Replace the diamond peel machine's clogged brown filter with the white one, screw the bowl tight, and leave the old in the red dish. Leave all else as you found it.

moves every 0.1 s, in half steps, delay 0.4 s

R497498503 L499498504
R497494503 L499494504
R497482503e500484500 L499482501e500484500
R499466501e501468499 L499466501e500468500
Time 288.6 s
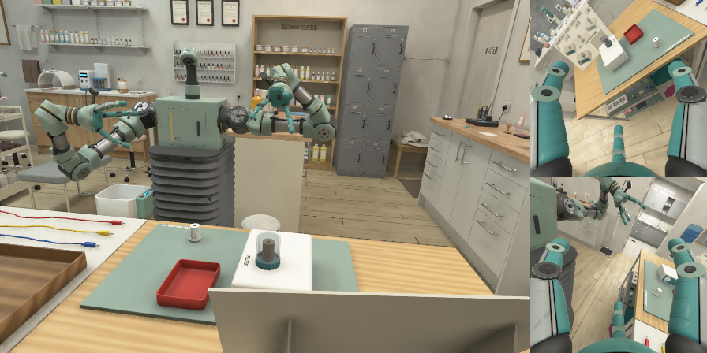C518 R385546522599507512511517402142t500418647i571541647m429541647e315598554 L509535522491550414403513518142t500582647i571459647m429459647e561555587

R500450503e501452499 L499450501e500450500
R500440503e501444496 L499438504e500438506
R499438504e501442496 L499436504e502436507
R497438503e500444497 L499438504e502440504
R497444503e500448500 L497446503e500448500
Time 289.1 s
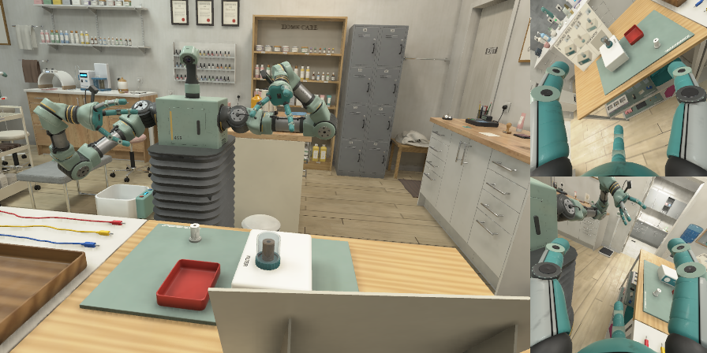C518 R385543522599507512511517402142t500418647i571541647m429541647e315596554 L509533522491550414403513518142t500582647i571459647m429459647e562553587

R499446501e500448500 L497446503e500448500
R499448501e500448500 L499446501e500448500
R497448503e500450500 L499448501e500450500
R497450503e500452500 L497450503e499452499
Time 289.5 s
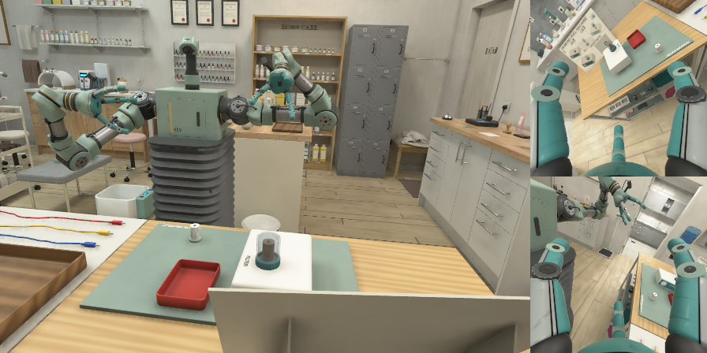C518 R385533522599507512511517402142t500418647i571541647m429541647e315586554 L509522522491550414402513518142t500582647i571459647m429459647e562542588

R497452503e500454500 L499452504e499454499
R499458504e500458503 L499456504e500462494
R499470504e500468506 L499470504e498478490
hold
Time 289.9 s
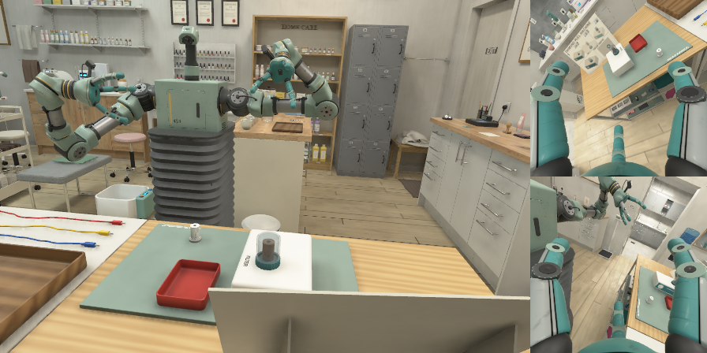C518 R385524522599507512511517402142t500418647i571541647m429541647e315576554 L509513522491550414402513518142t500582647i571459647m429459647e562532588

R499496501
L499498501
hold
hold
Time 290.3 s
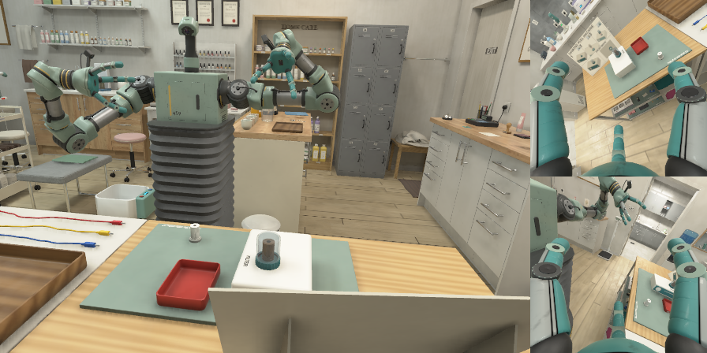C518 R385516522599507512511517402142t500418647i571541647m429541647e315569554 L509506522491550414403513518142t500582647i571459647m429459647e562526587

hold
B501502500
B504506500
B508513500
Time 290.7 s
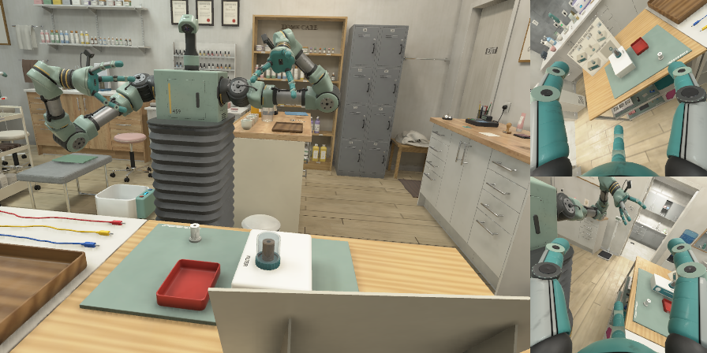C518 R385516522599507512511517402142t500418647i571541647m429541647e315568554 L509506522491550414403513518142t500582647i571459647m429459647e561526586

B513521500
B518528501
B522535501
B526541501
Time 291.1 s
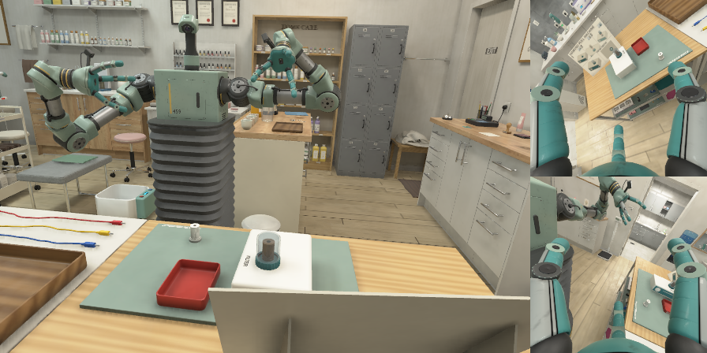C518 R386516521599507512511517402142t500418647i571541647m429541647e316568554 L510505521491550414403513518142t500582647i571459647m429459647e562526586

B529546500
B531550500
B534554501
B536557501
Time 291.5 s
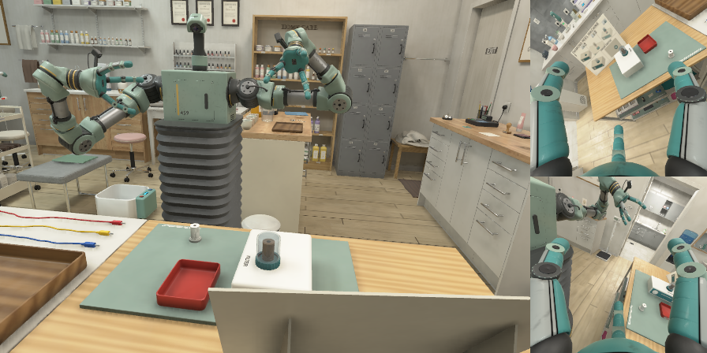C518 R398516511599507512511517402142t500418647i571541647m429541647e326568545 L522506511491550414402513518142t500582647i571459647m429459647e573526578

B537559501
B538561501
B539562501
B538561501
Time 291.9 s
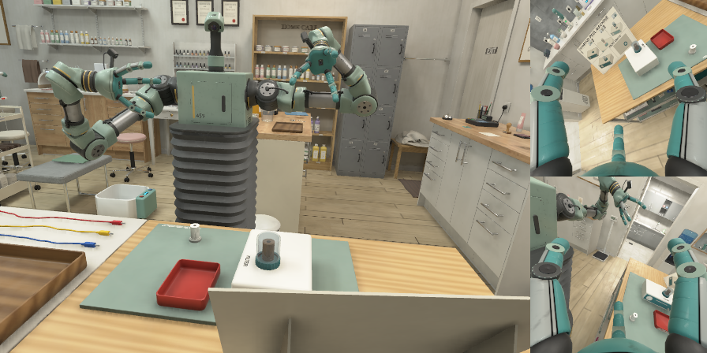C518 R418516495599507512511517402142t500418647i571541647m429541647e346568529 L542505496491550414402513518142t500582647i571459647m429459647e592525562

B537559501
B536557501
B534554500
B532550500
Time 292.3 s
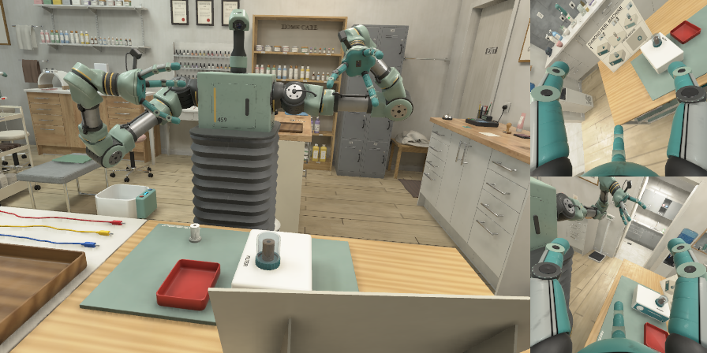C518 R443516475599507513511517402142t500418647i571541647m429541647e369568510 L566506476491550414402513517142t500582647i571459647m429459647e616525544

B529545501
B525540501
B521534501
B517528500
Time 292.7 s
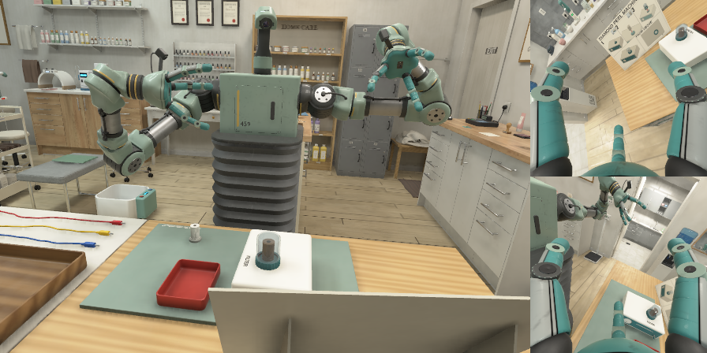C518 R465516457599507513511517402142t500418647i571541647m429541647e392568492 L589506459491550414402513517142t500582647i571459647m429459647e638525526

B513521500
B509514500
hold
hold
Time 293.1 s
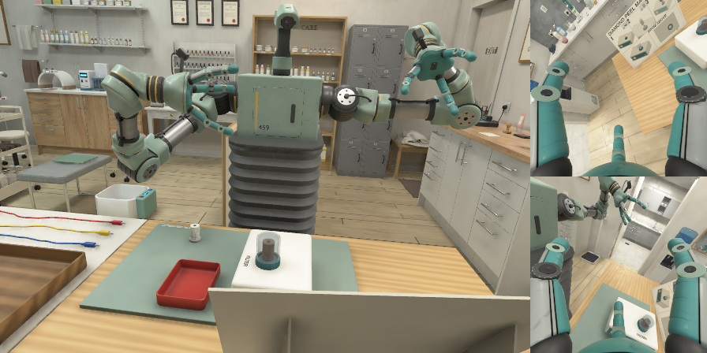C518 R480516445599507513512517402142t500418647i571541647m429541647e408568479 L604506447492550414402513517142t500582647i571459647m429459647e654525514

hold
hold
hold
R504498498
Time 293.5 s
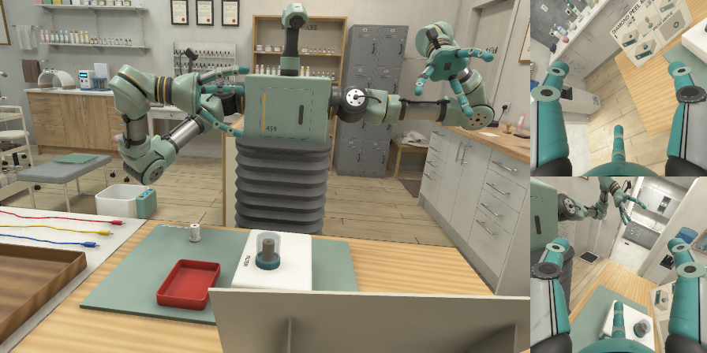C518 R485516442599507513512517402142t500418647i571541647m429541647e414568474 L609506443492550414402513517142t500582647i571459647m429459647e660525509

hold
hold
hold
hold
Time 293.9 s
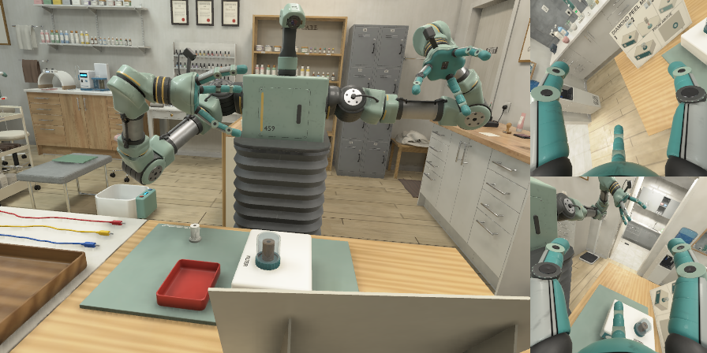C518 R484516442599507513512517402142t500418647i571541647m429541647e414568474 L608506444492550414402513517142t500582647i571459647m429459647e660525509

hold
Le499504489
Le497508482
Le496510475
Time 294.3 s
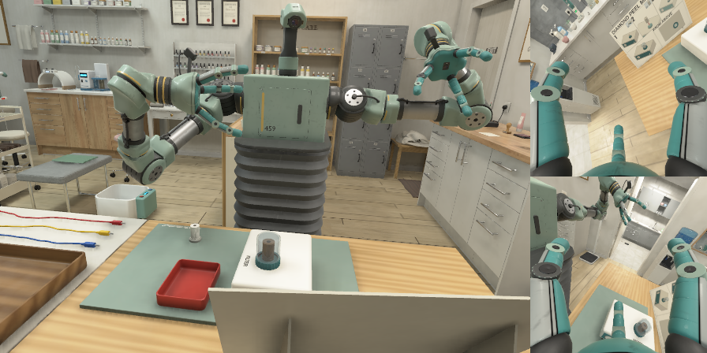C518 R484516442599507513512517402142t500418647i571541647m429541647e414568474 L608506443492550414402513517142t500582647i571459647m429459647e660525509

Le496512475
Le493512469
Le493512469
Le491512468
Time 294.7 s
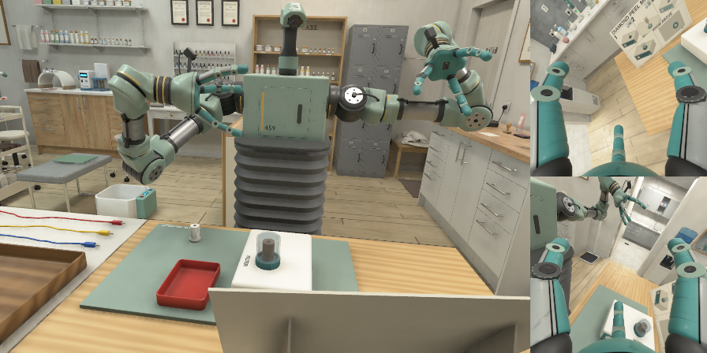C518 R484516442599507513512517402142t500418647i571541647m429541647e414568474 L608506443492550414402513517142t500582647i571459647m429459647e660526507

Le490512467
L493500499501500499500t500492500i493504500m507504500
L481506491505502497500t500488500i489506500m511506500
L468512485508502494500t500489500i490506500m510506500
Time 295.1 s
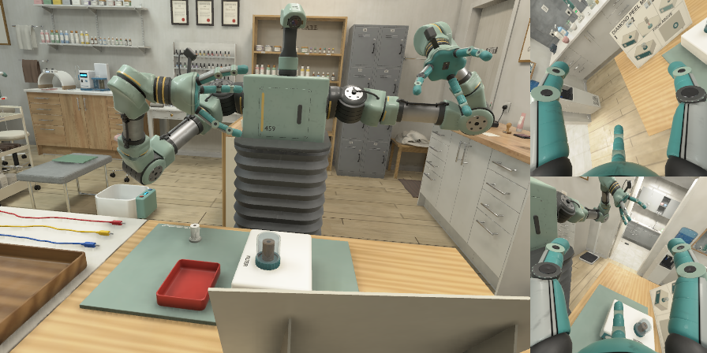C518 R484516442599507513512517402142t500418647i571541647m429541647e414568474 L608506443492550414402513517142t500582647i571459647m429459647e658528502

L459516480511504494500t500491500i491505500m509505500
L452520479512504492500t500494500i490506500m510506500
L447522475514504494500t500495500i490506500m510506500
R499498501 L433530467516506491500t500495500i491505500m509505500
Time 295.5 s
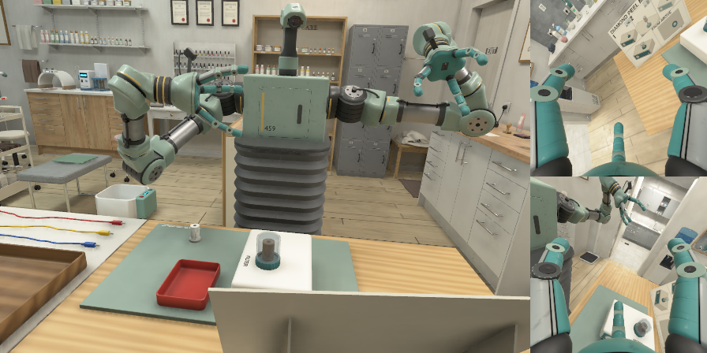C518 R484516442599507513512517402142t500418647i571541647m429541647e414568474 L606507442492552415403514518129t500573647i563464647m437464647e657529498

L414540458522508487500t500493500i490506500m510506500e449466401
L398548452526510486500t500492500i490506500m510506500e440456399
L392550450527512484500t500492500i491505500m509505500e435452405
L392552450529512486500t500492500i496502500m504502500e431454412
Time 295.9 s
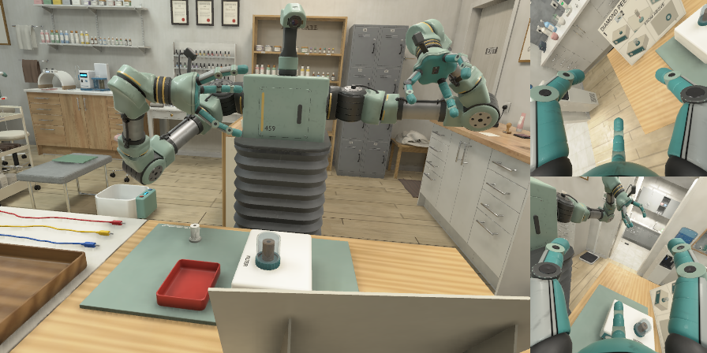C518 R484516442599507513512517402142t500418647i571541647m429541647e414568474 L598511438492559419404516521107t500565647i552470647m448470647e655523492

L394552451528512487500t500492500i497502500m503502500e427460417
L394554451528512487500t500491500e425460422
L395554450528514487500t500500499i495503499m505503499e415472422
L395556450526514489500t500494499i487507498m513507498
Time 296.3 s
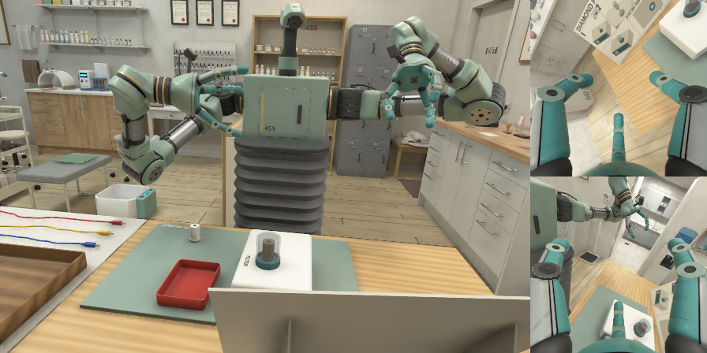C518 R484516442599507513512517402142t500418647i571541647m429541647e414568474 L581520429493571430407521530085t500556647i541476647m459476647e645516475

L395556450528514490500t500498500i498501500m502501500
L396558451528514490500t500496500i503498500m497498500
L396556451528514490500i507496501m493496501
L396558451528516493500
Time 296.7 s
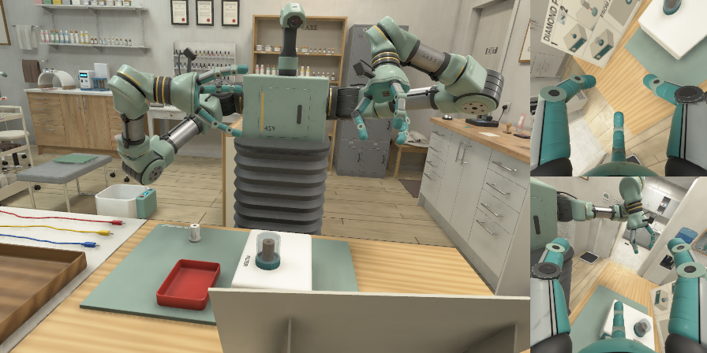C518 R484516442599507513512517402142t500418647i571541647m429541647e414568474 L563530420495583444411522540075t500549647i538478646m462478646e632508461

L396558451528516493500
L398558452528516493500e382530452
L398558452528516493500
L399560454527516494500
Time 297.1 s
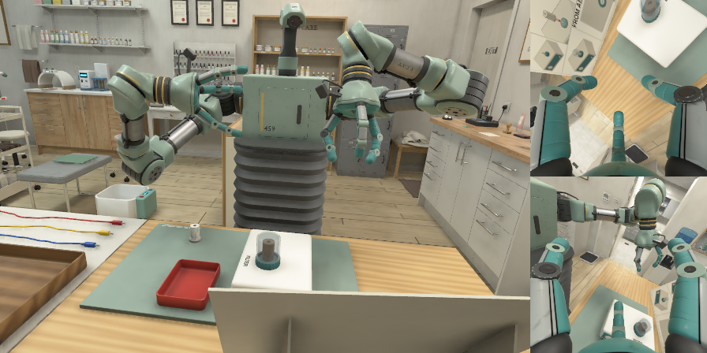C518 R484516442599507513512517402142t500418647i571541647m429541647e414568474 L544541411497592460416520551072t500545646i538478647m462478647e614509447

L402562453527516494500
L408558459525514496500
L420554464523512499500
L436548473518510500500
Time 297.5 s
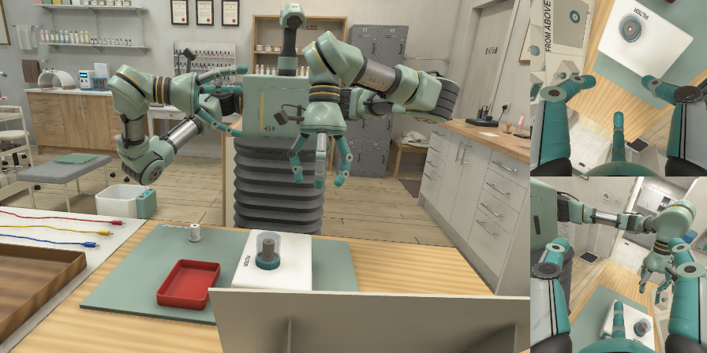C518 R484516442599507513512517402142t500418647i571541647m429541647e414568474 L526552402499598478423513562074t500545646i539477647m461477647e593512439

L453542480514510499500
L472534489508508499500
L490526496
L499516501
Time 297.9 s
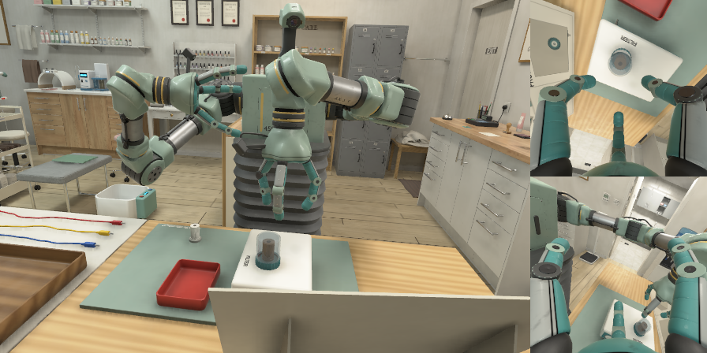C518 R483516442599507513512517402142t500418647i571541647m429541647e414568474 L509563395500600494429504570074t500545646i539477647m461477647e571516435

L503506503
hold
hold
hold
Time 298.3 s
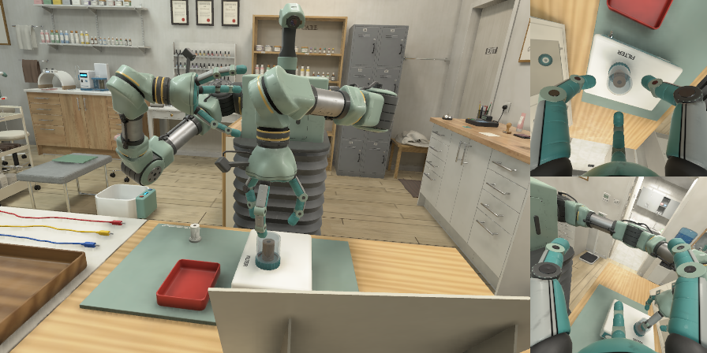C518 R483516442599507513512517402142t500418647i571541647m429541647e414568474 L504569393501600500432500573074t500545646i539477647m461477647e560518435

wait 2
L506496505
hold
L506494505
hold
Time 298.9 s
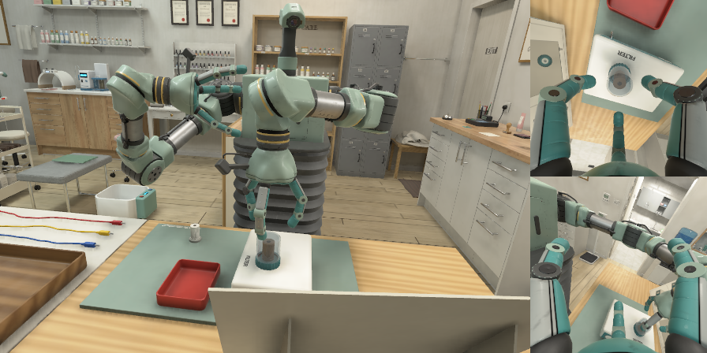C518 R483516442599507513512517402142t500418647i571541647m429541647e414568474 L504570393500600500432501573074t500545646i539477647m461477647e560519435

hold
hold
L503516505t500496500i496502500m504502500
L505536507501500501500t500495500i496503500m504503500
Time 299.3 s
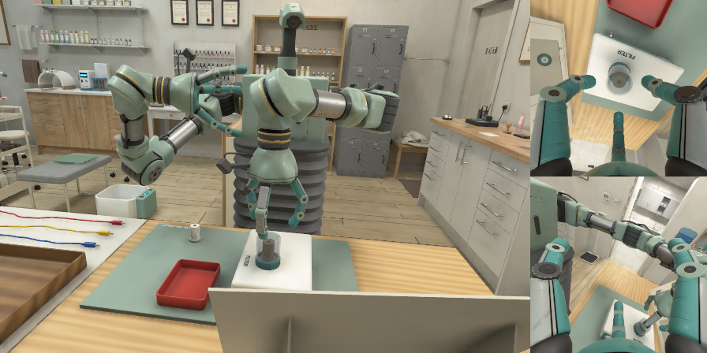C518 R484516442599507513512517402142t500418647i571541647m429541647e414568474 L505570393500600499432501573074t500545646i539477647m461477647e561519435

L506554508t500495500i496503500m504503500
Re503498497 L506556505t500495500i495503500m505503500e497548500
L504550504t500495500i495502500m505502500
L503540503t500495500i495502500m505502500
L502526504t500495500i495503500m505503500
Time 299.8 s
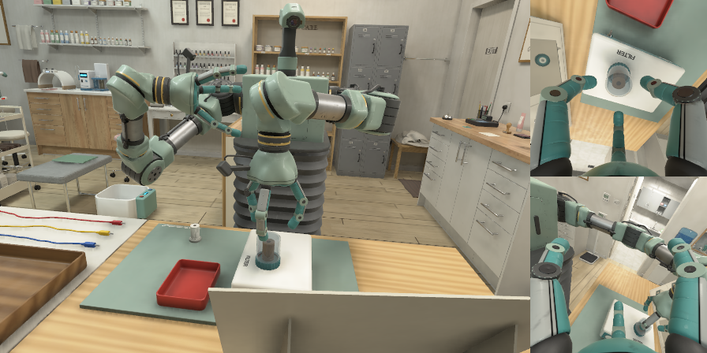C518 R483516442599507513512517402142t500418647i571541647m429541647e414568474 L505572393500600500432500573069t500542646i537479647m463479647e562521435

L503514503t500495500i495503500m505503500
L503506503t500495500i495503500m505503500
Lt500495500i500500499m505503500
Lt500501500m505503500
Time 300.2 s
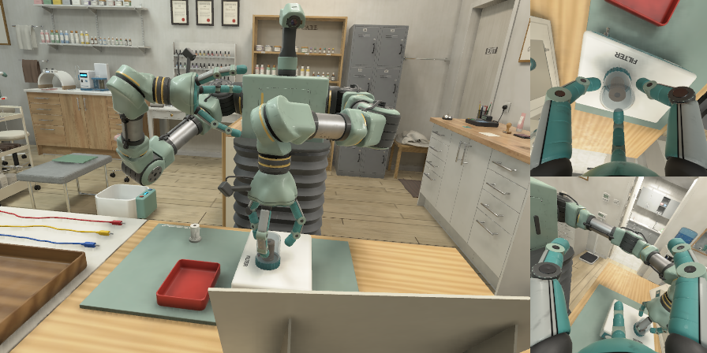C518 R484516442599507513512517402142t500418647i571541647m429541647e414569474 L505582394500600501432500573057t500536646i532481647m468481647e563528435

Lt500501500m505503500
Lm505503500
Lt500494498i494504498m507504497
L502498504500498500500t500485495i483510494m517510491
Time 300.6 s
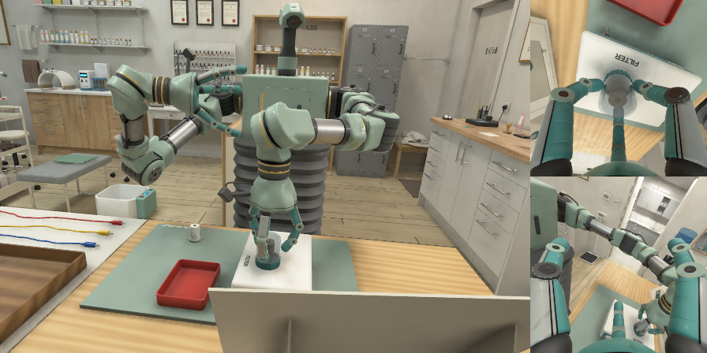C518 R483516442599507513512517402142t500418647i571541647m429541647e414569474 L505584394500600500432500573047t500531647i529483647m474485647e563529435

L500498503500494500500t500477491i473515488m526515484
L500496503500486500500t500477491i471516487m527515484
L500496503500476500500
L500496503500456500500
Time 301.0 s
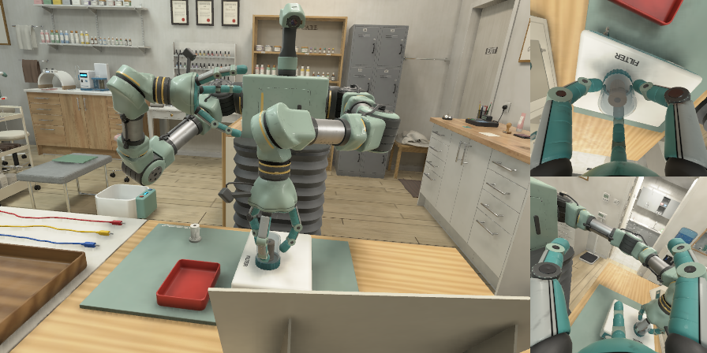C518 R484516442599507513512517402142t500418647i571541647m429541647e414569474 L505584394500600500431500573045t500531646i530483646m478487647e563529435

L499496501500434500500i470514486m524516485
L499496501500408500500
L497496500499390499500
L497496500499378499500e487502502
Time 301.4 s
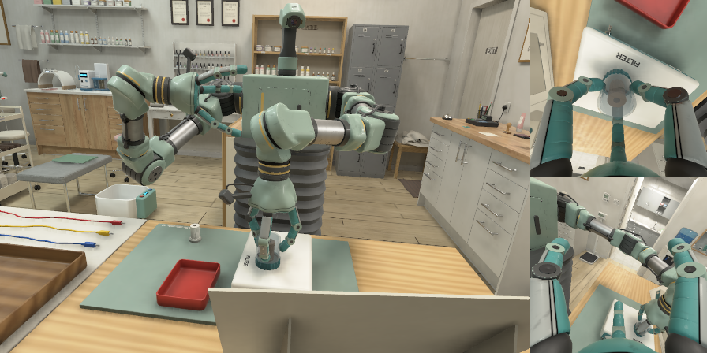C518 R484516442599507513512517402142t500418647i571541647m429541647e414569474 L505584394500600501425500566042t500529646i530485646m480487646e563530435

L497496500500374500500
L499496501500372500500e489496501
L500496500500374500500
L500496500499374499500m527514484e486500501
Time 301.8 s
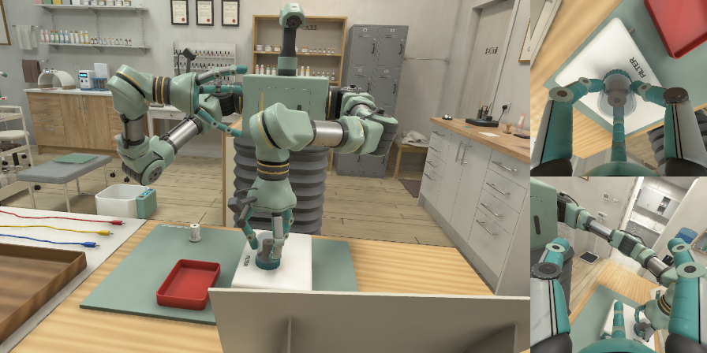C518 R484516442599507513512517402142t500418647i571541647m429541647e414569474 L504584394500600501401500517042t500529646i528483646m478488646e562531435

L500496500500376500500
L501496499500374500500e490496502
L501496499500376500500
L503496497499376499500m527513484e486494501
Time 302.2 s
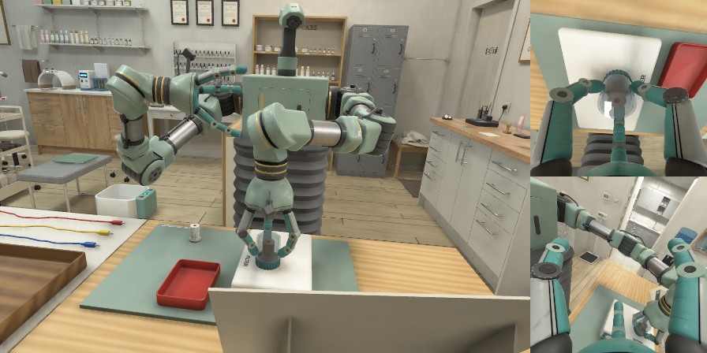C518 R483516442599507513512517402142t500418647i571541647m429541647e414569474 L504584394500600501417500444042t500529646i528483646m478489646e561531435

L504496498500376500500
L504496498500374500500e490500502
L506496500500374500500e492494501
L506496500500376500500
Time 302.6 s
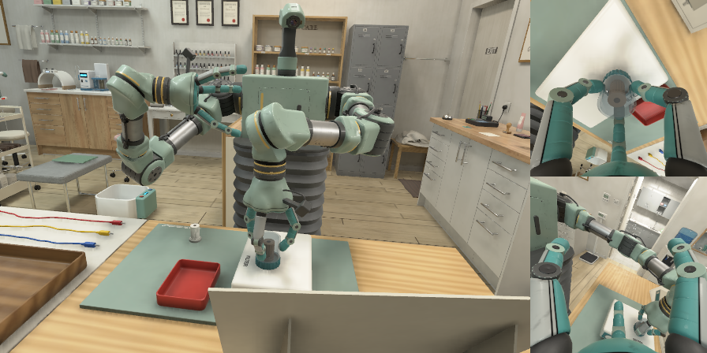C518 R483516442599507513512517402142t500418647i571541647m429541647e414569474 L503584393500600501479501402042t500529646i528483646m478488646e560531435

L507496501500376500500i472517486m528512485e494496500
L507496501500376500500
L509496502500374500500e493500499
L507496504500374500500e494504500
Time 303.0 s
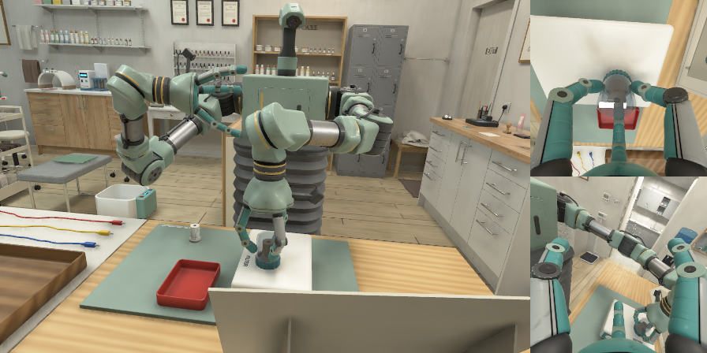C518 R483516442599507513512517402142t500418647i571541647m429541647e414569474 L503584393500600500553500415042t500529646i528483646m478488646e559531436

L507496504500376500500e499498501
L506496505500376500500e494502500
L506496505500376500500
L506496505500376500500
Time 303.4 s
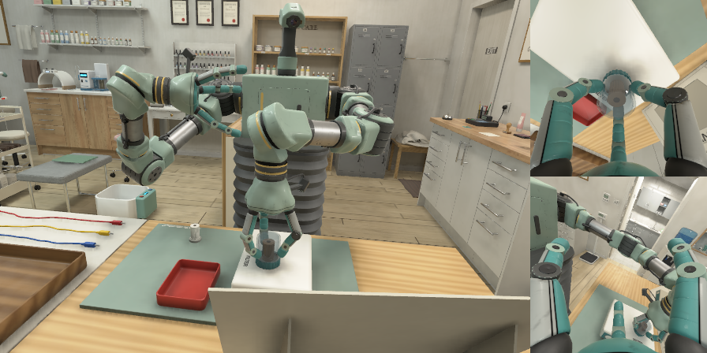C518 R484516442599507513512517402142t500418647i571541647m429541647e414569474 L504584392500600500597500475042t500528646i528483646m478487646e559531435

L505496507500382500500
L505496507500418500500
L503496505500458500500
hold
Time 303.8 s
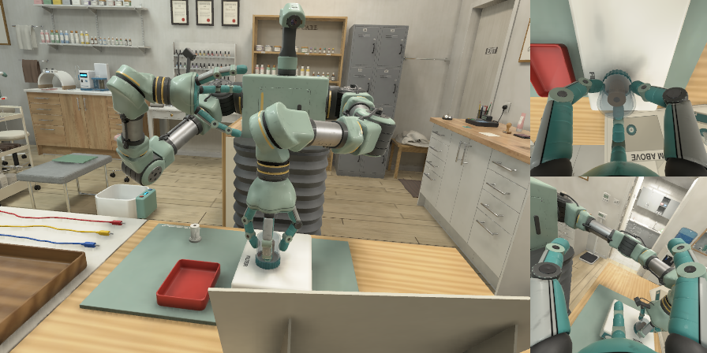C518 R484516442599507513512517402142t500418647i571541647m429541647e414568474 L505584392500600501587500549042t500528646i528483646m479487646e560531435

hold
hold
Lt500484494i478512491m521510490
L502496504500504500500t500495498i492504498m508503497
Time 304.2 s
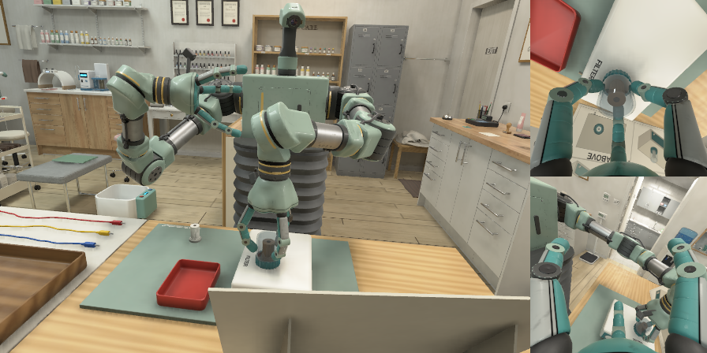C518 R484516442599507513512517402142t500418647i571541647m429541647e414569474 L505584393500600501557499582042t500528646i529483646m479487646e561534436

L499496504500508500500t500501500i501500500m499500500
L499496504500516500500t500502500i502499500m499499500
L498496506500534500500t500503500i503499500m498499500
L498498506500554500500t500504500i504499500m498498500
L498498506500584500500t500510500i507497500m489492499
L499498504499606501500t500508500i505498500m488491499
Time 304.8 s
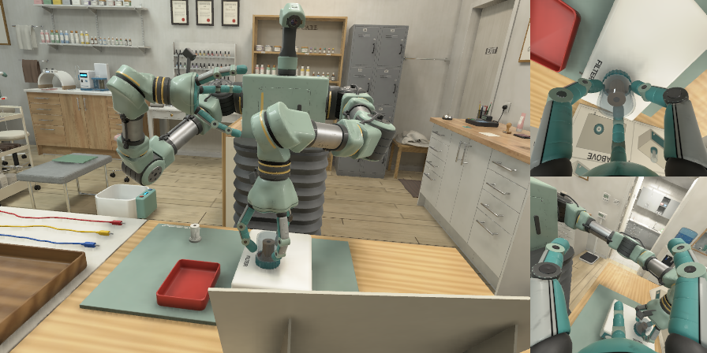C518 R484516442599507513512517402142t500418647i571541647m429541647e414569474 L505583393500600501558499581044t500530646i529482646m477487646e560534436

L502496504499622501500i502499500m489493499
L503496503500626500500m496498500
L503496503500628500500m500501501
L503496503500628500500
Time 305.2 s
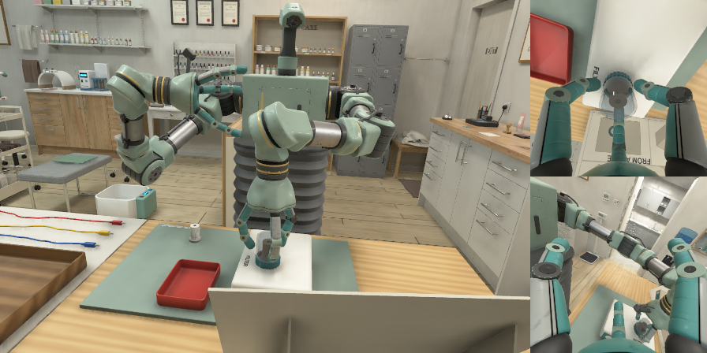C518 R484516442599507513512517402142t500418647i571541647m429541647e414569474 L504584393500600501580499561054t500535646i533481646m472484647e560532436

L503498503500628500500
L503496503500628500500m501501500
L503498503500626500500e494490500
L503498503501626501500
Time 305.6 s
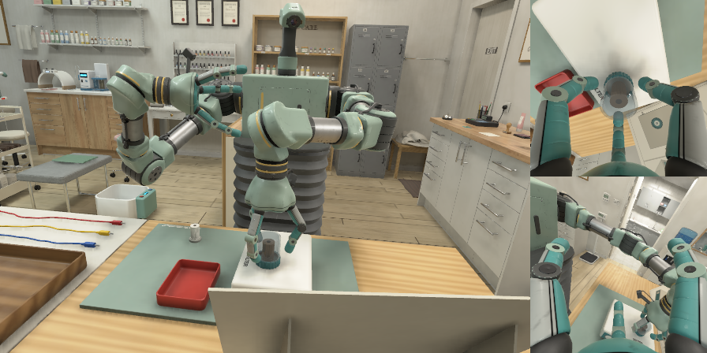C518 R484516442599507513512517402142t500418647i571541647m429541647e414568474 L504583393500600500599500489067t500540646i535480646m463478646e561528435

L503498503501628501500t500501501
L503496503500628500500
L502496504500628500500
L502496504500628500500
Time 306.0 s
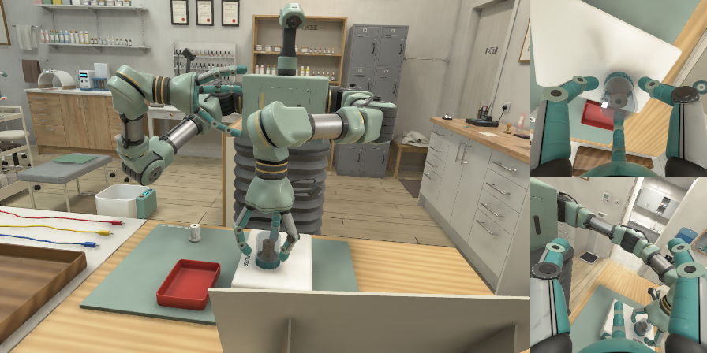C518 R484516442599507513512517402142t500418647i571541647m429541647e414569474 L504583393500600500563500422066t500540646i535480646m464479647e561525435

L503498503500628500500
L503498503499628501500
L503498503500628503500
L503496503501628501500e493498502
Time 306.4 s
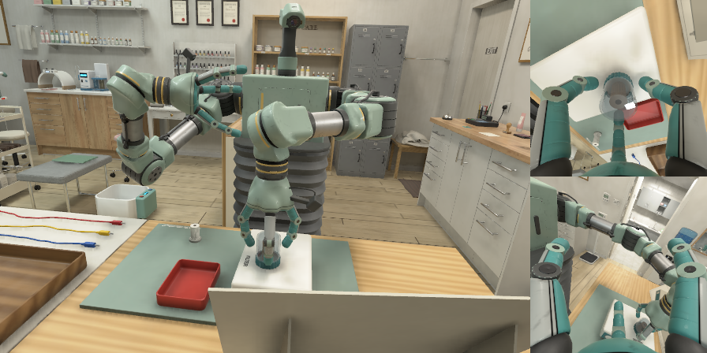C518 R484516442599507513512517402142t500418647i571541647m429541647e414569474 L504583393500600500490501401066t500541647i535480646m464480647e561522435

L503496503500628500500
L503496503500628500500
L503498503500628500500
L503498503500626500500
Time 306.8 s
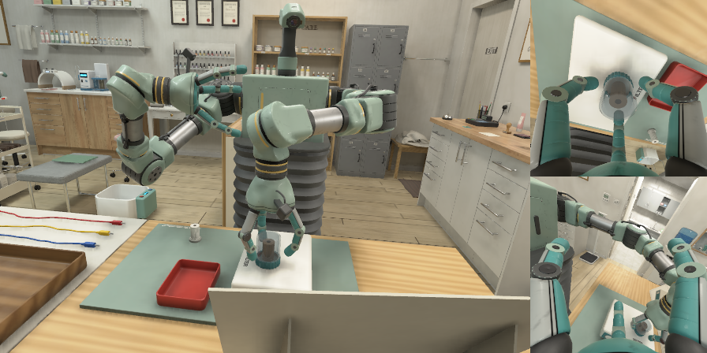C518 R484516442599507513512517402142t500418647i571541647m429541647e414569474 L504583393500600500422500437066t500541647i535480646m464480647e561519435

L503498503500626500500
L503498503500628500500
L502496504501628501500
L503496503501628501500
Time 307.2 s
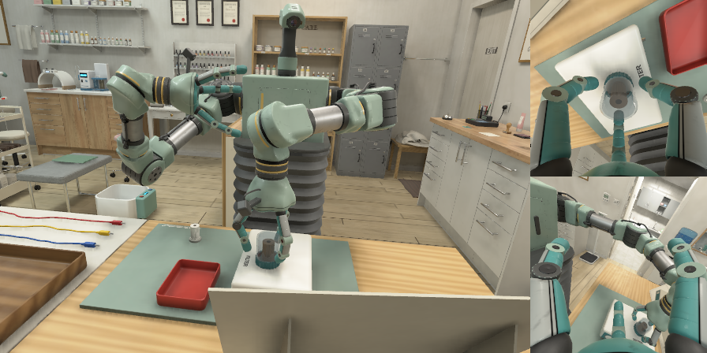C518 R484516442599507513512517402142t500418647i571541647m429541647e414569474 L504583393500600501401500510066t500541647i535480646m464480647e561518435

L503496503501628501500
L503498503500620500500
L503498503499584501500
L503498503500542500500
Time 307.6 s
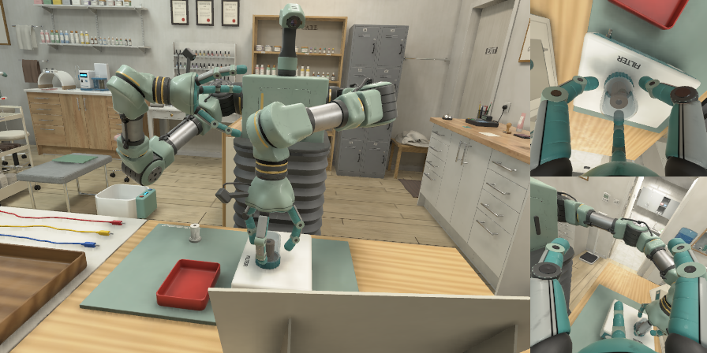C518 R484516442599507513512517402142t500418647i571541647m429541647e414569474 L504583393500600500437500577066t500541647i535480646m464480647e560515436

hold
L503496503500502500500
hold
hold
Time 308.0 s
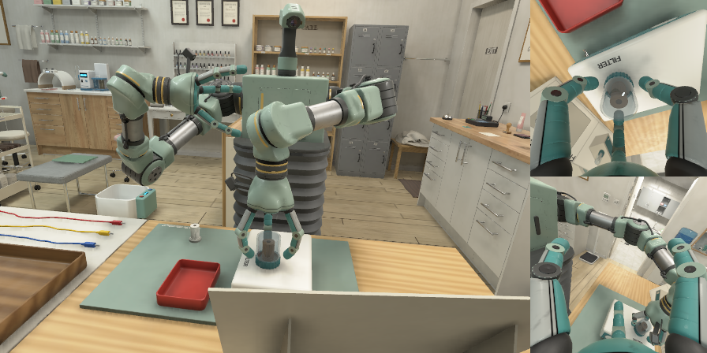C518 R484516442599507513512517402142t500418647i571541647m429541647e414569474 L504583393500600500502500600066t500541647i535480646m464480647e560514436

L502498504499498501500t500495500i497502501m504502500
L502498504499496501500t500494500m505502500
L503498503499494501500t500494500i496502501m505502500
L503498503500492500500t500494500i495503500m505503500
L503498503500482500500t500494500i495503500m505503500
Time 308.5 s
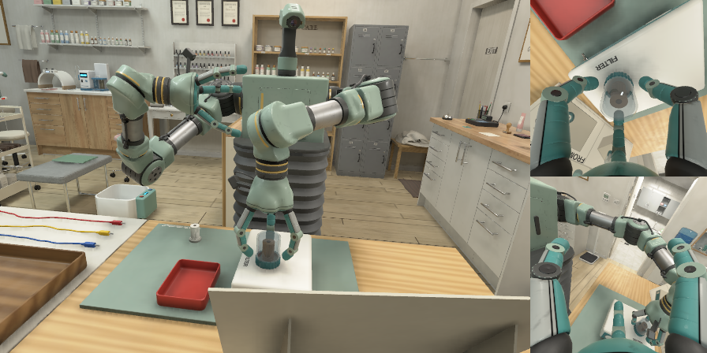C518 R484516442599507513512517402142t500418647i571541647m429541647e414569474 L504583393500600500508500600066t500541647i535480646m464480647e560514436

L503498503500468500500t500494500i495503500m505503500
L503496503500444500500t500494500i495503500m505503500
L503496503500420500500t500499500i495503500m505503500
L503496503500396500500t500497499i499501499m501501499e494518498
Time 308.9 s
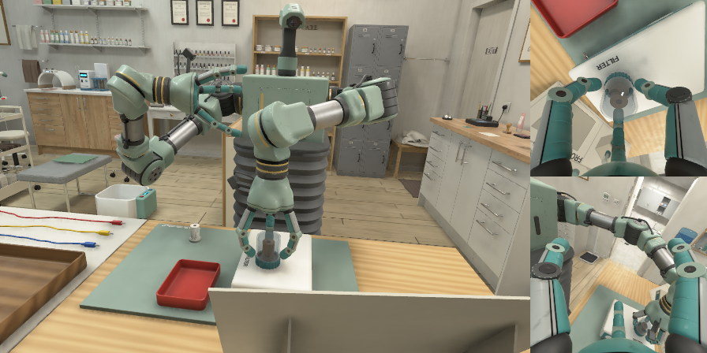C518 R484516442599507513512517402142t500418647i571541647m429541647e414569474 L504583393500600500504500600053t500534647i531482647m470482647e560514436

L503498503499380501500t500489496i488507495m511507495
L503498503499372501500t500479492i478512489m521513489
L503496503499368501500t500474488i471516484m529517484
L503496503500366500500t500475489m528517485
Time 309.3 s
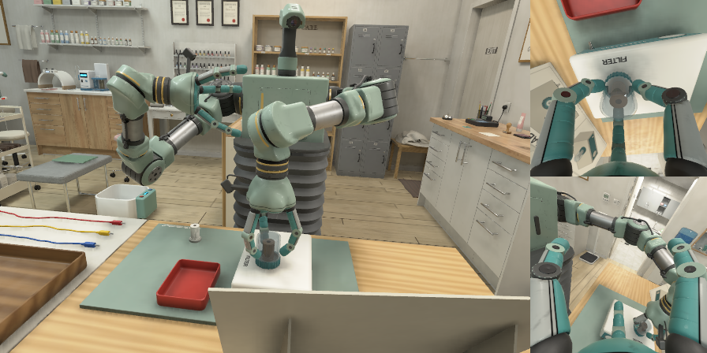C518 R484516442599507513512517402142t500418647i571541647m429541647e414569474 L504583393500600500468500595046t500531648i527485647m474484647e560514436

L503496503500366500500m527517485
L503494503500366500500
L503494503500366500500m527518485
L503494503500366500500
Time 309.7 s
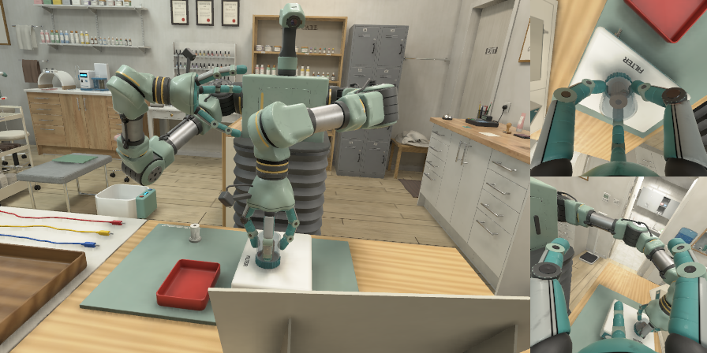C518 R483516442599507513512517402142t500418647i571541647m429541647e414569474 L504583393500600500411500545042t500529647i525486646m475484646e561517435

L503494503499368501500
L503494503499368501500e500522500
L503494503499368501500
L503494503500366500500
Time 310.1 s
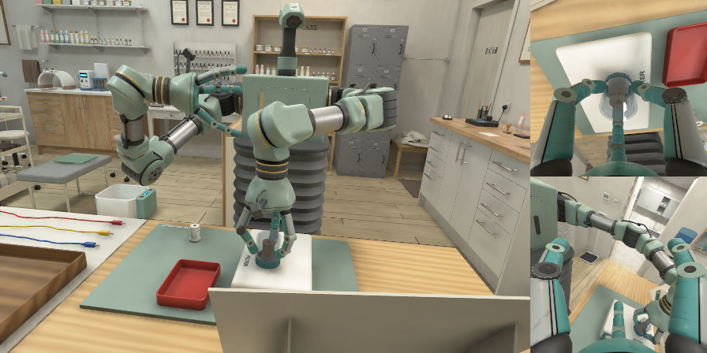C518 R483516442599507513512517402142t500418647i571541647m429541647e414569474 L504583393500600500406500465042t500529647i525486646m475484646e561518435

L502494504500366500500m526519485
L502494504500366500500
L502494504500366503500
L502494504500366503500
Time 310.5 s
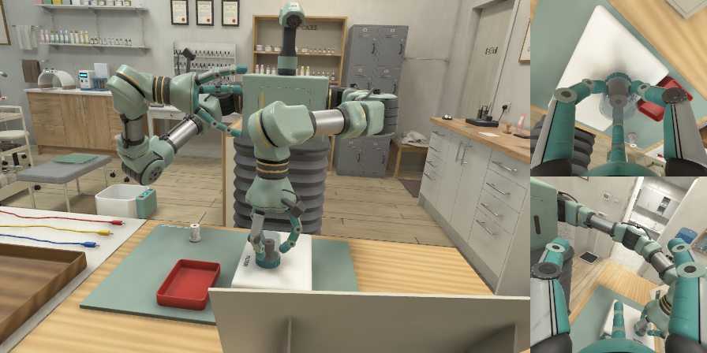C518 R484516442599507513512517402142t500418647i571541647m429541647e414568474 L504583393500600500461500408042t500529647i525486646m475484646e562521435

L502494504500368500500
L502494504500368500500
L502494504500368500500e490524502
L502494504499366501500
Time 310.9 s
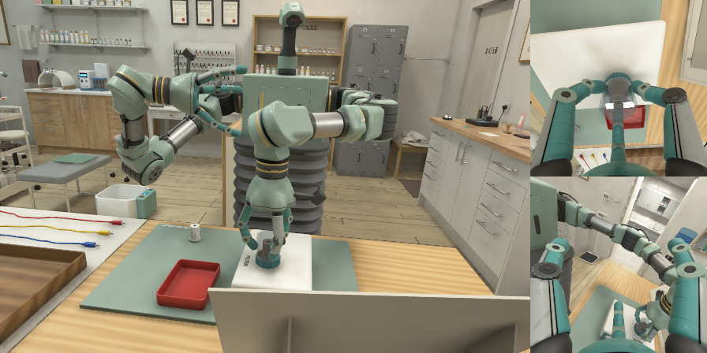C518 R484516442599507513512517402142t500418647i571541647m429541647e414568474 L504583393500600500541500409042t500529647i525485646m475485646e562523435

L502494504501366501500
L501494501500366500500
L501494501500366500500
L503494503499368501500
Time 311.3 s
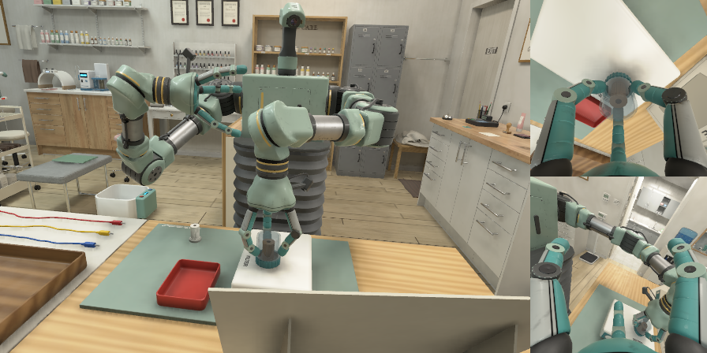C518 R484516442599507513512517402142t500418647i571541647m429541647e414568474 L504583393500600500594500466042t500529647i525485646m475485646e562526435

L503496503499374501500
L503496503499412501500
hold
L501496501500488500500
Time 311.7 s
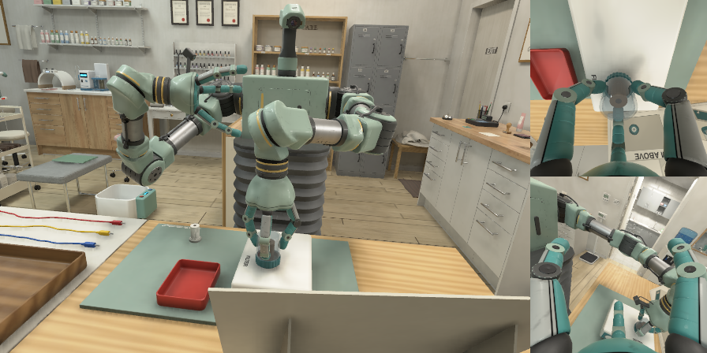C518 R484516442599507513512517402142t500418647i571541647m429541647e414569474 L504583393500600500589500546042t500529647i525486646m475485646e561530435

L501496501500498500500
hold
Lt500481493i479512490m520515490
Lt500494498i492504498m507505498
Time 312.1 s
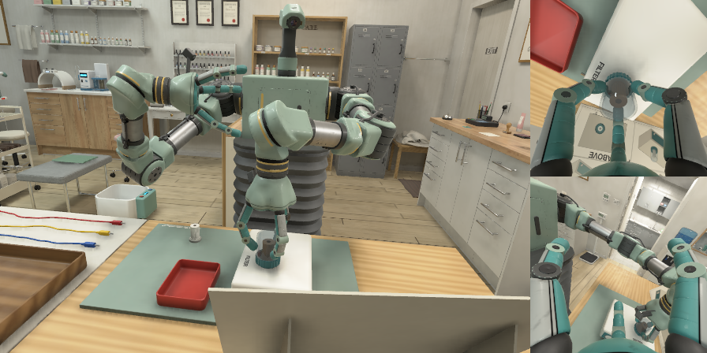C518 R484516442599507513512517402142t500418647i571541647m429541647e414569474 L504583393500600500557500582042t500529647i525485646m475485646e561533435

L503496503500504500500t500501500i501500500m499500500
L503496503500508500500t500502500i502499500m498499500
L503496503500516500500t500503500i503498500m498498500
L503496503499534501500t500503500i503498500m497498500
L503498503500554500500t500506500i505497500m495497500
L504498504500584500500t500504500m496498500
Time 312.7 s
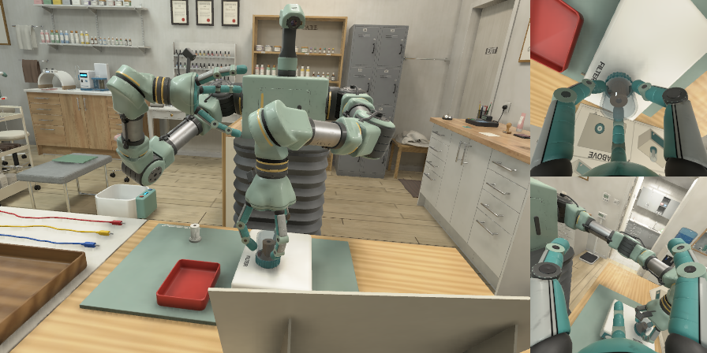C518 R484516442599507513512517402142t500418647i571541647m429541647e414569474 L504583393500600500557500582044t500531647i526485647m474485647e560533435

L503498505500606500500e496488499
L502498504500622500500
L502496504500626500500
L503498503500628500500
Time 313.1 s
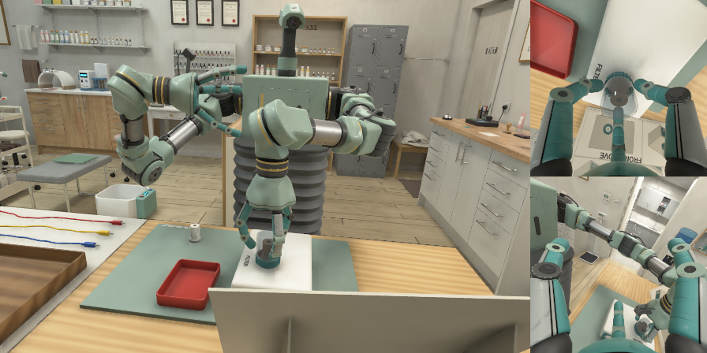C518 R484516442599507513512517402142t500418647i571541647m429541647e414569474 L504583393500600500571500570053t500535647i529483647m471483647e561532435

L503498503500628500500
L503498503500628500500
L503496503500626500500
L503496503500626500500
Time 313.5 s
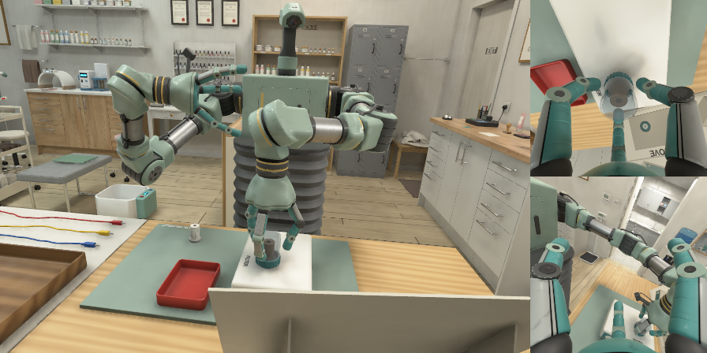C518 R484516442599507513512517402142t500418647i571541647m429541647e414568474 L504583393500600500600500509058t500537647i532481646m468481647e561529435

L503496503499628501500e497490500
L503498503500628500500
L503498503500628500500
L503496503499628499500
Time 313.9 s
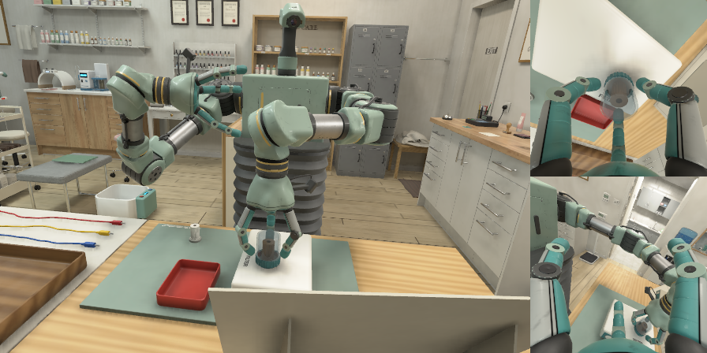C518 R484516442599507513512517402142t500418647i571541647m429541647e414569474 L504583393500600500577500436058t500537647i532481646m468481647e562525435

L503496503499628501500
L502498504500628500500
L503496503500626500500
L501496501500628500500
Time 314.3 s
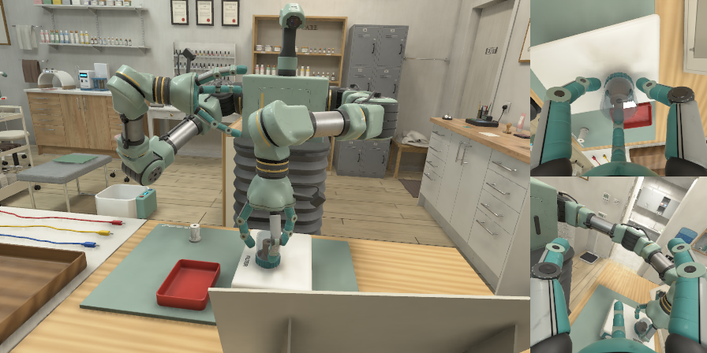C518 R484516442599507513512517402142t500418647i571541647m429541647e414569474 L504583393500600500509500400058t500537647i532481646m468481647e562522435

L503498503500628500500
L503498503500628500500
L502498504500628500500e493500502
L502496504499628501500
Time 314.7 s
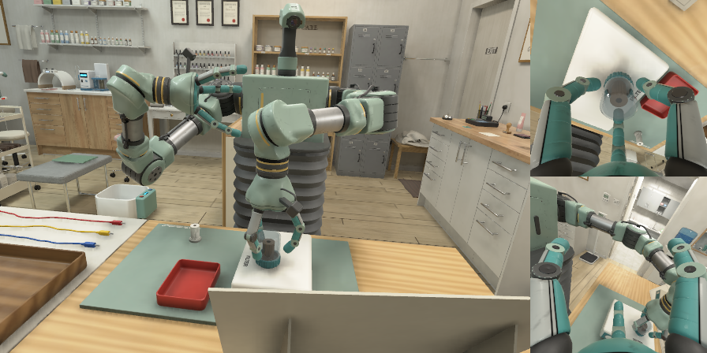C518 R484516442599507513512517402142t500418647i571541647m429541647e414569474 L504583393500600500436500423058t500537647i532481646m468481647e561519435

L502498504500628500500
L503498503500628500500
L503498503500628500500
L503496503500628500500
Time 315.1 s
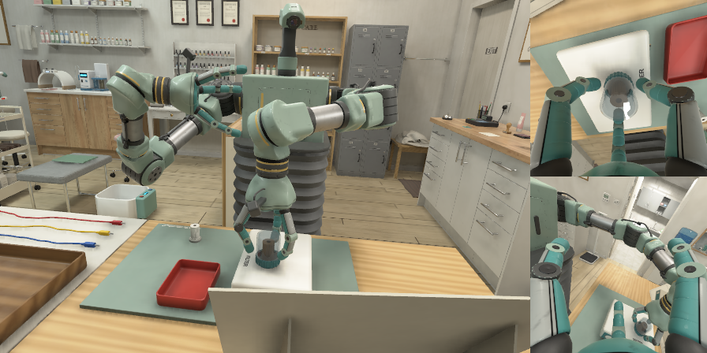C518 R484516442599507513512517402142t500418647i571541647m429541647e414569474 L504583393500600500400500490058t500537647i532481646m468481647e561517435

L503496503500626500500
L503496503500626500500
L503498503500620500500
L503498503500584500500
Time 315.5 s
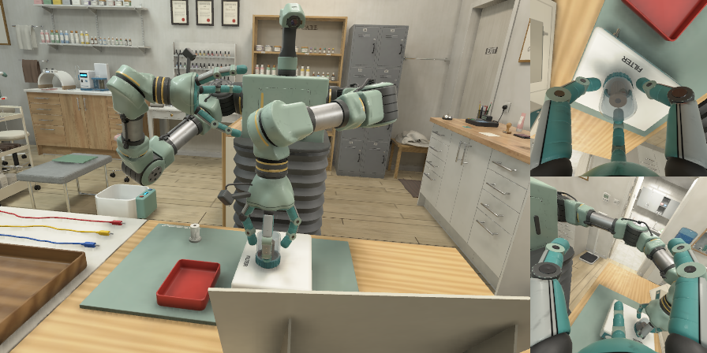C518 R484516442599507513512517402142t500418647i571541647m429541647e414569474 L504583393500600500423500564058t500537647i532481646m468481647e561516436

L503498503500544500500
hold
L503496503
hold
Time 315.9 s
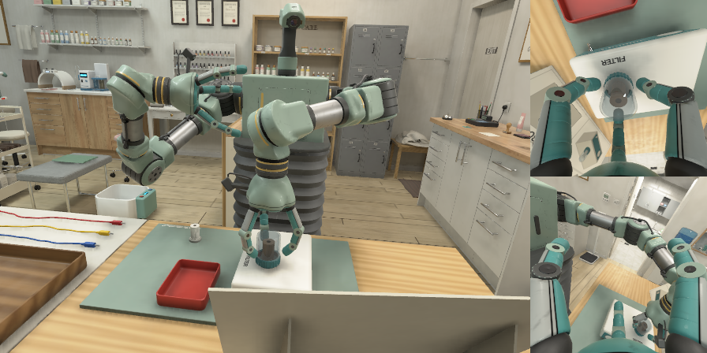C518 R484516442599507513512517402142t500418647i571541647m429541647e414569474 L504583393500600500489500599058t500537647i532481646m468481647e560514436

Lt500495500i497502500m503502500
L503498503499498501500t500494500i496503500m504503500
L503498503499496501500t500494500
L503498503499494501500t500494500i496502500m504503500
L503498503500490500500t500494500i496502500m504502500
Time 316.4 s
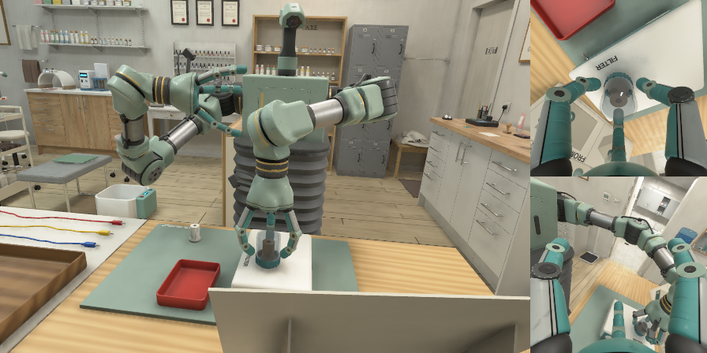C518 R484516442599507513512517402142t500418647i571541647m429541647e414569474 L504583393500600500508500600058t500537647i532481646m468481647e560513436

L503496503500482500500t500499499i496502500m504502500
L503496503500468500500t500497499i499500500m501500500
L503498503500444500500t500489496i489506496m511507496
L503498503500420500500t500480492i479512490m521513490
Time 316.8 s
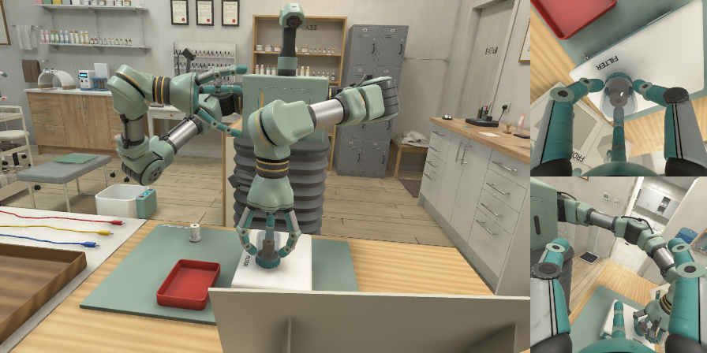C518 R484516442599507513512517402142t500418647i571541647m429541647e414569474 L504583393500600500506500600048t500531647i528484646m472484647e561513436

L503496503500396500500t500474489i471516485m528518484
L503496503499380501500e497516497
L503496503499372501500
L504496501499368501500t500476490
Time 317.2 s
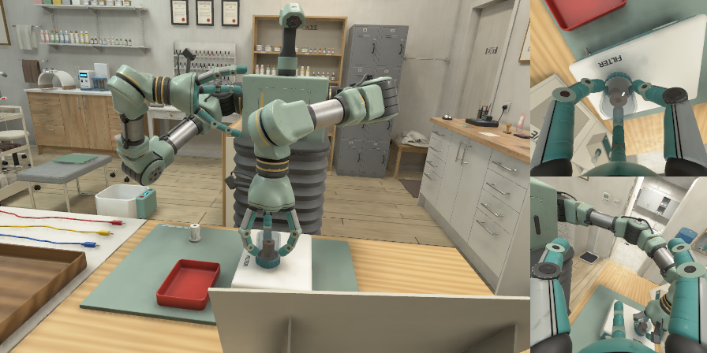C518 R484516442599507513512517402142t500418647i571541647m429541647e414569474 L504583393500600500488500599045t500530647i527485647m474484647e561514436

L504496501500366500500
L504496501500366500500
L503496503500366500500
L503496503499366501500e500522500
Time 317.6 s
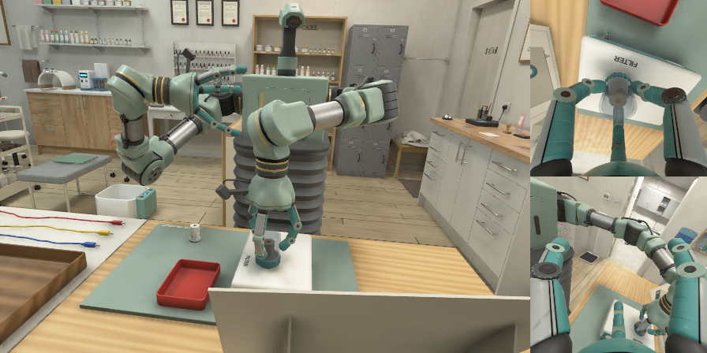C518 R483516442599507513512517402142t500418647i571541647m429541647e414569474 L504583393500600500428500569042t500528646i526486646m475485646e561515436

L504496504499366501500
L504496504499368501500
L504496504501368501500
L504496504501366501500
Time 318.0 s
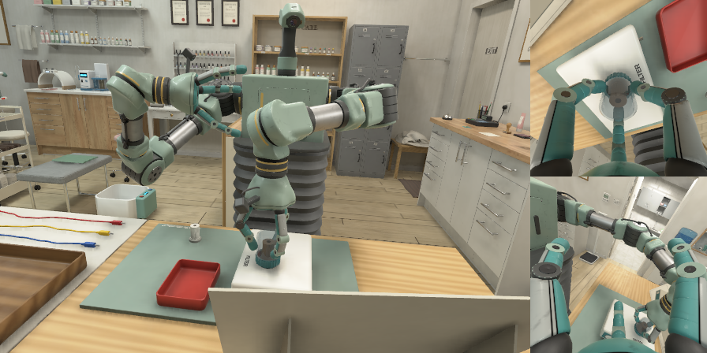C518 R483516442599507513512517402142t500418647i571541647m429541647e414569474 L504583393500600500400500495042t500528647i525486646m474485646e561517435

L504496504501366501500
L503496505500366500500
L503496505500366500500
L503496505500366500500
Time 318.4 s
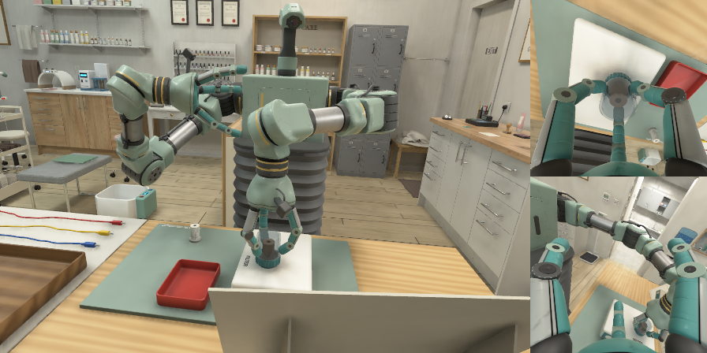C518 R483516442599507513512517402142t500418647i571541647m429541647e414569474 L504583393500600499435499424042t500528647i525486646m474485646e562520435

L502496504500368503500
L502496504499368501500e493524499
L502494504500368500500
L502494504501366501500
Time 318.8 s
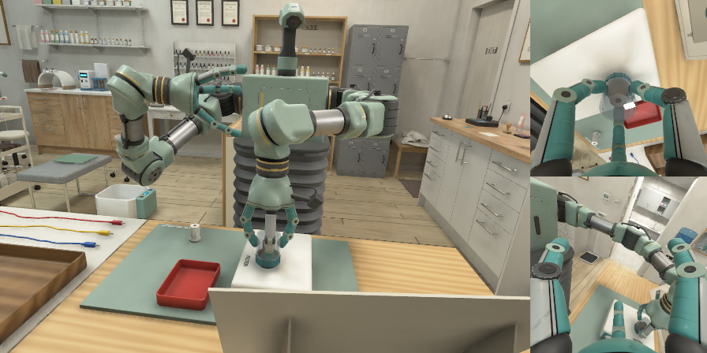C518 R484516442599507513512517402142t500418647i571541647m429541647e414569474 L504583393500600500511500401042t500528647i525486646m474485646e562522435

L502494504501366501500
L502492504499366501500
L502492504499368501500
L502492504499368501500e486526501
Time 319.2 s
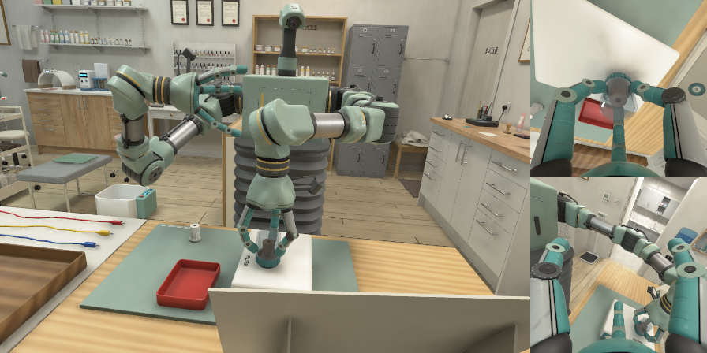C518 R484516442599507513512517402142t500418647i571541647m429541647e414569474 L504582393500600499580499440042t500528647i525486646m474485646e562525435

L500490503500368503500
L500490503499374501500
L503494503500412500500
L503500503500454500500
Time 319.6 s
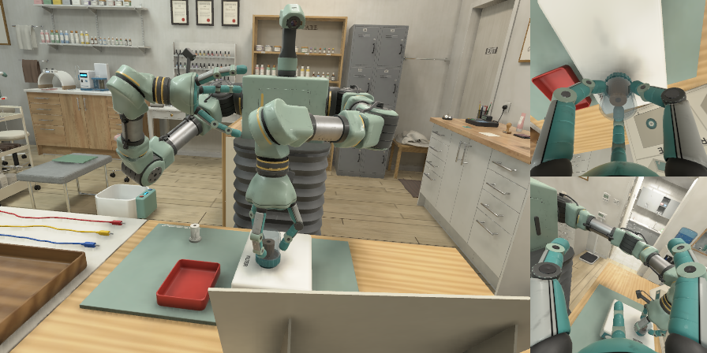C518 R484516442599507513512517402142t500418647i571541647m429541647e414569474 L504582393500600500600500507042t500528647i525486646m474485646e562528435

L504498501
hold
hold
R504500501503500505500t500504500i497498500m503498500 L503482503
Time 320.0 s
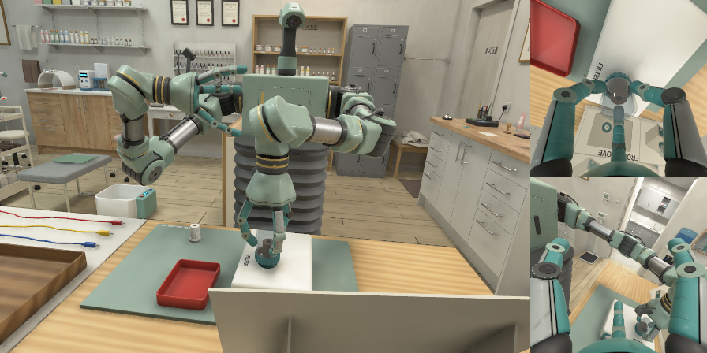C518 R484516442599507513512517402142t500418647i571541647m429541647e414569474 L504581393500600499562501579042t500528647i525485646m474485646e561532435

R505504497508500509500t500512500i490494500m510494500 L503464503
R508512488515502519500i490494500m510494500 L507436501499502501500
R512516481520504526500t500510499i491495499m509495499 L517416499497504503500
R514522475523506534500t500507499i491495499m509495499 L546416487491512510500
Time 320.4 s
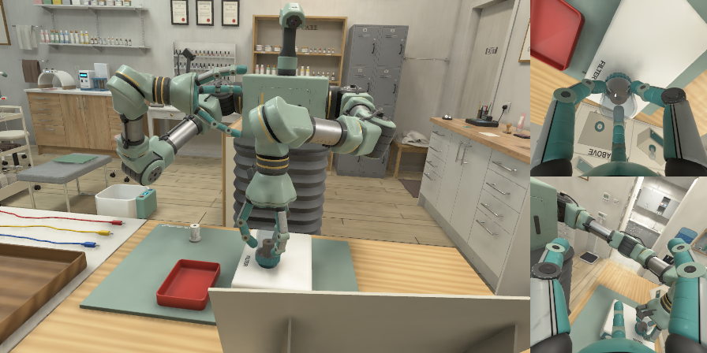C518 R484516442599507513512517402142t500418647i571541647m429541647e414568474 L504581393500600500556500583042t500528647i525485646m474485646e561533435

R517524475526508537500t500506500i490495500m510495500 L575430476485520516500
R517526472528510538500t500505500i489494500m511494500 L593450470479526521500
R518526471526512540500t500506500i489494500m511494500 L590462471476530521500
R517526472525512538500t500507500i490494500m510494500 L578472476473530521500
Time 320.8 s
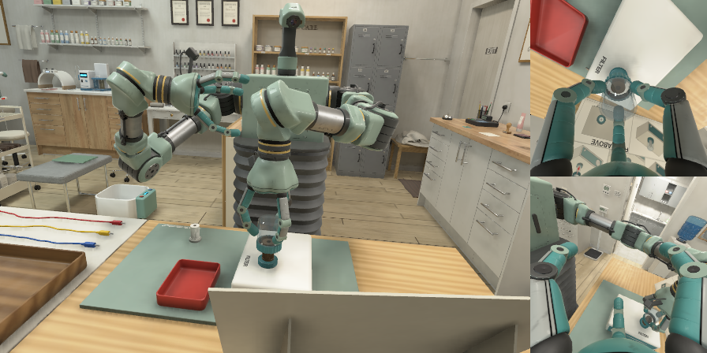C518 R484519440598515513509525404123t500430647i560535647m440535647e412565473 L505573393499600499557501582042t500528647i525485646m474485646e562527435

R514526472525514538500t500508500i490494500m510494500 L568478478474530520500
R514528472523516537500t500509500i490494500m510494500 L563480481471528520500
R515528471523518537500t500509500i490494500m510494500 L558482482473528519500
R518530471522518536500t500509500i491494500m509494500 L554484484468528517500
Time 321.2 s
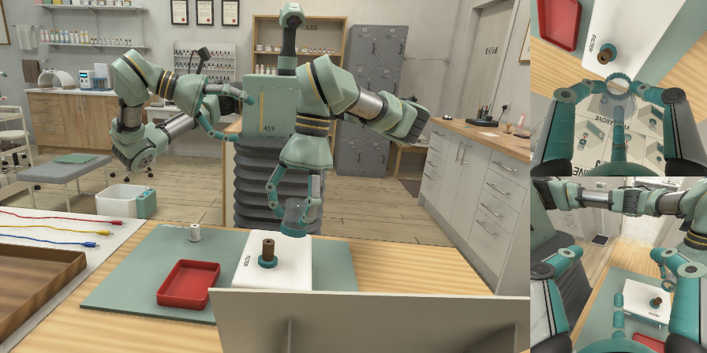C518 R487524434593535512496542409100t500438646i548528647m452528647e410555469 L518562388487598488567517572042t500528647i525485646m474485646e580525435

R519530469521520537500t500511500i496497500m504497500 L553484486468526517500
R518532468521522537500t500512500i496498500m504498500 L550488486467526516500
R517532469519524536500t500508500i499500500m501500500e534462471 L549488487467526516500
R515534468518524537500t500504499i490495498m510495498e534462474 L543488488465524515500
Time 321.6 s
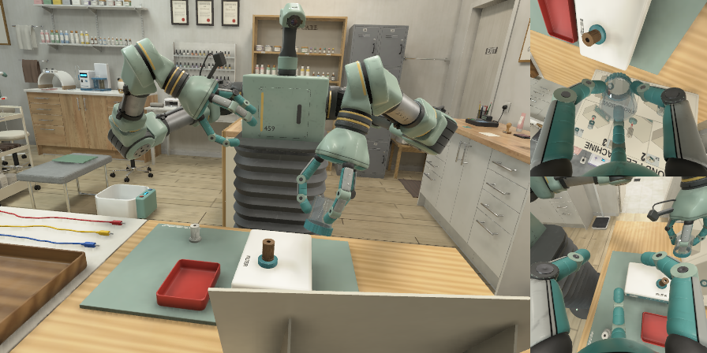C518 R489530429584554511478552417075t500448646i537521647m463521647e411546466 L529559383472593476575537555042t500528647i525485646m474485646e597530439

R516534466516524536500t500502500i499499500m501499500 L542488489465522512500
R518536465515526537500t500505499i494496498m506496498 L536490489467520510500
R518538465513528536500t500512498i489493496m511493496 L532490491469518510500
R518538465512528535500t500502501i503502501m497502501 L527492494475514507500
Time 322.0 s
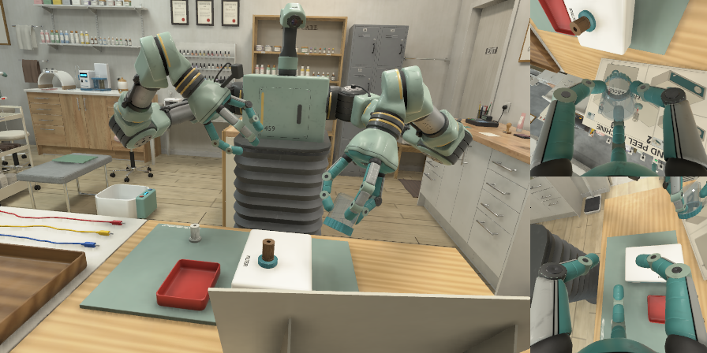C518 R492537423571570509456555429058t500461646i531518647m469518647e415538461 L538557380458583464578553533042t500528647i525485646m474485646e609538444

R518540462512528535500 L521492497479510505500
R520542462509530535500 L511494499485508505500
R520544462509530535500t500498500 L508496499489506503500
R519546461506532535500
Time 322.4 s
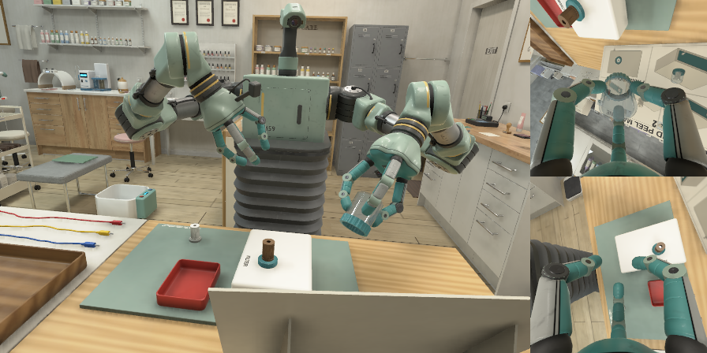C518 R495544416555583507434549443044t500467645i525514645m475514645e422531457 L544555377447572454577563511042t500528647i525485646m474485646e618545451

R519548458504532535500
R520552456502532534500
R520554456501532533500
R520554459499530531500
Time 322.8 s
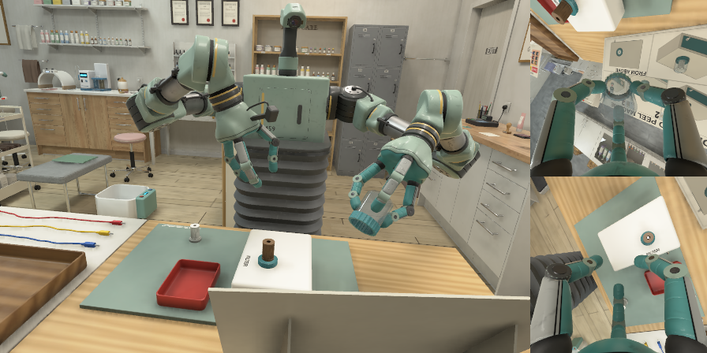C518 R498552409537593505416536460053t500465647i530517647m470517647e431525452 L548554376442565450575566500042t500528647i525485646m474485646e621548454

R519552463499526528500
R515546471497522524500e576510493
R509540478497518519500e565518493
R504534490498512511500e541518499
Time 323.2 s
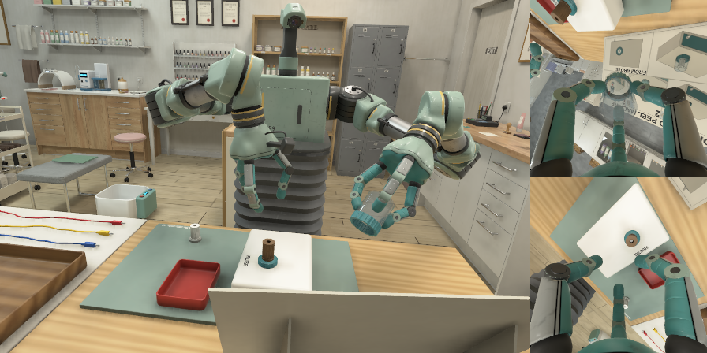C518 R501562400518598503404518478054t500465646i530518647m470518647e444522449 L548554376442564450575566498042t500528647i525485646m474485646e621549454

R500526497e523516499
R497514503
hold
hold
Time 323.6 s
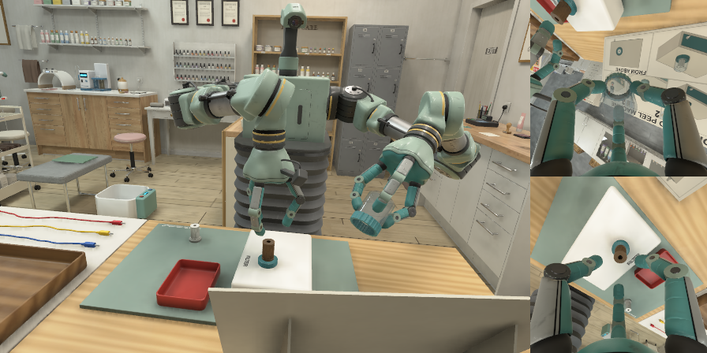C518 R504571394502600501400502493054t500465646i530518647m470518647e457523447 L548554376442564450575566499042t500528647i525485646m474485646e621549454

R499498504
hold
hold
hold
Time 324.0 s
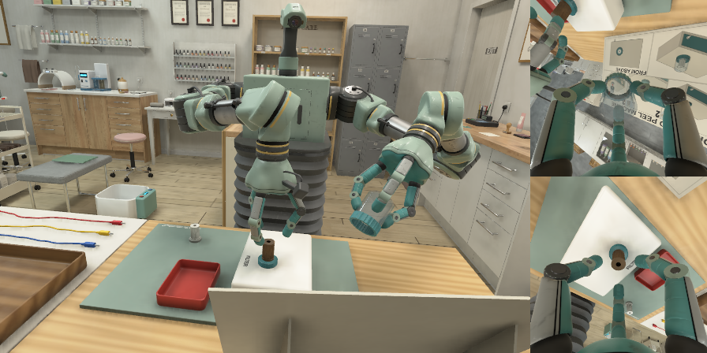C518 R504575393500600500400500495054t500465646i530518647m470518647e458525447 L548554376442564450575566499042t500528647i525485646m474485646e621549454

R496496504 L495498503
R495494506 L493498502
hold
L495496503
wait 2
R499498504
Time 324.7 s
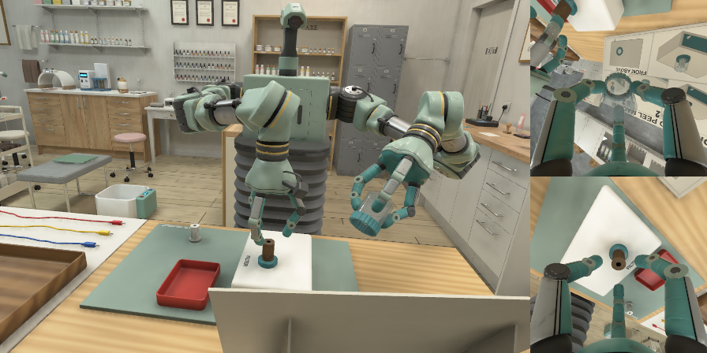C518 R504575393500600500400500495054t500465646i530518647m470518647e458525447 L547554376442564450575566499042t500528647i525485646m474485646e621549454

R500502503t500505500i495497500m505497500
R501514501
R501528501
R500538503t500505500i495497500m505497500
R500538503t500505500i495497500m505497500
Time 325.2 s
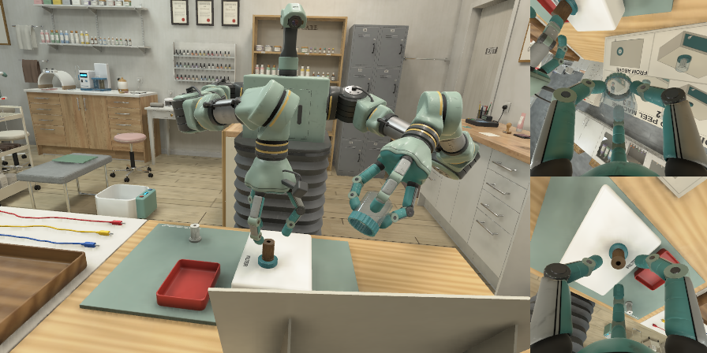C518 R504574394500600500400500495054t500465646i530517647m470517647e458525447 L547554376442564450575566499042t500528647i525485646m474485646e621549454

R497528503i495497500m505497500
R497518503t500505500i495497500m505497500e508508499
R497508503t500505500i495497500m505497500e504498501
R499502504i495497500m505497500e504496501
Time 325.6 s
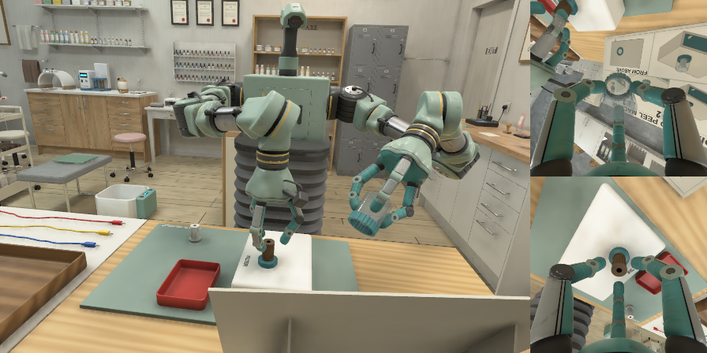C518 R504580393500600500400500495041t500472646i524514647m476514647e458528447 L547554376442564450575566499042t500528647i525485646m474485646e621549454

Rt500505500i495497500m505497500e508502499
Rt500505500i495497499m505497499
Ri499499499m505497499
Rt500501499i496498498m504498498
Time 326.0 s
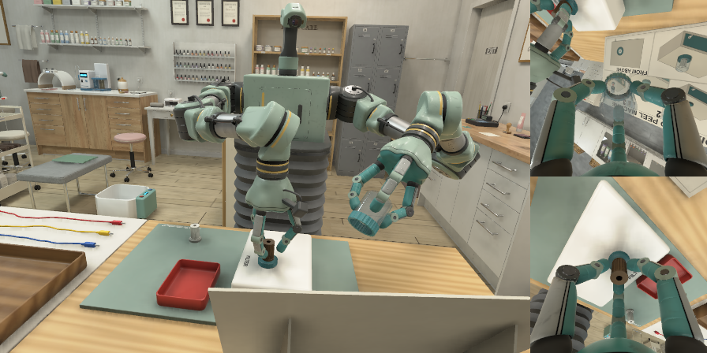C518 R504583393500600500400500495028t500478646i519511647m481511647e458530447 L547554376442564450575566498042t500528647i525485646m474485646e621548454

Rt500506497i490494495m510495495 Lt500477490i473516484m528516484
R497492503t500510494i483490491m515491491
R497478503t500512494i481489490m517490490
R495458503i482490490
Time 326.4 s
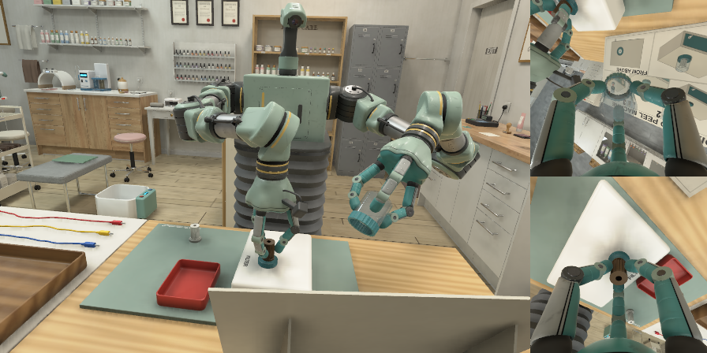C518 R504583393500600500400500495022t500481647i517510647m484509647e458530447 L547554376442564450575566498042t500528647i525485646m474485646e621548454

R486434506
R464430508
R427454510
R397492510 L497496503
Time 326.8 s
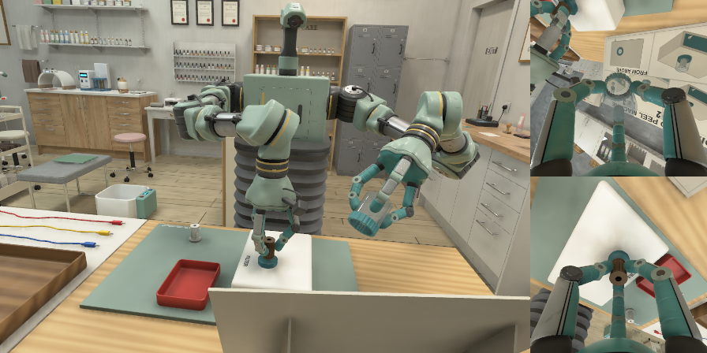C518 R504582393500600500400500495019t500482646i515509647m485508646e458529447 L547554376442564450575566499042t500528647i525486646m474485646e621548454

R380526511
R382546510500500500500
R389558511e421550523
R403562510e433552524 Le493506496
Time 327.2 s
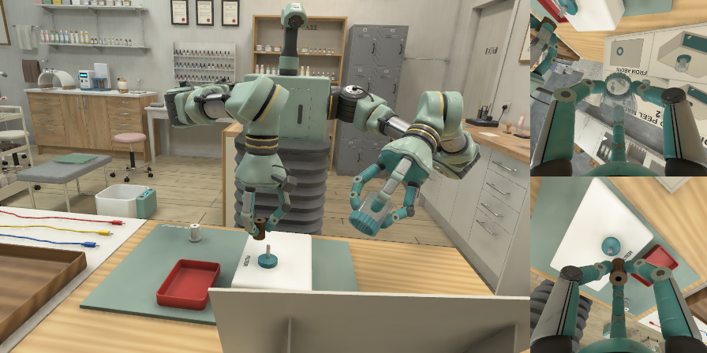C518 R497572394500600500400500495019t500482646i515509647m485508646e453522447 L547554376442564450575567498042t500528647i525486646m474485646e621548454

R417566509
R434564508
R454558507
R472548505
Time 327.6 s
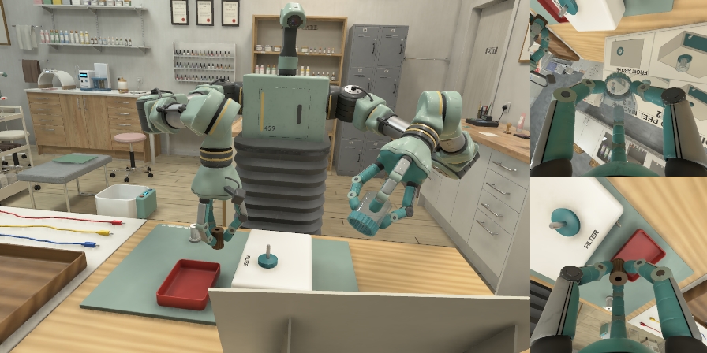C518 R476581395500600500400500495019t500482646i515509647m485508646e435527451 L547554376442564450575566498042t500528647i525486646m474485646e621548454

R486536504
R495522503
hold
Ri483490491m517492491
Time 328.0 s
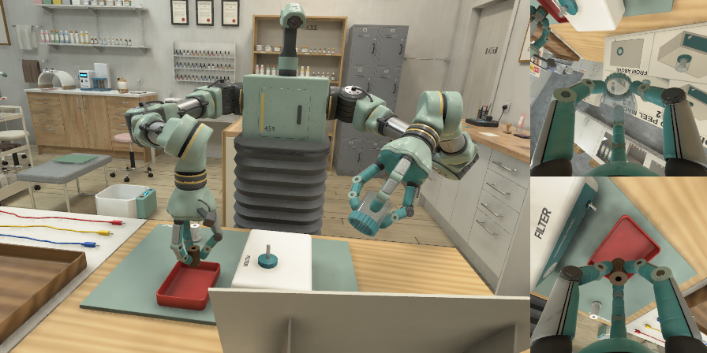C518 R465592396500600500400500495019t500482646i515509647m485508646e426535455 L547554376442564450575566499042t500528647i525486646m474485646e621549454

hold
hold
hold
hold
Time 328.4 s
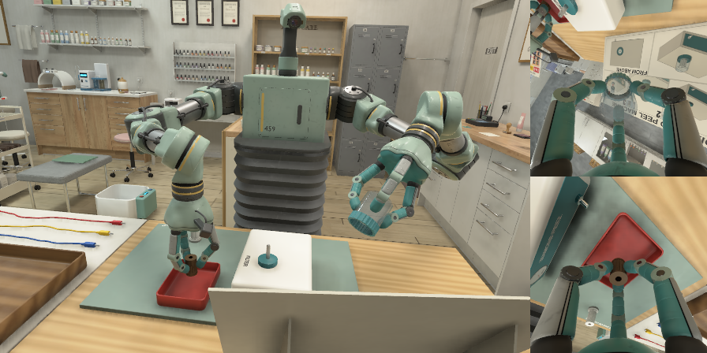C518 R464596396500600500400500495019t500482646i515509647m485508646e426538456 L547554376442564450575566499042t500528647i525486646m474485646e621549454

R501496501
hold
hold
Li472515485
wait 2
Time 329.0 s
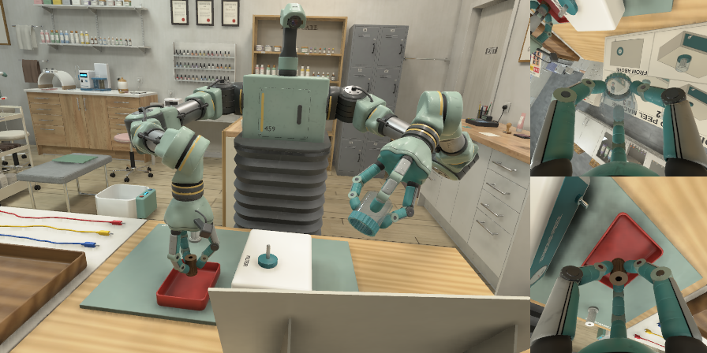C518 R464596396500600500400500495019t500482646i515508647m485508646e426538456 L547554376442564450575566499042t500528647i525486646m474485646e621549454

R497508503
R497518503499500501500
R497530503
R497534503
R499534504497500500500
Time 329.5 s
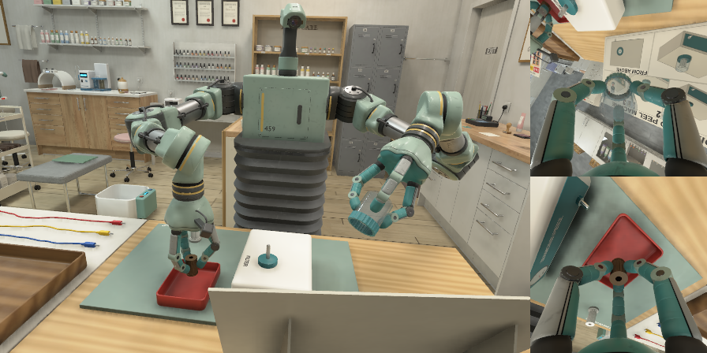C518 R464596396500600500400500495019t500482646i515508647m485508646e426538455 L547554376442564450575566499042t500528647i525485646m474485646e621549454

R499528504
R497518503
R497510503
R497504503
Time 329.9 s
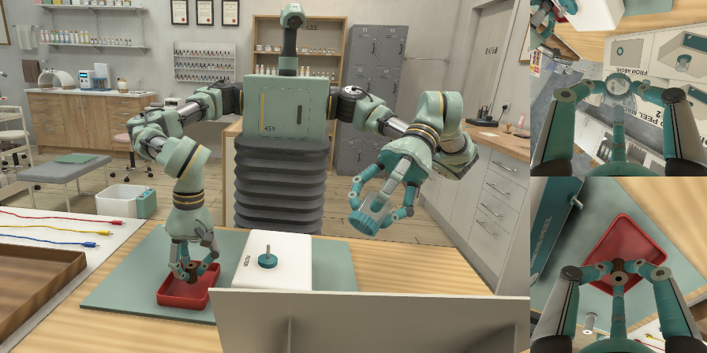C518 R464602396499600500400499495019t500482646i515508647m485508646e426541456 L547554376442564450575566499042t500528647i525485646m474485646e621549454

R500500503499500501500
hold
hold
hold
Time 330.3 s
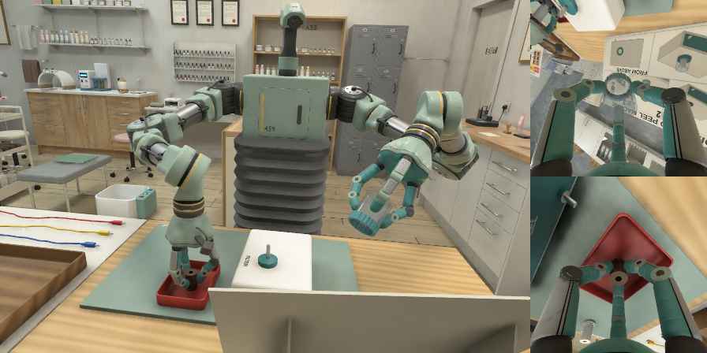C518 R464605396499600499400499495019t500482646i515508647m485508646e426544456 L547554376442564450575566499042t500528647i525485646m474485646e621549454

Rt500506498i491495496m509496496
Rt500500501i499500500m501500500
Rt500498500i501501500m499501500
Rt500497500i502501500m498501500
Rt500496499i503502499m497502499
Rt500492500i508505500m492505500
Rt500486500i514508499m486508500
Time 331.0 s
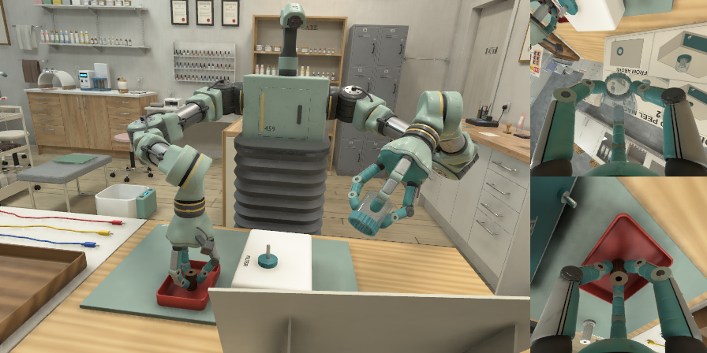C518 R464605396499600498400498495021t500481646i516509647m484509647e426544456 L547554376442564450575566498042t500528647i525485646m474485646e621549454

Rt500489501i512507500
Ri507504500m492504500
Rt500498500m497502500
Rt500499500
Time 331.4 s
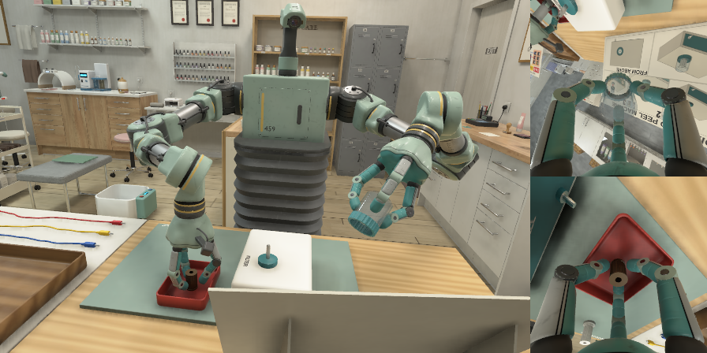C518 R464606396498600498400498495033t500475646i521512647m480512646e426544456 L547554376442564450575566499042t500528647i525485646m474485646e621549454

hold
R497490503
R497476503
R497458516
R494442537
R487442569501500499500e448484523
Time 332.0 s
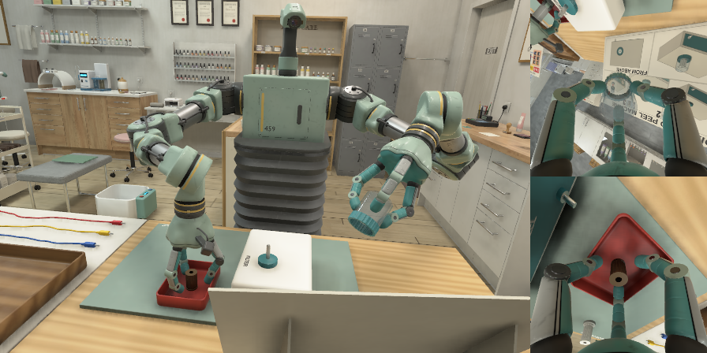C518 R464606396498600498400498495053t500466646i530517647m470517647e426544456 L547554376442564450575566499042t500528647i525485646m474485646e621549454

R483450597
R479466617
R476474626
R477482629504502498500
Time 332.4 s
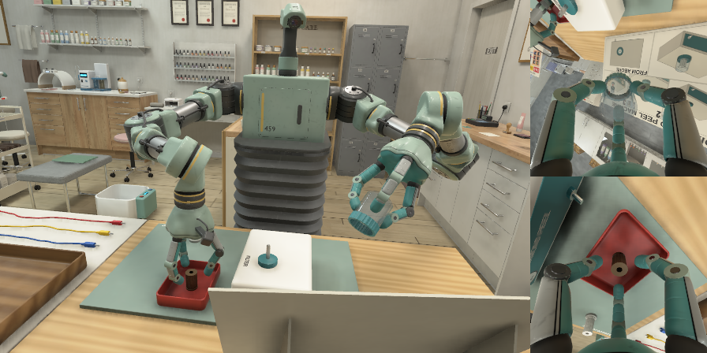C518 R464600398498600498400498495053t500465646i530517647m470517647e423540457 L547554376442564450575566499042t500528647i525485646m474485646e621549454

R478486627
R480494622
R482498610e453518550
R486508592e462520543
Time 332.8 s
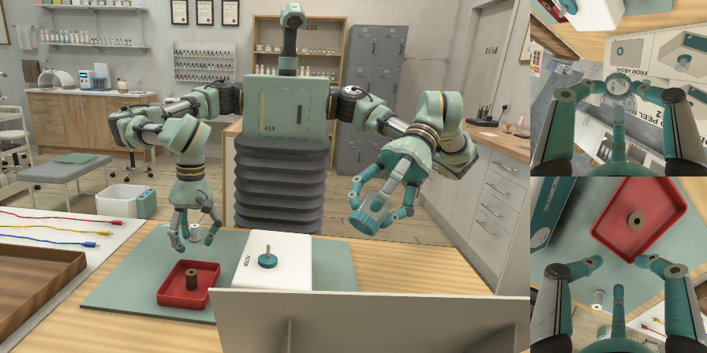C518 R460593416499600498400499495054t500465646i530517647m470517647e409539465 L547554376442564450575566498042t500528647i525485646m474485646e621549454

R489514570e472518534
R492520549e484518524
R496520526e494518513
R499516510e498514506
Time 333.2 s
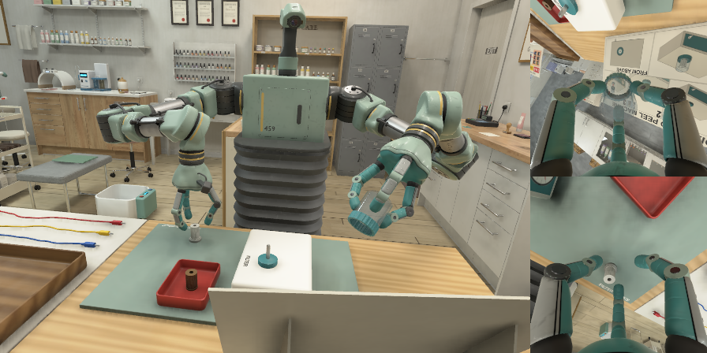C518 R457591437500600499400499496054t500465646i530517647m470517647e398540475 L547554376442564450575566498042t500528647i525485646m474485646e621549454

R500508503
hold
hold
hold
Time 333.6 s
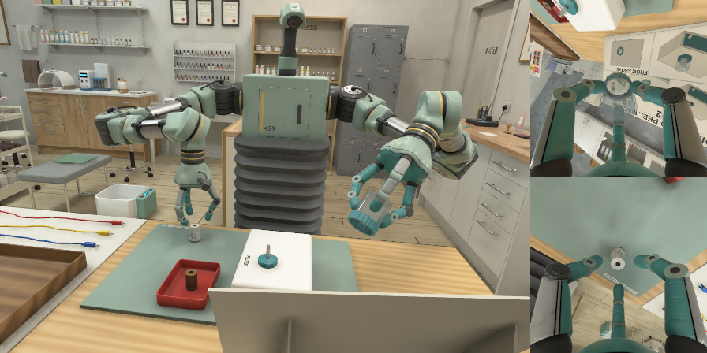C518 R455595447500600499400500496054t500465646i530517647m470517647e394544481 L547554376442564450575566498042t500528647i525485646m474485646e621549454

R501512501t500505500i495497500m504497500
R501526501
R500538503t500505500m504498500
R500538503t500505500i495497500m504498500
R500532503t500505500i495497500m504498500
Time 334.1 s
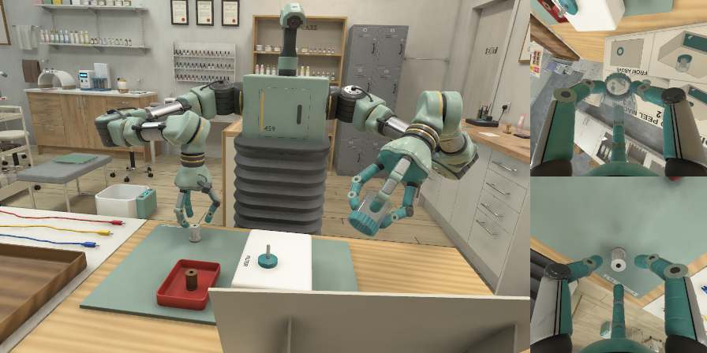C518 R455596447500600500400500496054t500465646i530517647m470517647e394544481 L547554376442564450575566498042t500528647i525485646m474485646e621549454

R500522503t500505500i495497500m504498500
R500512503t500505500i495497500m504498500
Rt500505500i495497500m504498500
Rt500505500i495497500m504498500
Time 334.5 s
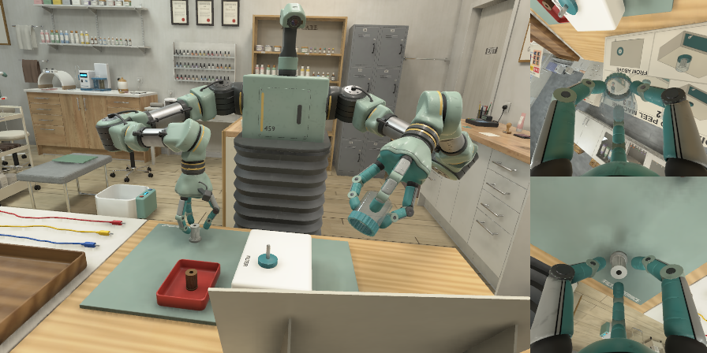C518 R455602447500600500400500496042t500471646i525514647m474515647e394547482 L547554376442564450575566499042t500528647i525485646m474485646e621549454

Rt500505500i495497500m504497500
Rt500505500i495497500m504497500
Rt500505500i495497500m504497500
Rt500499500i499500499m505498500
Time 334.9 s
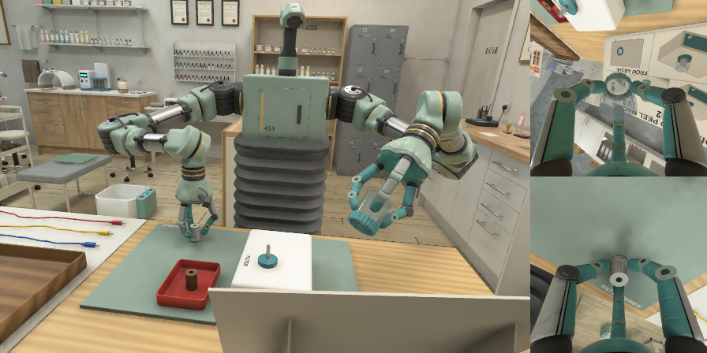C518 R455605447500600500400500496030t500478646i519511647m478512647e394549482 L547554376442564450575566499042t500528647i525485646m474485646e621549454

R500496503t500505498i493496496m506497497
R500484503t500510495i487492492m512493493
R504468498
R520450480
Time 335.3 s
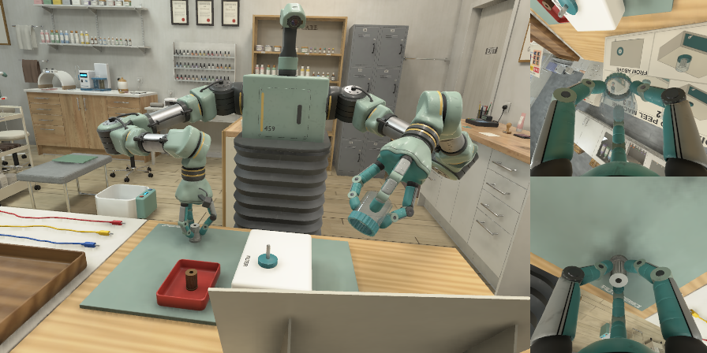C518 R455605447500600500400500496022t500482647i515509648m482510647e394549482 L547554376442564450575566499042t500528647i525485646m474485646e621549454

R540440458m510494495
R560434436
R571436424
R576438418 Lt499478490
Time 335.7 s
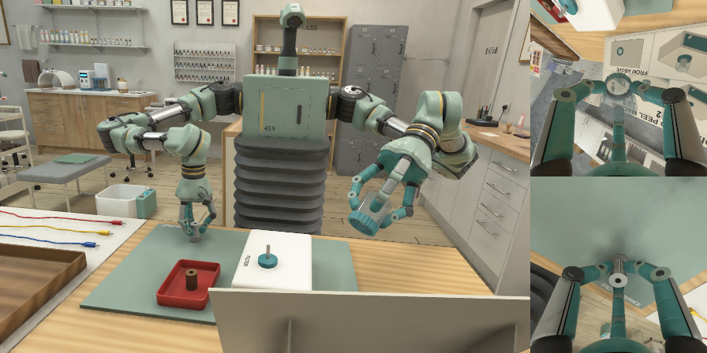C518 R455603447500600500400500496019t500483647i514508647m484509646e394548482 L547554376442564450575566499042t500528647i525485646m474485646e621549454

R577442416
R579444417e591466434
R579446417
R580448416
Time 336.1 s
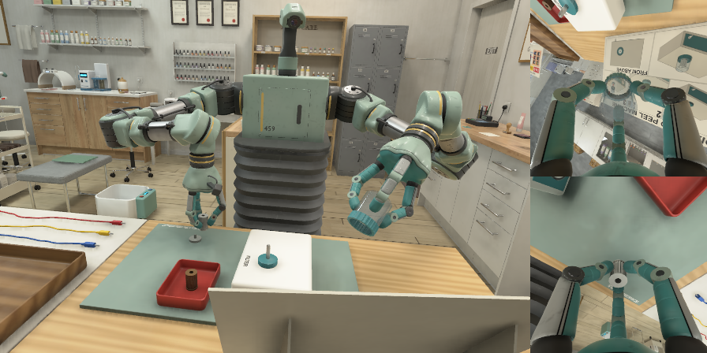C518 R464592437500600500400500496019t500483647i514508646m483509646e403542471 L547554376442564450575566499042t500528647i525485646m474485646e621549454

R580448413
R578452415t500510495i488492493m511494494
R577454416t500511494i486491492m513493493
R571462424t500513494i485490491m515492492
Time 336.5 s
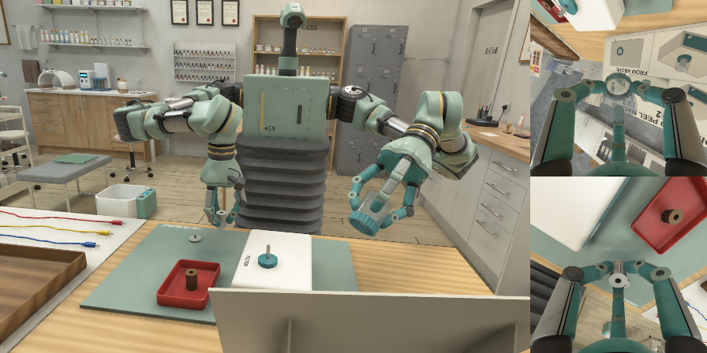C518 R478583422500600500400500496019t500483647i514508646m483509646e419535458 L547554376442564450575566499042t500528647i525485646m474485646e621549454

R563470433t500513494i484489491
R550480443
R538490457
R523502475499500499500
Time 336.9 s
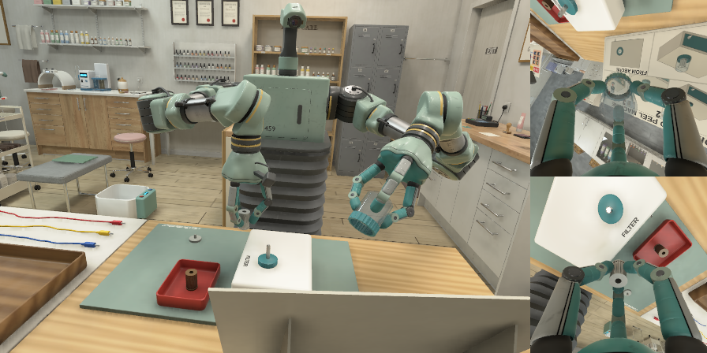C518 R493575406499600500400499496019t500483646i514508646m483509646e438526450 L547554376442564450575566499042t500528647i525485646m474485646e621549454

R511510491t500509496i489492494m510494495
R501510499
hold
hold
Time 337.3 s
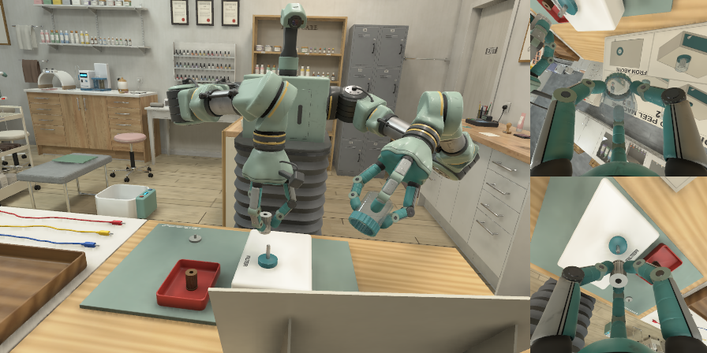C518 R503571395499600500400499496019t500483646i514508646m484509646e456520447 L547554376442564450575566499042t500528647i525485646m474485646e621549454

Lt499478491i473516485
hold
hold
hold
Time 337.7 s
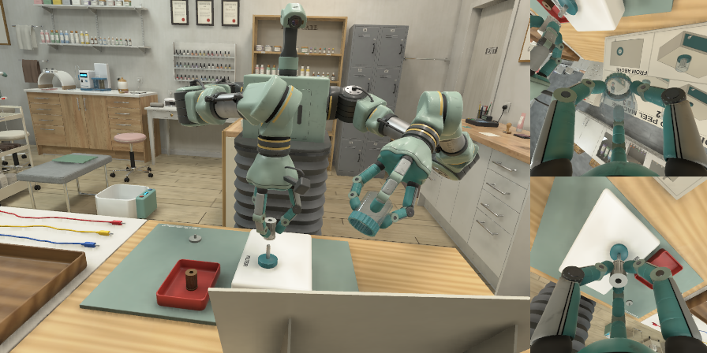C518 R504573393500600500400500496019t500483646i514508647m483509646e459521447 L547554376442564450575566499042t500528647i525485646m474485646e621549454

R496498504
R495498506
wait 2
R499498504
hold
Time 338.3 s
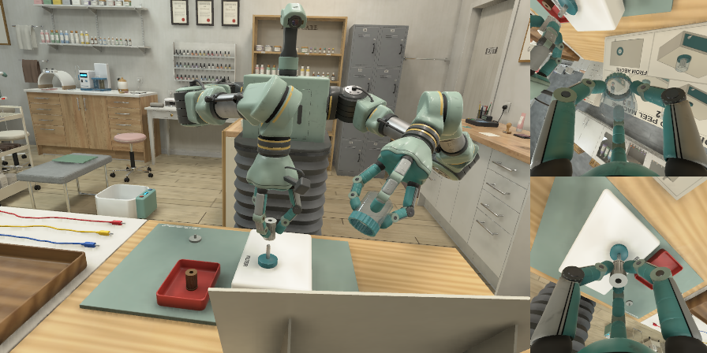C518 R504573393500600500400500496019t500483646i514508647m483509646e459521447 L547554376442564450575566499042t500528647i525486646m474485646e621549454

hold
R499508501496500496500
R497518500493500493500
R497524500493500493500
R497522503e497530500
R497522503e506530500
R497524503e508526499
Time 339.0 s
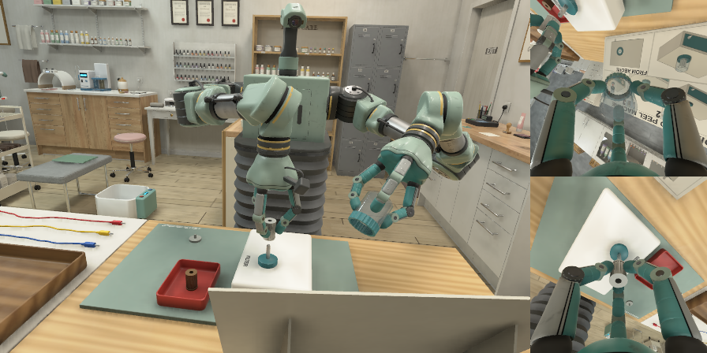C518 R505573393500600499400500496019t500483646i514508647m483509646e458522447 L547554376442564450575566499042t500528647i525486646m474485646e621549454

R500528503t500510496i488492494m511494495
R500530503t500509496i489492494
R497524503
R497516503
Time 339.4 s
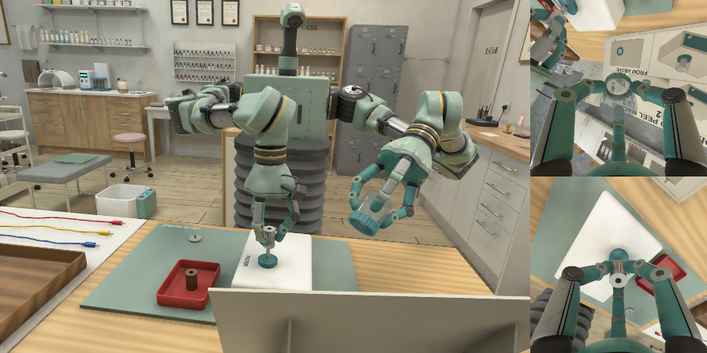C518 R504578393503600496400503496019t500483646i514508647m483509646e455527447 L547554376442564450575566499042t500528647i525486646m474485646e621549454

R497508503
hold
hold
hold
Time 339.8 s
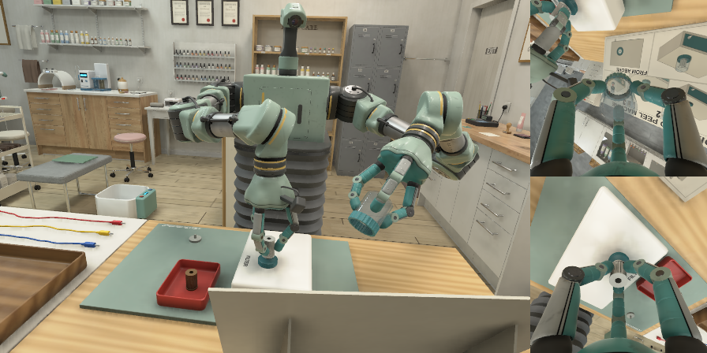C518 R504583393503600496400503496019t500483646i514508647m483509646e455531447 L547554376442564450575566498042t500528647i525486646m474485646e621549454

Rt500505498i494496497m505497498 L490498505503498497500
R497494503t500501500i499500500m501500500 L482498508509498492500
R497480503t500498500i501501500m499501500 L465500515518496486500
R495464506499500499500t500497500i502501500m498501500 L453502520526494480500
R474444523493500496500t500496499i503501499m497502499 L439504523531490477500
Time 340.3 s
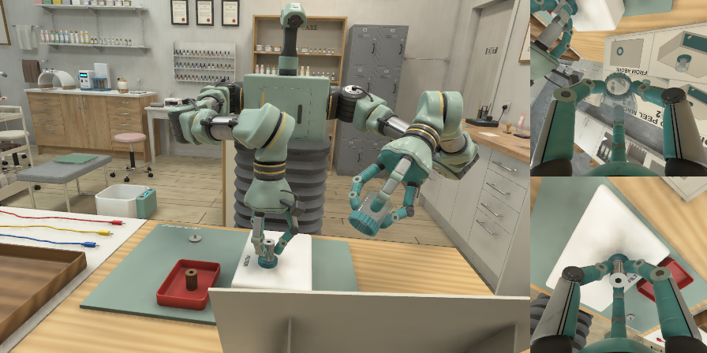C518 R504584393503600496400503495019t500483646i514508647m484509646e455532447 L547554376442564450575566498042t500528647i525486646m474485646e621549454

R450434541487500491500t500492500i509505500m493504500 L434504527534488474500
R421434561479500484500t500485500i515508500m486508500 L428504530532488473500
R405442574476500479500t500479499i520512500m480511501e344524546 L425506530534488471500
R400452580472500475500t500473499i523513499m477513500e338540565 L424510531534488471500
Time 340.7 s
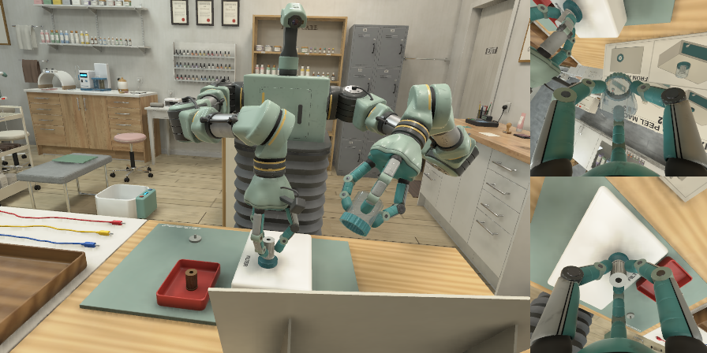C518 R504582393503600496400503496023t500481647i516510647m482510646e455530447 L543555378448572455579561506042t500528647i525486646m474485646e616544450

R401458578469500472500t500476500i521513500m479512500e346552580 L421512532532486470500
R407462575466500472500m487508500e355558594 L420514533531486471500
R414466570464500471500t500494500i508505500m493504500 L417516533529486470500
R420470566464500471500 L421520532528488471500
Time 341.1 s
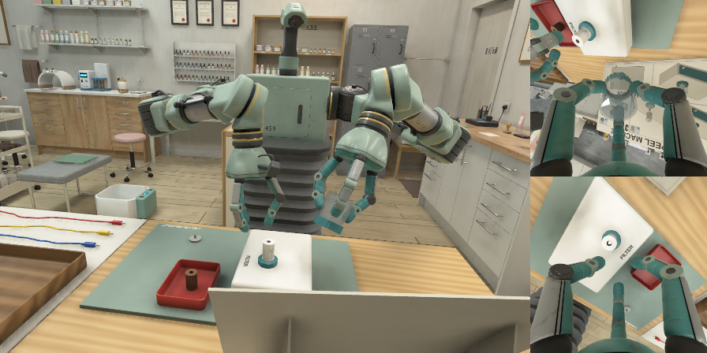C518 R493571401511598485401510495052t500465647i529516647m470517647e432529452 L531557382463587468586545523042t500528647i525486646m474485646e603534441

R426474560464500471500 L427522531525488474500
R435478552467500474500 L439524526520490478500
R446480546470500476500 L452526521516492482500t499478491i473515485m528517484
R458484538475500480500 L472524513509496490500
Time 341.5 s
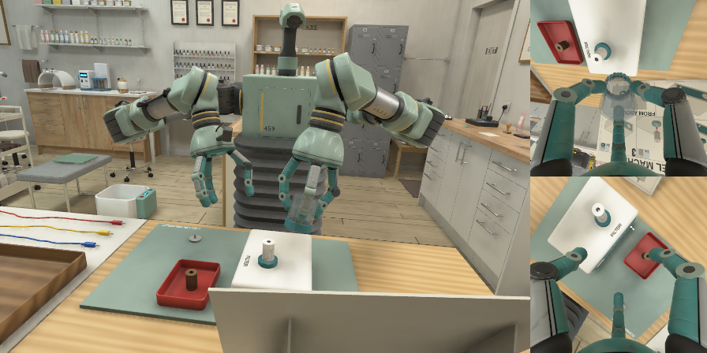C518 R479565412525591468403524491097t500443647i548528647m451528647e406539468 L519560387480596482590526536042t500528647i525486646m474485646e583524436

R468486530481498483500 L491522508505498494500
R479490521487498488500 L502516504
R488492513491500492500
hold
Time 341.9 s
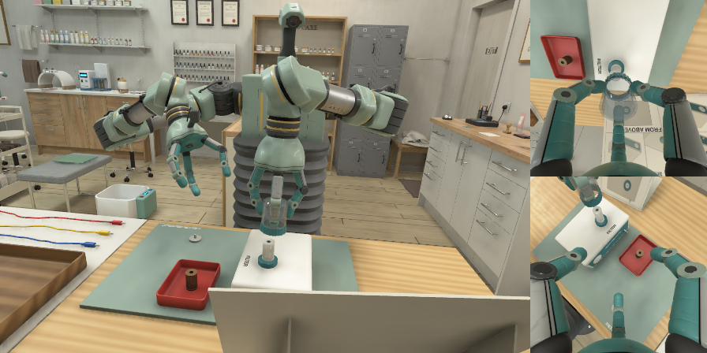C518 R465560422541575448409539484100t500442646i550529647m450529647e390548488 L506565393497600498589503545042t500528647i525486646m474485646e564520435

R499496504
hold
hold
R503498503
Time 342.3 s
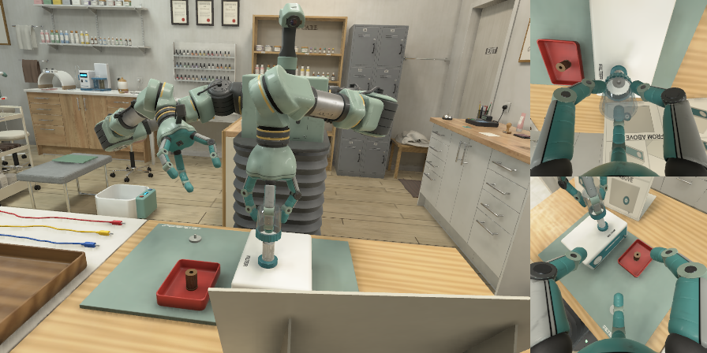C518 R460558426547565441413545479100t500442646i550529647m450529647e384552500 L504569394500600500589500546042t500528647i525486646m474486646e560521435

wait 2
R504498501 L504496501
R507498501 L507496501
R507498501
hold
L504498504
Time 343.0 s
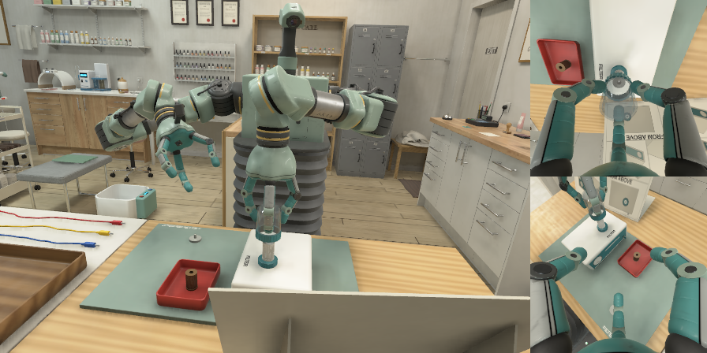C518 R460558426548565440413545479100t500442646i550529647m450529647e384552501 L504569393500600500589500546042t500528647i525486646m474486646e560521435

hold
hold
L502510504
L499526504
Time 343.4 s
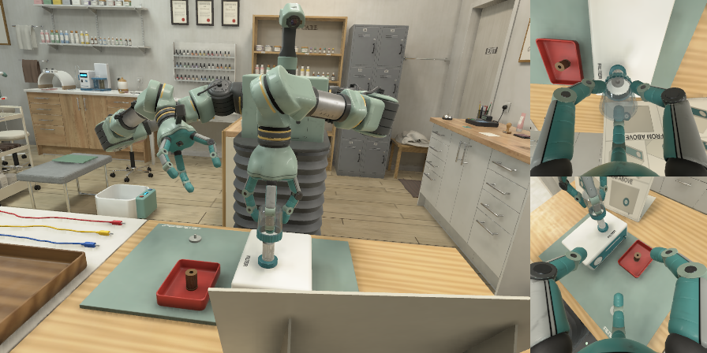C518 R460558426548565440413545480100t500442646i550529647m450529647e384552500 L505569393500600500589500546042t500528647i525486646m474486646e561521435

L499542504
L500550503
L503548503
L503540503
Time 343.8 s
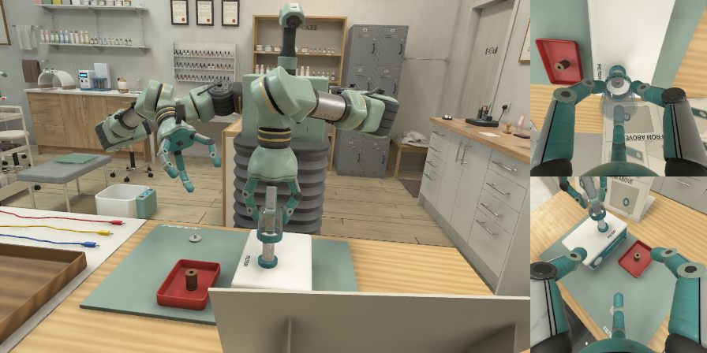C518 R460558426548565440413545479100t500442646i550529647m450529647e384552500 L505570393500600500589500546042t500528647i525486646m474486646e561521435

L503528503
L502518504
L502510504
L503504503499502501500
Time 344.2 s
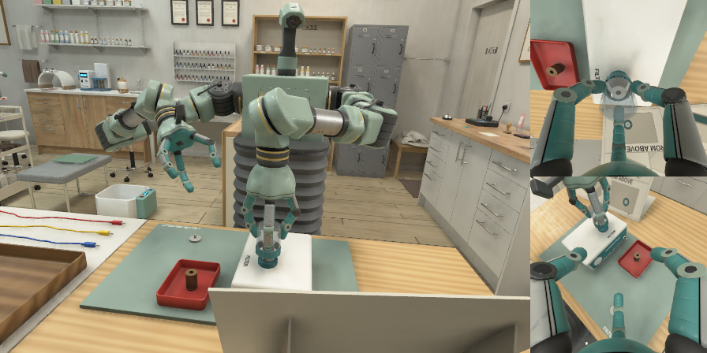C518 R460558426548565440413545480100t500442646i550529647m450529647e384552500 L504579393500600500589500546042t500528647i525486646m474486646e561527435

L503500503500510503500
L503500503500526500500
L503500503500550500500
L503500503500574500500
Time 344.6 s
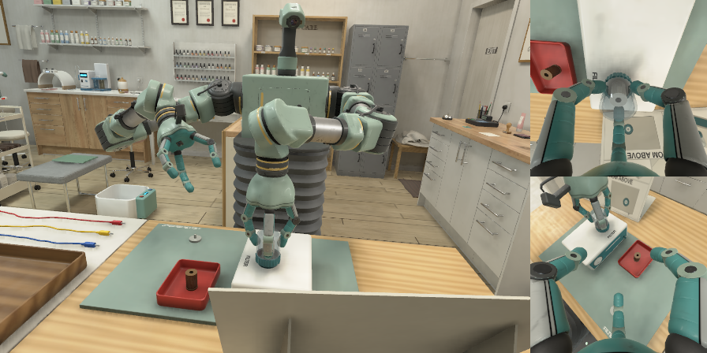C518 R460558426548565440413545479100t500442646i550529647m450529647e384552500 L504582393500600500589500546042t500528647i525485646m474486646e561530435

L503500503500598500500
L503500503500616500500
L503500503499626501500
L501500501499628501500
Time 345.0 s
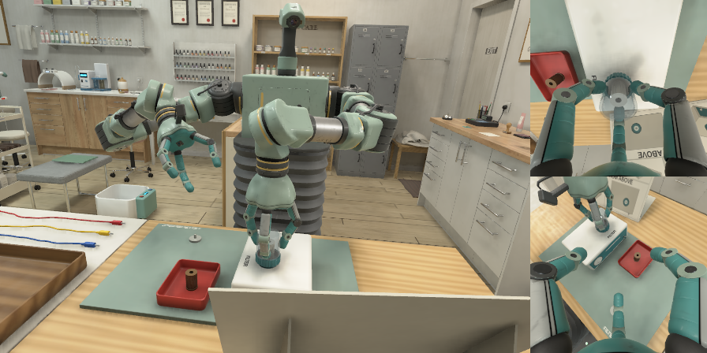C518 R460558426548565440413545479100t500442646i550529647m450529647e384552500 L504582393500600500596500527042t500528647i525485646m474486646e561530435

L501500501500630500500e494490500
L501500501500630500500
L501500501500630500500
L501500501500628500500
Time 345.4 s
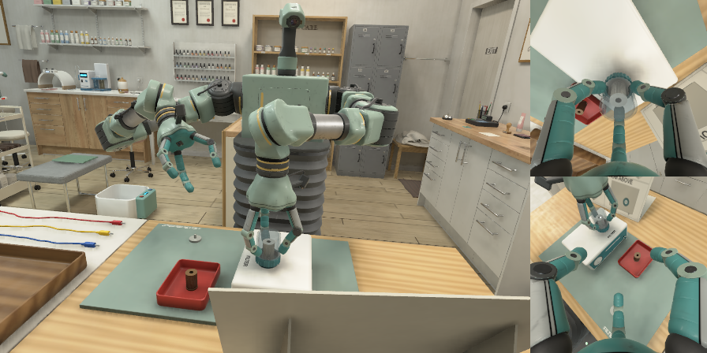C518 R460558426548565440413545479100t500442646i550529647m450529647e384552500 L504583393500600500591500459042t500528647i525485646m474486646e562526435

L501498501500628500500
L500498503500630500500
L500500503499630501500
L500500503499630501500
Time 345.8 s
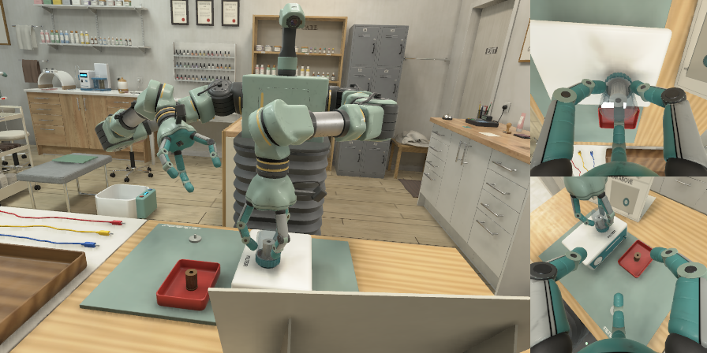C518 R460558426548565440413545479100t500442646i550529647m450529647e384552500 L504583393500600500535500406042t500528647i525485646m474486646e562524435

L500498503500628500500
L500498503500628500500
L500498503500628500500
L500498503500630500500t499478491i474517485m529515484e489500501
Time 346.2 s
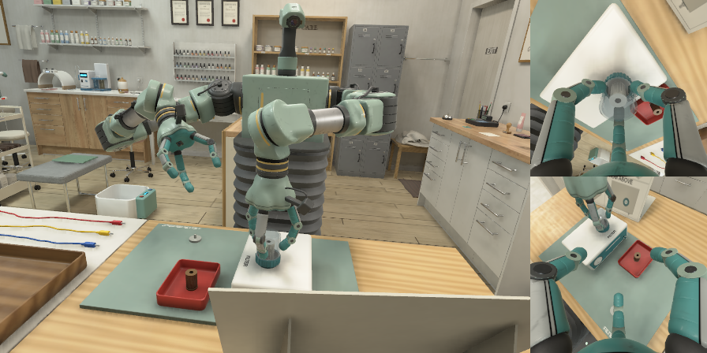C518 R460558426548565440413545479100t500442646i550529647m450529647e384552500 L504583393500600500458500409042t500528647i525485646m474486646e561520435

L500498506499630499500
L500498506499630501500
L502498504499630501500
L502498504500630500500
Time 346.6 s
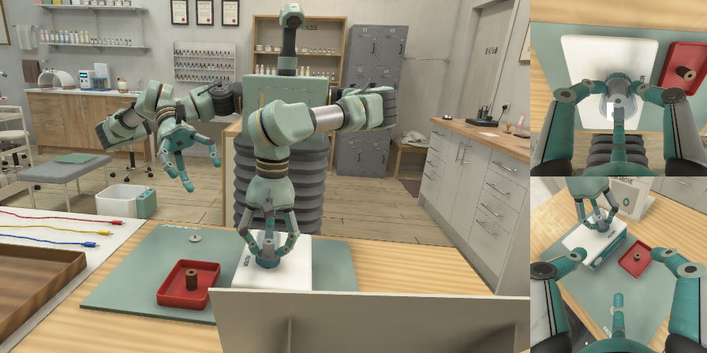C518 R460558426548565440413545479100t500442646i550529647m450529647e384552500 L504583393500600500406500465042t500528647i525485646m474486646e561518435

L502498504499628499500
L502498504499628499500
L502498504500630500500
L502498504500622500500
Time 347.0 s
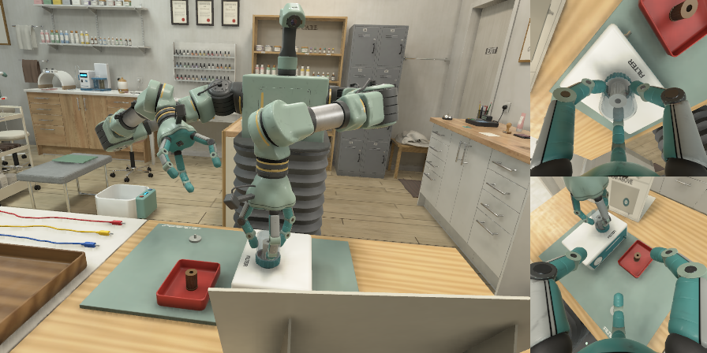C518 R460558426548565440413545479100t500442646i550529647m450529647e384552500 L504583393499600500409499543042t500528647i526486646m475485646e561517435

L502498504500586500500
hold
hold
hold
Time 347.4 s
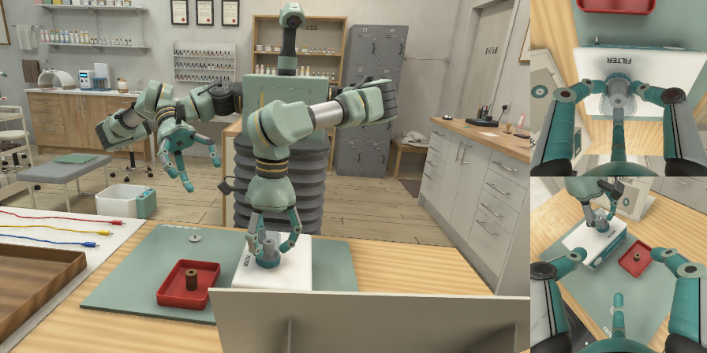C518 R460558426548565440413545479100t500442646i550529647m450529647e384552500 L504583393500600500466500594042t500528647i525486646m474485646e560514436

hold
Lt499489496i486508494m515509494
L502498504499496501500t500500499i499500500m501500500
L502498504499492501500t500502500i501499500m499499500
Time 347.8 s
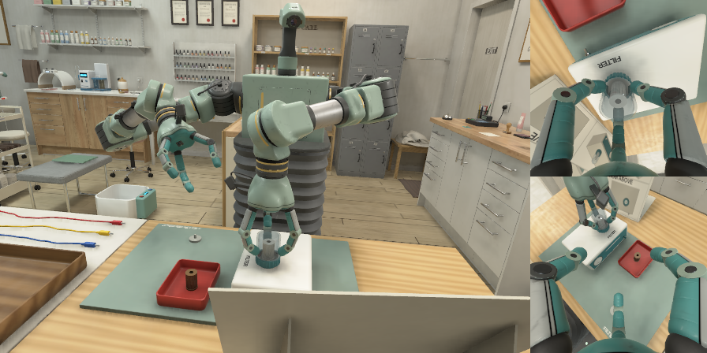C518 R460558426548565440413545479100t500442646i550529647m450529647e384552500 L504583393500600500494500600042t500528647i525486646m474485646e560514436

L503498503500484500500t500503500i502499500m498499500
L503498500500466500500t500503500i503499500m498499500
L503498500500444500500t500507500i506497500m495498500
L504498501500412500500m495498500
L506498502500388500500i503498500m497499500
L506498502500372500500e499522499
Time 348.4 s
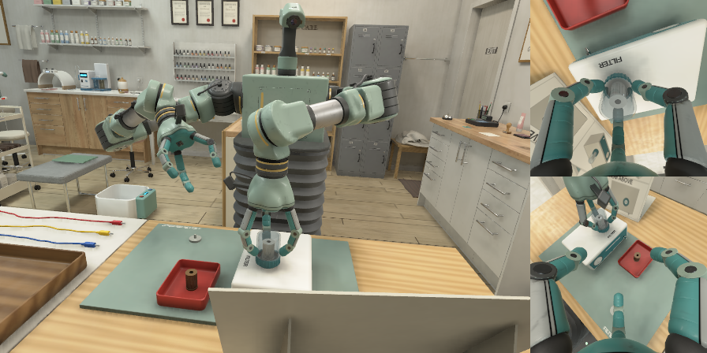C518 R460558426548565440413545480100t500442646i550529647m450529647e384552500 L504583394500600500488500599048t500530647i528484646m472483647e561514436

L503498503499368501500
L503498503499366501500
L503496503499366501500
L502496504501366501500
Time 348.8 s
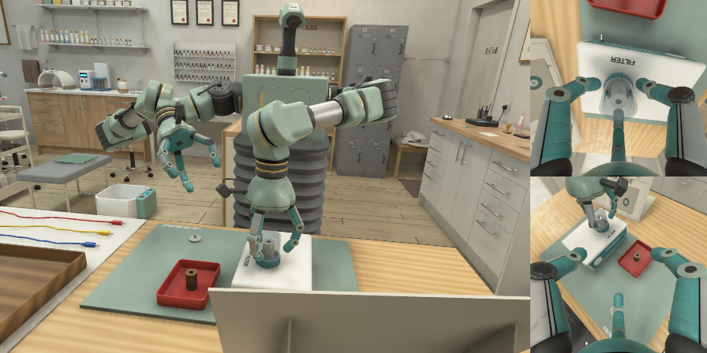C518 R460558426548565440413545480100t500442646i550529647m450529647e384552500 L504583393500600500438500579058t500537647i532482646m467481647e560514436

L502498504501366501500
L501498501500366500500
L503498503500366500500
L503496503500366500500
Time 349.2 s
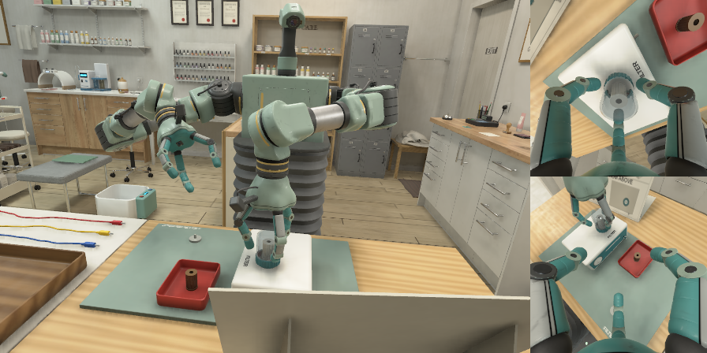C518 R460558426548565440413545479100t500442646i550529647m450529647e384552500 L504583393500600500400500509059t500537647i532481646m467481647e561517435

L502498504500366500500
L503498503500366500500
L502498504500366500500
L503496503500366500500e494524500
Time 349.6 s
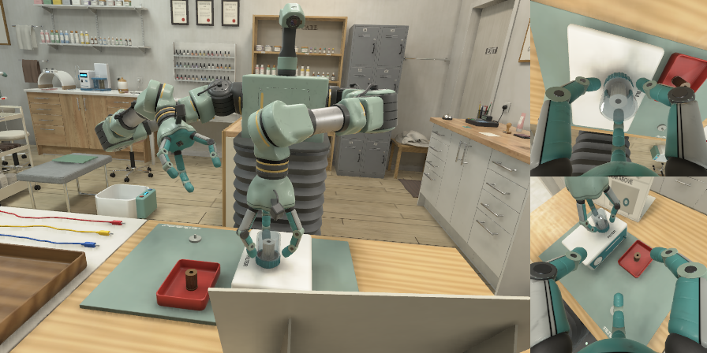C518 R460558426548565440413545479100t500442646i550529647m450529647e384552500 L504583393500600500426500433059t500537647i532481646m467481647e561519435

L503496503500366500500
L503498503500366500500
L503498503499366501500
L502498504499366501500
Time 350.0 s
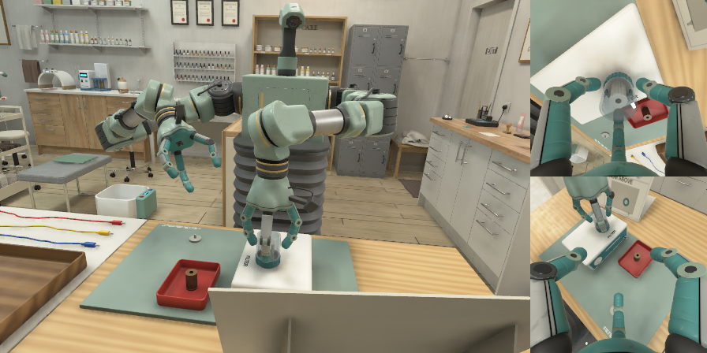C518 R460558426548565440413545479100t500442646i550529647m450529647e384552500 L504583393500600500499500400059t500537647i532481646m467481647e562521435

L503498503501366501500
L503498503501366501500
L503498503501366501500
L502498504500366500500
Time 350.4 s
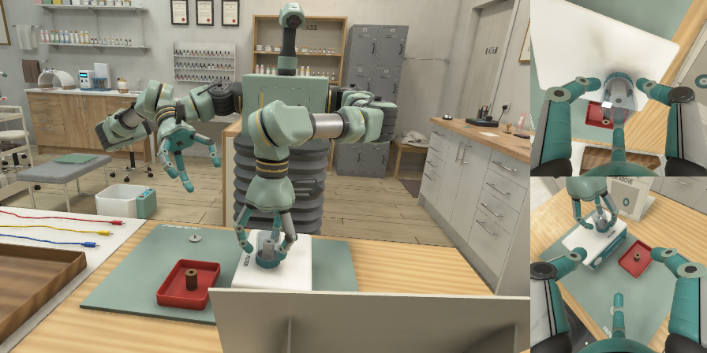C518 R460558426548565440413545479100t500442646i550529647m450529647e384552500 L504583393500600500572500431059t500537647i532481646m467481647e562525435

L503496503500366500500
L502498504500366500500
L501496501500374500500e488526505
L503498503500412500500
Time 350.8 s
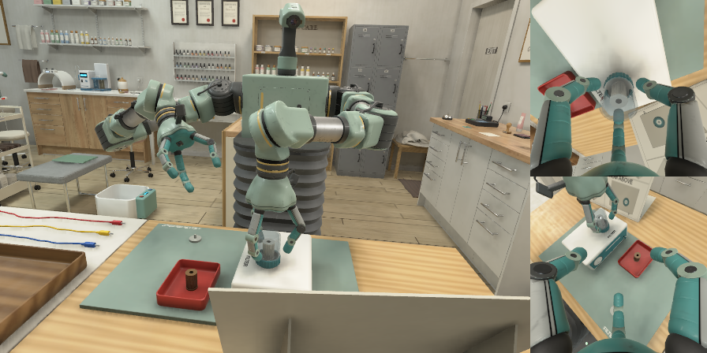C518 R460558426548565440413545479100t500442646i550529647m450529647e384552500 L504583393500600500600500506059t500537647i532481646m467481647e562528435

L503498503500456500500
hold
hold
hold
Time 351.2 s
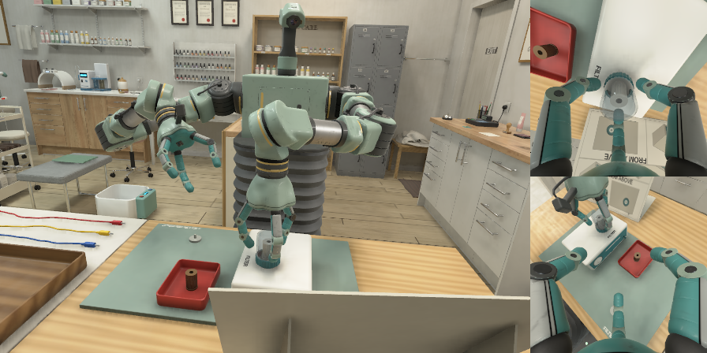C518 R460558426548565440413545479100t500442646i550529647m450529647e384552500 L504583393500600500566500575059t500537647i532481646m467481647e561532435

Lt500495500i496502500m504502500
L503498503500502500500
L503498503500506500500t500495500m504503500
L503498503500510500500t500495500i496502500m504503500
L503496503499520501500t500495500m504503500
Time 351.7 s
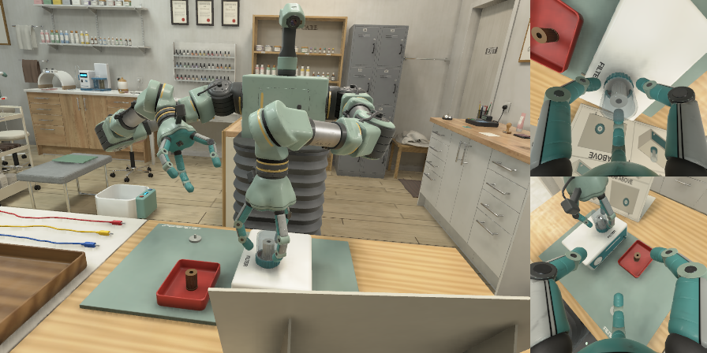C518 R460558426548565440413545479100t500442646i550529647m450529647e384552500 L504583393500600500557500582058t500537647i532481646m468481647e560533436

L503496503499532501500t500498500i497502500m504502500
L503496503500556500500t500501500i500501501m500499500
L501498501500578500500t500491497i490506497m511506496
L500498503500602500500t500482493i480512491m522512490
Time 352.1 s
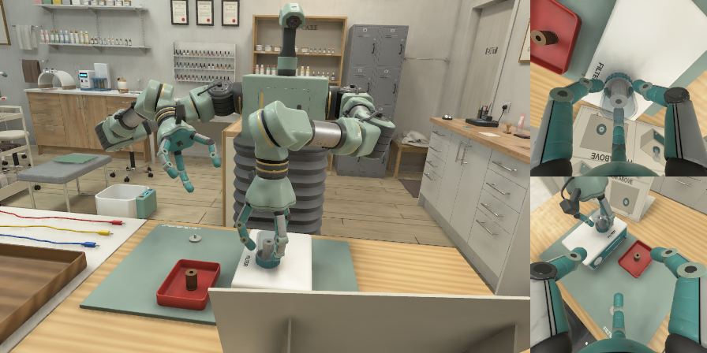C518 R460558426548565440413545479100t500442646i550529647m450529647e384552500 L504583393500600500560500580047t500531647i528484646m472484647e560533436

L502498504500616500500t500475489i472516484m530516484
L502496504500626500500
L502496504500628500500t500477490i474515486
L502496504500630500500
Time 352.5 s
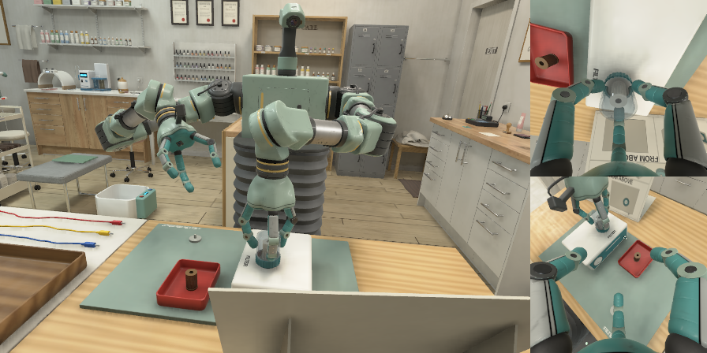C518 R460558426548565440413545479100t500442646i550529647m450529647e384552500 L504583393500600500585500553044t500530647i526485647m473486646e561531435

L502496504500630500500m529514485
L502496504500630500500
L502496504500630500500
L502496504500630500500e492492501
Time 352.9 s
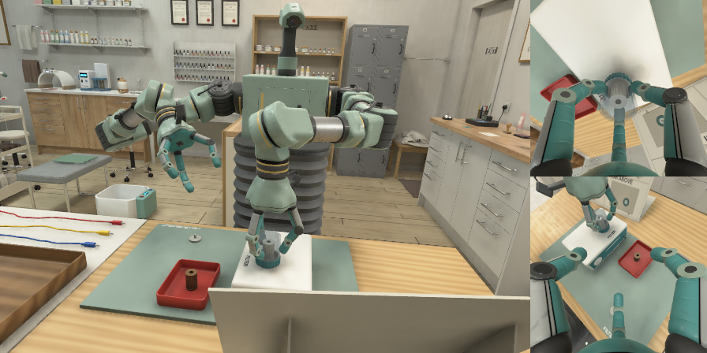C518 R460558426548565440413545479100t500442646i550529647m450529647e384552500 L504583393500600500598500480042t500528646i525485646m474487646e562528435

L502496504500630500500
L503496503500630500500
L504496504499630501500
L504496504499628501500
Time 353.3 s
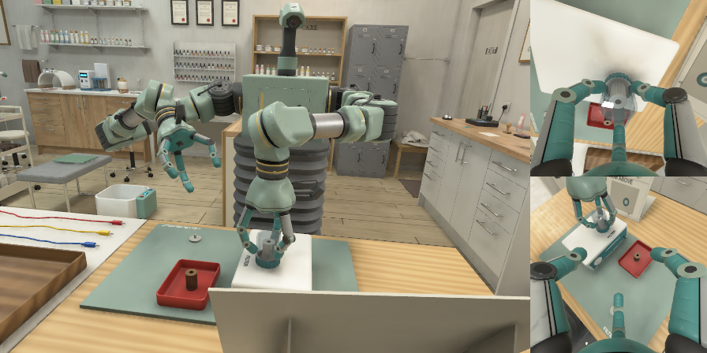C518 R460558426548565440413545479100t500442646i550529647m450529647e384552500 L504583393500600500554500416042t500528646i525485646m474486646e562524435

L504496504499628499500
L503496503499630499500
L503496503499630499500
L503496503500630500500
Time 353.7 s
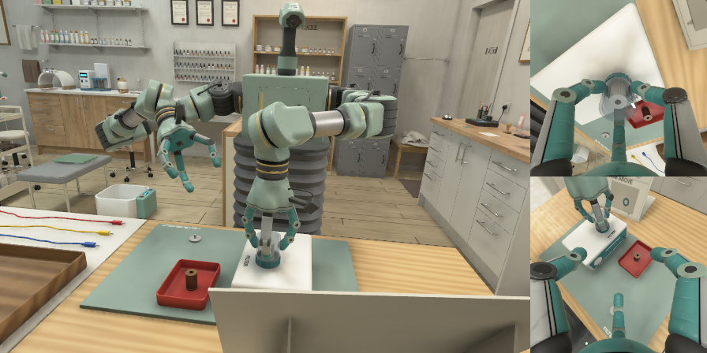C518 R460558426548565440413545479100t500442646i550529647m450529647e384552500 L504584393499600500478500402042t500528646i525485646m474486646e562522435

L503496503500628500500
L503496503500630500500
L503496503497630500500
L503496503497630500500
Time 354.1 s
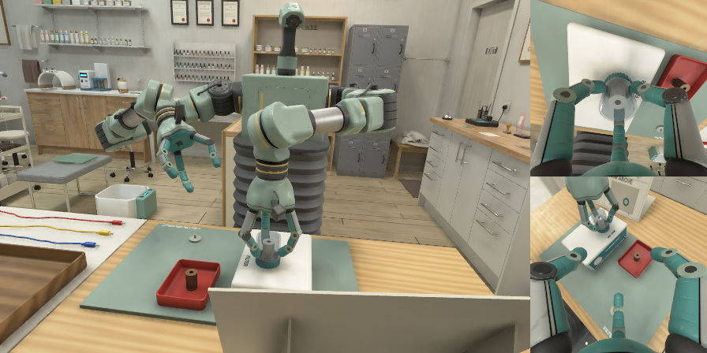C518 R460558426548565440413545480100t500442646i550529647m450529647e384552500 L504584393500600500415500447042t500528646i525485646m474486646e561519435

L503496503500630500500e495502503
L504496501500630500500
L504496501500630500500
L503496503499630499500
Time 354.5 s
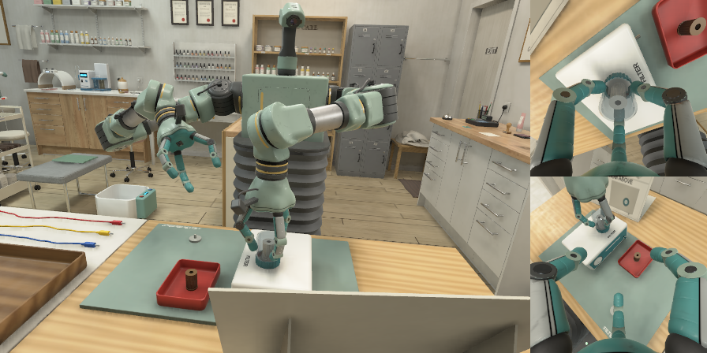C518 R460558426548565440413545479100t500442646i550529647m450529647e384552500 L504584393500600500403500524042t500528646i525485646m474486646e561517436

L503496503497622500500
L503496503499586501500
hold
L501496501
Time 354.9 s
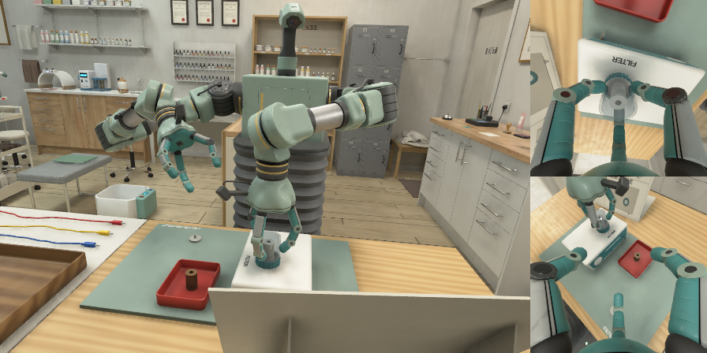C518 R460558426548565440413545479100t500442646i550529647m450529647e384552500 L504584393500600500449500586042t500528646i525485646m474486646e561516436

L501496501500502500500
hold
hold
L501496501500498500500t500483493i480512491m523510490
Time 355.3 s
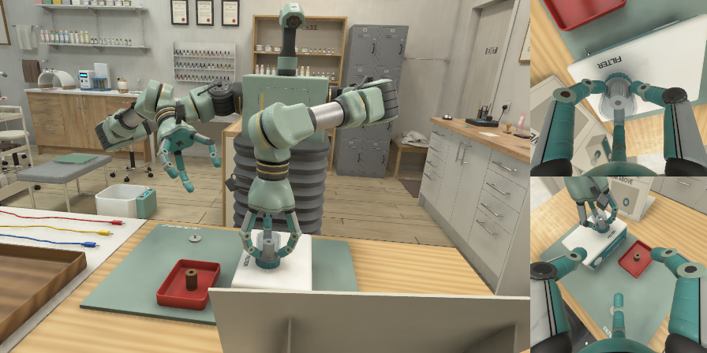C518 R460558426548565440413545479100t500442646i550529647m450529647e384552500 L504584393499600500493500600042t500528646i525485646m474486646e561515436

L501496501500496500500t500494498i493504498m508504498
L501496501499492501500t500501500i501500500m499500500
L503496503499484501500t500502500i502499500m498499500
L503498503500466500500t500503500i502498500m498498500
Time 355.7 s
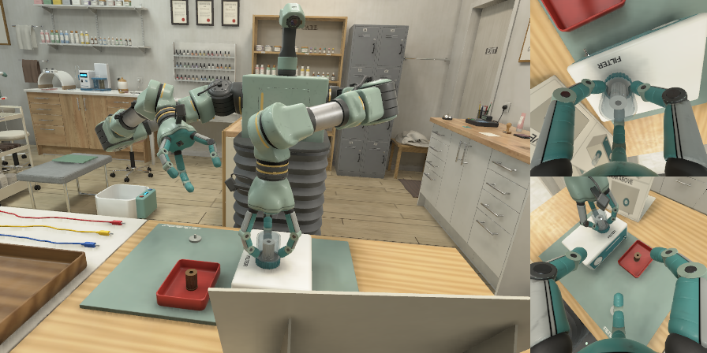C518 R460558426548565440413545479100t500442646i550529647m450529647e384552500 L504584393500600500494500600042t500528646i525485646m474486646e560515436

L503498503500444500500t500503500i503497500m497498500
L503498503500414500500t500506500i504497500m496497500
L504498504500388500500t500504500
L504498504501372501500
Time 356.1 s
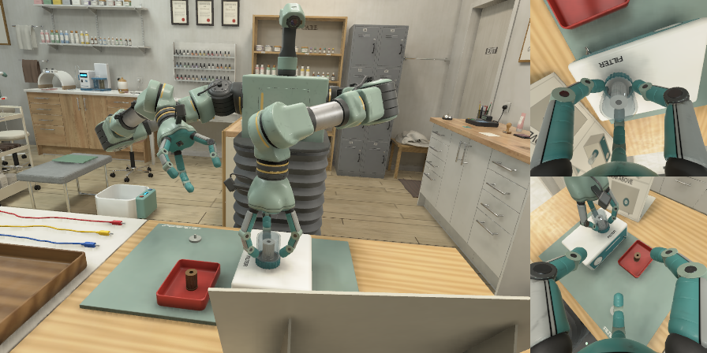C518 R460558426548565440413545479100t500442646i550529647m450529647e384552500 L504584393500600500488500599047t500531646i528485646m472485647e561515436

L504498504500368500500
L503498503499366501500
L502496504499366501500
L502496504499366501500e497522497
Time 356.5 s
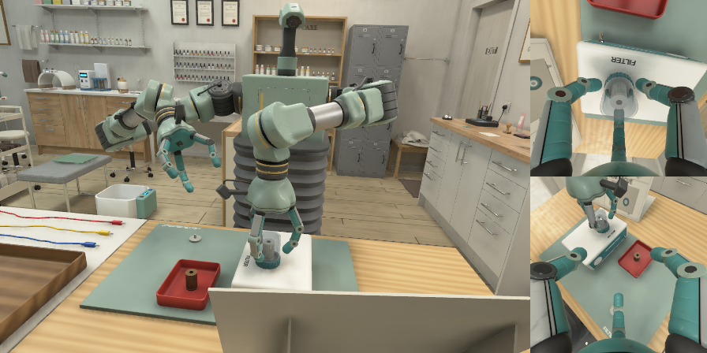C518 R460558426548565440413545480100t500442646i550529647m450529647e384552500 L504584393500600500438500579057t500536647i531482646m468482647e561515436

L503498503500366500500
L503498503501366501500
L503498503501366501500
L503498503500366500500
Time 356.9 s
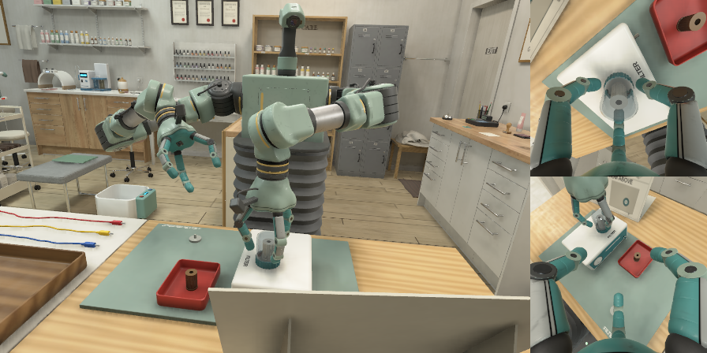C518 R460558426548565440413545479100t500442646i550529647m450529647e384552500 L504584393500600499400500509057t500537647i532481646m468482647e561516435

L502498504500366500500
L502496504500366500500
L502496504500366500500
L503498503500366500500
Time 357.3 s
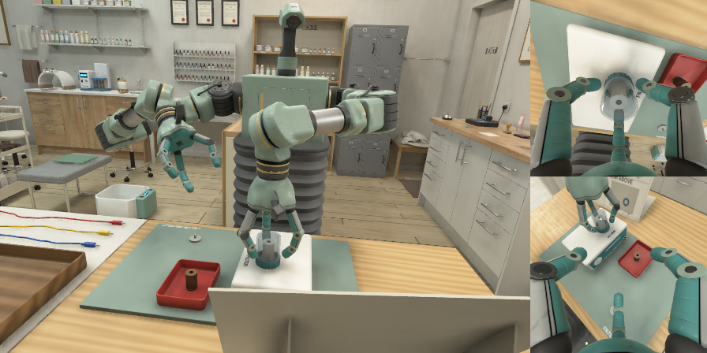C518 R460558426548565440413545479100t500442646i550529647m450529647e384552500 L504584393500600500426500433057t500537647i532481646m468482647e562520435

L503498503500366500500
L503498503499366501500
Re503502497 L503496503499366501500e494526500
L503498503500366500500
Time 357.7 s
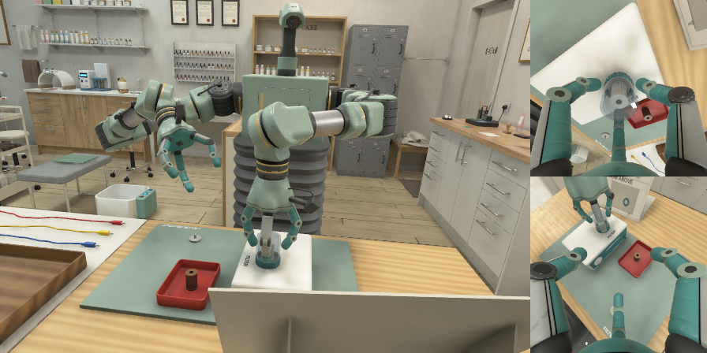C518 R460558426548565440413545479100t500442646i550529647m450529647e384552500 L504584393500600500499500400057t500537647i532481646m468482647e562522435

L503498503501366501500
L501498501501366501500
L503498503500366500500
L503498503500366500500
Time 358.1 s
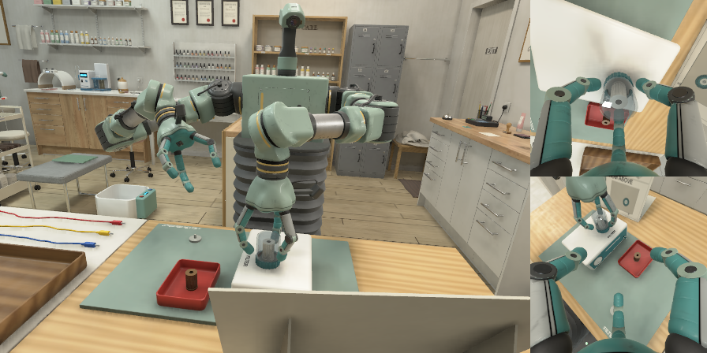C518 R460558426548565440413545480100t500442646i550529647m450529647e384552500 L504584393500600499572500431057t500537647i532481646m468482647e562524435

L502496504500366500500
L502498504499366501500
L501498501499374501500
L503498503500412500500
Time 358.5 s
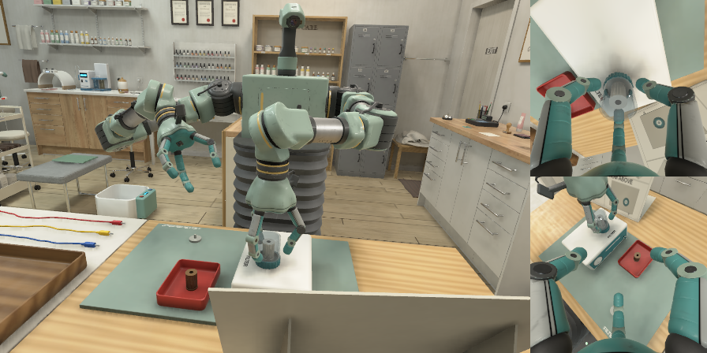C518 R460558426548565440413545479100t500442646i550529647m450529647e384552500 L504584393500600500600500506057t500537647i532481646m468482647e562528435

L503498503500456500500
hold
hold
hold
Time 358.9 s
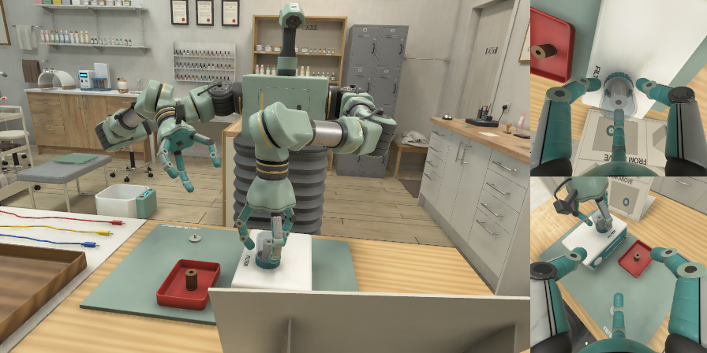C518 R460558426548565440413545479100t500442646i550529647m450529647e384552500 L504584393500600500566501575057t500537647i532481646m468482647e561532435

Lt500496500i497502500m504502500
L503496503501502501500t500495500i496502500m505502500
L503496503501506501500t500495500i496502500
L503496503500510500500t500495500i496502500m505502500
L503498503500520500500t500495500i496502500m504502500
L503498503500532500500t500495500i496503500m504503500
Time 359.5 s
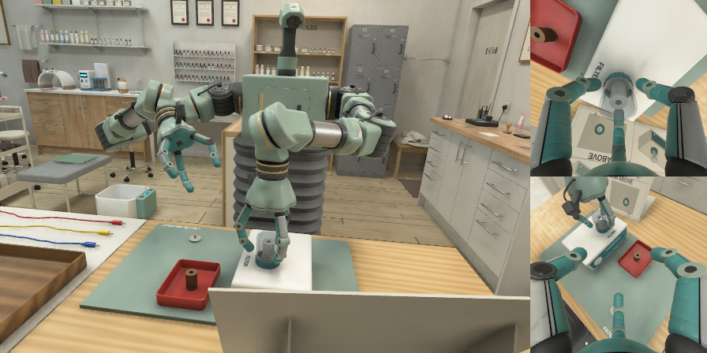C518 R460558426548565440413545479100t500442646i550529647m450529647e384552500 L504584393500600500557500582057t500536647i531482646m468482647e561533435

L503498503500556500500t500496499i495504499m506503498
L503498503499578501500t500487495i484510493m517509492
L503498503500602500500t500479491i475516487m527515486
L502498504500616500500t500478490i473517485m528516485e494490500
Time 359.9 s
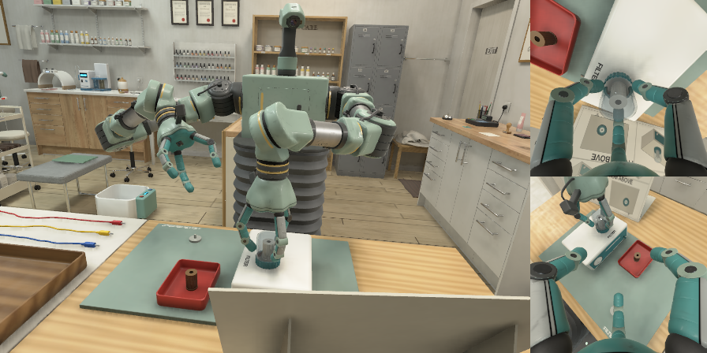C518 R460558426548565440413545479100t500442646i550529647m450529647e384552500 L504584393500600500562500579046t500530647i527483647m473484647e561532435

L500496503500626500500m528515485
R503496503 L502496504499628501500
L502496504499630501500i474516486
L502496504499630501500
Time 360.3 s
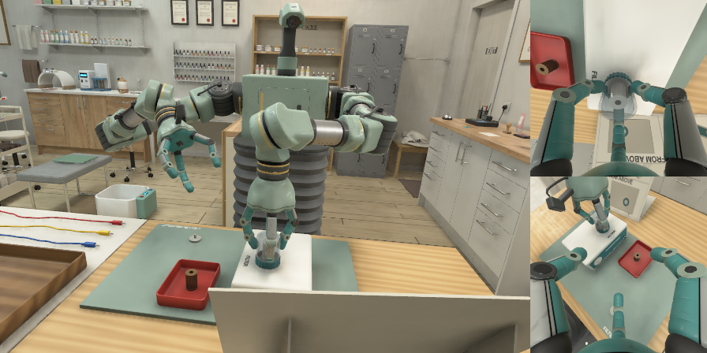C518 R460558426548565440413545479100t500442646i550529647m450529647e384552500 L504584393500600500589500546043t500528646i526484646m474486646e562530435

L502496504499630499500
L503496503499628499500
L502496504500628500500
L504496504500628500500
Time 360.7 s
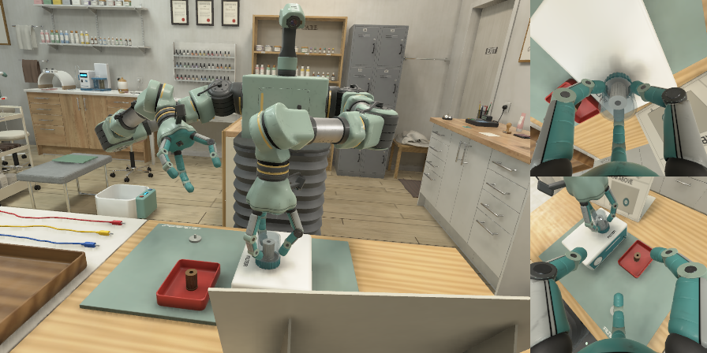C518 R460558426548565440413545480100t500442646i550529647m450529647e384552500 L504584393499600500596501470042t500528646i525485646m474486646e562528435

L504496504500630500500
L504496504500630500500
L504496504500630500500
L504496504499630501500
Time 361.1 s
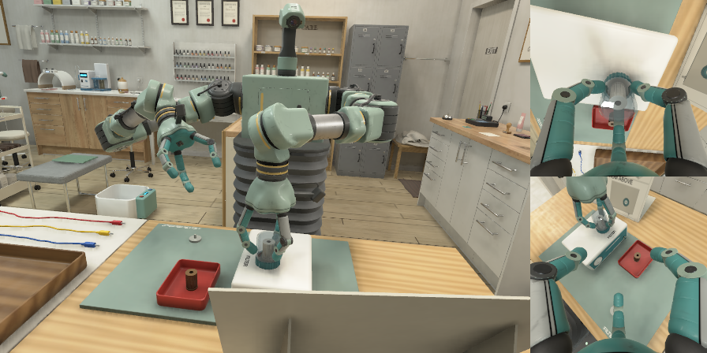C518 R460558426548565440413545479100t500442646i550529647m450529647e384552500 L504584393500600500546500411042t500528646i525485646m474486646e562524435

L504496504499630501500
L504496504497628500500e493498499
L503496503499628499500
L504496501499628499500
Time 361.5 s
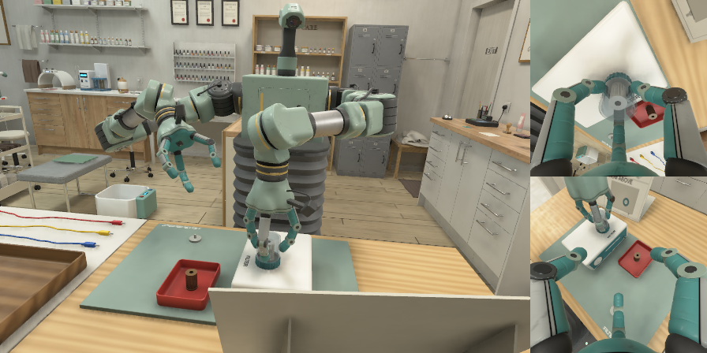C518 R460558426548565440413545480100t500442646i550529647m450529647e384552500 L504584393500600500469500405042t500528646i525485646m474486646e561521435

L504496501500630500500m528513485
L504496501500630500500
L504496501500630500500
L504496501499626501500
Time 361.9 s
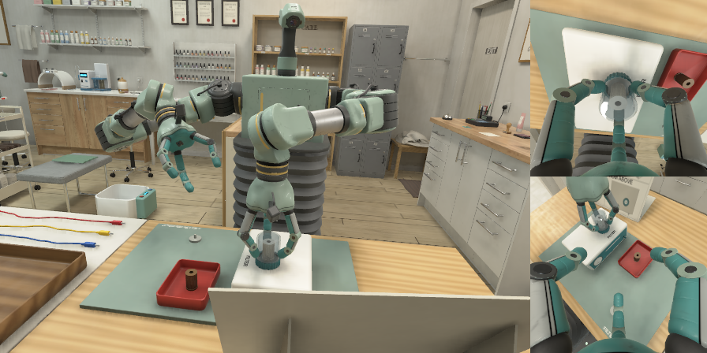C518 R460558426548565440413545479100t500442646i550529647m450529647e384552500 L504584393500600500411500455042t500528646i526485646m475486646e562519435

L504496501499616501500
L504496501499602501500
L504496501499584499500
L504496501499568499500
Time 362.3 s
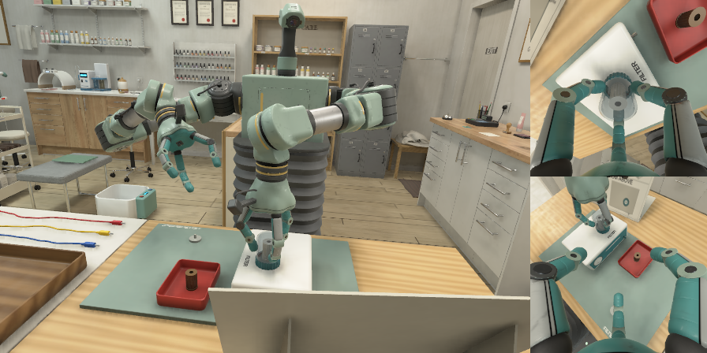C518 R460558426548565440413545479100t500442646i550529647m450529647e384552500 L504584393500600500405500532042t500528646i526485646m475486646e561517436

L504496501500554500500
L504496501499542501500m530511485
L504496501499534501500
L504496501500526500500
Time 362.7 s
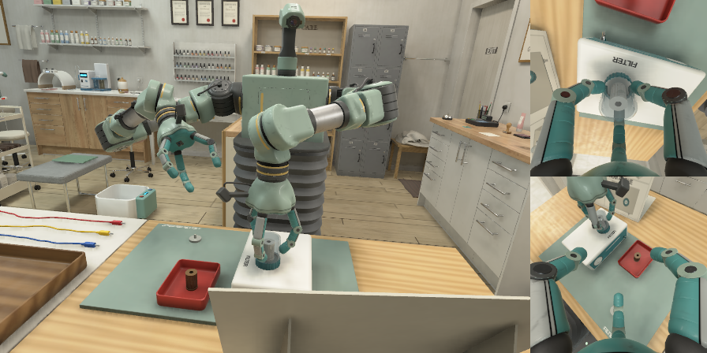C518 R460558426548565440413545479100t500442646i550529647m450529647e384552500 L504584393499600500444499583042t500528646i525484646m474487646e561515436

L504496501500518500500i478520486m532508485
hold
Li481522487m534506485
hold
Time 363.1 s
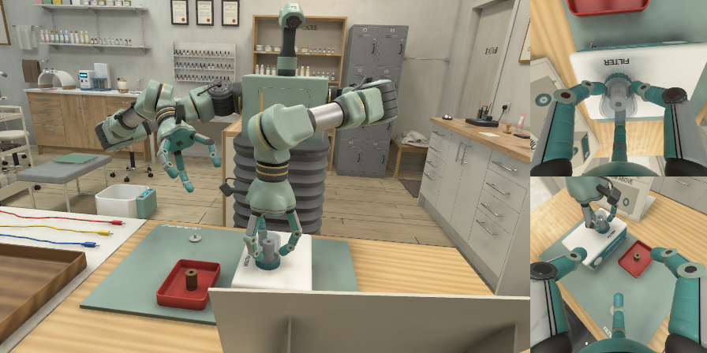C518 R460558426548565440413545480100t500442646i550529647m450529647e384552500 L504584393499600500469500595042t500528646i523483646m473488646e561515436

Li481523487m535504485
Lt500484493i483514491m527507489
L506496502499500499500t500494498i495506498m510502498
L506496502499496499500t500501500i501500500m499500500
L506496502500492500500t500502500i502499500m499499500
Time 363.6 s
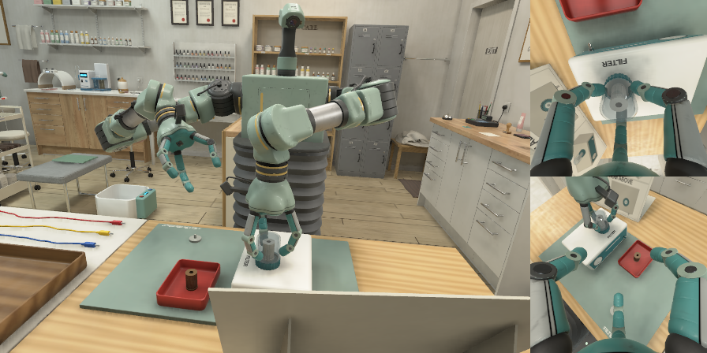C518 R460558426548565440413545479100t500442646i550529647m450529647e384552500 L504584393499600501475499597042t500528646i522482646m471489646e560515436

L506494502500492500500t500503500i503499500m498498500
L506482502t500503500i503498500m497497500
L504468504499498501500t500513500i512496500m491492500
L506446505496500504500t500521500i519493500m485487500
L512430511494500510500t500525500i524490500m480484500
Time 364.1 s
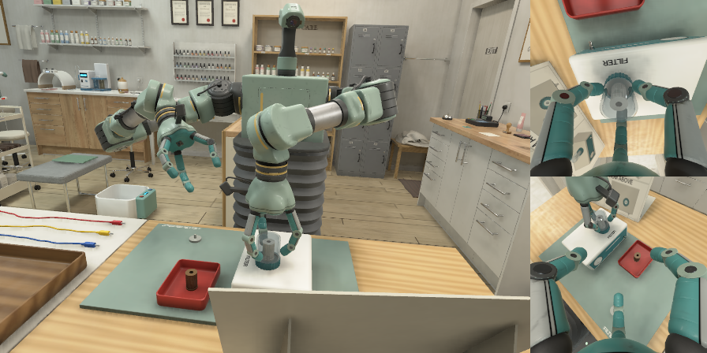C518 R460558426548565440413545479100t500442646i550529647m450529647e384552500 L504584393500600500472500596047t500531647i524480646m469489646e560515436

L527430521487502521500t500524500i526488500m477484500
L542438532482502529500t500526500i525488500m477485500e628488504
L552448541479502535500t500523500i522489500m481488500
L555450543478502537500m487491499
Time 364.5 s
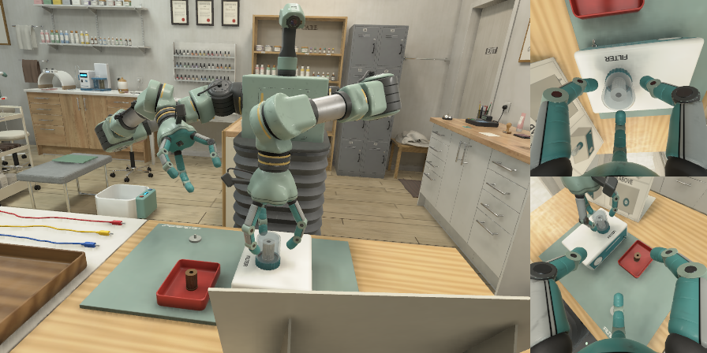C518 R460558426548565440413545479100t500442646i550529647m450529647e384552500 L505578393498600499470501595075t500547647i537476646m459480647e562512436

L557454545478504537500
L555456546477504535500t500502500i502499500
L557458548477504535500
L557460548477504535500
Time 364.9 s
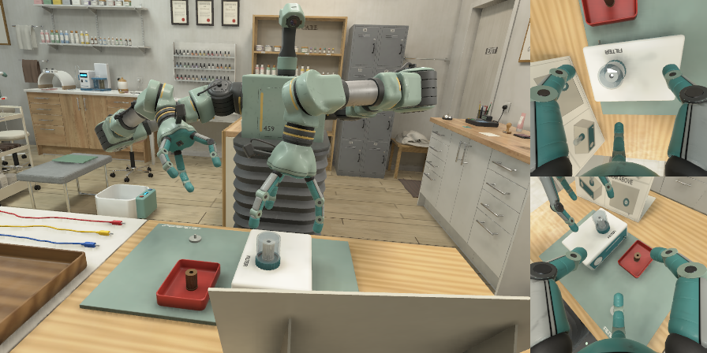C518 R460558426548565440413545479100t500442646i550529647m450529647e384552500 L511568398481597488471506595140t500578647i567461647m433462647e582508437

L558462546477504535500
L555464543478504534500
L551468539481502531500
L543472536483502528500
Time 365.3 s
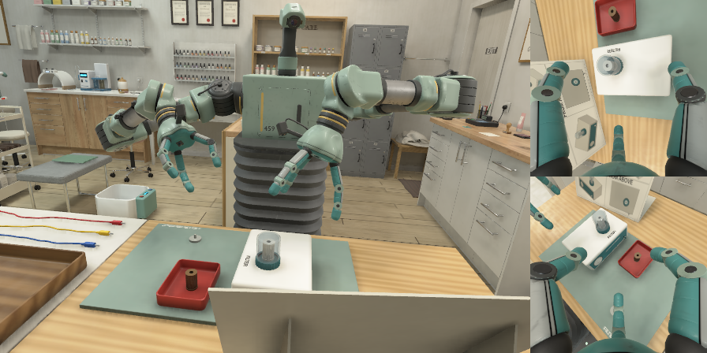C518 R460558426548564440413545479100t500442646i550529647m450529647e384552500 L520560405460588475471514595142t500582647i571459647m429459646e607511443

L536478529486502522500
L530482524487502518500
L521486519491502513500
L513490512495500509500
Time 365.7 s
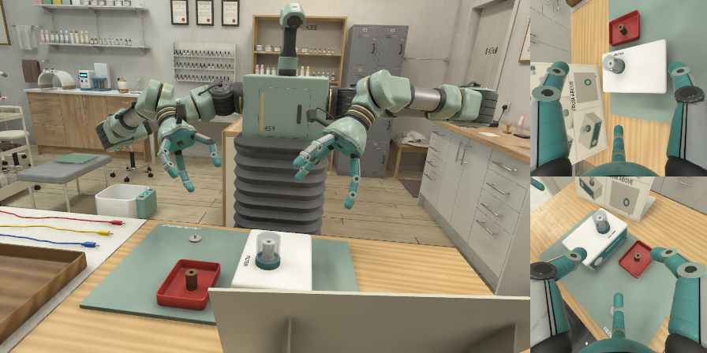C518 R461558426548565440413545479100t500442646i550529647m450529647e384552500 L529554412443574464469521593142t500582647i571459647m429459646e626517455

L506494508
L502496504499500501500
hold
L500498503
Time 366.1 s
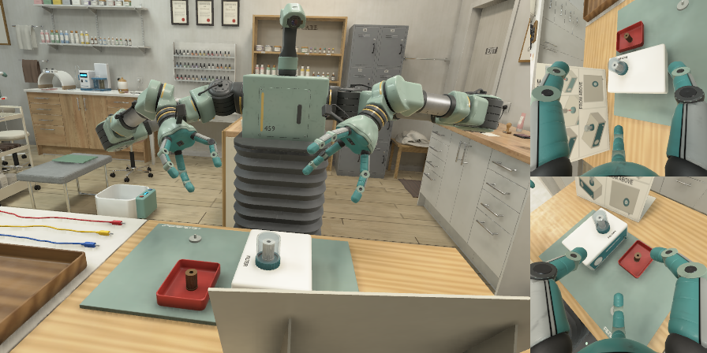C518 R461558426548565440413545479100t500442646i550529647m450529647e384552500 L534550416436565460467524591142t500582647i571459647m429459646e636522463

hold
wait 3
L499498501
hold
hold
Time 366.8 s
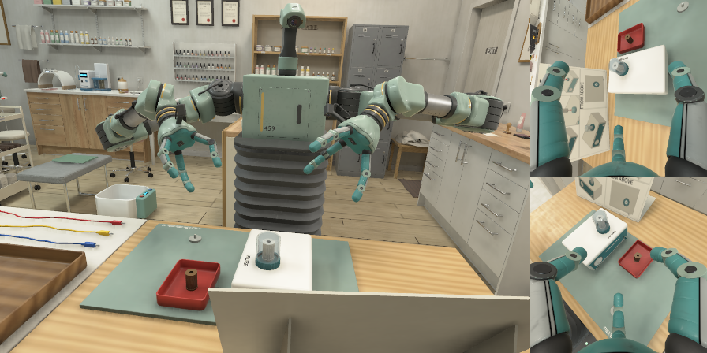C518 R461558426548565440413545479100t500442646i550529647m450529647e384552500 L534550417435564459467524591142t500582647i571459647m429459646e638522465

hold
hold
hold
hold
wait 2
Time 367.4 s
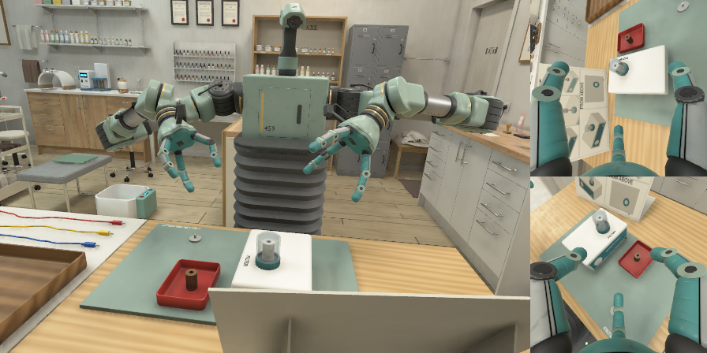C518 R460558426548565440413545479100t500442646i550529647m450529647e384552500 L534550416435564459467524591142t500582647i571459647m429459646e638522464

hold
hold
hold
hold
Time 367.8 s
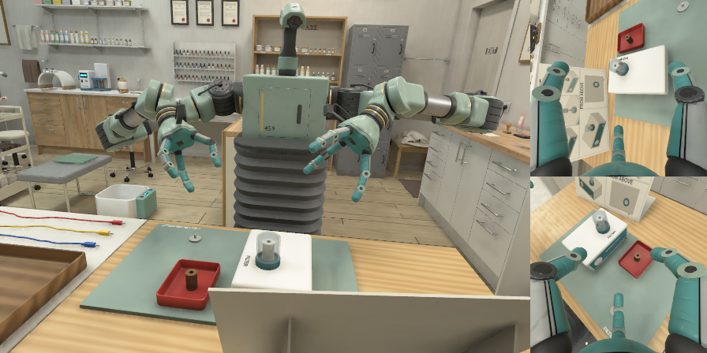C518 R460558426548565440413545479100t500442646i550529647m450529647e384552500 L534550416435564459467524591142t500582647i571459647m429459646e638522464

done
